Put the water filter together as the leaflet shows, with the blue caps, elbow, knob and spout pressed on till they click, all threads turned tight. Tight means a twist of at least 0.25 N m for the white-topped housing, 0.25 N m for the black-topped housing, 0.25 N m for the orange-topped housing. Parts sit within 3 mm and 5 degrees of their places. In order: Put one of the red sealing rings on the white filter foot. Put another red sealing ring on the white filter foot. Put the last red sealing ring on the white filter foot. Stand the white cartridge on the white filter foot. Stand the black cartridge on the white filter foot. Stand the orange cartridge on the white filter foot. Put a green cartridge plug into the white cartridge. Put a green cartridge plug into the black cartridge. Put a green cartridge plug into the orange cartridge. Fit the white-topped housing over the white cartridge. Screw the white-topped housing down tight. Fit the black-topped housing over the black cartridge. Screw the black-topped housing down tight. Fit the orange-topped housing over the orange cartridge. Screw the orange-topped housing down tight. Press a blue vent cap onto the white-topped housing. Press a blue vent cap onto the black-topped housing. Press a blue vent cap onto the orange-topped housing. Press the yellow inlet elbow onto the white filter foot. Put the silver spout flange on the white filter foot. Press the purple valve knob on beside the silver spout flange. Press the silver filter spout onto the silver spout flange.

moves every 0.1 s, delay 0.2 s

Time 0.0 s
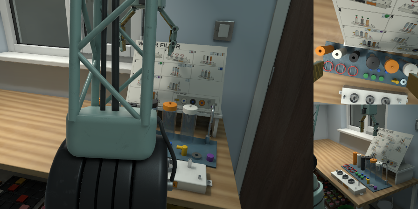C522 R492531456500600500598500479176e491396349

hold
B500502499
B500508495
B500516489
B500524483
B499532478
B498540473
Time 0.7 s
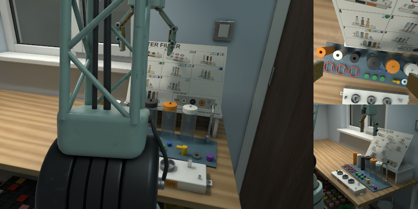C522 R491531457500600500597500476176e486396350

B497547469
B496553464
B495558461
B492562458
B489566455
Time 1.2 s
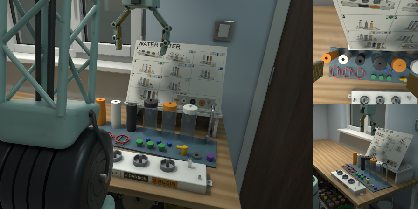C522 R485531460499600500594501465176e468396354

B487569453
B484571452
B482571452
B480569452
B477567453
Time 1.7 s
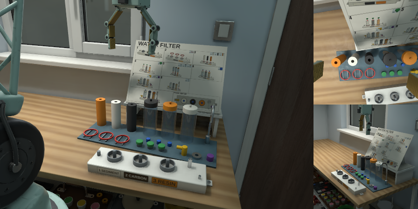C522 R475530461499600500586501450176e440396360

B475564454
B475561456
B475556459
B475550463
B476543467
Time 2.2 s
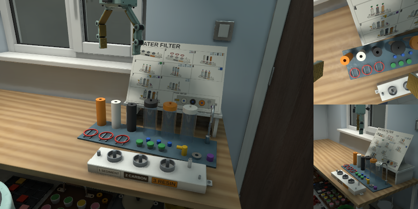C522 R463531457499600500577501436176e412396363

B478537470
B482531475
B485525480
B488517486
B493510491
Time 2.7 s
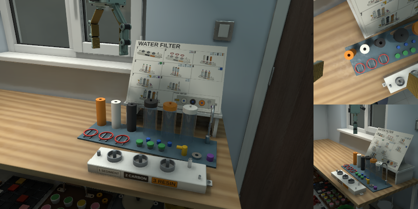C522 R456531453500600500570500429176e395396365

hold
hold
hold
hold
hold
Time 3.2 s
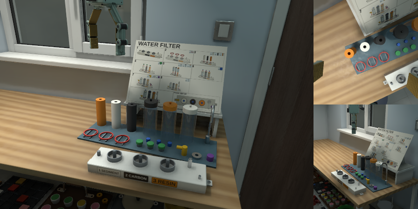C522 R455531452500600500569500428176e393396365

R500501500500500500460
R497507498500501500460
R494515496500503500460
R488529492500506500460
R484540489500508500460
R481547487500509500460
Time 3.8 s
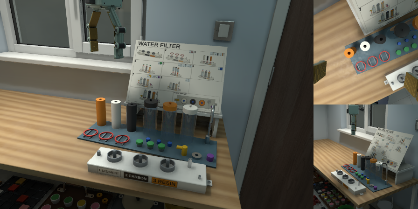C522 R453535451500600500567500425153e393397365

R480548487500509500460
R480549487500509500460
R481548488501509500471
R482548488501509500500
R483549488500509500500
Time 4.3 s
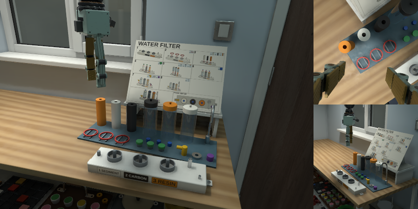C522 R443560444500600499553499415081e395398371

R486551490500509500500
R490551493500509500500
R494551495501509501500
R497548498501508501500
R500537498500505500500
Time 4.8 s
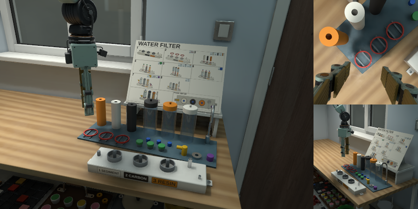C522 R436587439500600499538499408074e403405386

R500524500500503500500
R500510500
R500503500
hold
hold
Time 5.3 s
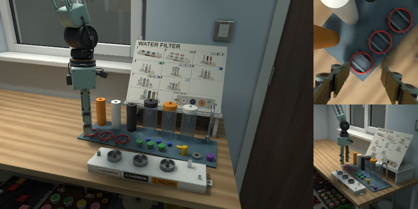C522 R436602438499600500532500405074e409410396

R501502502
R502505505
R503511508500499499500
R504514509
R503513507
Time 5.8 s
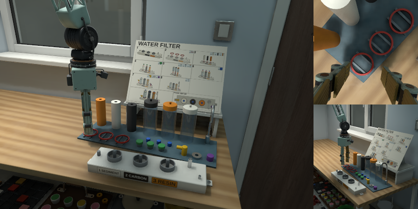C522 R437603440500600500532500405074e411412399

R502510503
hold
hold
hold
R500500500501500500482
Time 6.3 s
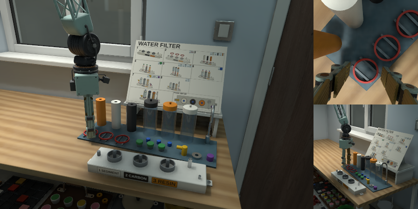C522 R437608442500600500532500405074e413415403

hold
hold
hold
hold
hold
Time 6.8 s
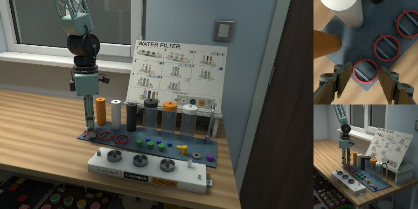C522 R437608442500600501533500405058e413415402

R500500500500500500497
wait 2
R501492499
R503483495
R511475482
R521474469
R528476459
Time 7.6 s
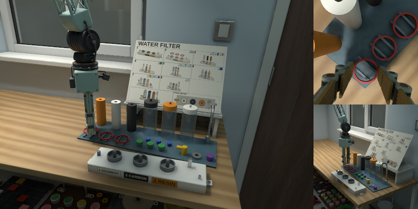C522 R439602439501600501533501405058e411411396

R530481456
R531485454
R532487453
R532490452
R532495452
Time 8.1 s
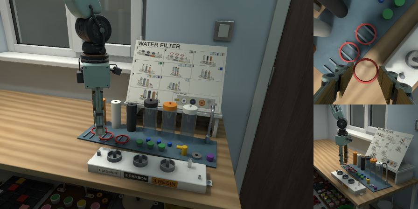C522 R456592417499600503533503405058e415404375

R530506454
R527516459
R519520472
R510518485
R503512495
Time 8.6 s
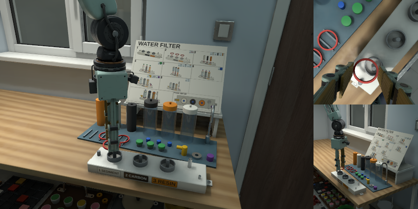C522 R471595396499600503532503405058e426406366

hold
R500500500
hold
hold
hold
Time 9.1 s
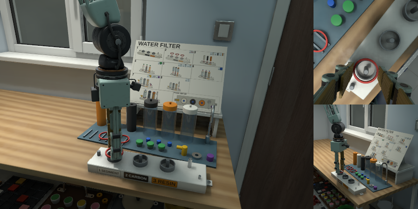C522 R472598395500600501533501405058e428407367

R500500500498500499500
hold
R500500501498500499500
R501500500
hold
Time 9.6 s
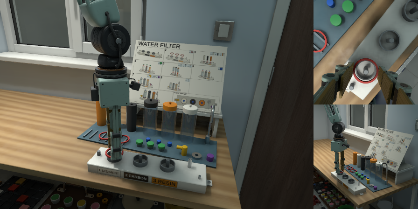C522 R472598395501600499532498405058e428407369

hold
R500501499
R499501499
hold
hold
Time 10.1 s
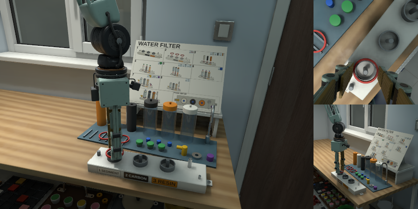C522 R472598395502600498532498405058e428407369

hold
hold
R500499500
hold
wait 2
R501501501
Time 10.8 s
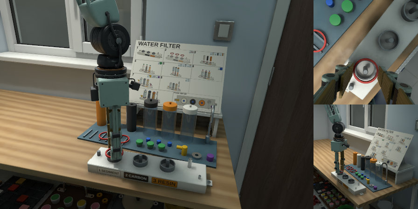C522 R472598395502600498533498405058e427407369

hold
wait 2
R499500500
hold
hold
R500499500
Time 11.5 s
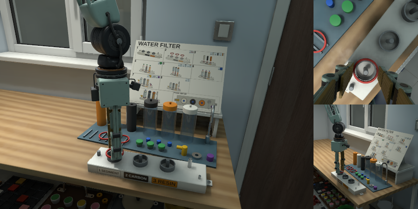C522 R472598395502600498532498405058e428407369

hold
hold
R500505500
R500510500
R500512500
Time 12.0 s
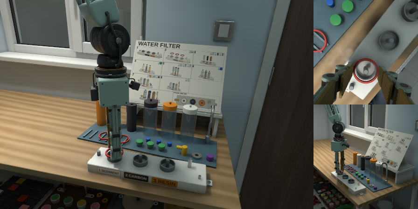C522 R472598395502600498533498405058e428407369

R500511500
hold
R500502500
hold
hold
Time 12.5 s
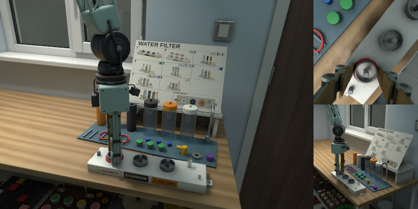C522 R472603395501600498532498405058e432410372

R500500499500500500510
hold
R500500500
hold
hold
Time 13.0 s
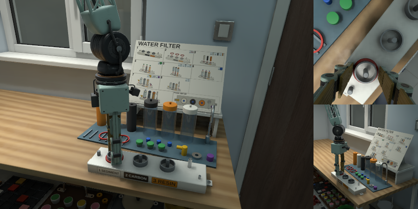C522 R472603395502600498532498405068e432410372

hold
R500492501
R499483503
R494473514
R490473528501500501505
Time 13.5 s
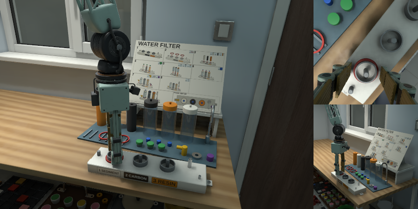C522 R471600395502600498532498405069e429408370

R486486542
R483503548
R482515553
R481518552
R482520552503500501500
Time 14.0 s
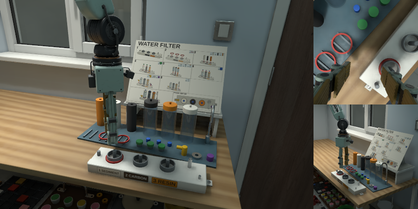C522 R463595416502600497532497405074e420407379

R483520548
R487517536503500502500
R492513524
R495507510
R498503504
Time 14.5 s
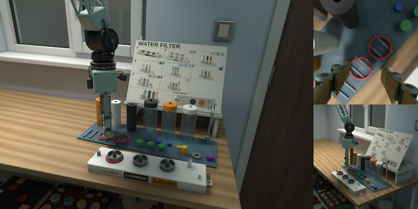C522 R455604436501600498532498405074e421414396

hold
hold
R500503500
R500507500
R500509500
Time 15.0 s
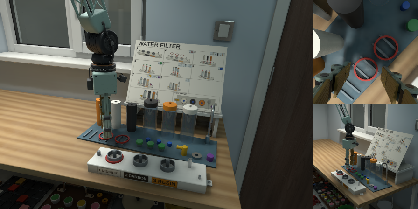C522 R455605437500600500532500405073e422415396

R500509500
hold
R500502500
hold
R500500500500500500483
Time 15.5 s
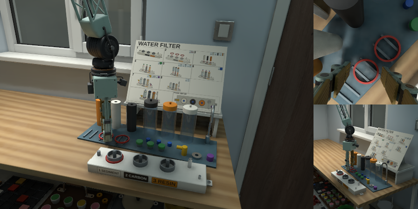C522 R455608437500600500532500405074e424417399

hold
hold
hold
R500500500500500500497
hold
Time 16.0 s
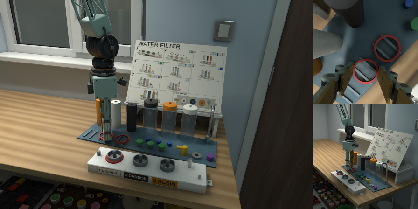C522 R455608437500600500532500405058e423417399

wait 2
R501493498
R503486496
R510477487
R518474477
R525474467
R528479464
R531484461
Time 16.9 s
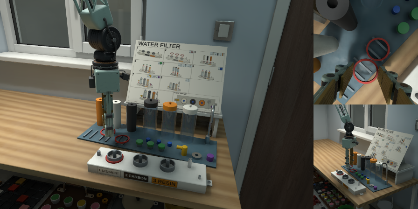C522 R460598431500600501532501405058e421410386

R531487459
R532491459
R532493459
R532496459
R532501459
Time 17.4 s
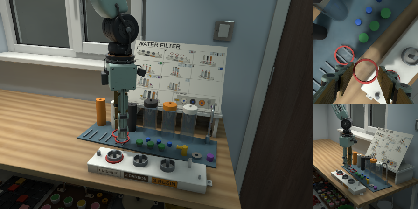C522 R477591411499600502532502405058e427407370

R529512462
R525519467
R517521478
R509516489
R503510496
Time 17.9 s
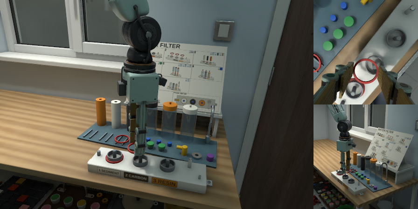C522 R493595392498600502532502405058e438411364

hold
hold
hold
R500500500501500500500
R500500500502500500500
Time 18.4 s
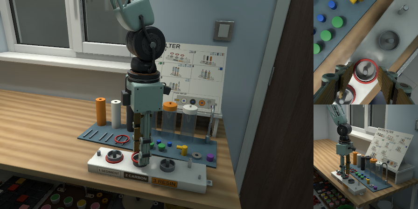C522 R494598390500600500532500405058e440412365

R500500500502500500500
hold
hold
R500501500
hold
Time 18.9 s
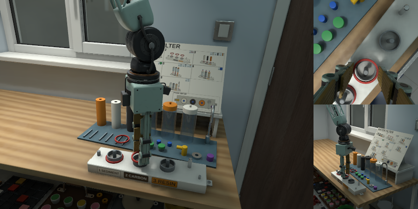C522 R494598390500600502532502405058e440412364

hold
hold
R501500499
R501499499
hold
hold
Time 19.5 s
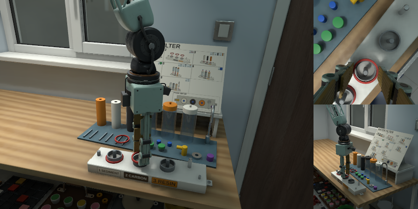C522 R494598390500600502532502405058e441412364

hold
R499501500
hold
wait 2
R500505500
R500509500
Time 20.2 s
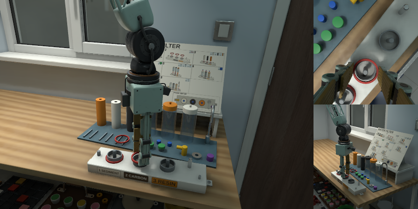C522 R494599390500600502532502405058e441412364

R500512500
R500510500
R500506500
hold
hold
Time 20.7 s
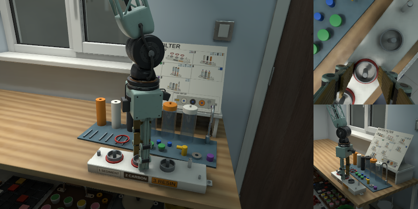C522 R494603390499600502532502405058e444414365

R500500500500500500509
hold
hold
hold
hold
hold
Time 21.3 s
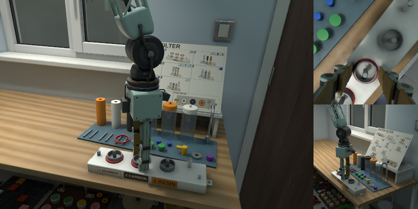C522 R494603390500600502532502405068e444414365

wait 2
R500493500
R499486502500501500500
R495476511
R490473522499502500506
R485480532499502500500
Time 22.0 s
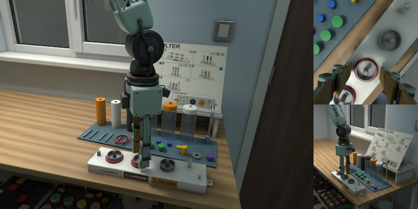C522 R493598392500600502531502405068e439411364

R482494537499502500500
R481507541500502501500
R480512542500502501500
R480516543501502501500
R479517544501502501500
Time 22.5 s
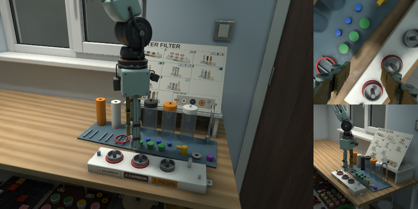C522 R483595411501600500527499404074e431410375

R480517543501503500500
R482517540
R486514528502501501500
R492510517
R496506508
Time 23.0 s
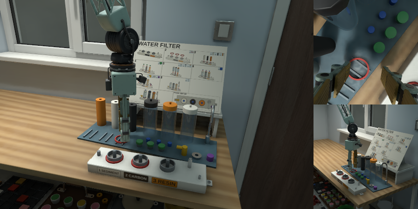C522 R473603431501600498524498403074e430416391

hold
hold
hold
R500504499
R500507499
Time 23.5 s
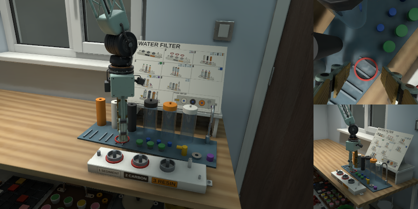C522 R472604433500600500524500403074e431417392

R500509500
R500508500
R500506500
hold
hold
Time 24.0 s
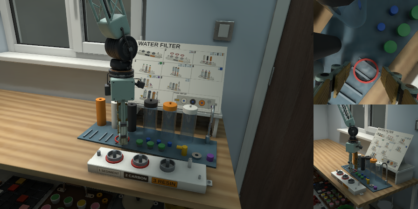C522 R472608433500600500524500403074e433419394

R500499500500500500483
hold
hold
hold
hold
hold
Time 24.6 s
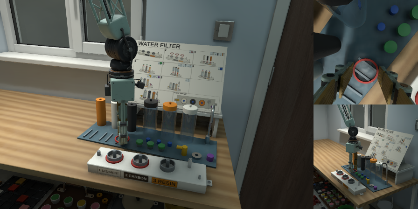C522 R472608433500600500524500403059e433419394

R501493498500500500496
R504485495
R512477486
R521474476
R528475468
R533480464
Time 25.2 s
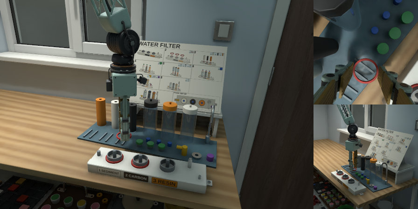C522 R477600427500600501524501403059e431414386

R535486462
R535490460
R535491460
R535491460
R535494459
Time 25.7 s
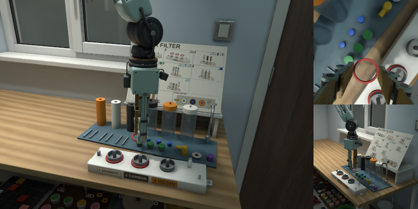C522 R496592408499600502524502403059e437412371

R535500460
R532510462
R529518467
R520521478
R510518489
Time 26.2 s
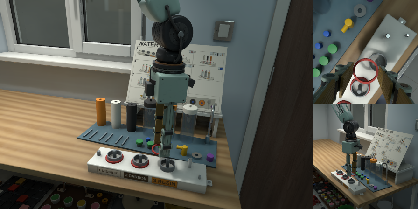C522 R513593389499600502524502403059e448415361

R503511496
hold
hold
hold
R500500501501500501500
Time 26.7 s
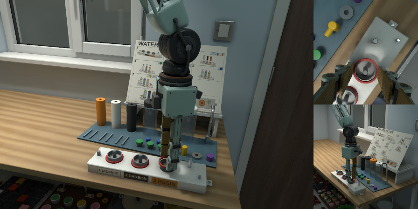C522 R516598386500600500524500403059e452417362

R500500501502500501500
hold
hold
hold
R500501499
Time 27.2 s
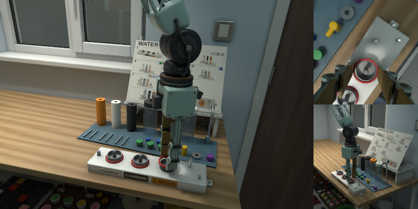C522 R516598386499600502524502403059e452418361

R500501499500500501500
hold
hold
R500505500
R500509500
R500512500
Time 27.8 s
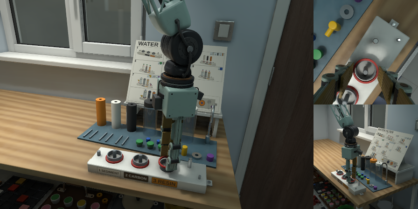C522 R516599386498600502524502403059e453418361

R499510500
R500506500
hold
hold
R500500500500500500510
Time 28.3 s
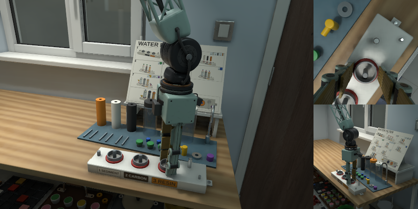C522 R516603386498600502524502403059e456420362

R500500500500500500509
hold
hold
hold
hold
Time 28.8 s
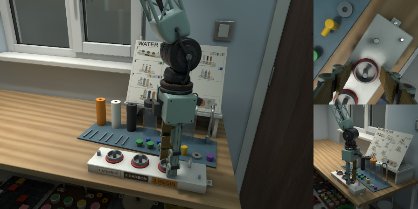C522 R516603386499600502524502403068e456420362

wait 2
R500495500
R500489500
R499482501
R498477503500501500492
R493472510
R488468518500501500500
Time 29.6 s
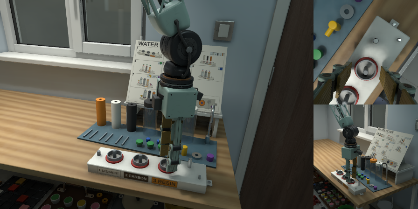C522 R515596386499600502523502403068e451417361

R481468529499501500500
R476469537500502500500
R472474543500502500500
R470477544500502501500
R470481547
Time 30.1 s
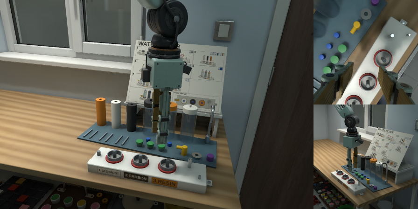C522 R504580401501600501520501402060e433408364

R469484547501502501500
R469486547
R469487548501502502500
R469487548
R468488548502502502500
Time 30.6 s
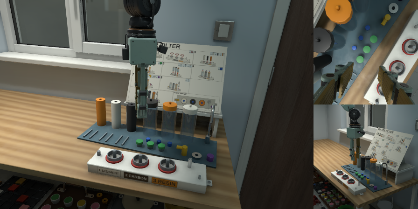C522 R488571425501600499517499401060e420405372

R468490548502502501500
R468493549
R468499548501501502500
R471506544502502502500
R476517537502502501500
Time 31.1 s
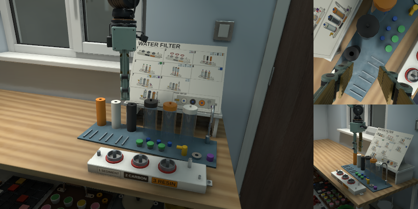C522 R470566449501600499514498401060e411405382

R482523527
R489521517
R495516508
R499508502
R500503500
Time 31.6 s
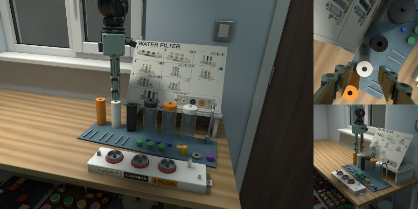C522 R461575462501600499513499401060e411409392

hold
hold
hold
hold
R500506500
R500513500
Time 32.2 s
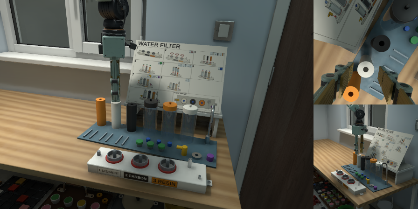C522 R461576462501600500513500401060e412409392

R500522500
R500527500
R500524500
R499517499
R499507499500500500500
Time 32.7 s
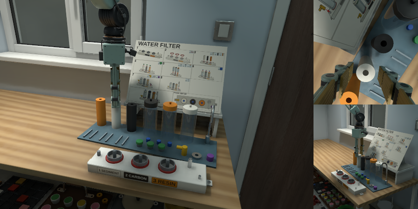C522 R461586462500600500513500401060e416413398

hold
hold
R500500500
R500501500500500500475
R500500500
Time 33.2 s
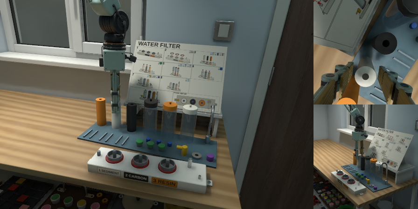C522 R461588461500600500513500401060e417414399

hold
hold
hold
hold
R500500500500500500494
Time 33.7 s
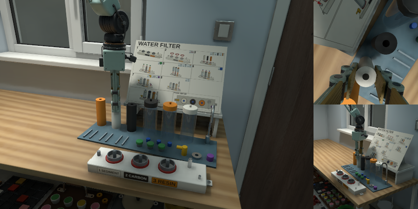C522 R461589461500600500513500401038e417414399

hold
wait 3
R500495500
R500489500
R500481500
R500478499
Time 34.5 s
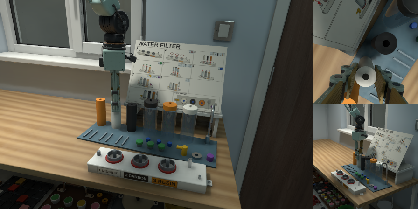C522 R461587461500600500513500401038e416413398

R501476495
R502476488
R503474475
R504474463
R505477452
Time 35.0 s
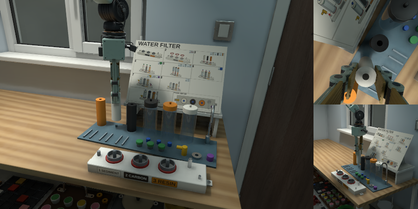C522 R462575458500600500513500401038e411407388

R507483447499499500500
R507488443
R507490442
R507492443
R507494443497499500500
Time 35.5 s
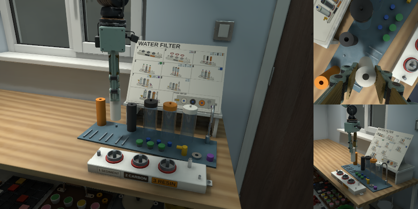C522 R466565432500600503514503401038e405399366

R507500443
R507506444
R506514453
R504519464
R503519479
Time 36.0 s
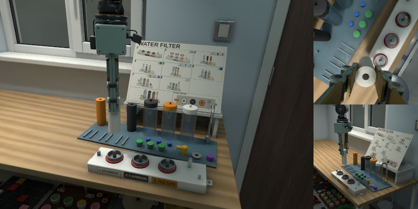C522 R470565403500600503515503401038e403396353

R501514490
R500508498
hold
hold
hold
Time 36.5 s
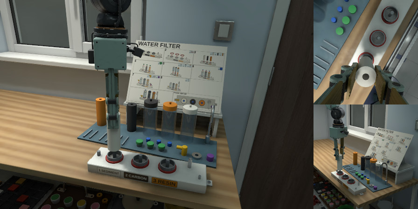C522 R472572395500600500515500401038e407397354

R501505500
R500510500
R500517500
R499520499
R501519500
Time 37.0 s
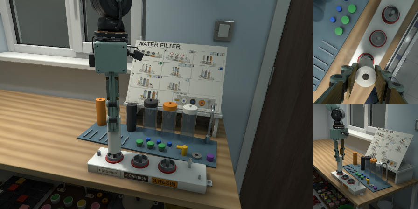C522 R472576395500600500515500401038e410398356

R500513500
hold
R500502500
hold
hold
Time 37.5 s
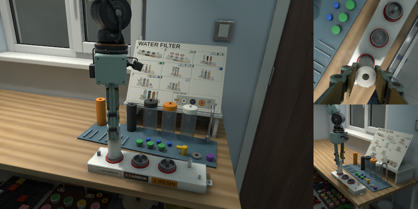C522 R472582395500600500515500401038e414400359

R500500500500500500516
hold
hold
hold
hold
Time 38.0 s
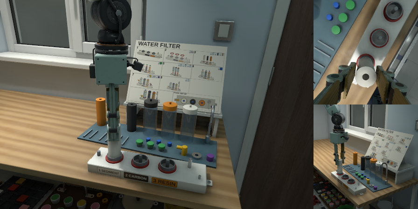C522 R472582395500600500515500401054e414400359

hold
R500495500
R500489500
R500483500
R500480500
R500477500
R500477500500499500500
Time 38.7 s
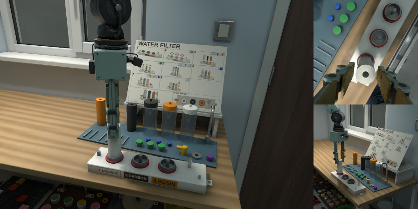C522 R472577395500600500515500401054e409398356

R500478502500498500500
R500478505500496500500
R502479514500492499500
R502480525500489498494
R504486539501485497500
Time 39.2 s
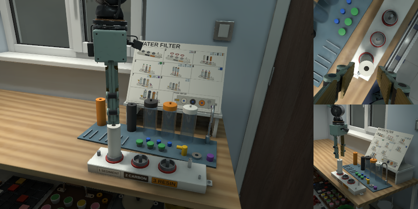C522 R472565396501600500519500402054e401395351

R504492547501483497500
R506500552502482497500
R506505554503481497500
R506512553505481497500
R506518551505481497500
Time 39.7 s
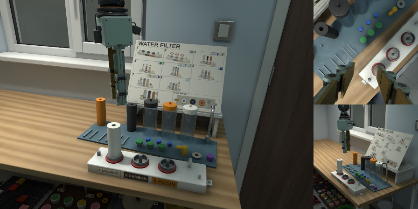C522 R473560419506600501546498411051e402397361

R507523549505481497500
R507524547505481497500
R506523540505484497500
R505520532505488498500
R503515521504493499500
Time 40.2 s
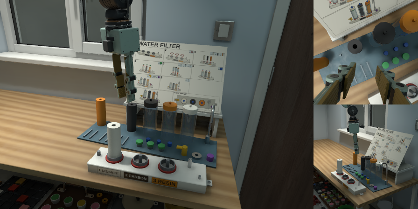C522 R476570444509599508573498432048e411404377

R502511512
R501505505
hold
R500500499
hold
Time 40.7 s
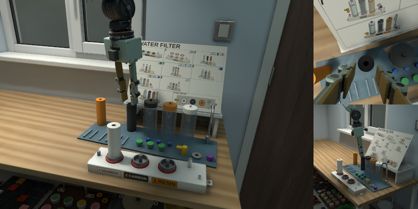C522 R476576453509599511579500439048e414406382

hold
hold
R501506501
R501512502
R502522503
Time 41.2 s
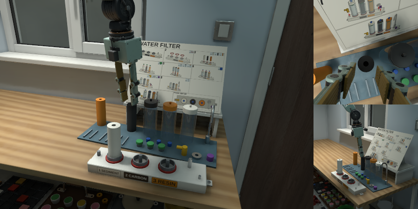C522 R476576453510599512579500438048e415406382

R502526503
R502524503
R501516502
R500507501
hold
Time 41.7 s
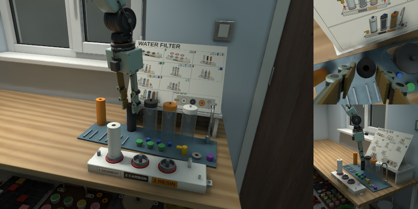C522 R477587454509599512579500438048e421411389

hold
R500500500500500500486
hold
hold
hold
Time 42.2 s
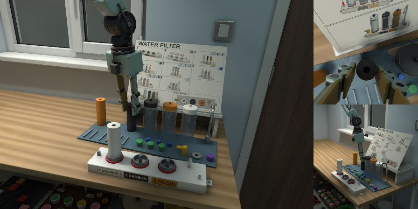C522 R477588454509599512579500438042e421412390

hold
R500500500500500500494
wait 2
R500494500
R500488500
R500481500
R501478499500499500500
R501475495500497500500
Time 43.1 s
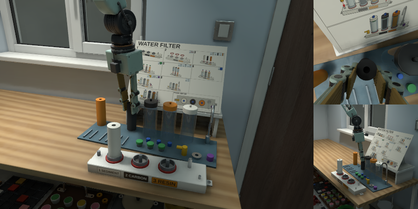C522 R477585454509599512579500438038e419410387

R502474488500496500500
R505474474500494500500
R508474461500492500500
R510477451500490500500
R511483447499490500500
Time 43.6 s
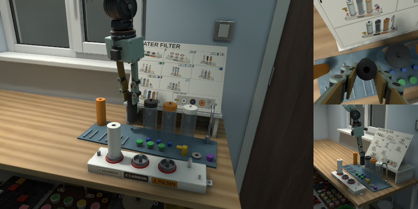C522 R479572447509599513583500445038e413403374

R511488443498490500500
R511490442498490500500
R511492442498490500500
R512494443498490500500
R512500443497490500500
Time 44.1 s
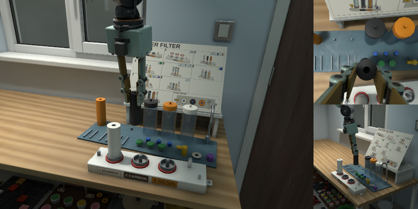C522 R486564418506598517592501462038e409398356

R511508444497491499500
R509516453497492499500
R507519463497493499500
R504519478
R502515490
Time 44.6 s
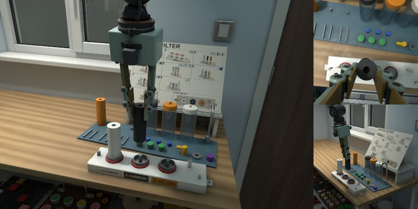C522 R492566392503598518598501478038e414398347

R501508498
hold
hold
hold
R500505500
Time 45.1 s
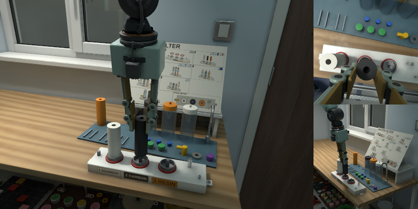C522 R493571387503599515598500480038e417399348

R500511500
R500517500
R500520500
R500518500
R500513500
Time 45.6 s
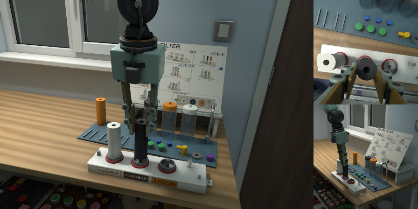C522 R493577387503599515598500480038e422401350

hold
R500502500
hold
R500500500
R500500500500499500516
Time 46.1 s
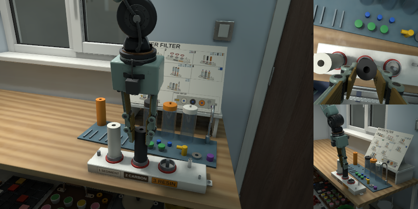C522 R493581388503599516598500480038e425402351

hold
hold
hold
hold
hold
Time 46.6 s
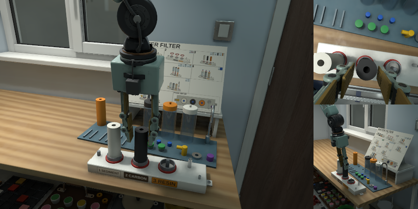C522 R493581388503599516598500481055e425402351

R500491500
R500481500
R499467501
R497461505499499501506
R489460517498497501500
R482467532498496501500
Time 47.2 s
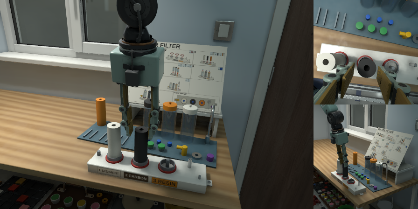C522 R493572388503599516598500481054e415399348

R476475543498495501500
R473482548498494501500
R471490551498494501500
R470495551499494502500
R470501552499494502500
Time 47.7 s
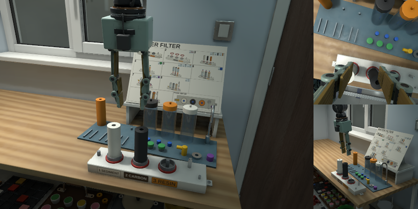C522 R481557406503599510599499489061e402396352

R470504552500494502500
R469506552500495502500
R470505551500495502500
R470508552500494502500
R470510551500494502500
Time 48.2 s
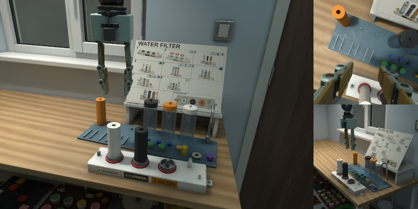C522 R465558432502600505600498498060e400398365

R471515550500494502500
R472520548499494502500
R473527545499495501500
R476532540500495501500
R484529527
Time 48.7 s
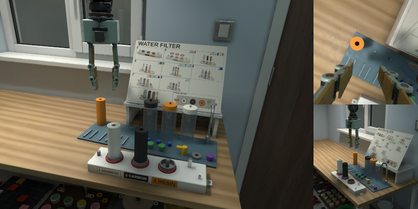C522 R449565457501600500600499509061e401404384

R492523514502498502500
R497513504
R499506501502500501500
hold
hold
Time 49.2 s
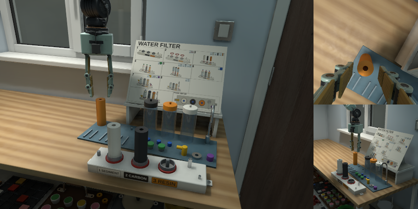C522 R443576467500600499599500513061e403408394

R500506501
R500512500
R500522500
R500527500
R499524500
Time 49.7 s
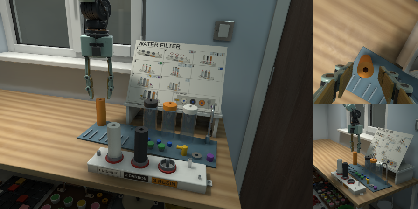C522 R443579467500600500599500512061e405409397

R499517500
R500507500
hold
hold
R500500500500500500474
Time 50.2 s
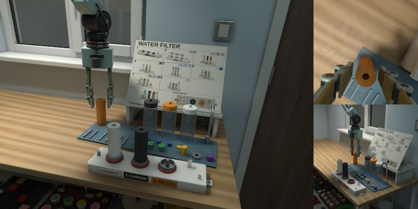C522 R443589467500600500599500512061e407412401

hold
hold
hold
hold
hold
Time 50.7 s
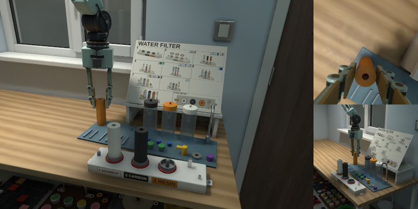C522 R443589467500600500599500512038e407412401

R499500500500500500494
hold
hold
hold
R500492500
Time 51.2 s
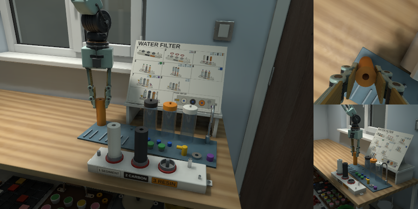C522 R443589467500600500599500512038e407412401

R501484500
R501477500
R502475499500499500500
R507473492500496500500
R515471485500494500500
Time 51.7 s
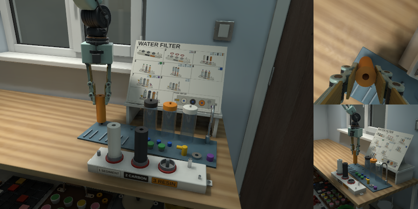C522 R443582467500600500599500513038e404409396

R523469477500492500500
R529469471499491500500
R533474465499490500500
R536481463499490499500
R537489461498490499500
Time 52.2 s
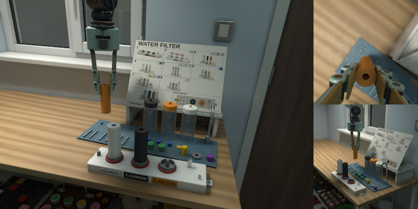C522 R454566456499600501597500526038e404403381

R537494460498490498500
R538497460498490498500
R538498459498491498500
R537500459498491499500
R536502458498490499500
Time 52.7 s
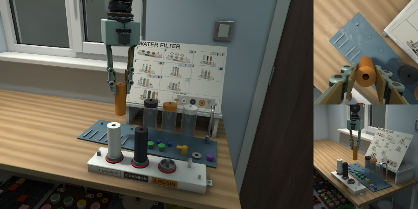C522 R474561436499600502590500543038e411402370

R535505457498490498500
R533508456498490498500
R533510456498490498500
R533510456498490498500
R532511457498490499500
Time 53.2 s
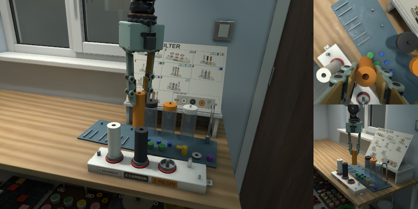C522 R493563415499600502581500559038e420403363

R532512457498490499500
R532513458498491498500
R529513460498492498500
R522511470498494498500
R514509481
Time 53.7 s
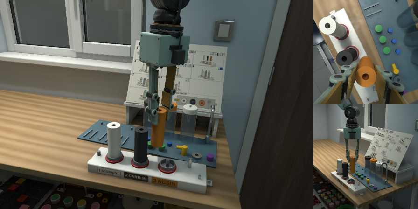C522 R510569393499600501569500572038e432406356

R506504491
R502502497499500499500
hold
hold
R500504500
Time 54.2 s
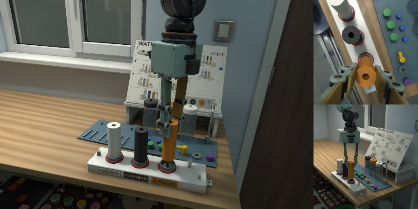C522 R515572386500600500566500575038e435407355

R501509500
R501517500
R500520500
R500518500
R499512500
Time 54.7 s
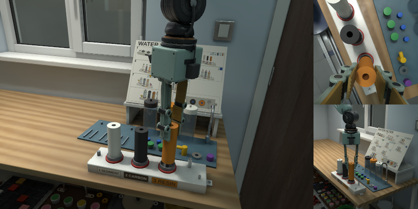C522 R516577386499600500566500575038e439409357

R499506500
R500502500
R500500500
hold
R500500500500500500516
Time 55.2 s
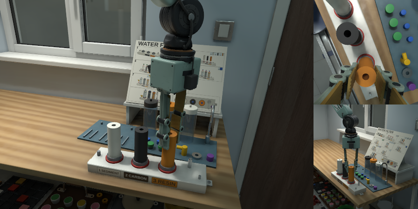C522 R516582386500600500566500575038e441410358

hold
hold
hold
hold
hold
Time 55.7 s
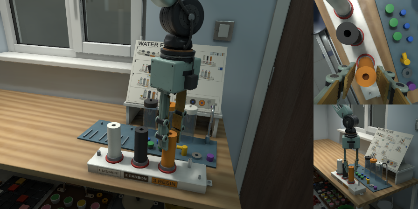C522 R516582386500600500566500575054e441410358

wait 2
R500493500
R500485500
R500474500
R500469501
R499467503500497500500
R498471508500494500487
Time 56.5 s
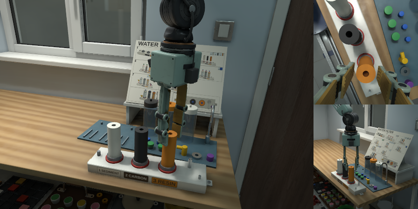C522 R516574386500600500566500575054e435407355

R494479521500489501500
R489488534500485501500
R486503542499482500500
R484516542500481500500
R483528540501481501500
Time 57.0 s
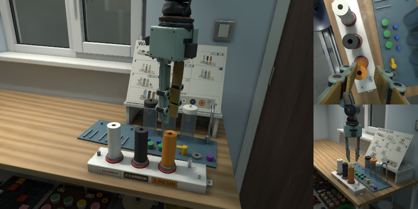C522 R512563396500600500552500586042e428405359

R481532536501481501500
R479535532501480500500
R477536528502480500500
R477539524502481501500
R477540521502481501500
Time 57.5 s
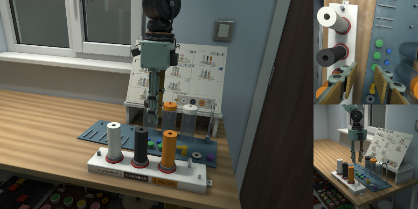C522 R502578415500600498518502598041e432410372

R480540519502482500500
R483537515502484500500
R489529510501490500500
R495520505501496501500
R498509502
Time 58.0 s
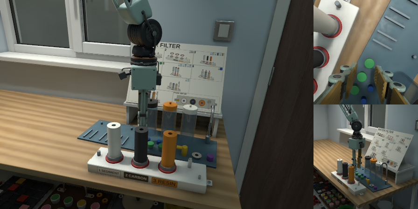C522 R491598424500600499487501599041e438417385

hold
R499500500501500500500
hold
R500501500
R500505500
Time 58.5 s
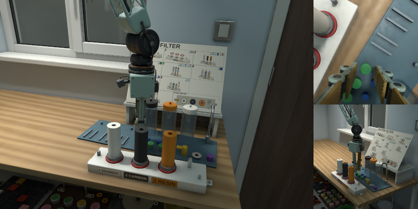C522 R490601425500600500485500599041e439418386

R500509500
R500511500
R500510499
R500506500
R500502500
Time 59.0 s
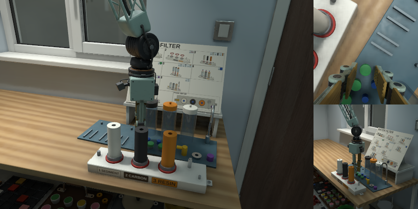C522 R490605425500600500485500599041e442420387

hold
R500500500500500500478
hold
hold
hold
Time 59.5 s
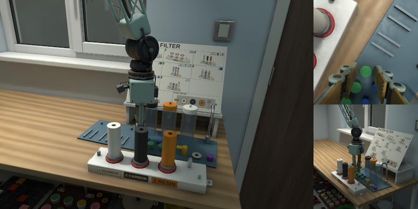C522 R490606425500600500485500599031e442420388

hold
hold
hold
R500500500500500500490
hold
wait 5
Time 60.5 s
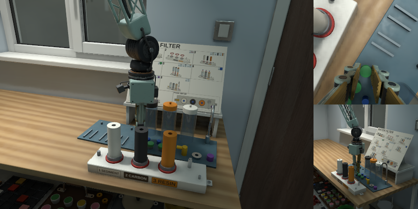C522 R490606425500600500485500599026e442420388

R500493500
R499485499
R496474495
R493467490500501500500
R489458483500502500500
R487453479499503501500
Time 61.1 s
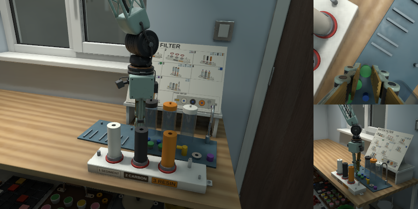C522 R489599424500600500485500599026e435415382

R484452474499503501500
R483454472499503501500
R480456470499503501500
R478460468
R477473466498502502500
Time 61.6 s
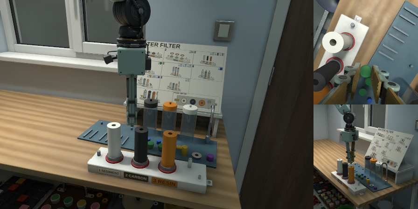C522 R482574411501600502490498600026e414401362

R478487467498502502500
R484502475
R490510484
R496510494
hold
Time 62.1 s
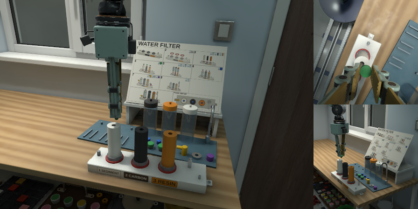C522 R472566396501600502493498600026e403396352

hold
R500500500500501500500
hold
hold
R500505500
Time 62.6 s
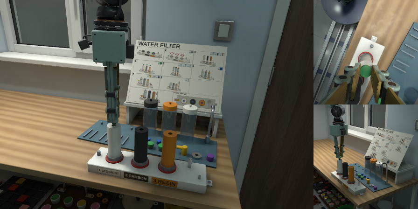C522 R471567395500600500494500600026e404396352

R500510500
R500514500
R500516500
R500519500
R500519500
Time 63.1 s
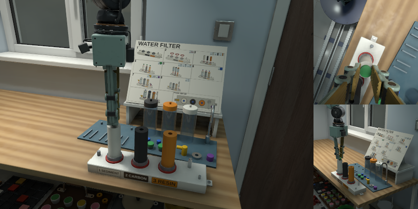C522 R471570395500600500494500600026e406397354

R500517500
hold
hold
R500510500
R500503500500500500513
R500502500
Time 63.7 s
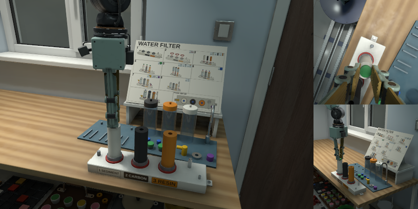C522 R471572395500600500494500600026e406397354

hold
hold
hold
hold
hold
R500492500
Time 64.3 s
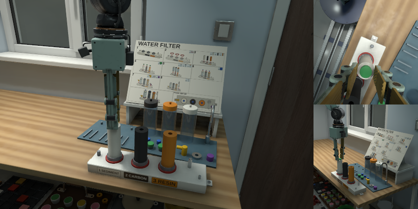C522 R471572395500600500494500600039e407397354

R501484501
R507479506500504500500
R515482513500510500503
R524493521500515501500
R530506527500517501500
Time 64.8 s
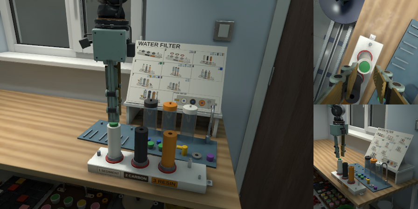C522 R474565397500600500500500600039e404396353

R533522529500518500500
R530530526500519500500
R527535523501519499500
R526537522501519498500
R523538520501519498500
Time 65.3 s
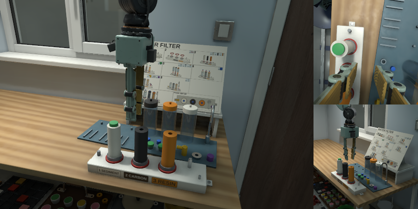C522 R489575411498600499533501594042e423405367

R523540520501519498500
R520542517501519499500
R517540514501517498500
R511532509501511498500
R505522505501505498500
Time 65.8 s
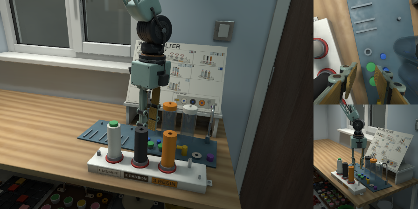C522 R500595421498600499562502578042e442417381

R501511502
R500504500
R500500499501500499500
hold
R500501500
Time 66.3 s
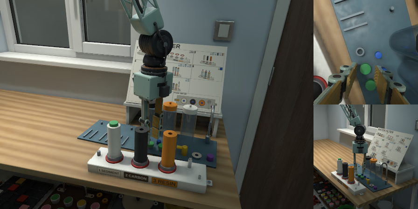C522 R501601422500600500566500575042e445420384

R499505500
R499510500
R500512500
R500511500
R500506500
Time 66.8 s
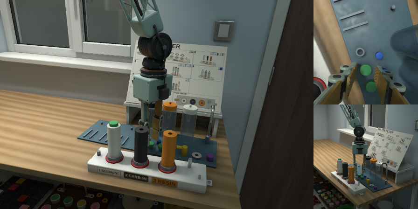C522 R501605422500600500566500575042e447422385

hold
hold
R500500500500500500477
hold
hold
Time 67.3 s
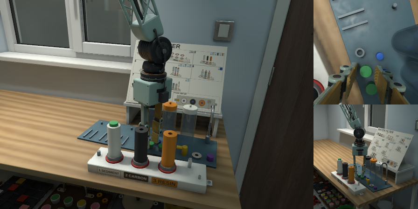C522 R501606422500600500566500575042e448423386

hold
hold
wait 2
R500500500500500500490
hold
hold
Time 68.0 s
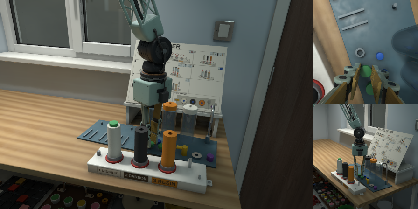C522 R501606422500600500566500575026e448423386

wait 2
R500493500
R500484499
R499470493
R497461486
R495455480
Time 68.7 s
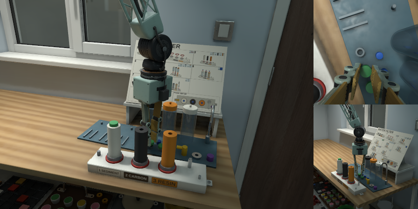C522 R501602422500600500566500575026e444419382

R495455477
R494455474
R492455472
R491458469
R490463467
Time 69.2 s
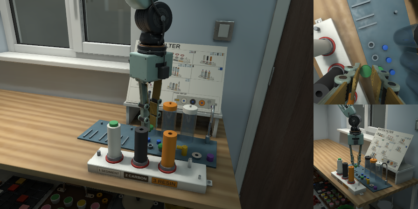C522 R499578410501600501566499575026e427406366

R490476465
R490490465
R493503473
R495509484
R499509494
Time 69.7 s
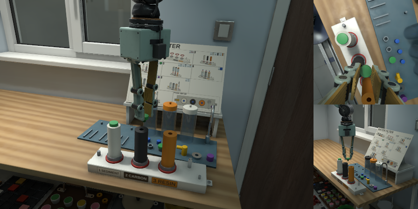C522 R494565393501600502566498575026e416400353

hold
hold
hold
R500505500
R500510500
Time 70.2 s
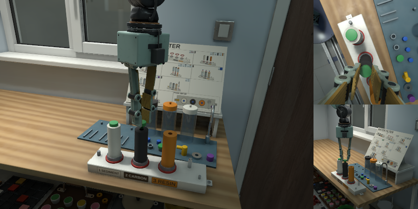C522 R494567391500600500566500575026e418400354

R500515500
R499516500
R499518500
R500519500
R500518500
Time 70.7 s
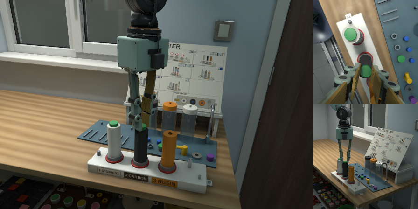C522 R494572390501600500566500575026e420401355

hold
hold
R499510500
R500503500500500501513
R500502500
R500501500
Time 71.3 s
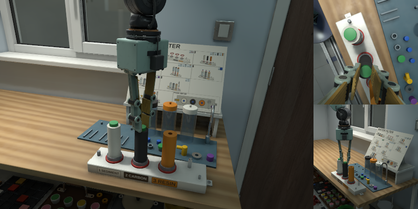C522 R494572390500600500566500575028e420401355

hold
hold
hold
R500492500
R501484501
R506479508
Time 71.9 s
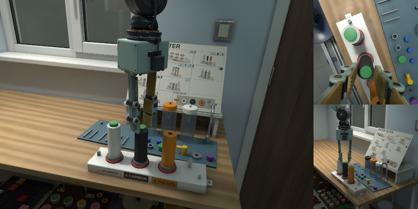C522 R494571390500600500566500575039e420401355

R512482517500500500503
R520495527500500500503
R524511533500500500503
R524529535
R521540532
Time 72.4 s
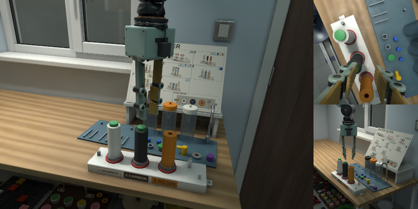C522 R501566401500600500566500575042e423403359

R518547528
R516550525
R514551521
R512549519
R508538513
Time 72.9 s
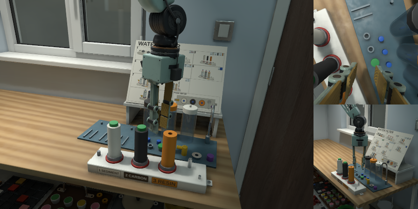C522 R509590415499600499566502575042e443417376

R504525506
R502512502
hold
hold
R499500499
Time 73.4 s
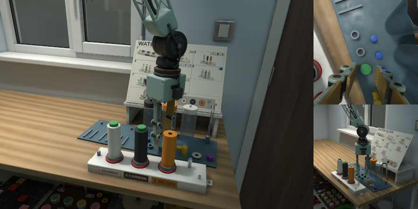C522 R512601419500600500566500575042e451423382

hold
R500505500
R501509500
R501512500
R500511500
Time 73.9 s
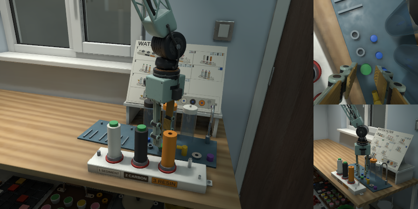C522 R512603419500600500566500575042e452424382

R500507500
hold
R500499500
R500500500500500500477
hold
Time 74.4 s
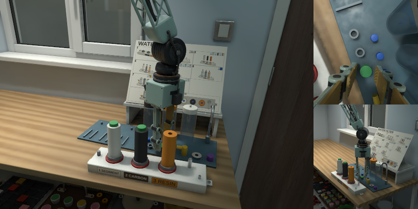C522 R512606419500600500566500575042e453425383

R500500500
hold
hold
hold
hold
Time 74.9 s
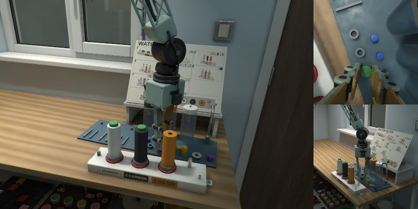C522 R512606419500600500566500575026e454425383

R500500500500500500490
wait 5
R500493500
R500485499
R500473494500497500500
R501466487500493500500
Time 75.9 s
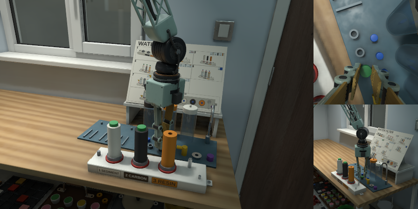C522 R512603419500600500566500575026e452424382

R501458480500491501500
R501455476500491501500
R501453472499490501500
R502454470499490501500
R503457467498490501500
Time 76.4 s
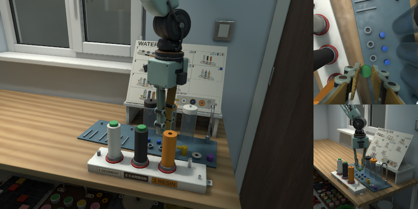C522 R513582409501600501554498584026e440412369

R504461465498490501500
R504473462499490500500
R504487463499492500500
R503502472498495501500
R502510483
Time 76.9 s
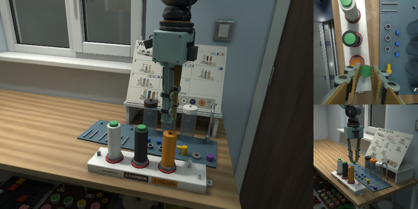C522 R515565390500600502538498592026e430405355

R501510493498499500500
hold
hold
hold
R500505500
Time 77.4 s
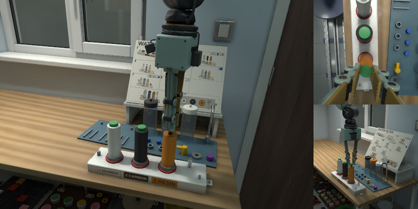C522 R516567386500600500536500593026e432406354

R500510500
R500515500
R500516499
R500518499
R500518500
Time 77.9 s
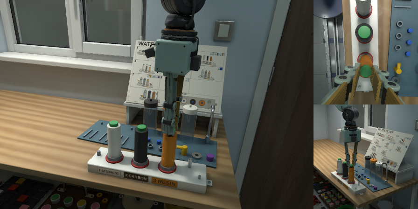C522 R516571386500600500536500593026e434407355

R500518500
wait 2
R500510500
R500503500500500500513
R500502500
hold
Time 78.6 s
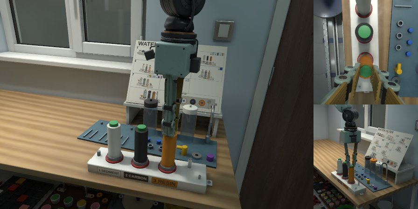C522 R516572386500600500536500593026e434407355

hold
hold
hold
hold
R500492500
R501484501
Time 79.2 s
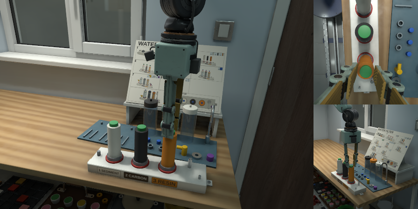C522 R516572386500600500536500593039e435407355

R504476509500498500500
R509475519500495501535
R515478531499493501500
R520483540500492500500
R522492547500492500500
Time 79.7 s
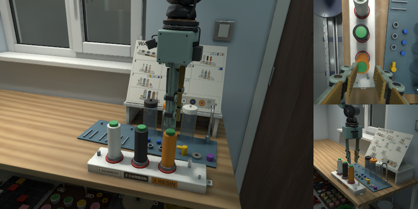C522 R518562391500600500532500595040e431406357

R523497548500491500500
R523501550501491500500
R523502549501492500500
R523505548502492499500
R523511547502491499500
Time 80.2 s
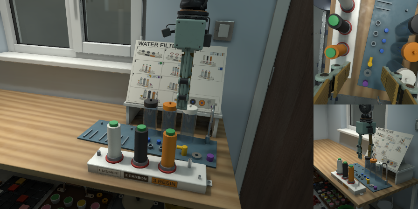C522 R528558416499600499517501599074e441414370

R520517543502492499500
R518522539502493499500
R512522526502495499500
R506518512
R502510504
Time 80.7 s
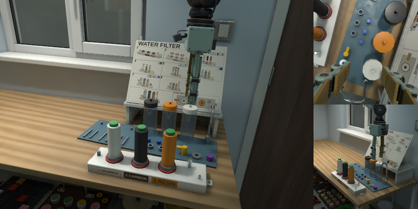C522 R538565438499600499503501600074e452425384

R500504501
hold
R500500500
hold
hold
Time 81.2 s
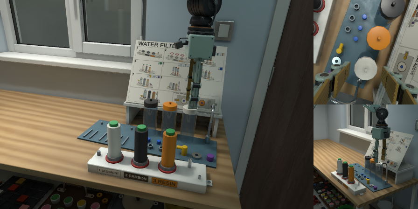C522 R539569440500600500502500600074e453426384

hold
hold
R501500500
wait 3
R499508500
R499517500
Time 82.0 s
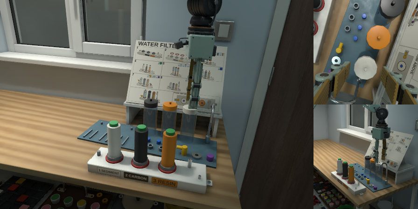C522 R539569440500600500502500600074e453426384

R500522500
R499520500
R499512500
hold
hold
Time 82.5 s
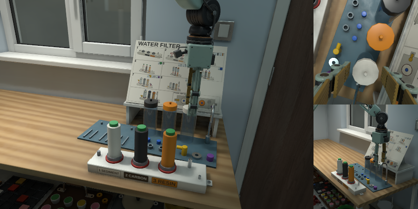C522 R539578440499600500502500600074e456429386

R501499500500500500479
hold
R500500500
hold
hold
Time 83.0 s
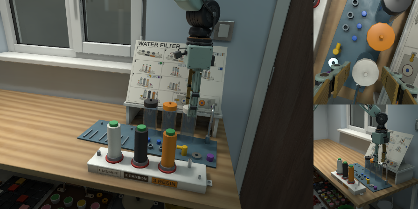C522 R539578440499600500502500600065e456429386

hold
hold
R500500500500500500493
R500500500500500500504
hold
hold
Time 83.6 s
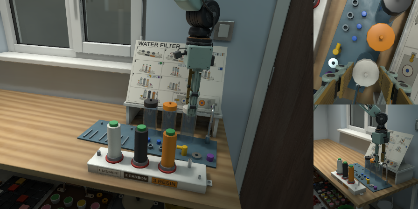C522 R539578440499600500502500600058e456428386

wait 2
R500494500
R499485498
R494472493500498500500
R487464486500497500500
R479460479500496500500
R473461474499496500500
R467464473499495501500
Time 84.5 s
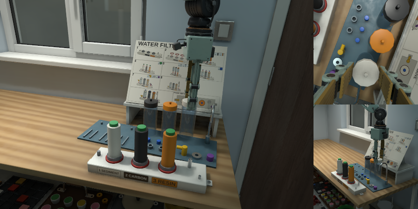C522 R536566436500600501499499600058e447420379

R463466475499496502500
R461468476499496502500
R460468477498496502500
R459469478498495502500
R459469478499495502500
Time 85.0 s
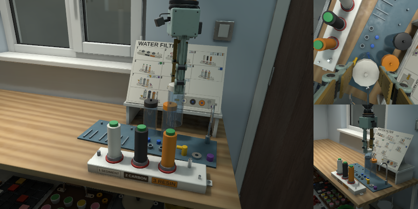C522 R518548422502600501491499600058e426405365

R458471477499496502500
R457472476499496502500
R456477477499496502500
R455481476499496502500
R453492475499495503500
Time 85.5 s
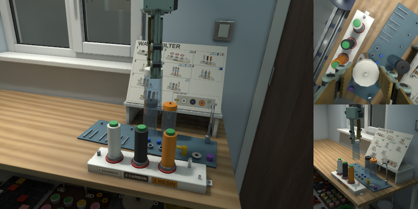C522 R496532409502600501483499599058e402396351

R454504475499495503500
R461516480499496502500
R471522485499497502500
R484523492
R493522497499498502500
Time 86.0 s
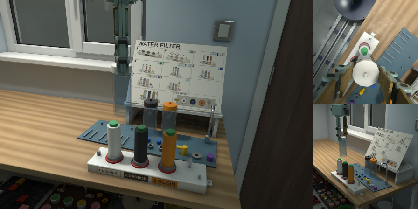C522 R474533397502600501476499597058e385392341

R498526499499498501500
R500532500499497500500
R500536500500497500500
R500535500500497500500
R500534500501498499500
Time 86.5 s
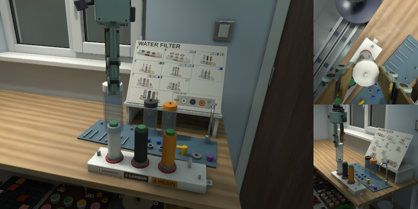C522 R472548395499600499471500596058e393393346

R500533500501498499500
R500527500
R500518500
R499508500
hold
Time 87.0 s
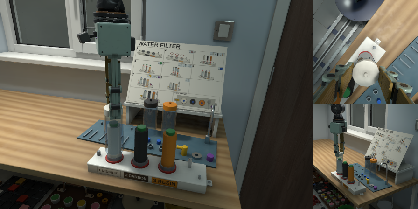C522 R472565395500600500468500595058e402396352

hold
hold
R500501499
hold
hold
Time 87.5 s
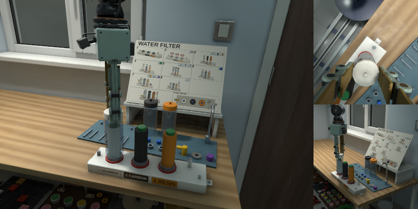C522 R471566395500600500468500595058e403396352

hold
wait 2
R500503500
R500506500
R500505500
hold
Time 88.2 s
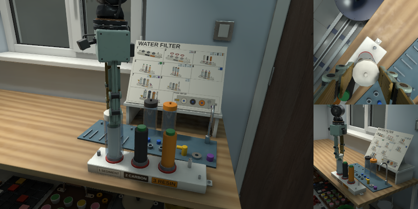C522 R472568395500600500468500595058e404396352

hold
R500502500500517500500
R500502500500534500500
R500502500500542500500
R500502501500543500500
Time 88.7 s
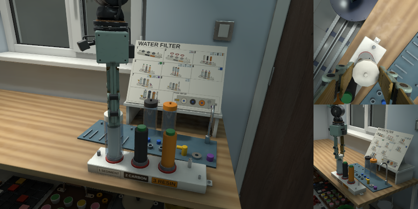C522 R472568395500600500491500600058e404396352

R500502501500543500500
R500502500500543500500
R500502500500543500500
R500502500500543500500
R500502501500542500500
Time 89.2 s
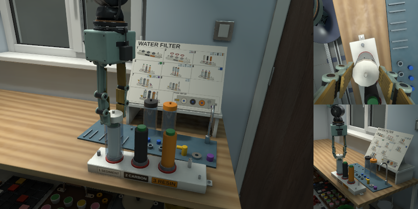C522 R472568395500600500564500577058e403396352

R500502501500543500500
R500502500500543500500
R500502500500543500500
R500501500501542500500
R500501500501542500500
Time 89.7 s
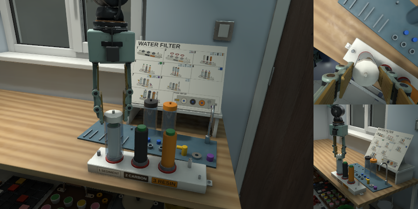C522 R472568395500600500599500510058e404396353

R500501500500543500500
R500501501500543500500
R500501501500543500500
R500501500500542500500
R500501500500542500500
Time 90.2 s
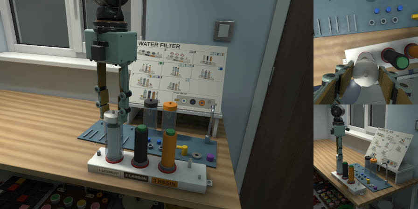C522 R472568395500600500578500437058e404396353

R500501500500542500500
R500501500500542500500
R500501500500542500500
R500501500500542500500
R500501500500543500500
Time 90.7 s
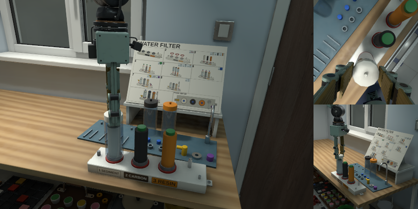C522 R472568395500600500512500401058e404396353

R500501500500542500500
R500501500500542500500
R500500500500542500500
R500500500500542500500
R500500500500542500500
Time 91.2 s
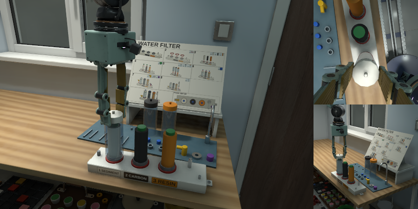C522 R472568395500600500439500421058e404396353

R500500500500542500500
R500500500500542500500
R500500500500542500500
R500500500500542500500
R500500500500542500500
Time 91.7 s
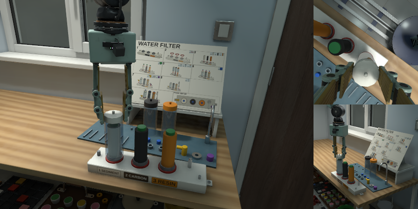C522 R472568395500600500401500487058e404396353

R500500500500542500500
R500500500500542500500
R500500500500542500500
R500500500500532500500
R500500500500516500500
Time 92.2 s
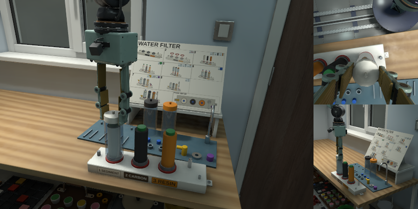C522 R472568395500600500420500560058e404397353

hold
hold
R500500500500501500510
R500500500500501500509
hold
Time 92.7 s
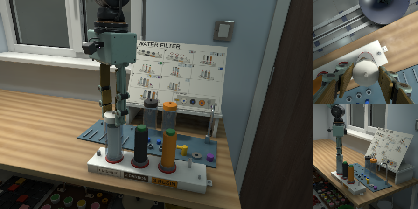C522 R472568395500600500430500571058e404397353

hold
R500500500500497500500
R500500500500482500500
R500500500500467500500
R500500500500459500500
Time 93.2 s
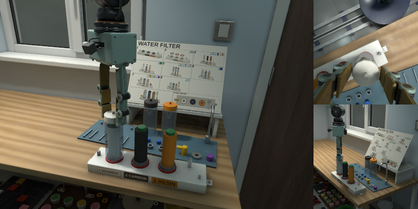C522 R472568395500600500423500564067e404397353

R500500500500458500500
R500500500500458500500
R500500500500458500500
R500500500500458500500
R500500500500458500500
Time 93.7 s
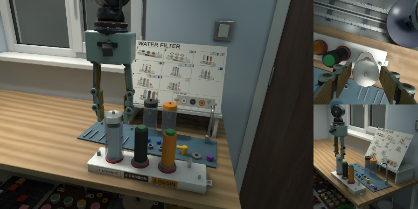C522 R472568395500600500400500493067e404396353

R500500500500458500500
R500500500500458500500
R500500500500458500500
R500500500500458500500
R500500500500459500500
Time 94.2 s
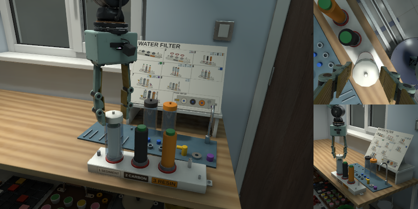C522 R472568395500600500434500425067e404396353

R500500500500459500500
R500500500500458500500
R500500500500458500500
R500500500500458500500
R500500500500458500500
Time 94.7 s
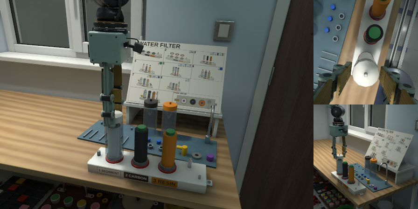C522 R472568395500600500505500400067e404396353

R500500500500458500500
R500500500500458500500
R500500500500458500500
R500500500500458500500
R500500500500459500500
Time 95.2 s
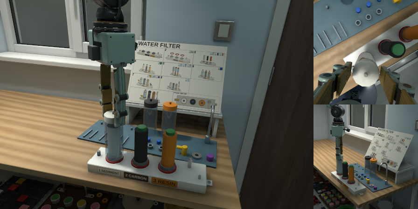C522 R472568395500600500574500433067e404396353

R500500500500459500500
R500500500500458500500
R500500500500458500500
R500500500500458500500
R500500500500458500500
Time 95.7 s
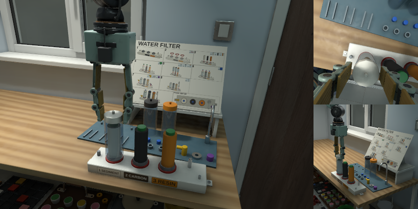C522 R471568395500600500600500503067e404396353

R500500500500458500500
R500500500500458500500
R500500500500458500500
R500500500500458500500
R500500500500458500500
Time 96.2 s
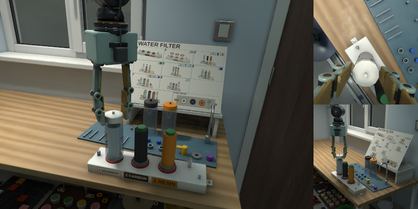C522 R472568395500600500569500572067e404396353

R500500500500464500500
R500500500500479500500
hold
hold
R500500500500500500486
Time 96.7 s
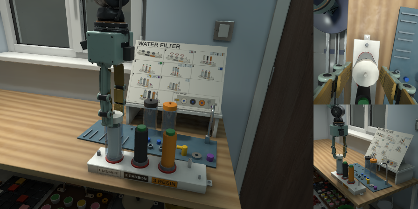C522 R472568395500600500526500597067e404396353

hold
hold
hold
hold
hold
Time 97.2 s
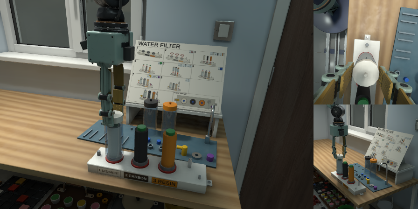C522 R472568395500600500526500597058e404396353

R500500500500506500493
R500500500500521500504
R500500500500535500500
R500500500500541500500
R500500500500542500500
R500500500500542500500
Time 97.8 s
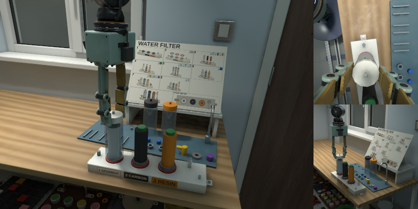C522 R472568395500600500558500582058e404396353

R500500500500542500500
R500500500500542500500
R500499500500542500500
R500499500500542500500
R500499500500542500500
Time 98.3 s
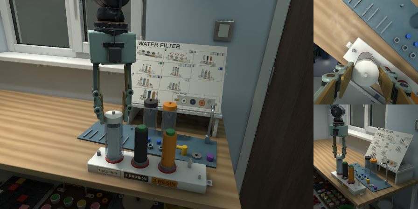C522 R472568395500600500598500518058e404396353

R500499500500542500500
R500499500500542500500
R500499500500542500500
R500499500500542500500
R500499500500542500500
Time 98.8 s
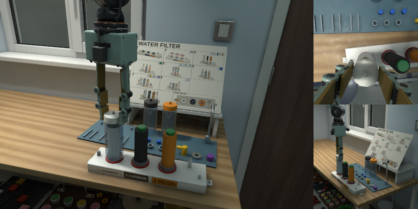C522 R472568395500600500583500444058e404396353

R500499500500542500500
R500499500500542500500
R500499500500542500500
R499499500500542500500
R499499500500542500500
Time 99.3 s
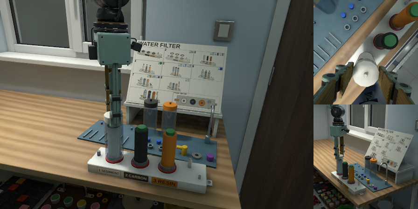C522 R472569395500600500520500402058e404396353

R500499500500542500500
R500498501500542500500
R500498501500542500500
R500498500500541500500
R500498500500541500500
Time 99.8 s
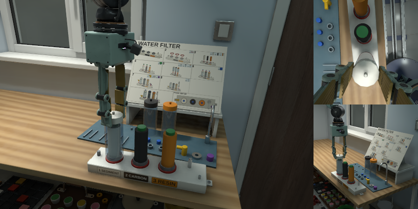C522 R472569395500600500445500416058e404396353

R500498501500542500500
R500498501500542500500
R500498501501542500500
R500498500501542500500
R500498500501542500500
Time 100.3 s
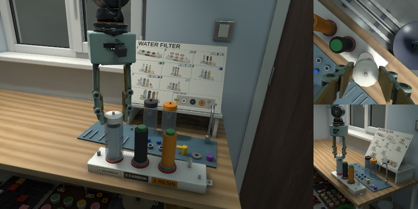C522 R472569395500600499402500478058e404397353

R500498501500542500500
R500498501500542500500
R500498501500542500500
R500498500501534500500
R500498500501518500500
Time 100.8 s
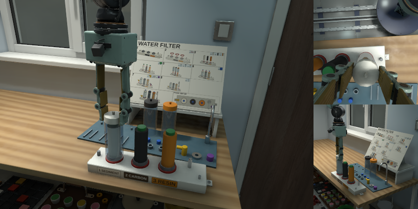C522 R472569395500600499415500553058e405397353

hold
hold
R500497501500500500510
R500497501500500500509
hold
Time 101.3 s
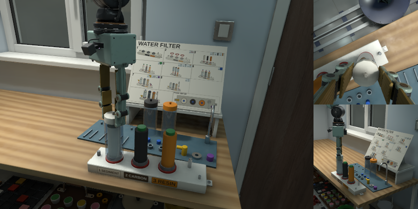C522 R472569395500600500430500571058e404397353

hold
R499501499500498500500
R499501499500485500500
R500500500500469500500
R501500500500460500500
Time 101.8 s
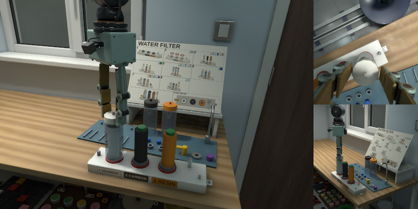C522 R471568395500600500424500565067e404396353

R500500500500459500500
R500500500500459500500
R500500500500459500500
R500500500500459500500
R500500500500460500500
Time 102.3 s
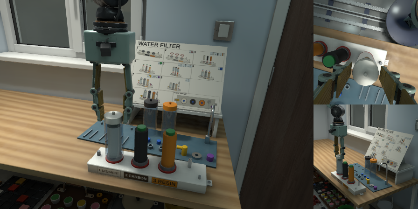C522 R472568395500600500400500496067e404396353

R500500500500459500500
R500500500500459500500
R500500500500459500500
R500500500500459500500
R500500500500460500500
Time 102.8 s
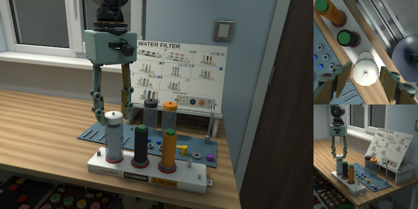C522 R471568395500600500430500429067e404396353

R500500500500460500500
R500500500500459500500
R500500500499459500500
R500500500499459500500
R500500500500459500500
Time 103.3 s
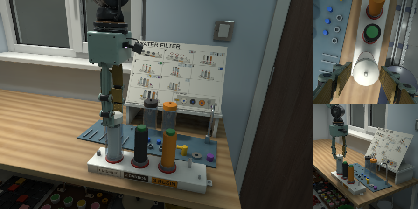C522 R471568395500600500498500400067e404396353

R500500500500459500500
R500500500500460500500
R500500500500460500500
R500500500500459500500
R500500500500459500500
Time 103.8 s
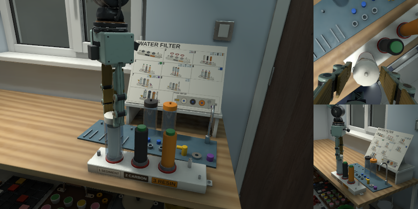C522 R472568395500600500567500425067e404396353

R500500500500459500500
R500500500500459500500
R500500500500459500500
R500500500500460500500
R500500500500460500500
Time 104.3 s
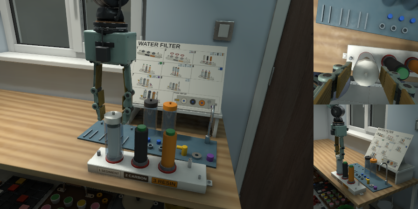C522 R471568395500600500600500492067e404396353

R500500500500459500500
R500500500500459500500
R500500500500460500500
R500500500500471500500
R500500500500487500500
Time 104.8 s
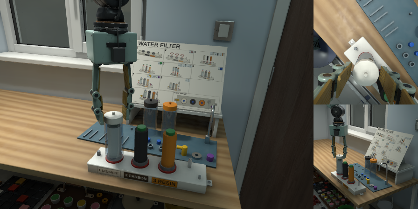C522 R471568395500600500579500562067e404396353

hold
R500500500500501500486
hold
hold
hold
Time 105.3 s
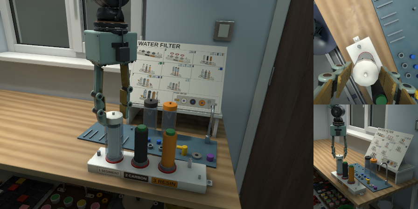C522 R471568395500600500571500570058e404396353

hold
R500500500500512500494
R500500500500528500500
R500500500500538500500
R500500500500541500500
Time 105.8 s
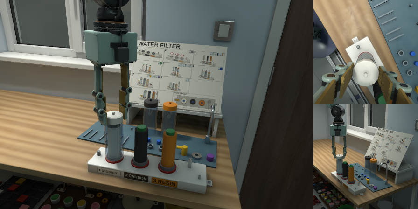C522 R471568395500600500583500556057e404396353

R500500500500541500500
R500500500500541500500
R500500500500541500500
R500500500500541500500
R500499500500540500500
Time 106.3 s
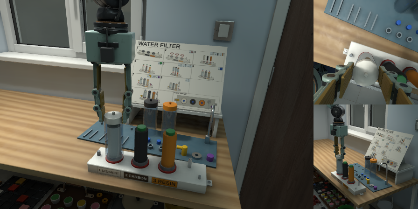C522 R472568395500600500599500483057e404396353

R499499500500540500500
R499499500500541500500
R499499500500541500500
R499499500500541500500
R499499500500541500500
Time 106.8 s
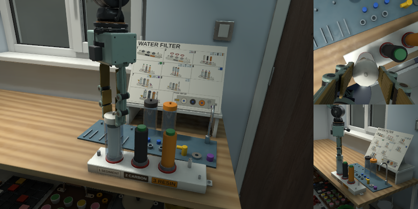C522 R472568395500600500561500421057e404396353

R499499500500541500500
R499499500500540500500
R499499500500540500500
R499499500500541500500
R499499501500541501500
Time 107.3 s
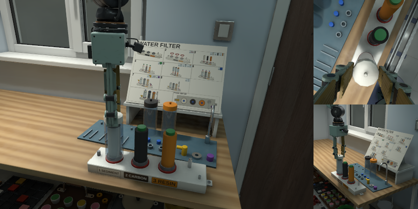C522 R472569395501600500490500400057e404396353

R499499501500541501500
R499499501500541500500
R499499501500541500500
R499499501501540500500
R500498501501541501500
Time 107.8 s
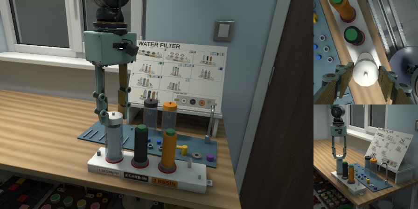C522 R472569395501600499424500435057e404396353

R500498501501541500500
R500498501501541500500
R500498501501541500500
R500498501501542500500
R500498501500542500500
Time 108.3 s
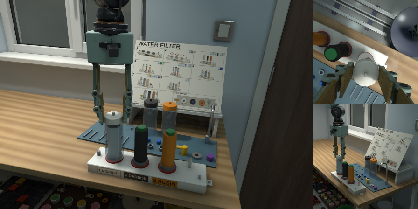C522 R472569395500600500400500504057e404397353

R500498501500542500500
R500498501500542500500
R500498501501530500500
R500498501501513500500
hold
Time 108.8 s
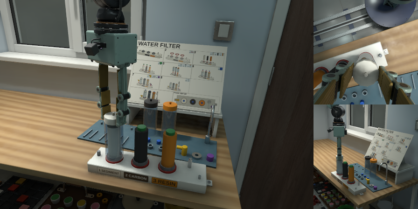C522 R471569395500600499427500569057e405397353

hold
R500498501500500500510
hold
hold
hold
R500500500500495500500
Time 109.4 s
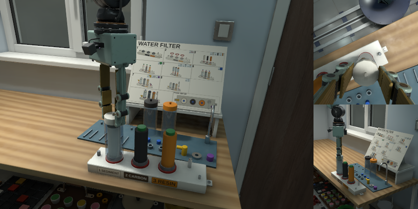C522 R472568395500600500429500571066e404396353

R500500500500480500500
R500500500500466500500
R500500500500459500500
R500500500500458500500
R500500500500459500500
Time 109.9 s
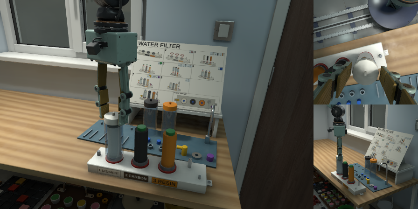C522 R472568395500600499410500543067e404396353

R500500500500459500500
R500500500500459500500
R500500500500459500500
R500500500500460500500
R500500500500460500500
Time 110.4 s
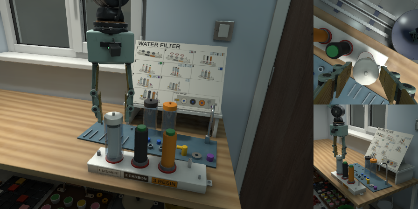C522 R471568395500600500405500469067e404396353

R500500500500459500500
R500500500500459500500
R500500500500459500500
R500500500500459500500
R500500500500459500500
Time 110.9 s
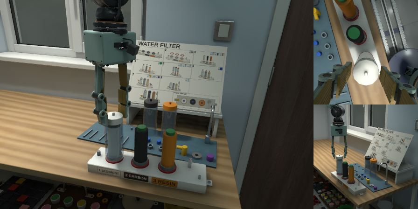C522 R471568395500600500452500412067e404396353

R500500500500459500500
R500500500500460500500
R500500500500460500500
R500500500500459500500
R500500500500459500500
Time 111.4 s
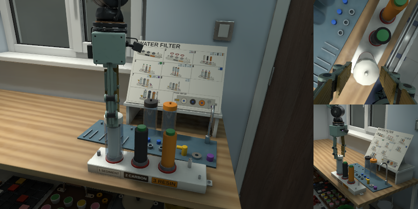C522 R471568395500600500525500403067e404396353

R501500500499459500500
R501500500499459500500
R500500500500460500500
R499500499500460500500
R500500500500459500500
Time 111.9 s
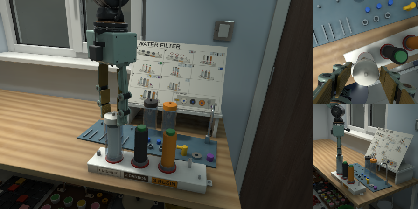C522 R472568395500600500585500447067e404396353

R500500500500459500500
R500500500500459500500
R500500500500459500500
R500500500500459500500
R500500500500460500500
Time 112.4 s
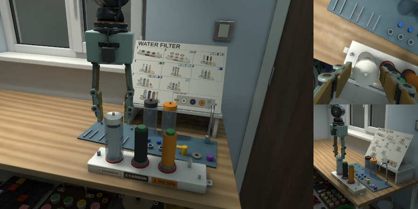C522 R471568395500600500598500520067e404396353

R500500500500462500500
R500500500500476500500
hold
hold
R500500500500500500486
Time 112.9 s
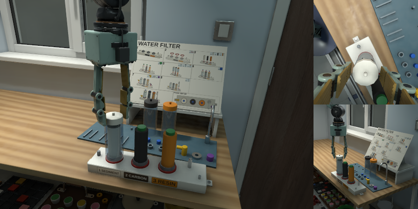C522 R471568395500600500570500571067e404396353

R500500500500500500500
hold
hold
hold
hold
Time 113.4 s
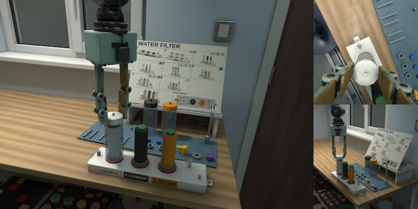C522 R471568395500600500570500571057e404396353

R500500500500503500494
R500500500500517500500
R500500500500533500500
R500500500500541500500
R500500500500542500500
R500500500500541500500
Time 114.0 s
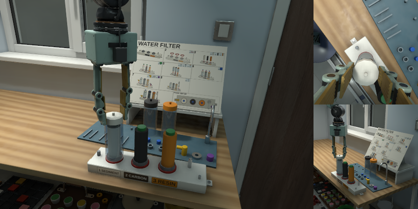C522 R471568395500600500589500545057e404396353

R500500500500541500500
R500500500500542500500
R500499500500542500500
R500499500500542500500
R499499500500541500500
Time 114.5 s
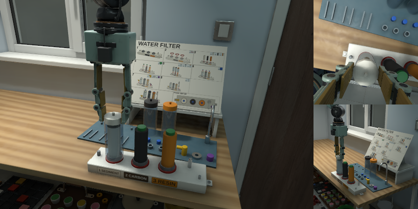C522 R472568395500600500595500470057e404396353

R499499500500542500500
R499499500500542500500
R499499500500542500500
R499499500500541500500
R499499500500541500500
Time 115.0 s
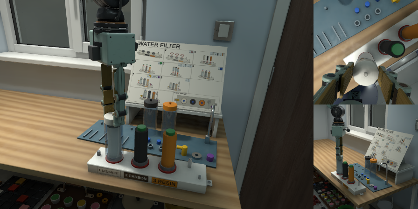C522 R472568395500600500548500412057e404397353

R499499500500542500500
R499499500500542500500
R499499500500542500500
R499499501500542500500
R499499501500542500500
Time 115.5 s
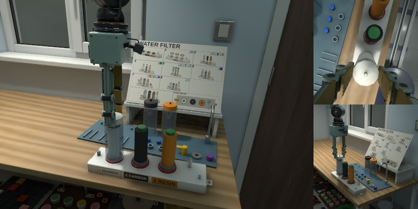C522 R472569395500600500474500404057e404397353

R499498501500541500500
R499498501500534500500
R500498501500520500500
R500499500501510500504
hold
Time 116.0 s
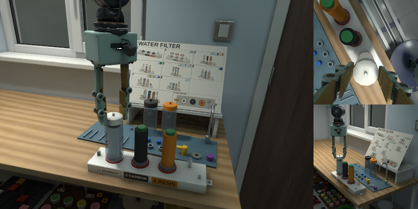C522 R472569395500600499421499439058e404397353

hold
hold
hold
hold
hold
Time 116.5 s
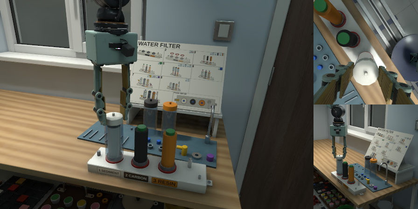C522 R472568395500600500419500441057e404397353

R500498500
hold
hold
R499498499500502500500
R499498499500501500510
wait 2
R500499500
R500500500500500500500
R500500500
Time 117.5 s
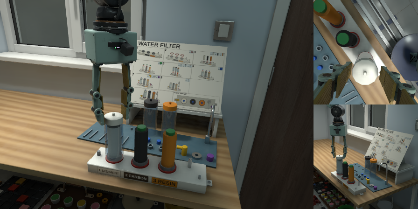C522 R471568395500600500419500442068e404396353

hold
hold
hold
R500496500
R500490500
R500484501500498500500
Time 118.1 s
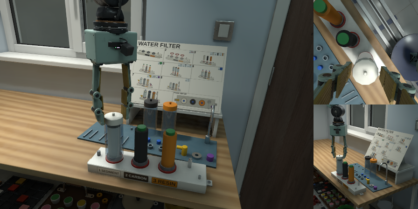C522 R471568395500600500419500442068e403396352

R502481503500496500500
R505480509500493500500
R510481517500489500506
R514484527500485500500
R519488533500483500500
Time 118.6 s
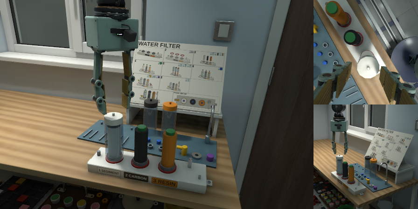C522 R473558399500600500425500434069e399395350

R521492537500482500500
R521497538501481500500
R521501538501481500500
R522505538501481500500
R521506538501482500500
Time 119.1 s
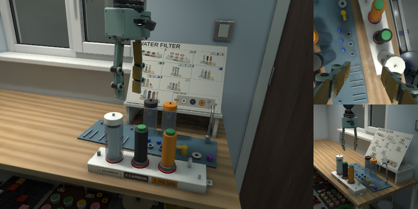C522 R483554417500600499451499413074e408399361

R521506538502482500500
R521508538502482499500
R521512537502482499500
R519516535501482499500
R518518532502482499500
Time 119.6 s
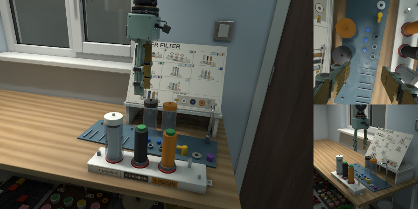C522 R493558438499600499482498402074e420406375

R515521527502485499500
R511520519502489499500
R506517511502494499500
R502512504
R501506501
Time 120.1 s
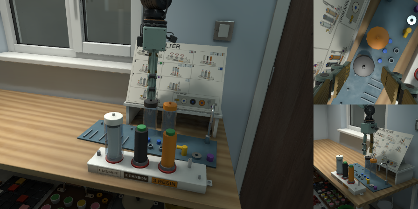C522 R499567450499600499506499400074e430414387

hold
hold
hold
R500508500
R500517500
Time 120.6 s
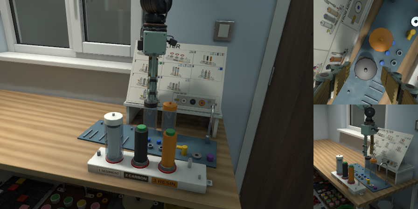C522 R500569451500600500506500400074e430414387

R500522500
R500519499
R500512500
hold
hold
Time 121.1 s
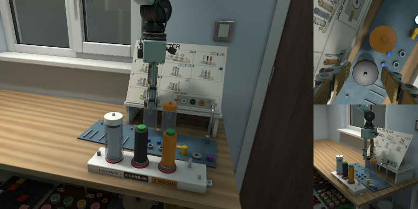C522 R500578451500600500506500400074e433417390

R500499500500500500480
hold
hold
hold
hold
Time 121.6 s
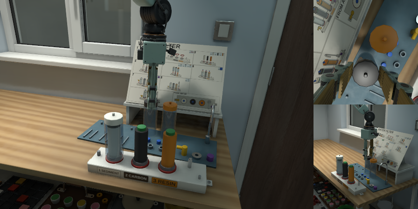C522 R500578451500600500506500400058e433417390

hold
R500500500500500500493
R500500500500500500504
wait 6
R500501500
hold
hold
R500496500500499500500
R500491499500498500500
R499482495500494500500
R499476490500489500500
R498469483500485500500
R498466478500483500500
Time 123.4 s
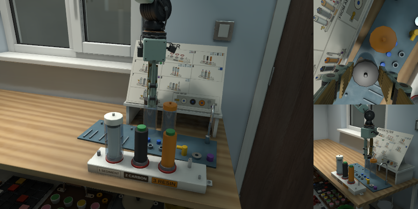C522 R500573449500600500513500401058e430414386

R497465474499481500500
R498467471499480500500
R498469469499481501500
R497469468499481501500
R496471468498481500500
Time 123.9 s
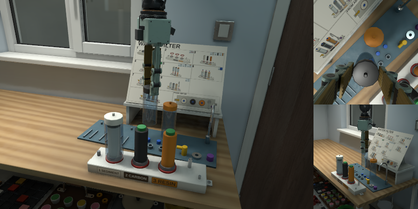C522 R499555436501600501545501411058e421405372

R495471467498480500500
R495471467498480500500
R495471466499481501500
R494474465499481501500
R494478462498481500500
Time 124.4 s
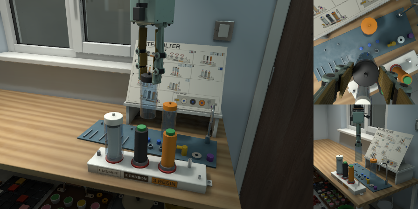C522 R497540419501600501573500432058e410399358

R494485460498481500500
R493492458498481500500
R495501461498481500500
R495509465498483500500
R497517477498486500500
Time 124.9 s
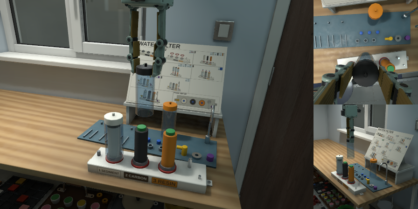C522 R494532399500600502592500462058e400395347

R498522488498488501500
R500524497498489500500
R501523499499490500500
R499522500500490500500
R500523500500490500500
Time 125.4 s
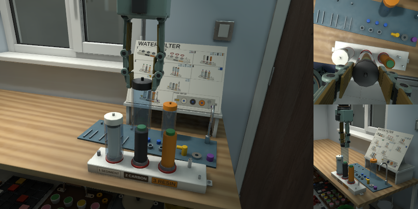C522 R494542390500600500599500485058e403396347

R500523500500490499500
R500522500500490499500
R499522500500490500500
R500522500500490500500
R500523500500492500500
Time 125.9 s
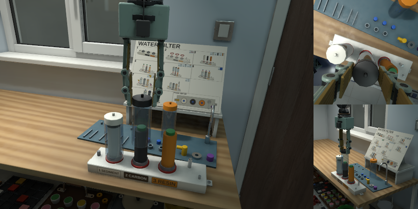C522 R494554390500600500600500504058e410398350

R500521500501495500500
R500518500500497500500
R500513500
R500506500500500499500
hold
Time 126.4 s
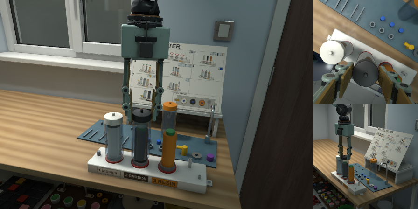C522 R494565390499600500599501515058e416400353

R499499500
hold
hold
R500500500
hold
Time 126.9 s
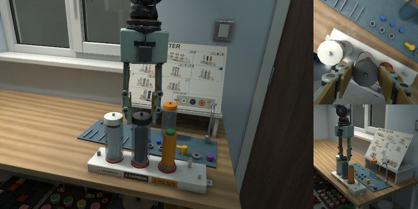C522 R494566390500600500599500515058e416400353

R500501500
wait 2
R500499500
hold
R500503500
R500506500
R500505500
hold
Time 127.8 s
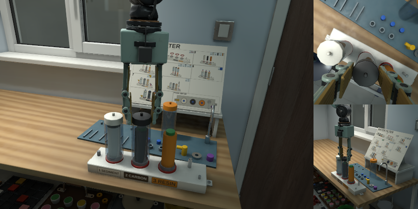C522 R494567390500600500599500515058e417400354

hold
R500502500500517500500
R500502500500534500500
R500502500500541500500
R500502500500541500500
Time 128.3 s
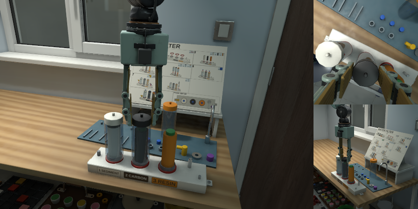C522 R494567391500600500600500499058e417400354

R499502500500542500500
R499502500500542500500
R499502500500542500500
R499502500500542500500
R499502500500542500500
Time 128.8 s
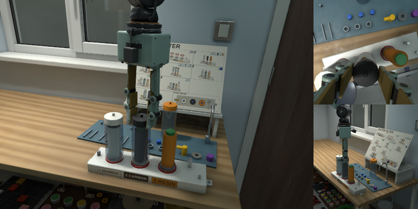C522 R494567391500600500572500431058e417400354

R499502500500542500500
R499502500500542500500
R499502500500542500500
R499502500500542500500
R499501500500541500500
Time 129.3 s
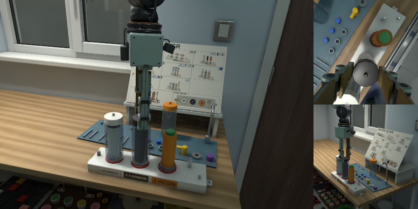C522 R494568390500600500504500400058e417400354

R499501500500541500500
R499501500500542500500
R499501501501542500500
R499501501501542500500
R499501501501542500500
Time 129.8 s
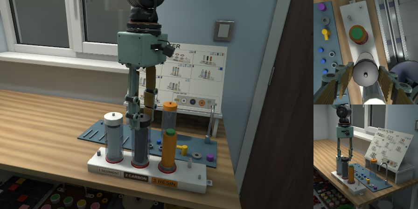C522 R494568390500600499434500425058e417400354

R499501501501542500500
R499501501501542500500
R500501501501542500500
R500501501501542500500
R500501501500541500500
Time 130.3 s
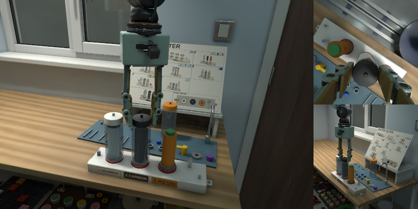C522 R494568390500600499400500491058e418400354

R500501501500542500500
R500501501500542500500
R500501501501542499500
R500500501501533499500
R500500501500517499500
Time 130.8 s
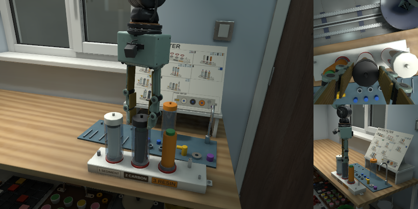C522 R494568390499600499422500562058e418400354

hold
hold
R500500501500500500500
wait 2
R500501501500500500510
R500501501500500500509
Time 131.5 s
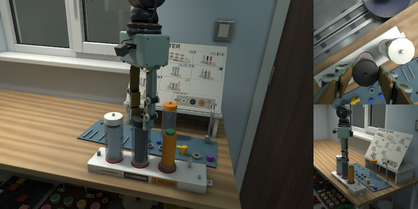C522 R493568390500600500438500578058e418400354

hold
hold
R500499500500491500500
R500499500500474500500
R500500500500462500500
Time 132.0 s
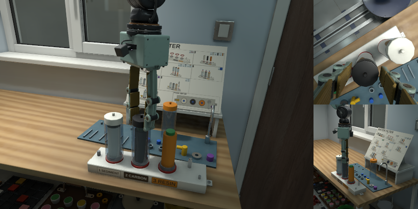C522 R493568391500600500434500575067e418401354

R500500500500458500500
R500500500500458500500
R500500499500458500500
R500500500500458500500
R500500500500458500500
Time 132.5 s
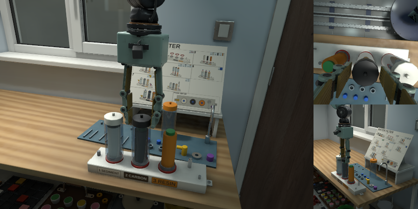C522 R493568390500600500401500511067e418400354

R500500500500458500500
R500500500500458500500
R500500500500458500500
R500500500500458500500
R500500500500458500500
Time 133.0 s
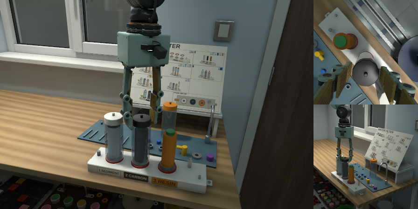C522 R493568391500600500421500438067e418400354

R500500500500458500500
R500500500500459500500
R500500500500459500500
R500500500500458500500
R500500500500458500500
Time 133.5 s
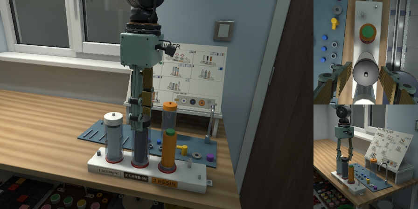C522 R494568391500600500487500401067e418400354

R500501500500458500500
R500500500500458500500
R500500500500458500500
R500500500500458500500
R500500500499458500500
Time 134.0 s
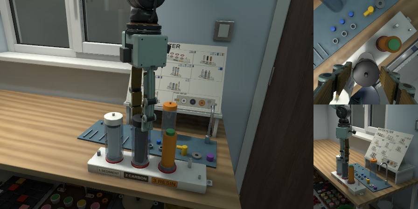C522 R494568391500600501560500420067e418400354

R500500500499458500500
R500500500500459500500
R500500499500458500500
R500500500500458500500
R500500500500458500500
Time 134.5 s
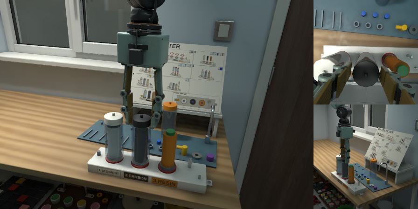C522 R494568390500600500599500485067e418400354

R500500500500458500500
R500500500500459500500
R500500500500459500500
R500500500500458500500
R500500500500458500500
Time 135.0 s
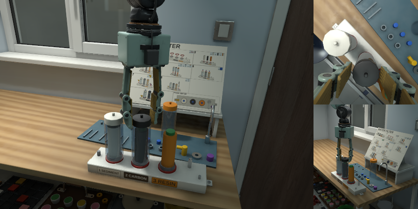C522 R494568390500600500581500558067e418400354

R500500500500459500500
R500500500500470500500
hold
hold
R500500500500500500486
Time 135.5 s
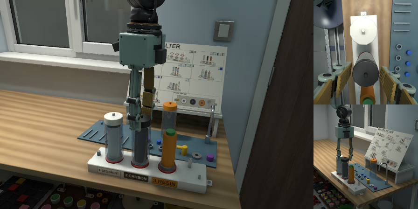C522 R493568390500600500536500593067e418400354

hold
hold
hold
hold
hold
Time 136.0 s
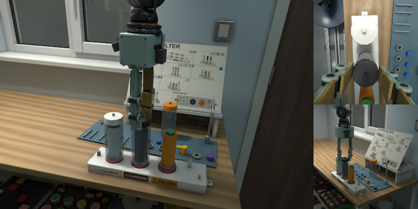C522 R493568390500600500536500593058e418400354

R500500500500501500493
R500500500500513500504
R500500500500529500500
R500500500500539500500
R500500500500542500500
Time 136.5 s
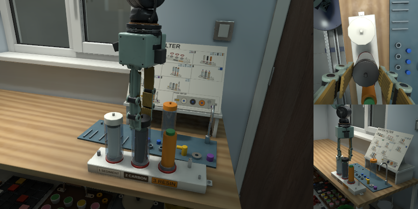C522 R493568390500600500554500584058e418400354

R500500500500542500500
R500500500500542500500
R500500500500542500500
R500500500500542500500
R500500500500542500500
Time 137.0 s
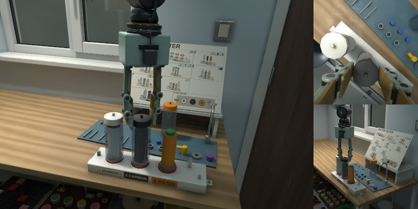C522 R494568391500600500597500523058e418401354

R500500500500542500500
R500500500500542500500
R499500500500542500500
R499499500500542500500
R499499500500542500500
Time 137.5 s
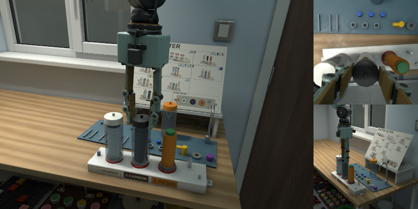C522 R494568391500600500585500448058e418401354

R499499500500542500500
R499499500500542500500
R499499500500542500500
R499499500500542500500
R499499500500542500500
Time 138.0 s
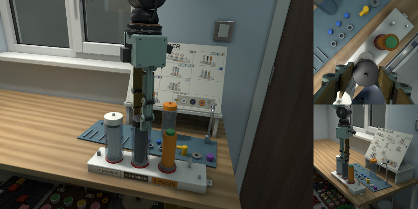C522 R494568390500600500524500403058e418401354

R499499500500542500500
R499499500500542500500
R499499501500542500500
R499499501500542500500
R499499501500542500500
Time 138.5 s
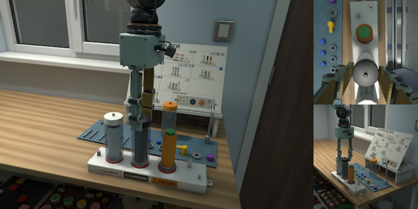C522 R494568390500600500449500414058e418400354

R499499501500542500500
R499499501500542500500
R499498501501542500500
R500498501501542500500
R500498501501541500500
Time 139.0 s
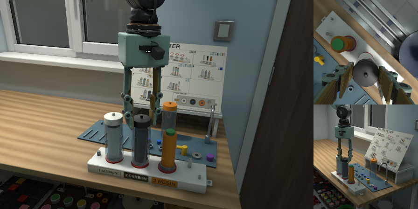C522 R494568390500600499403500474058e418401354

R500498501501542500500
R500498501501542500500
R500498501501542500500
R500498501500542500500
R500498501500540500500
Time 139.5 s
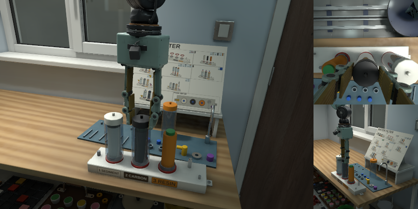C522 R494569390500600500413500549058e418401354

R500498501500526500500
R500498501501510500500
hold
hold
R500498501500500500510
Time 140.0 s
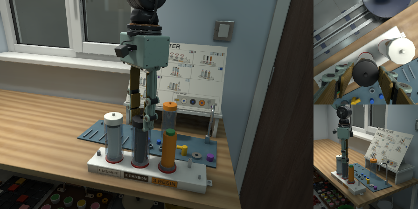C522 R493569390500600499438500578058e418401354

R500498501500500500509
hold
hold
R500500500501498500500
R500500500500484500500
R500500499500468500500
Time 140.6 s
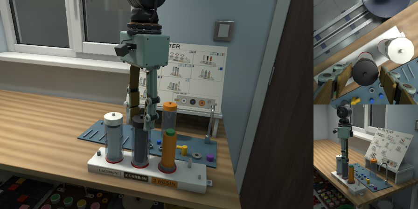C522 R493568391500600500438500578067e418401354

R500500500500459500500
R500500499500458500500
R500500500500458500500
R500500500500458500500
R500500500500458500500
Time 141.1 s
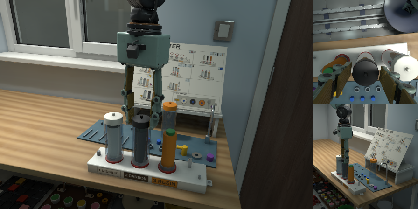C522 R493568390500600500404500528067e418400354

R500500500500458500500
R500500500500458500500
R500500500500459500500
R500500500500459500500
R500500500500458500500
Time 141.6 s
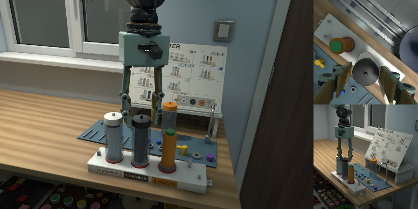C522 R494568390500600500412500453067e418400354

R500500500500458500500
R500500500500458500500
R500500500500458500500
R500500500500458500500
R500500500500458500500
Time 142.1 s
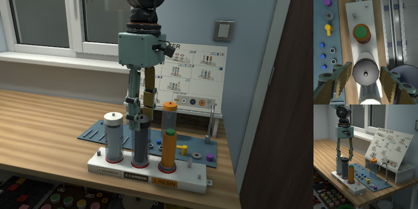C522 R494568390500600500470500405067e418400354

R500500500500458500500
R500500500500458500500
R500500500500459500500
R500500500500459500500
R500500500500458500500
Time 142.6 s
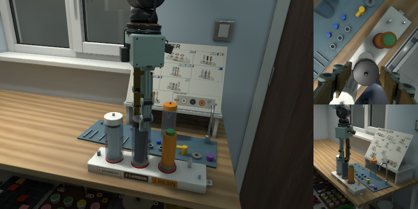C522 R494568390500600500546500411067e418400354

R500500500500458500500
R500500500499458500500
R500500500499458500500
R500500500500458500500
R500500500501458500500
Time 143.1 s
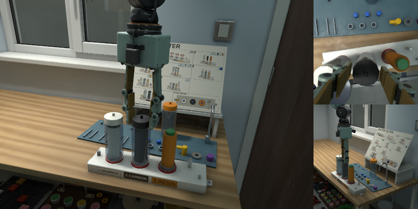C522 R494568390500600500595500468067e418400354

R500500500500458500500
R500500500500459500500
R500500500500458500500
R500500500500458500500
R500500500500458500500
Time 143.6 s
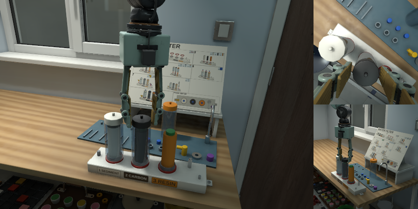C522 R494568390500600500590500543067e418401354

R500500500500459500500
R500500500500462500500
R500500500500477500500
R500500500
hold
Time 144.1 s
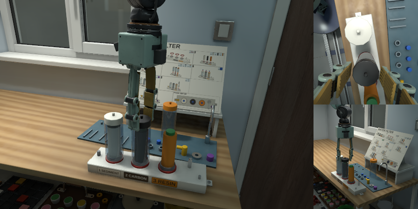C522 R493568390500600500539500592067e418401354

R500500500500500500486
hold
hold
hold
hold
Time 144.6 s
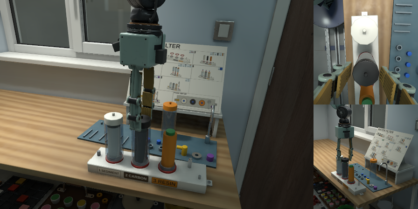C522 R494568390500600500536500593058e418401354

hold
R500500500500504500494
R500500500500519500500
R500500500500534500500
R500500500500541500500
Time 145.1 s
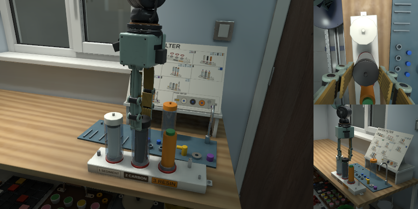C522 R494568390500600500547500588057e418401354

R500500500500542500500
R500500500500542500500
R500500500500542500500
R500500500500542500500
R500499500500542500500
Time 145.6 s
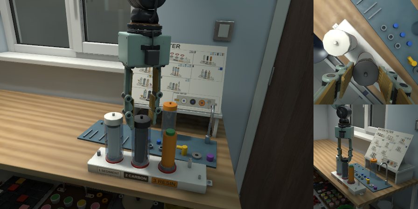C522 R494568390500600500595500531057e418401354

R500499500500542500500
R499499500500542500500
R499499500500542500500
R499499500500542500500
R499499500500542500500
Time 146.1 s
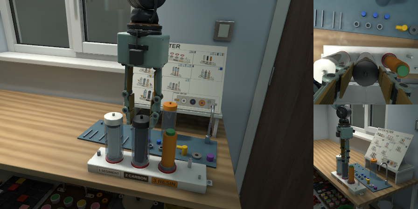C522 R494568390500600500590500456057e418401354

R499499500500542500500
R499499500500542500500
R499499500500542500500
R499499500500542500500
R499499500500542500500
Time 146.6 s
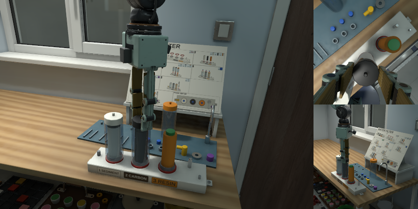C522 R494568390500600500533500406057e418400354

R499499500500541500500
R499499500500541500500
R499499500500542500500
R499498501500542500500
R499498501500542500500
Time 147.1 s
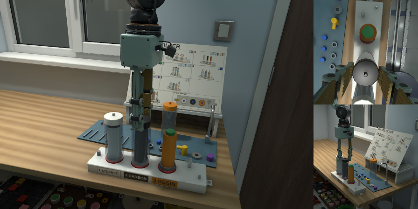C522 R494568390500600500458500409057e418400354

R499498501500542501500
R500498500500542501500
R500498500500542500500
R500498501500542500500
R499498501500542500500
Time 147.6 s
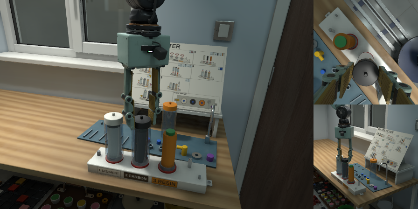C522 R494569390501600500407500464057e418400354

R500498501501542500500
R500498500501542500500
R500498501501542500500
R500498501501542500500
R500498501501541500500
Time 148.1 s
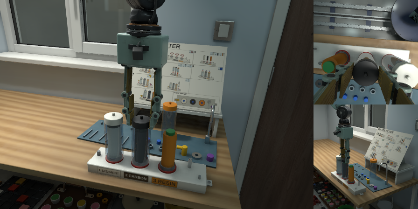C522 R494569390500600499408500540057e418401355

R500498500501535500500
R500497501501520500500
hold
hold
R500497500501499500510
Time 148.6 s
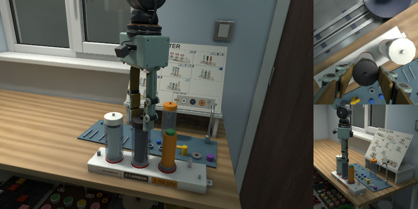C522 R494569390500600499438500578057e418401355

hold
hold
R500499500500500500500
R500501500500499500500
R500501500500486500500
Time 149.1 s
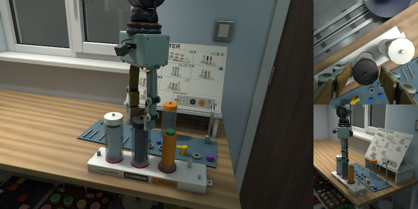C522 R494568390500600500437500578067e418400354

R500500500500470500500
R500500501500460500500
R500500500500458500500
R500500500500458500500
R500500500500458500500
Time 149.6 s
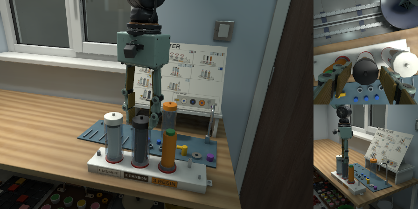C522 R494568390500600500407500536067e418400354

R500500500500458500500
R500500500500458500500
R500500500500458500500
R499500500500458500500
R500500500500458500500
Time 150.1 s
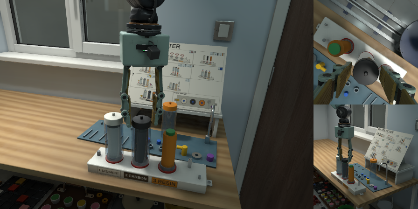C522 R494568391500600500408500460067e418400354

R500500500500459500500
R500500500500459500500
R500500500500458500500
R500500500500458500500
R500500500499458500500
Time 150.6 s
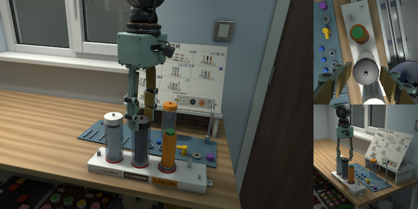C522 R494568391500600500462500408067e418400354

R500500500499458500500
R500500500500458500500
R500500499500458500500
R500500500500458500500
R500500500500458500500
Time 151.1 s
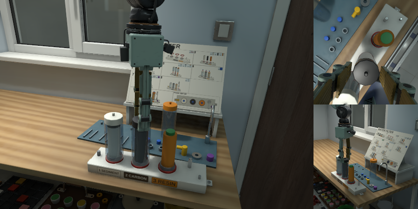C522 R494568390500600500538500407067e418400354

R500500500500459500500
R500500500500459500500
R500500500500458500500
R500500500500458500500
R500500500500458500500
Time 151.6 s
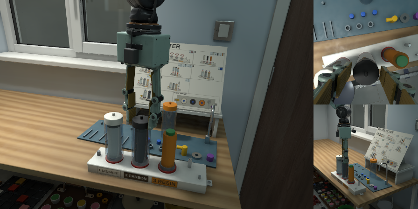C522 R494568390500600500592500460067e418400354

R500500500500458500500
R500500500500458500500
R500500500500458500500
R500500500500458500500
R500500500500459500500
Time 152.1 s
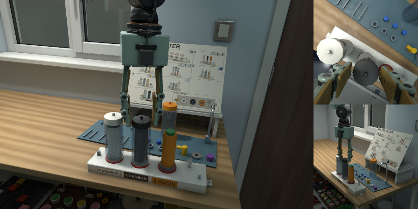C522 R494568390500600500593500536067e418400354

R500500500500459500500
R500500500500458500500
R500500500500461500500
R500500500500475500500
hold
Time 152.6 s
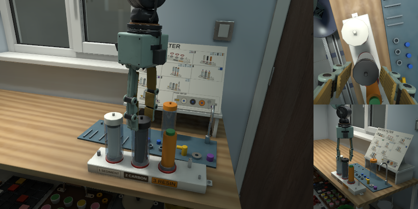C522 R493568390500600500543500590067e418401354

hold
R500500500500501500486
hold
hold
hold
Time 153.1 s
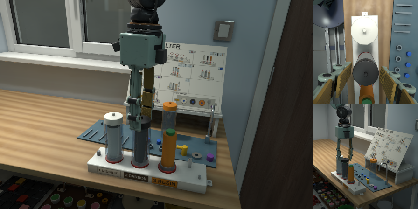C522 R493568390499600500536500593062e418401354

hold
hold
R500500500500503500494
R500500500500517500500
R500500500500533500500
R500500500500541500500
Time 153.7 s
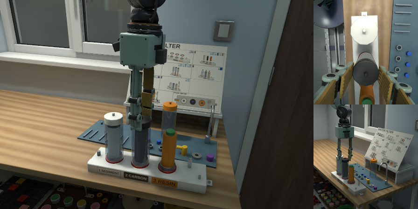C522 R494568390499600500540500592057e418401354

R500500500500542500500
R500500500500542500500
R500500500500542500500
R500500500500542500500
R500499500500542500500
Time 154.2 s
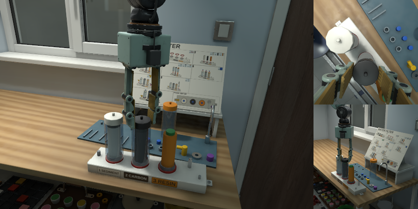C522 R494568390500600500592500540057e418401354

R500499500500542500500
R500499500500542500500
R499499500500542500500
R499499500500542500500
R499499500500542500500
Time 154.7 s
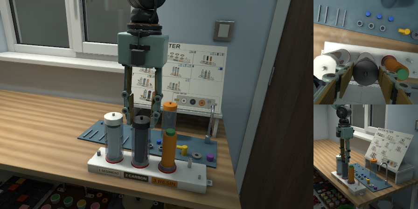C522 R494568390500600500593500464057e418401354

R499499500500542500500
R499499500500542500500
R499499500500542500500
R499499500500542500500
R499499500500541500500
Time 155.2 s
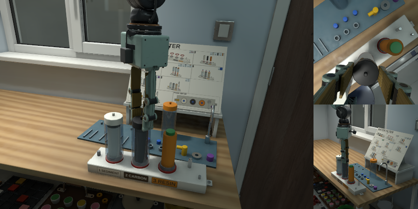C522 R494568390500600500542500409057e418400354

R499499500500542500500
R499499500500542500500
R499499500500542501500
R499498501500542501500
R499498501500542501500
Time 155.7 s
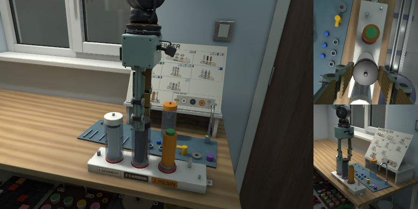C522 R494568390501600500467500406057e418400354

R499498501500542500500
R499498501500542500500
R499498501500542500500
R500498501501542501500
R500498501501542500500
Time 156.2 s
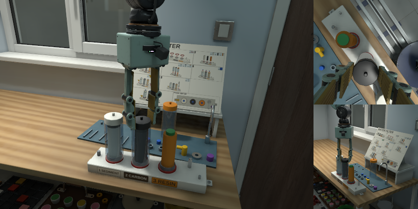C522 R494569390501600499410500456057e418400354

R500498501501534500500
R500498501500520500500
hold
hold
R499499499501502500500
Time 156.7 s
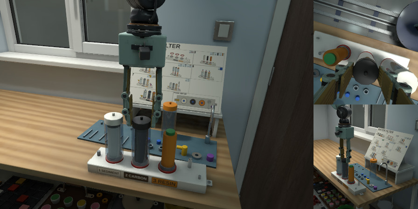C522 R494568391500600499400500507057e418401355

R499499499501501500510
hold
hold
hold
R500500500499500500500
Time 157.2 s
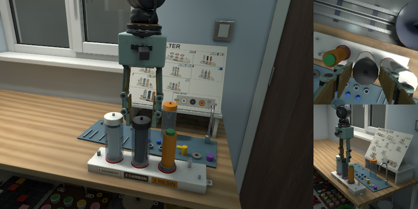C522 R493568390500600500400500507067e418400354

hold
hold
hold
R500495500
R501489501
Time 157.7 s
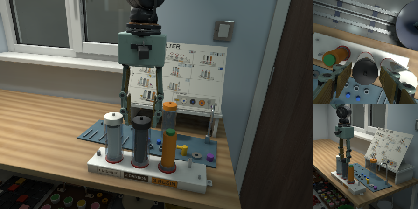C522 R493568390500600500400500507067e418400354

R501482502500497500500
R503479505500494500507
R507478514500489500500
R512481524500485500500
R518486533500482501500
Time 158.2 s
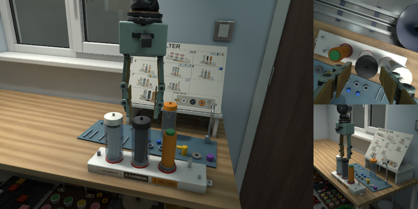C522 R495559393501600500400501499067e413399353

R520491538500481501500
R522498541501480500500
R521503542501480500500
R522505541501480500500
R522506541501480499500
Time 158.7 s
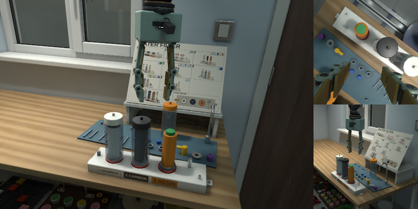C522 R504555413499600499406499465074e422403363

R521507540502480499500
R520509540502480499500
R521514539502480499500
R519517537502480499500
R516521531501482499500
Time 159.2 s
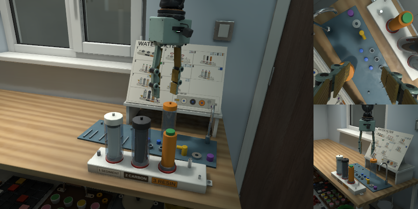C522 R514559434499600499425499433074e433412377

R512521523501486499500
R507518514502492499500
R504514506
R501508502
hold
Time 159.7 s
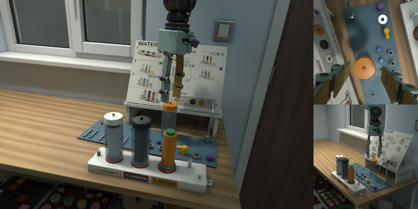C522 R519568445499600499441499419074e441419386

hold
hold
hold
R500508500
R500517500
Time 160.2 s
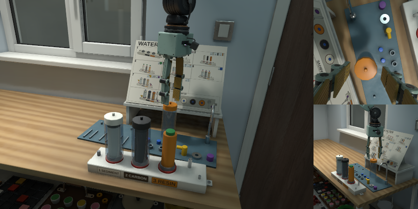C522 R519569445500600500441500419074e441419386

R500522500
R500519500
R500512500
hold
hold
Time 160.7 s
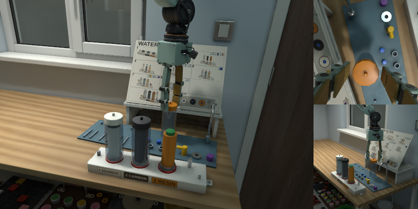C522 R519578445500600500441500419074e444422388

R500499500500500500479
hold
hold
hold
hold
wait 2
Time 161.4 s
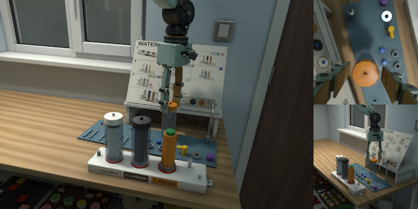C522 R519578445500600500441500419074e444422388

hold
hold
hold
R500500500500500500493
R500500500500500500504
hold
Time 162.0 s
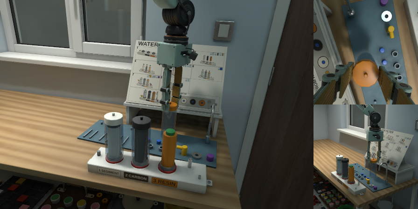C522 R519578445500600500441500420058e444422388

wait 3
R500495500500499500500
R500489499500497500500
R499481494500493500500
R499475488500489500500
R498468480500485500500
R497465474500482500500
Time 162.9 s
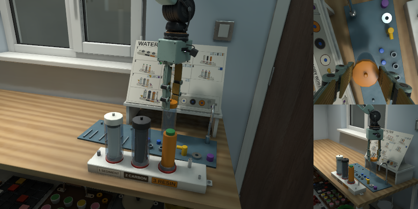C522 R519573443500600500447500415058e441419385

R496465470500480500500
R496467468499480500500
R497468466498480501500
R497468465498480501500
R497469464499480501500
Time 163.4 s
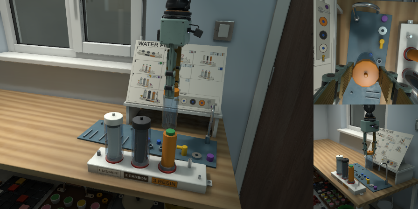C522 R518555429501600501478502402058e431409371

R496469464499481500500
R497471464498481500500
R497472463498480501500
R497475461498480501500
R497480458498480501500
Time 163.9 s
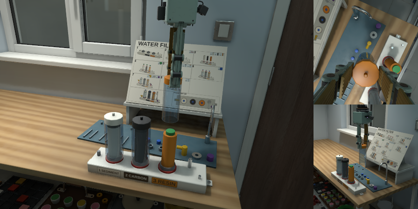C522 R517539410501600501515501401058e421402358

R496492457498481500500
R497503460498482500500
R498513470498484500500
R499520482498487500500
R499524492498489500500
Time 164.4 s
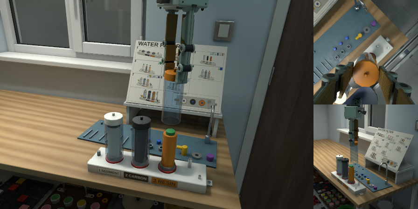C522 R516534389500600502548501412058e416399349

R500524497499490500500
R500523500500490500500
R500524501500490500500
R500523500500490500500
R500523500500490500500
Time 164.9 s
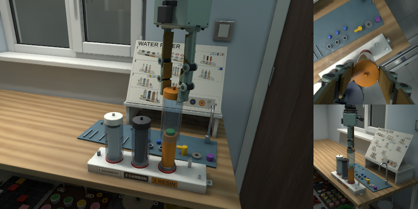C522 R516546386500600500565500424058e422401350

R500523500500490499500
R500524500500490499500
R499523500500492500500
R500522500500494500500
R500519500
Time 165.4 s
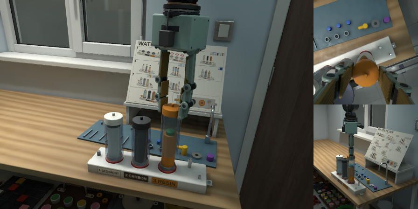C522 R516559386500600500578500437058e428404353

R500513500
R500506500
R500502500500499500500
hold
hold
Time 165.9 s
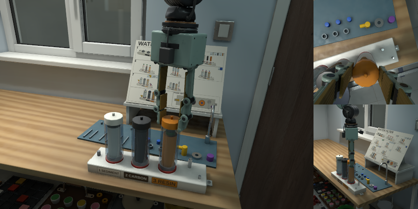C522 R516566386500600500580500440058e431405354

R500504500
R500507500
R500506500
hold
hold
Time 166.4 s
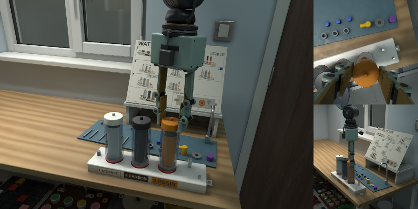C522 R516568386500600500581500441058e432406355

R500502499500518500500
R500502499500535500500
R500502499500542500500
R500502500500542500500
R500502500500543500500
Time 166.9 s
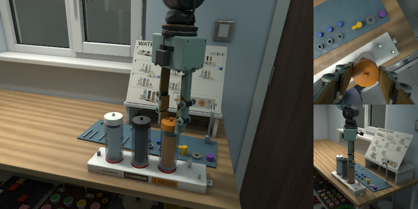C522 R516568386500600500552500414058e432406354

R500502500500543500500
R500502499500543500500
R500502500500542500500
R500502500500542500500
R500502500500543500500
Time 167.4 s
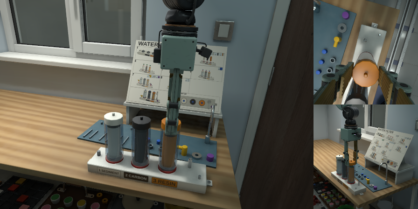C522 R516568386500600500477500403058e432406354

R500502500500543500500
R500502500500543500500
R500502500500542500500
R500501500500542500500
R500501500500543500500
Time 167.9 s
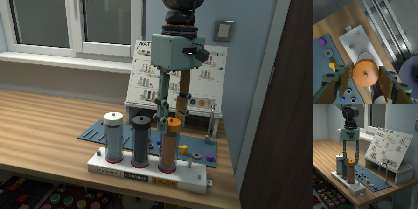C522 R516568386500600500416500446058e432406354

R500501500500543500500
R500501500500542500500
R500501500500542500500
R500501500500542500500
R501501500500542500500
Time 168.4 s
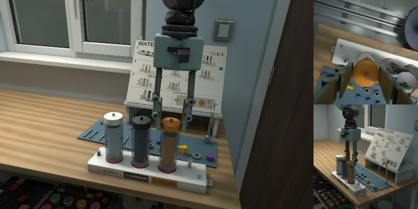C522 R516568386500600500402500522058e432406354

R501501500500542500500
R501501500500542500500
R501501500500533500500
R501501500500516500500
hold
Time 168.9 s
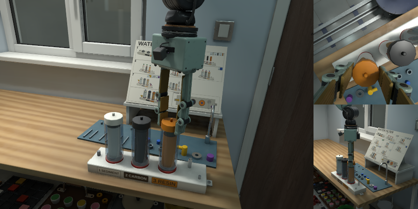C522 R516568386500600500442500581058e432406355

hold
R501501500500500500510
R501501500500500500509
hold
hold
R500500500500497500500
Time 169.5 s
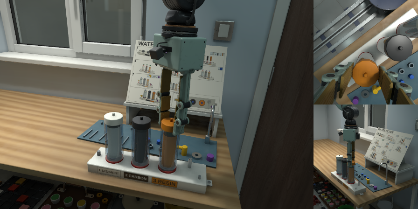C522 R516568386500600500445500583067e433406355

R500500500500483500500
R500500500500467500500
R500500500500459500500
R500500500500458500500
R500500500500458500500
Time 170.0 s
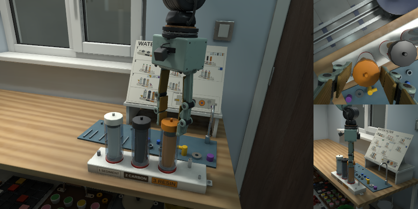C522 R516568386500600500421500562067e433406355

R500500500500458500500
R500500500500459500500
R500500500500459500500
R500500500500458500500
R500500500500458500500
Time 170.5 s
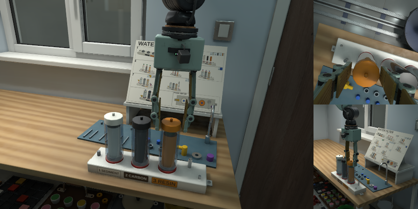C522 R516568386500600499401500490067e433406355

R500500500500459500500
R500500500500459500500
R500500500500459500500
R500500500500458500500
R499500500500458500500
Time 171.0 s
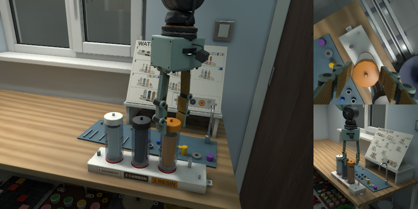C522 R516568386500600500436500423067e432406355

R500500500500459500500
R500500500500459500500
R500500500500459500500
R500500500500459500500
R500500500500458500500
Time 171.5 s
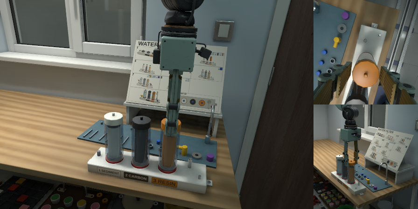C522 R516568386500600500507500400067e432406354

R500500500500458500500
R500500500500458500500
R500500500500459500500
R500500500499459500500
R500500500499459500500
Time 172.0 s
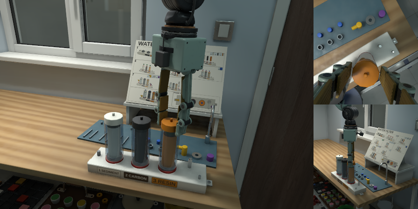C522 R516568386500600501575500433067e432406354

R500500500500458500500
R500500500500458500500
R500500500500459500500
R500500500500459500500
R500500499500459500500
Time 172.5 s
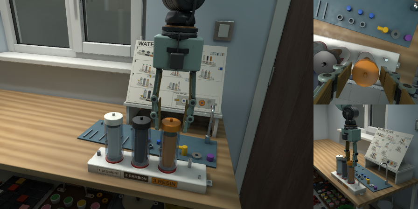C522 R516568386500600500600500504067e433406355

R500500500500458500500
R500500500500458500500
R500500500500459500500
R500500500500459500500
R500500500500459500500
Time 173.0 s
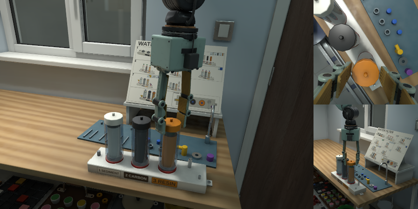C522 R516568386500600500569500572067e433406355

R500500500500458500500
R500500500500458500500
R500500500500468500500
R500500500500484500500
hold
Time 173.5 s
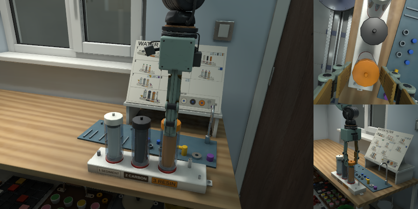C522 R516568386500600500501500600067e433406355

hold
R500500500500501500486
hold
hold
hold
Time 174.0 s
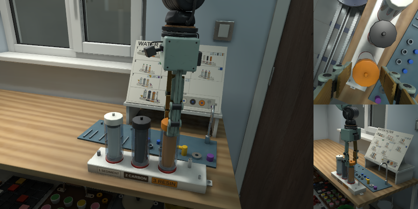C522 R516568386500600500493500600062e433406355

hold
R500500500500500500493
R500500500500509500504
R500500500500526500500
R500500500500538500500
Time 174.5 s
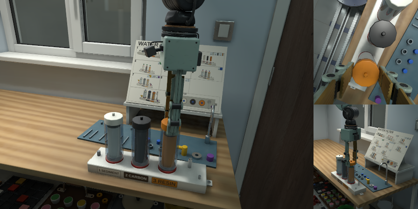C522 R516568386500600500494500600058e433406355

R500500500500541500500
R500500500500541500500
R500500500500542500500
R500500500500542500500
R500500500500541500500
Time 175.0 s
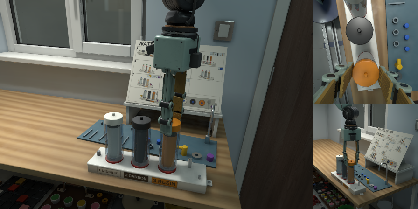C522 R516568386500600500559500580058e433406355

R500500500500541500500
R500500500500542500500
R500500500500542500500
R500499500500541500500
R500499500500541500500
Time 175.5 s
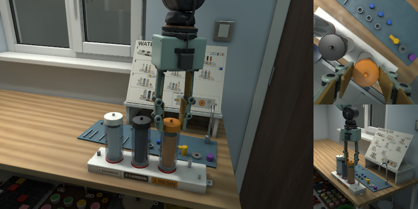C522 R516568386500600500599500516058e433406355

R500499500500542500500
R501499500500542500500
R501499500500542500500
R501499500500542500500
R501499500500541500500
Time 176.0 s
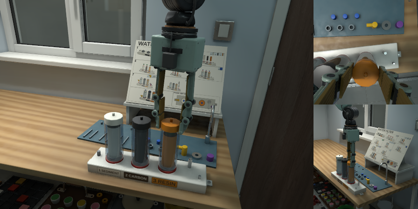C522 R516569386500600500582500443058e433406355

R501499500500541500500
R501499500500542500500
R501499500500542500500
R501499500500541499500
R501499500500541499500
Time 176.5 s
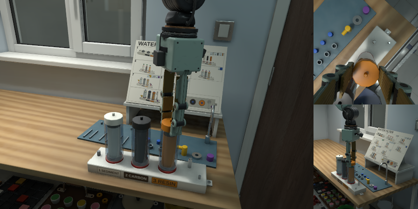C522 R516569386500600500519500402058e433406355

R501499500500542500500
R501498500500542500500
R501498500500542500500
R501498500500541500500
R501498500500541500500
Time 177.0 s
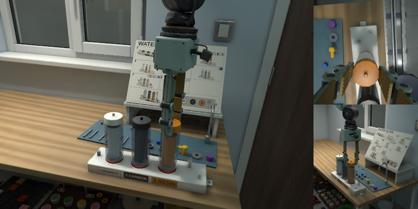C522 R516569386500600500446500416058e433406355

R501498500500541500500
R501498500499542500500
R501498499499542500500
R500498499500542500500
R500498499500542500500
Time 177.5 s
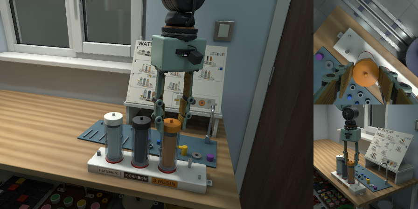C522 R516569386500600500403500477058e433406355

R500498500500541500500
R500498500500541500500
R500498499500542500500
R500498499500542500500
R500498499500539500500
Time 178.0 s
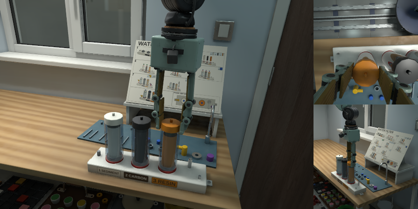C522 R516569386500600500414500551058e433406355

R500497500500524500500
R500497500500509500500
hold
hold
R500497499500500500510
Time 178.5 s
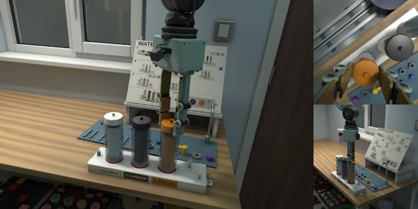C522 R516569386500600500445500583058e433406355

R500497499500500500509
hold
R500499500
R500501501500497500500
R500501500500483500500
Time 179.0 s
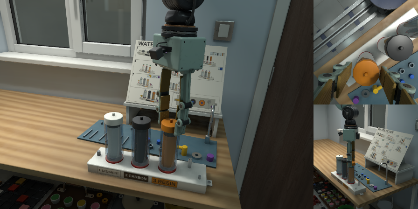C522 R516568386500600500445500583067e432406354

R500500500500467500500
R500501500500459500500
R500500500500458500500
R500500500500458500500
R500500500500458500500
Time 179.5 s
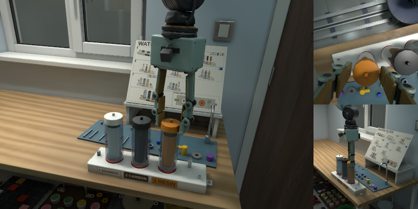C522 R516568386500600500409500542067e432406354

R499500500500458500500
R500500500500458500500
R500500500500458500500
R500500500499458500500
R500500500499458500500
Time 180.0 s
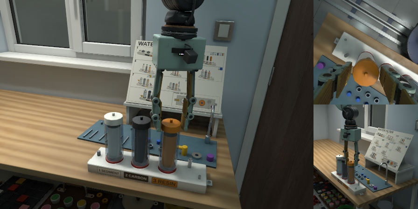C522 R516568386500600500406500466067e432406354

R500500500500458500500
R500500499500458500500
R500500500500459500500
R500500501500459500500
R500500500500458500500
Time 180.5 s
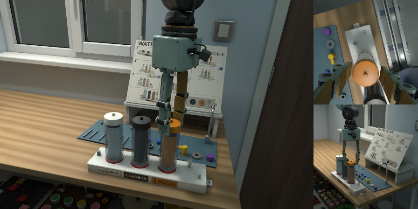C522 R516568386500600500456500410067e432406354

R500500499500458500500
R500500500500458500500
R500500500500458500500
R500499500500458500500
R500500500500458500500
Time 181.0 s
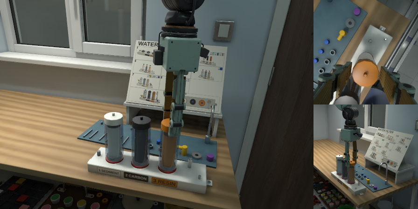C522 R516568386500600500532500405067e432406354

R500501500500458500500
R500500500500458500500
R500500500500459500500
R500500500500459500500
R500500500500458500500
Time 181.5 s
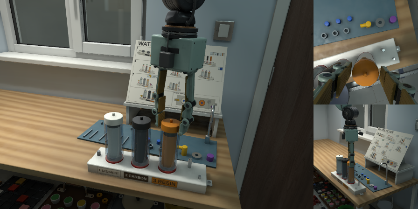C522 R516568386500600501589500454067e433406354

R500500500500458500500
R500500500500458500500
R500500500500458499500
R500500500500458499500
R500500500500458500500
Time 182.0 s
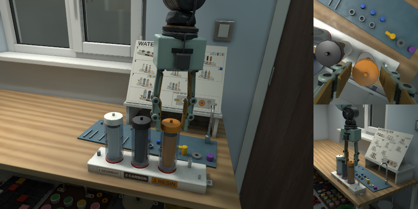C522 R516568386500600500595500530067e433406354

R500500500500458500500
R500500500500458500500
R500499500500464500500
R500500500500479500500
hold
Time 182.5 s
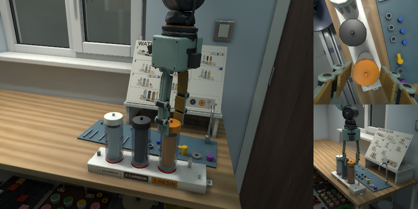C522 R516568386500600500550500587067e433406354

R500500500
R501500500500501500486
R500500500
hold
hold
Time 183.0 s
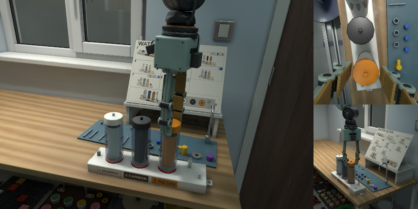C522 R516568386500600500545500590064e433406354

hold
hold
R500500500500505500493
R500500500500520500504
R500500500500535500500
R500500500500541500500
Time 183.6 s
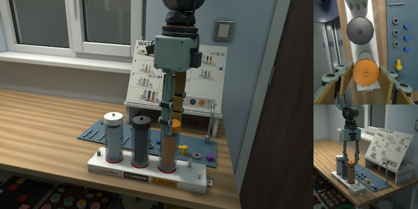C522 R516568386500600500550500587058e433406354

R500500500500542500500
R500500500500542500500
R500500500500542500500
R500500500500542500500
R500500500500542500500
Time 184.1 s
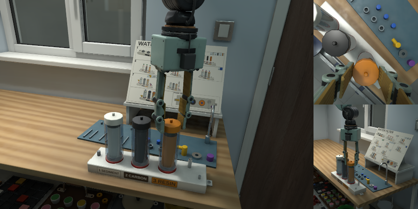C522 R516568386500600500596500529058e432406354

R500500500500542500500
R501500500500542500500
R501500500500542500500
R501500500500542500500
R501499500500542500500
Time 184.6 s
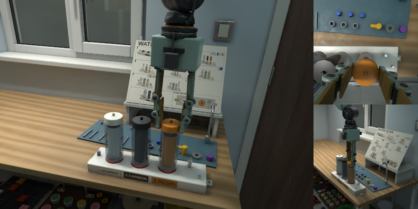C522 R516568386500600500589500454058e432406355

R501499500500542500500
R501499500500541500500
R501499500500542500500
R501499500500542500500
R501499500500542500500
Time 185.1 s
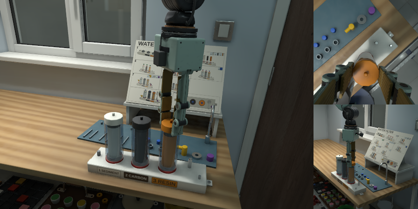C522 R516568386500600500531500405058e433406355

R501499500500542499500
R501499500500542499500
R501499500500542499500
R501499500500542500500
R501499500500542500500
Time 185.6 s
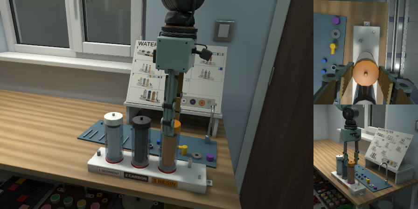C522 R516569386500600500456500410058e433406355

R501499499500542500500
R501499499500542500500
R501499499500542500500
R500498500500542500500
R500498500500542500500
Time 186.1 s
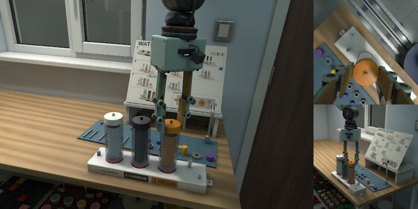C522 R516569386500600500406500467058e433406355

R500498499500541500500
R500498499500541500500
R500498499500542500500
R500498500500542500500
R500498500500542500500
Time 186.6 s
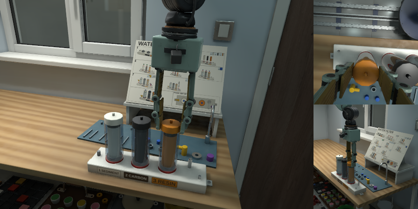C522 R516569386500600500409500542058e433406355

R500498499500534500500
R500498499500518500500
hold
hold
R500498500500500500510
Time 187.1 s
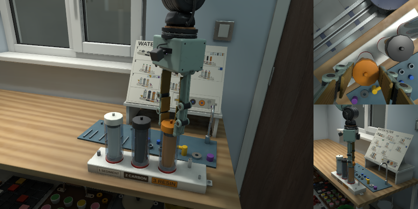C522 R516569386500600500444500583058e433406355

R500498500500500500509
hold
hold
R500500500500498500500
R500500500500484500500
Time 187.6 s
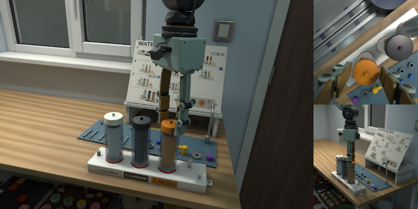C522 R516568386500600500445500583067e432406354

R500500500500468500500
R500501500500460500500
R500501500500458500500
R500500500500458500500
R500500500500458500500
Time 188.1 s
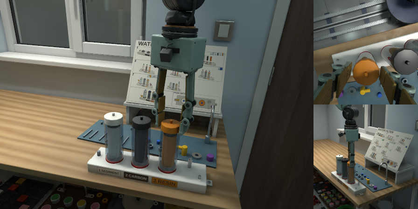C522 R516568386500600500410500543067e433406354

R500500500500458500500
R500500500500458500500
R500500500500458500500
R500500500500458500500
R500500500500458500500
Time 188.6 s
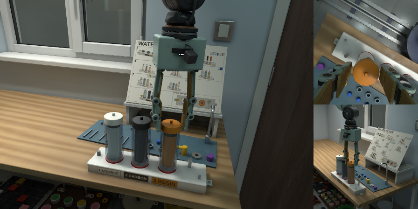C522 R516568386500600500405500468067e433406355

R500500500500458500500
R500500500500458500500
R500500500500458500500
R500500500500458500500
R500500500500459500500
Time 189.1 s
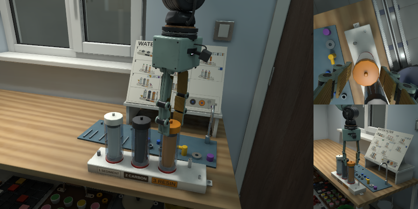C522 R516568386500600500455500410067e433406355

R500500500500459500500
R500500500500458500500
R500500500500458500500
R500500500500458500500
R500500500500458500500
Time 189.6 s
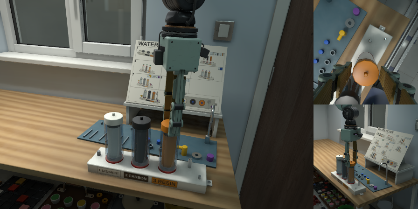C522 R516568386500600500530500405067e433406355

R500500500500458500500
R500500500500458500500
R500500500500458500500
R500500500500458500500
R500500500500459500500
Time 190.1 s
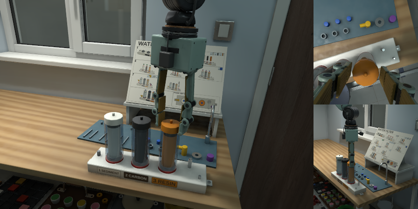C522 R516568386500600500589500454067e433406355

R500500500500459500500
R500500500500458500500
R500500500500458500500
R500500499500458500500
R500500499500458500500
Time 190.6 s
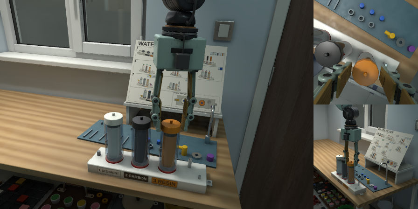C522 R516568386500600500596500528067e433406355

R500499500500458500500
R500499500500458500500
R500500500500462500500
R500501500500477500500
hold
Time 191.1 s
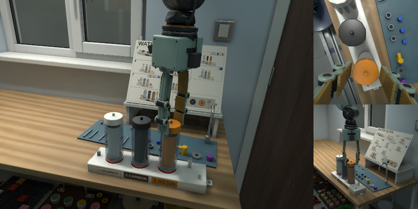C522 R516568386500600500550500587067e433406355

hold
R500500500500501500487
hold
hold
hold
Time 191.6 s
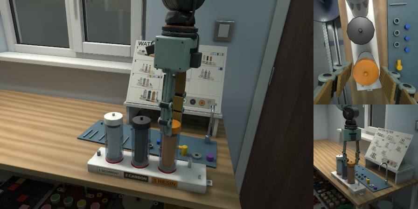C522 R516568386500600500544500590058e433406355

R500500500500504500500
R500500500501519500494
R500500500500534500500
R500500500500540500500
R500499500500541500500
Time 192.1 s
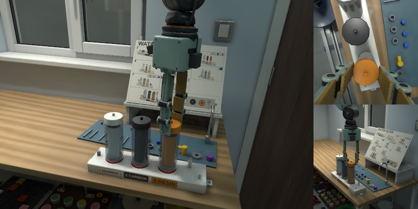C522 R516568386500600500566500575057e433406355

R500499500500542500500
R500499500500542500500
R500499500500541500500
R500499500500541500500
R500499500500542500500
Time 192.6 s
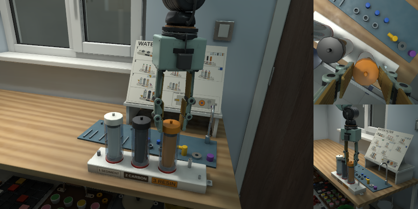C522 R516569386500600500600500509057e433406355

R500499500500542499500
R500499500500542499500
R501499500500541499500
R501499500500541499500
R501499500500542499500
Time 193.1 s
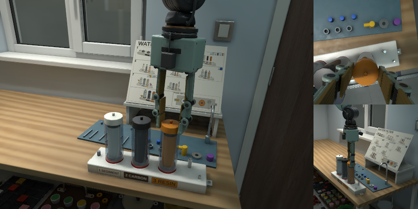C522 R516569386500600500578500437057e433406355

R501499500500542499500
R501499500500541500500
R501499500500541500500
R501498500500541500500
R501498500500542500500
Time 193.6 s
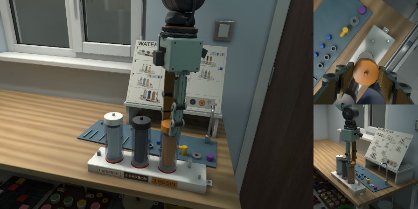C522 R516569386500600500512500401057e433406354

R501498500500542500500
R501498500499542500500
R501498500499541500500
R501498500499541500500
R501498499499541500500
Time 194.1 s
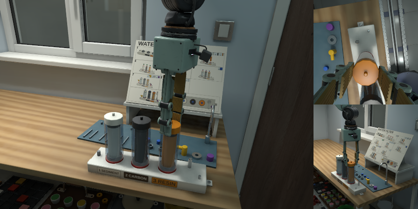C522 R516569386500600500440500420057e433406354

R501498499499542500500
R501498499500542500500
R501498500500542500500
R501498499500541500500
R501498499500541500500
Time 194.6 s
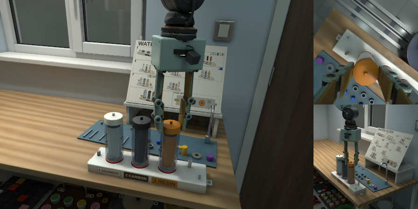C522 R516569386500600500401500485057e433406355

R501498499500538500500
R500498500500524500500
R501498500500512500500
R501498500500506500504
hold
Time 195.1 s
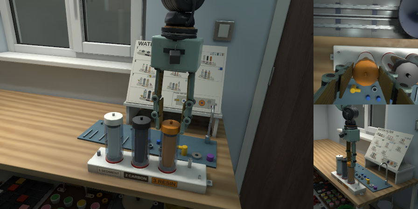C522 R516569386500600500405500531058e433406355

hold
hold
hold
R501498500500502500500
R501498500500501500510
hold
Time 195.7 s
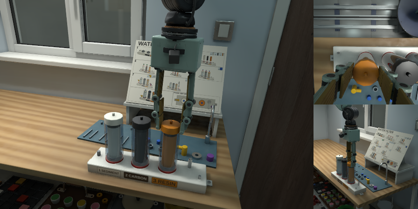C522 R516569386500600500406500533057e433406355

hold
hold
R499500500500500500500
hold
hold
hold
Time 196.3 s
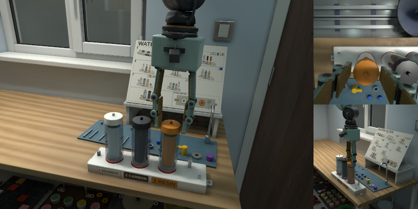C522 R516568386500600500406500533068e432406354

R500495500
R500490500
R500484501
R500482503
R497481510
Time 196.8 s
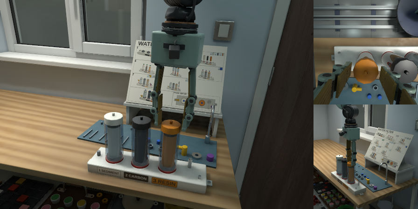C522 R516565386500600500406500533068e430405354

R494483519500499500463
R490493529
R488505535
R487520540500499501500
R487530541
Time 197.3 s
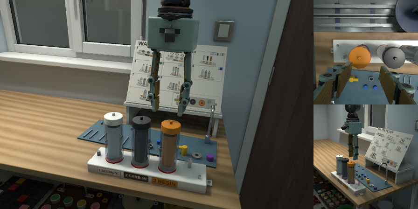C522 R512559397500600499405501533053e426404357

R487538540501499500500
R486540538502498500500
R487542537
R489543536502499500500
R490544534502499500500
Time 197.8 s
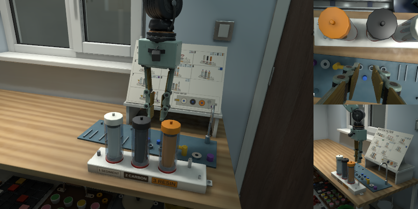C522 R504578417500600499405500530031e433411373

R491544532
R492541526502499500500
R494535519
R497525511
R499516505
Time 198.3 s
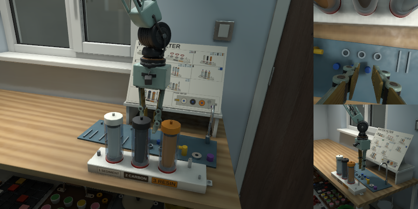C522 R499599432500600498404500529031e443421389

R500507501
hold
R500500500
hold
R500501500
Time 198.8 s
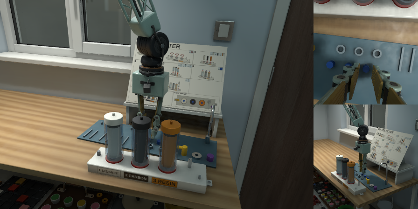C522 R499604434500600500404500529031e445423391

R500505500
R500510500
R500513500
R500512500
R500508500
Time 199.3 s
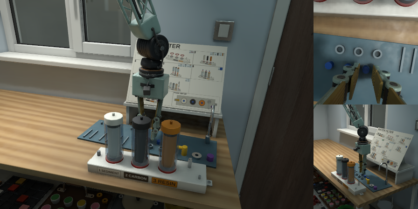C522 R499607434500600500404500529031e447425392

hold
hold
R500499500500499500479
hold
hold
hold
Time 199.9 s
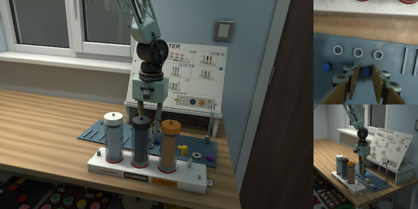C522 R499609434500600500404500528028e448426393

hold
hold
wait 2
R499492499
R498481497
R494466490
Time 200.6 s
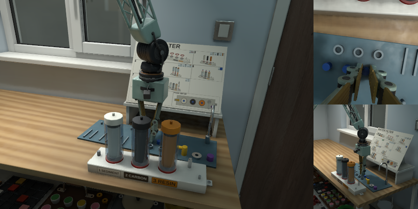C522 R499608434500600500404500528017e447425392

R490456484
R486449478
R485449476
R483451475
R483452474
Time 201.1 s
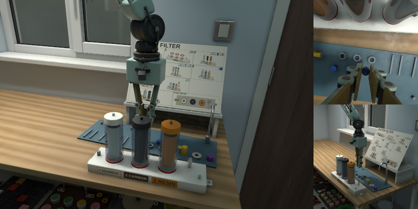C522 R493585425501600501404501528017e431411377

R481453474
R478454473
R475457471
R473464467
R471479464
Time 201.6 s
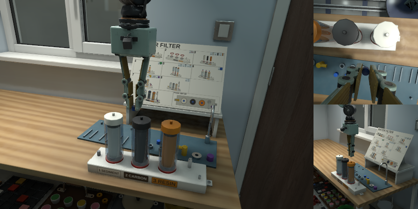C522 R483561410501600502404501528017e409399358

R471495464
R480508473
R489514485
R497512495
hold
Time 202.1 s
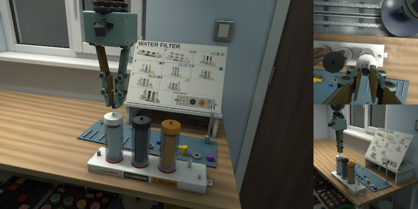C522 R472558395501600502404500528017e397394348

hold
hold
R500506500
R500511500
R500515500
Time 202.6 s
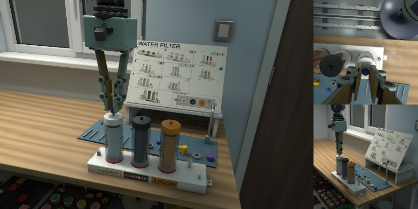C522 R472560395500600500404500528017e399395349

R499513500
R500511500
hold
hold
R500505500
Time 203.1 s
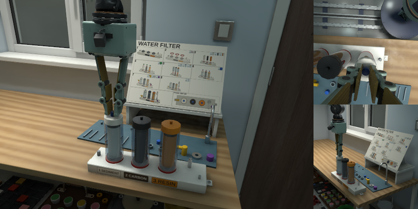C522 R472563395500600500404500528017e400395350

R500500500
R500499500
hold
hold
R500498500500500500512
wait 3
R500500500
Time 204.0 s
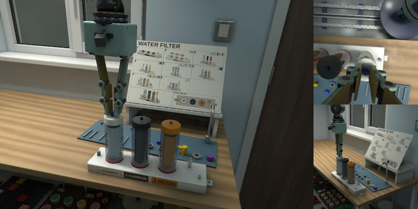C522 R472562395500600500404500528027e400395350

hold
hold
hold
R500493500
R502485501
R509479508
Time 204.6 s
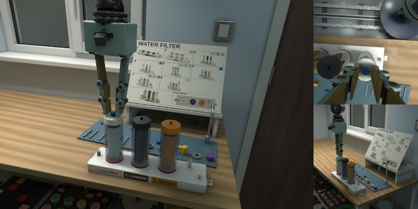C522 R472562395500600500404500528029e399395350

R519482517500500500503
R529493526
R535506532
R536521533
R533531530
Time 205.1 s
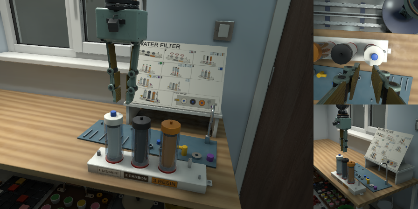C522 R482556405500600500404500528032e405397355

R530538527
R528540525
R527542524501500498500
R526543523
R524545522
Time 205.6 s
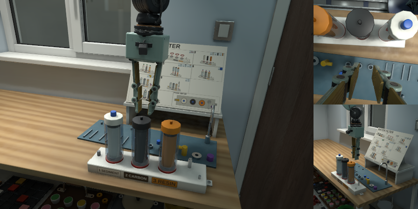C522 R497574419498600499404499528032e428408372

R522545519
R520546517
R517544514
R511535509
R505523504
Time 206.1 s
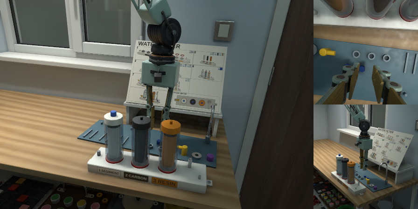C522 R508597429499600499404499528032e447423386

R501511501
R500504500
hold
hold
R500505500
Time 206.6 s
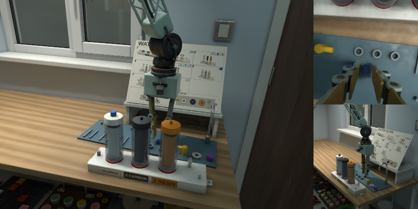C522 R509603431500600500404500528032e450426389

R500511500
R500514500
R500512500
R500507500
hold
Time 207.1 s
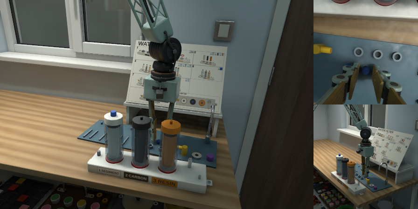C522 R509608431500600500404500528032e453428390

hold
R500500500500500500478
hold
hold
hold
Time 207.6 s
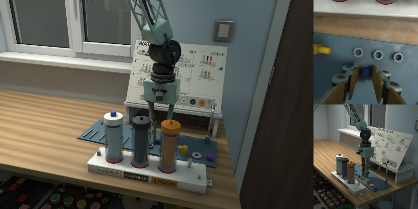C522 R509609431500600500404500528030e453429391

hold
hold
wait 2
R499492498
R498482496
R495467490
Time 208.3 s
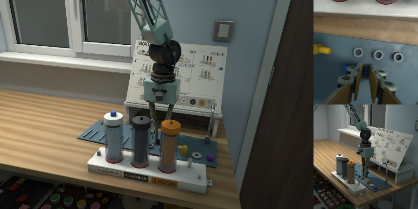C522 R509608430500600500404500528017e453428390

R493458485
R490450480
R490449479
R489450477
R489451475
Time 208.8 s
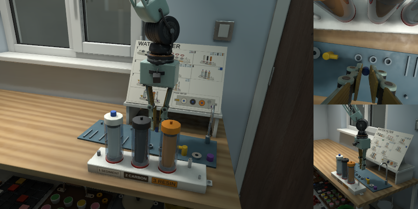C522 R506586422501600501404501528017e438414377

R488453472
R487454471
R486458467
R485464463
R484479460
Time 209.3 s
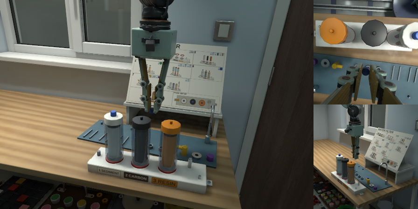C522 R500561407501600501404501528017e420402360

R484494461
R489508471
R494513483
R498511494
hold
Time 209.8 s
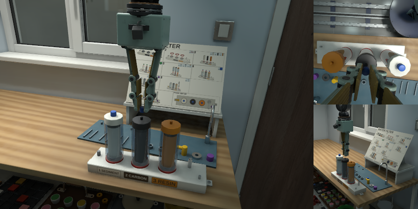C522 R494558391500600501404500528017e411398351

hold
hold
R500506500
R500512500
R501515500
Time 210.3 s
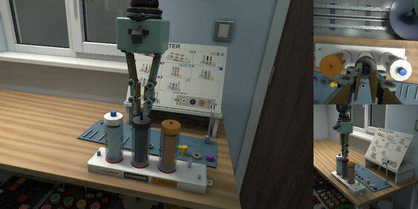C522 R493560390500600500404500528017e413399352

R500513500
R500510500
hold
hold
R500504500
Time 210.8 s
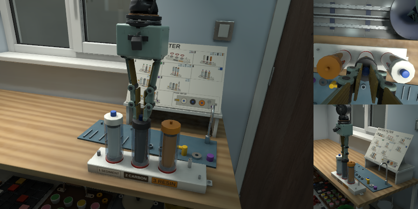C522 R494563390500600500404500528017e415399353

R500500500
R500499500
hold
hold
R500498500500500500512
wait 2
R500499500
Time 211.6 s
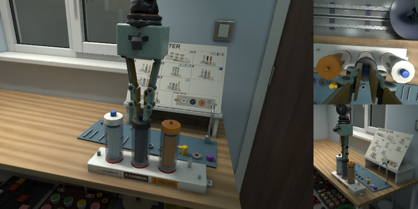C522 R494563390500600500404500528017e414399352

hold
hold
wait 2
R500493500
R502485502
R509481511
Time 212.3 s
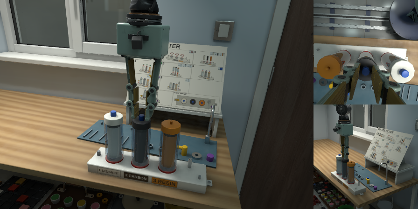C522 R494562390500600500404500528029e414399352

R518485523500499500503
R525501532500498501503
R528518535500498500503
R528535534500498500500
R525541531501498499500
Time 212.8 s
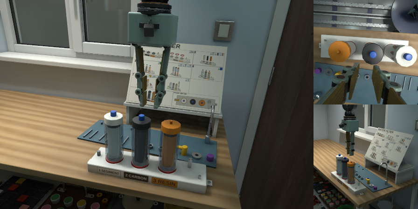C522 R503559402500600499403500526032e420402359

R524545528501498499500
R522547527502498499500
R520549526502498498500
R517550524502498498500
R516549524501498498500
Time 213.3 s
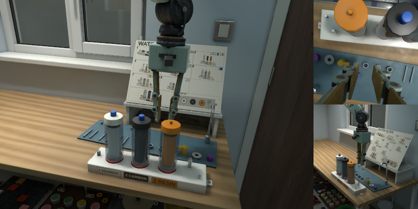C522 R514582418498600499403499523032e442416375

R516547521501498498500
R511537516
R507525509
R503511504
hold
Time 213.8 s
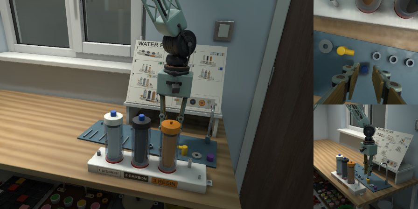C522 R520603427499600498402499520032e456429387

hold
R500500500
hold
R500503500
R500508500
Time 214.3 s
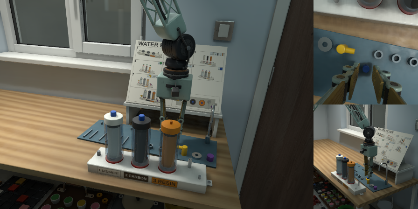C522 R520604428500600500402500520032e456429387

R500512500
R500513500
R499510500
hold
hold
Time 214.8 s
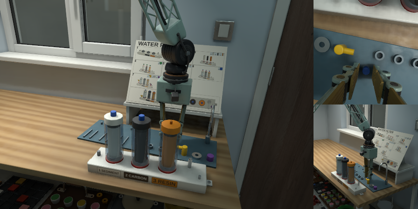C522 R520609428500600500402500520032e459431388

hold
R500500500500500500478
hold
hold
hold
hold
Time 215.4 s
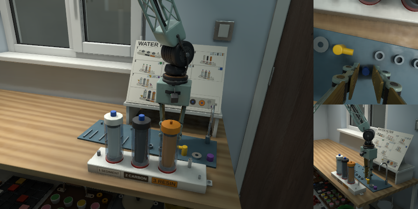C522 R520609428500600500402500520022e459431388

hold
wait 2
R500492498500498500500
R499483496500495500500
R498468491500491500500
R497457485500488501500
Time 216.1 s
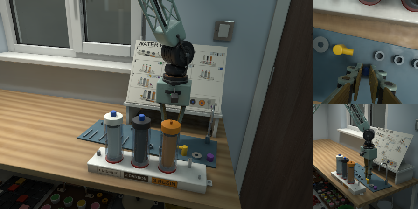C522 R520607427500600500402500518017e457429387

R495449480500486501500
R495449478500485501500
R495451476499485501500
R496451473499485501500
R497453471499485501500
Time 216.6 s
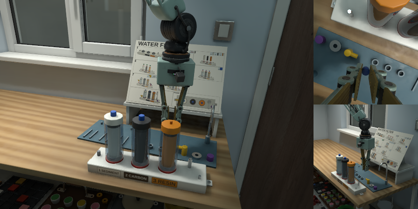C522 R518583418501600501400501494017e443415373

R498454469498485501500
R498457465498485501500
R497463461498485501500
R495478457499485501500
R495494457499487501500
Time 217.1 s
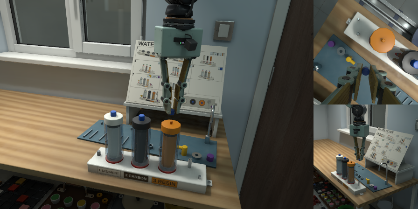C522 R517559402501600501406501467017e429405358

R497508468498492501500
R498514483498496501500
R499511494
R500504498
hold
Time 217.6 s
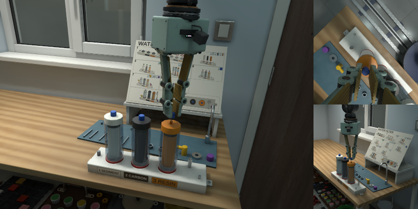C522 R516559386500600501412500452017e428404352

hold
R500506500
R500512500
R500515500
R500513500
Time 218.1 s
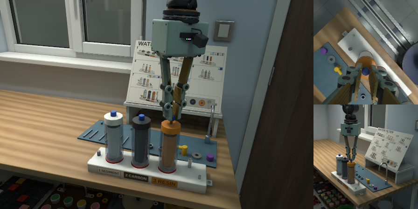C522 R516561386500600500412500452017e429404353

R500510500
hold
R500510500
hold
R500509500
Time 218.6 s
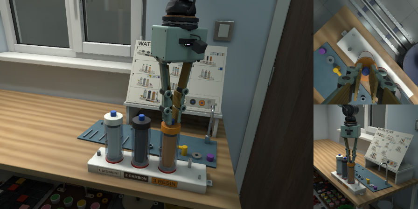C522 R516563386500600500412500452017e430405353

R500505500
R500500500
R500499500
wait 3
R500499500500500500512
hold
hold
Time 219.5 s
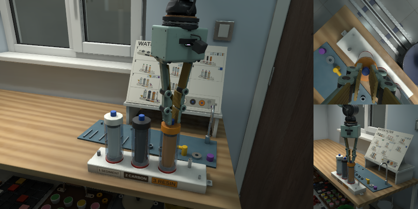C522 R516563386500600500412500452017e429405353

R500499500
hold
hold
R500492500
R502485502500499500500
R508481511500496500500
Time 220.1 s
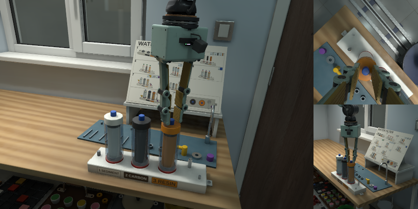C522 R516561386500600500412500452029e429404353

R517486522500492500507
R524502531500489500500
R526521535500487500500
R525539534500486500500
R520547529500486500500
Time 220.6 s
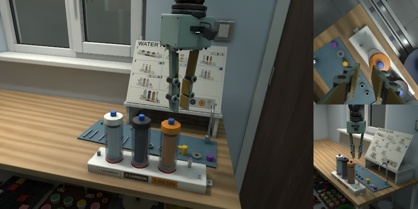C522 R524559398500600500420500439036e435408359

R515552524501485499500
R513554521502485498500
R510554518502486498500
R509552516501487498500
R506542511501491499500
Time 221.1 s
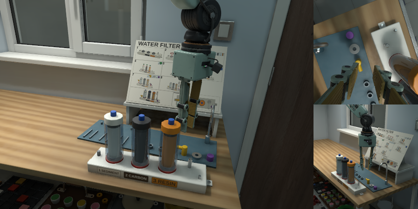C522 R532585410499600499439498421036e454422372

R503528506
R501513502
R500504501501499498500
hold
hold
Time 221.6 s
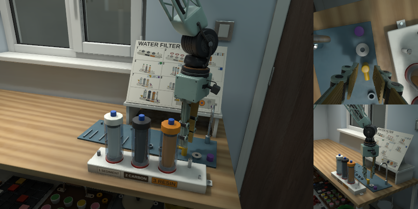C522 R534598414499600499446499416036e461428377

R500502500500498500500
R500505500500496500500
R500512500500494500500
R500518500500493500500
R500520500500495500500
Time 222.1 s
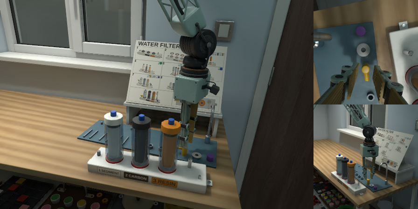C522 R534600414500600500451500413036e462429378

R500516500
R499509500
hold
hold
hold
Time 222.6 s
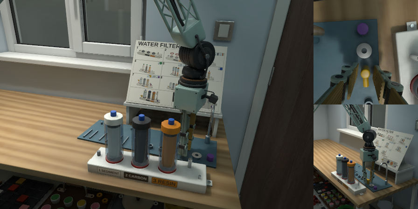C522 R533607414500600500455500411036e465432379

R501500500500500500476
hold
hold
hold
hold
hold
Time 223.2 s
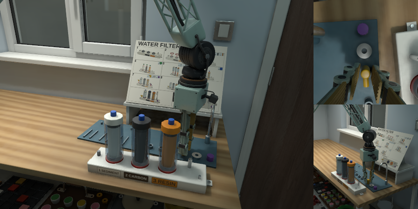C522 R533607414500600500455500411020e465432379

hold
hold
R500495500500500500490
R499490501
R498483501
R496480501500499500500
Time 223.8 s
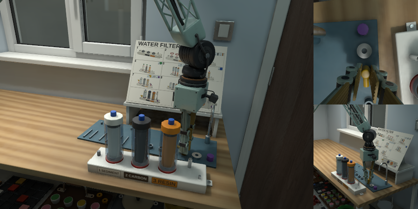C522 R533605414500600500455500411019e464431379

R488477501
R478476503
R466475505500499501500
R456477507
R450480508500499502500
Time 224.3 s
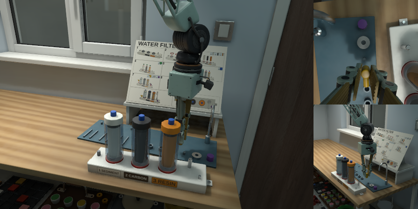C522 R525593415501600500456501410019e453422376

R448484509500499502500
R446488508500498502500
R445492507
R445494506
R445495504500499503500
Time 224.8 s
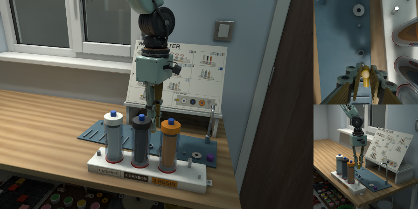C522 R497585418502600500458501409019e432411374

R445496500500498503500
R446497495
R450499487500499503500
R456502480500499503500
R466509470500499502500
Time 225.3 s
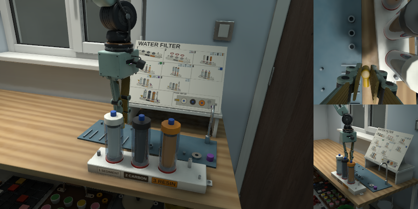C522 R469583416502600500460501408019e415403370

R476515464499499502500
R486521465499499502500
R493522472
R497519483
R498514493
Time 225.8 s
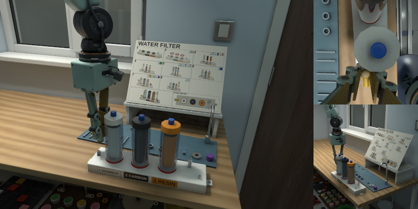C522 R458591399500600502462501408019e415402366

R500507499
hold
hold
hold
R500505500
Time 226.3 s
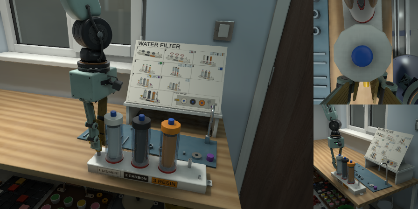C522 R458595398500600500462500408019e418403368

R500511500
R500517500
R500518500
R500517500
R500516500
R500517500
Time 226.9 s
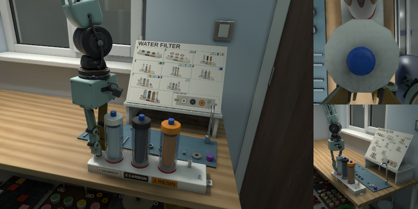C522 R458600398500600500461500408019e423406372

hold
hold
R500513500500499500500
hold
hold
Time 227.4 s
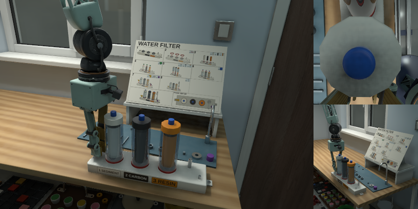C522 R458601398500600500461500408019e424407372

R500506500
R500500500
R500499500
hold
hold
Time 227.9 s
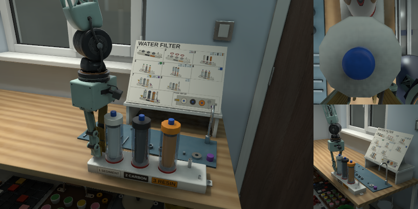C522 R458602398500600500462500408019e424407372

R500499500500499500513
hold
hold
hold
hold
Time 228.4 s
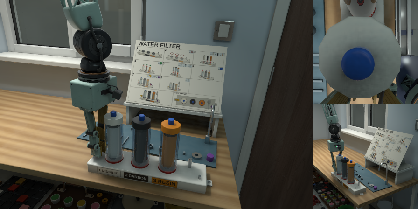C522 R458602398500600500462500408019e424407372

hold
hold
hold
hold
hold
R500492500
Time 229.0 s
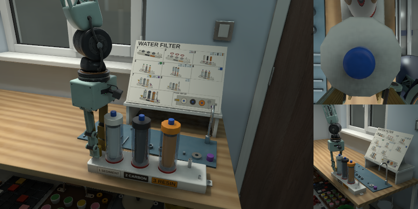C522 R458601398500600500462500407032e424406372

R500483500
R500474502500499500500
R501470507500498500517
R503468521499495500500
R507470537499493500500
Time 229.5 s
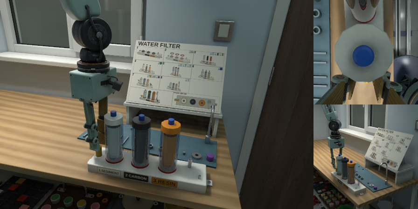C522 R458592399500600501464501407032e415402366

R516478546500491501500
R526485544501491501500
R540495534501491501500
R550502523501491500500
R557507510501490500500
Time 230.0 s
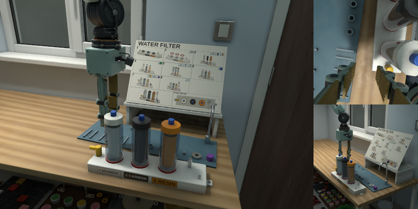C522 R468581419500600499478499403049e414403371

R558508501501490499500
R559507494502491499500
R559507490501491498500
R559507488501491498500
R558509487500491498500
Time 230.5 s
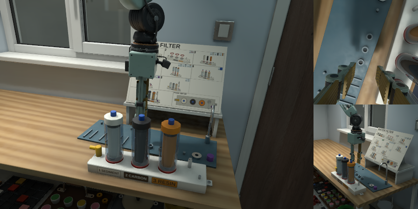C522 R498584420498600500495500400049e434412375

R558511485500491497500
R557514486500491497500
R555519486500491497500
R553525487500490498500
R547531488500491498500
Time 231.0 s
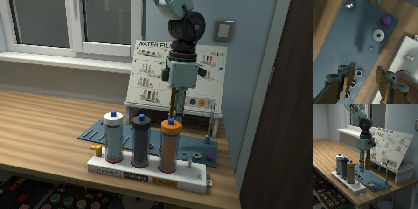C522 R528590414498600500512501401049e454423375

R539534490500492497500
R525530494500495497500
R513521497
R504511499
hold
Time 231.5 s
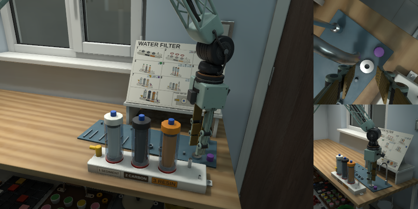C522 R545604411498600500523501403049e470436376

hold
hold
R500509500
R500516499
R500514499
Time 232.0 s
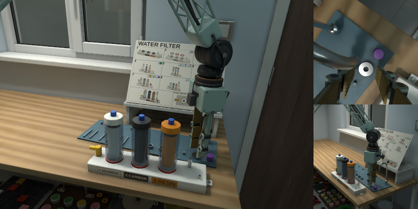C522 R545606411500600500523501403049e471436377

R500505500
R500500500
R500500500499500499483
hold
R500500501500500500500
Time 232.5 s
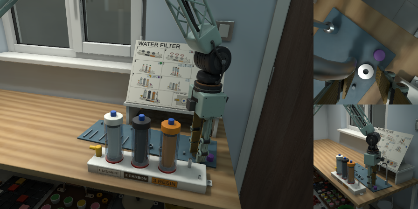C522 R545609411500600500523500403047e472438378

hold
hold
hold
R499495499500502500500
R498489497500505500500
R495480491500511500500
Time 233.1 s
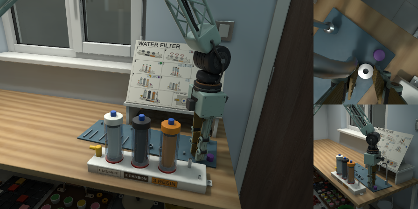C522 R545609411500600500523500403034e472437378

R493475485500516500500
R490472479500518500500
R489474477500519500500
R487476476500519501500
R487478474500519501500
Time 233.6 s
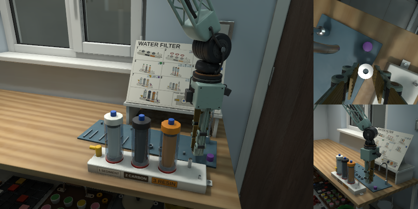C522 R542598404501600500499500400034e464428370

R486487472499519501500
R486496472499517501500
R490505479499511501500
R494509487499505501500
R497509495
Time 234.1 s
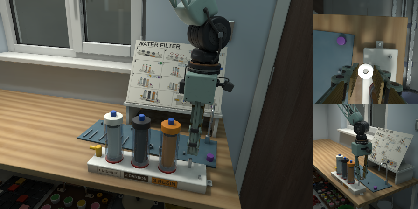C522 R535591389501600501466501406034e457421361

hold
hold
hold
R500505500
R500511500
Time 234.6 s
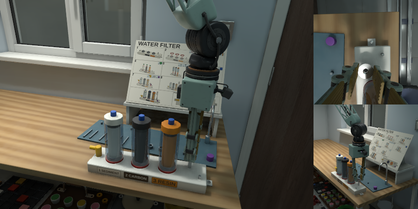C522 R534593387500600500464500407034e458422361

R500516500
R500517500
R500516500
R500513500
R500506500
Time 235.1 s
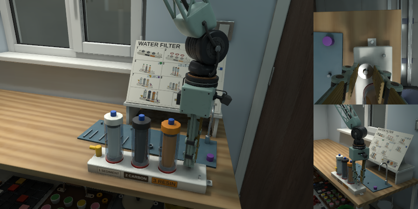C522 R534600387500600500464500407034e463425363

R500502500
hold
hold
R500500500500500500511
hold
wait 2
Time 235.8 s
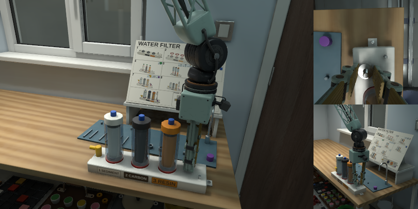C522 R534603387500600500464500407034e464426363

hold
hold
R500494500
R500487500500501500500
R501476499500505500500
R503469498500510500494
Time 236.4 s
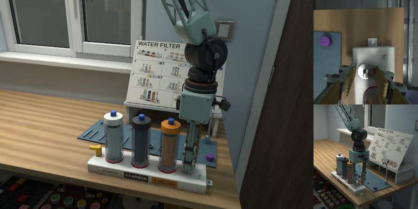C522 R534601387500600500464500407045e462425363

R510468496500513500500
R519473495500515500500
R527487498500516501500
R531499505500516501500
R530511517500516500500
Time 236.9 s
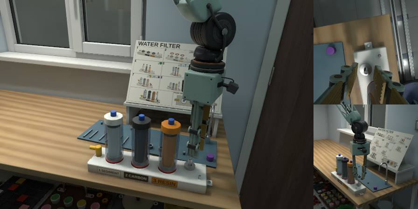C522 R540586386501600500445500416039e458421359

R526515527500517500500
R522518534500518499500
R518520535500518499500
R514521531500517498500
R512523526501515498500
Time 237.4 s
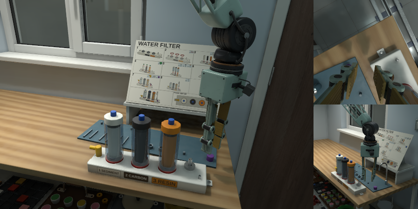C522 R553592398499600499422499438039e470433369

R507521516501509499500
R503516508
R500509502
R500503500
hold
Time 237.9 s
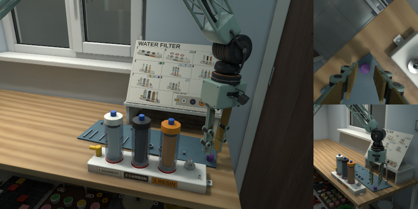C522 R557602407499600499412498452039e476440374

hold
R500506500
R500511500
R500514500
R500512500
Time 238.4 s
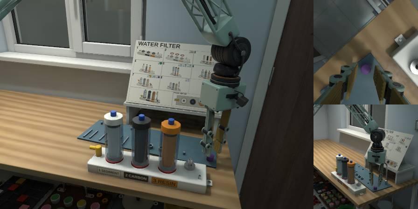C522 R557604407500600500412499452039e476440375

R500508500
R500504500500500499500
hold
hold
hold
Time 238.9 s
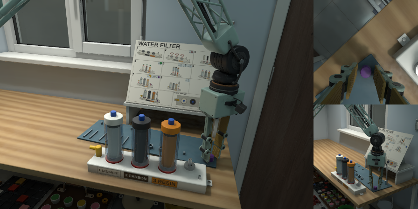C522 R557608407500600500412500452039e478442375

R500500500500500500478
hold
hold
hold
hold
hold
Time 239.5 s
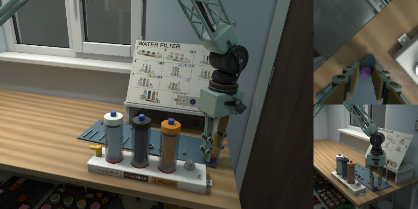C522 R557608407500600500412500452025e478442375

hold
R500500500500500500490
hold
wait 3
R498492497
R495483492
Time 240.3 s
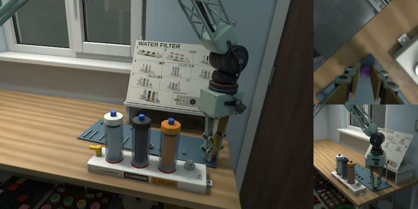C522 R557608407500600500412500452025e478442375

R488473479
R482471467
R476472457
R474479453
R473491451
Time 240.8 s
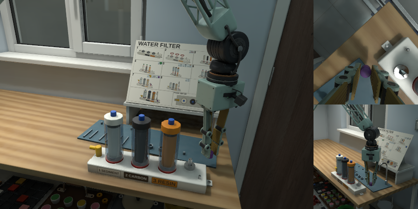C522 R550596394502600501412502452025e468430365

R475501454
R482511467
R490514481
R496511493
hold
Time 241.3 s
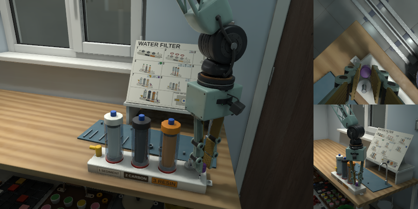C522 R540596375501600501412501452025e463424354

R500501501
hold
hold
hold
R500506500
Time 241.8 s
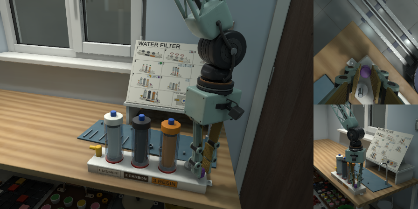C522 R540598374500600500412500452025e464424355

R500513500
R500517500
R500514500
R500511500
hold
hold
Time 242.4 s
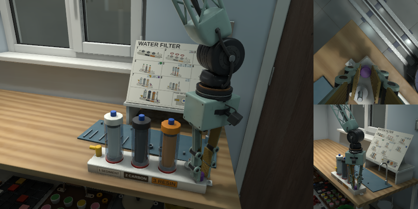C522 R540601374501600500412501452025e466426356

R500505500
R500500500
R500499500
hold
hold
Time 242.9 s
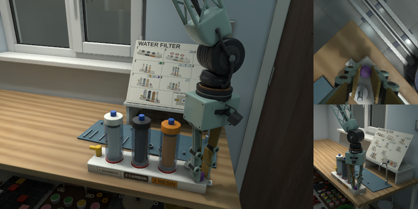C522 R540601374500600500412500452025e466426355

hold
R500498500500500500511
hold
hold
hold
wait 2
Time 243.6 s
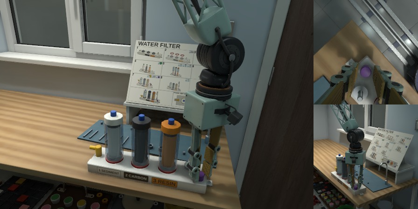C522 R540601374500600500412500452036e466426355

R500493500
R501484502500502500500
R504471510501506500500
R508464520501511501492
R511460528500514501500
R513460534500515501500
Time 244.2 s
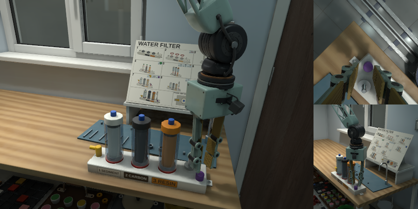C522 R541590378500600501409501460036e460422356

R514462537501515501500
R515463538501515500500
R515464539501515500500
R514464540502515500500
R515467541502515500500
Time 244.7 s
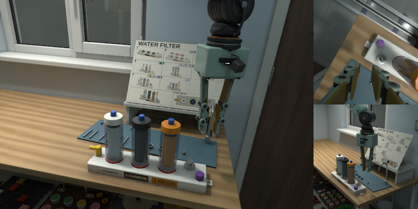C522 R548570397500600500401500486028e455420363

R516469542502516500500
R518474546501515500500
R519481547501515500500
R518495548502515499500
R517509543502514499500
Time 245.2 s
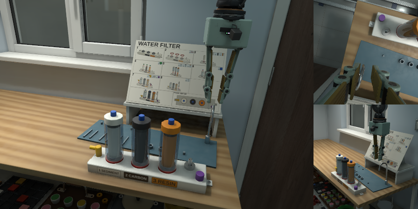C522 R555554420500600501401500514028e457424372

R512516531502509499500
R507517518
R503509506502501499500
R501505502
hold
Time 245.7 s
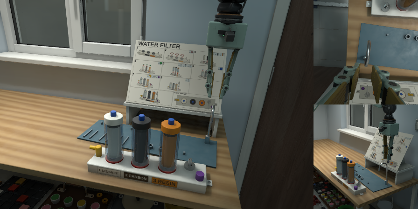C522 R560559435500600502404500527028e463431381

hold
R500510500500500500500
R500521500
R500534501499499500500
R500537502
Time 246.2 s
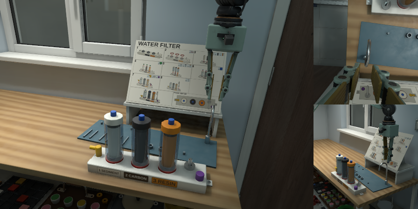C522 R560564435501600503404500527028e464432381

R500535502
R500526501
R499513500
hold
R500500500
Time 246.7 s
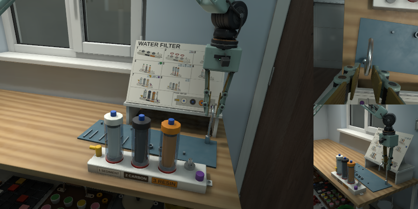C522 R560579435500600502404500527028e468437384

R501500500500499500500
R501500500500499500472
R500500500500500500500
hold
hold
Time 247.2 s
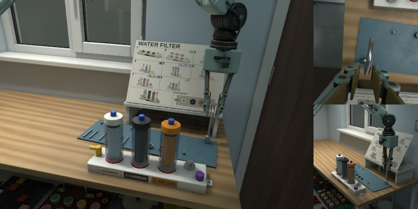C522 R560579435501600502403500526016e468437384

hold
hold
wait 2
R500495500
R500489500
R500482500
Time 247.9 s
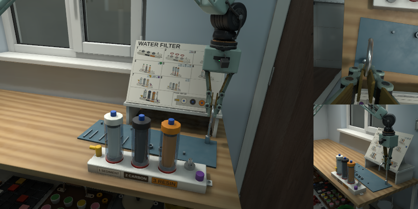C522 R560578435501600502403500526008e468437384

R500478499
R497476495
R494476490500499500500
R487476479
R481475468499498501500
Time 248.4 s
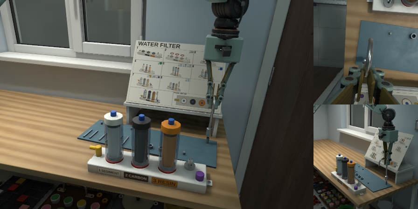C522 R559567433501600502403501526008e464432381

R476478458499498501500
R473483454499498502500
R471487452498498502500
R471489452498498502500
R471495451497498502500
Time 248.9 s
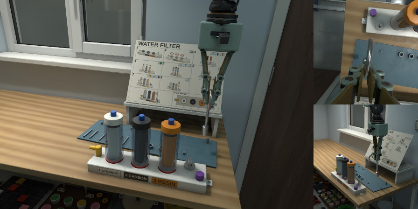C522 R547557412502600503403501522008e450418367

R472501452498498502500
R476510460498498502500
R482515469
R489516482
R496513491
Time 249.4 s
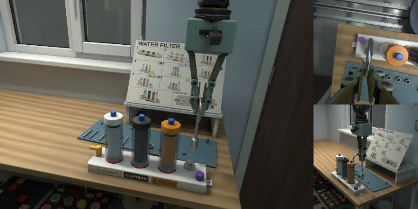C522 R535559389501600502402500519008e441410355

R499508498
hold
hold
hold
R500501500
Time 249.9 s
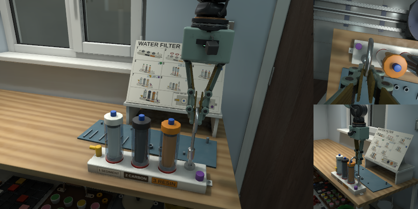C522 R534563387500600500402500519008e442411356

R501501500
hold
hold
hold
R500505500
R500511500
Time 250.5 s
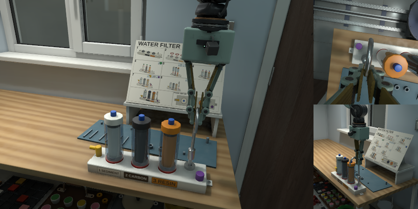C522 R534563387500600500402500519008e442411356

R500517500
R500518500
R500517500
R500514500
R500512500
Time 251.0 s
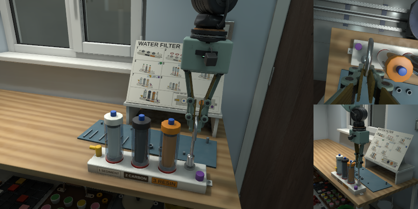C522 R534570387500600500402500519008e446413357

hold
hold
R500505499
R500500499
R500498499
hold
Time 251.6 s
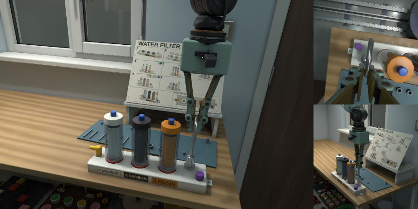C522 R534570387500600500402500519008e446413357

hold
R500498499500500500515
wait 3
R500500500
hold
hold
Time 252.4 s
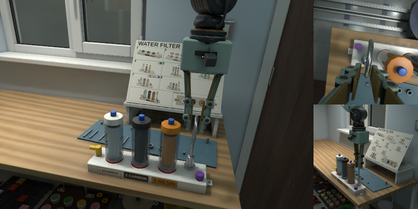C522 R534569387500600500402500519024e445413357

hold
R500494500
R500485500
R500470500
R500460500
R500452500
R501451501500500500516
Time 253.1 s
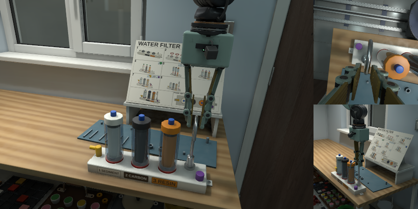C522 R534561387500600500402500519024e440409355

R500451500
R496455499
R488467496
R482482495
R483497495
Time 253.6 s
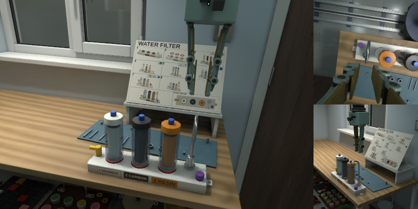C522 R533536387501600501402501519040e428404351

R489506497
R495507498
hold
hold
hold
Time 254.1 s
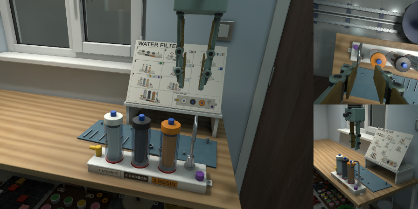C522 R527535385501600501402501519040e424402349

hold
hold
hold
hold
hold
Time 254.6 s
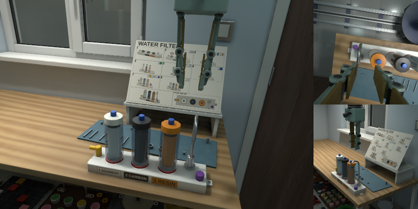C522 R527535385500600500402500519040e425402350

hold
hold
hold
hold
hold
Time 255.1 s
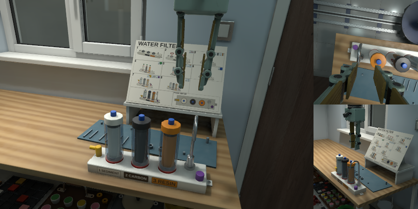C522 R527535385500600500402500519040e425402350

done
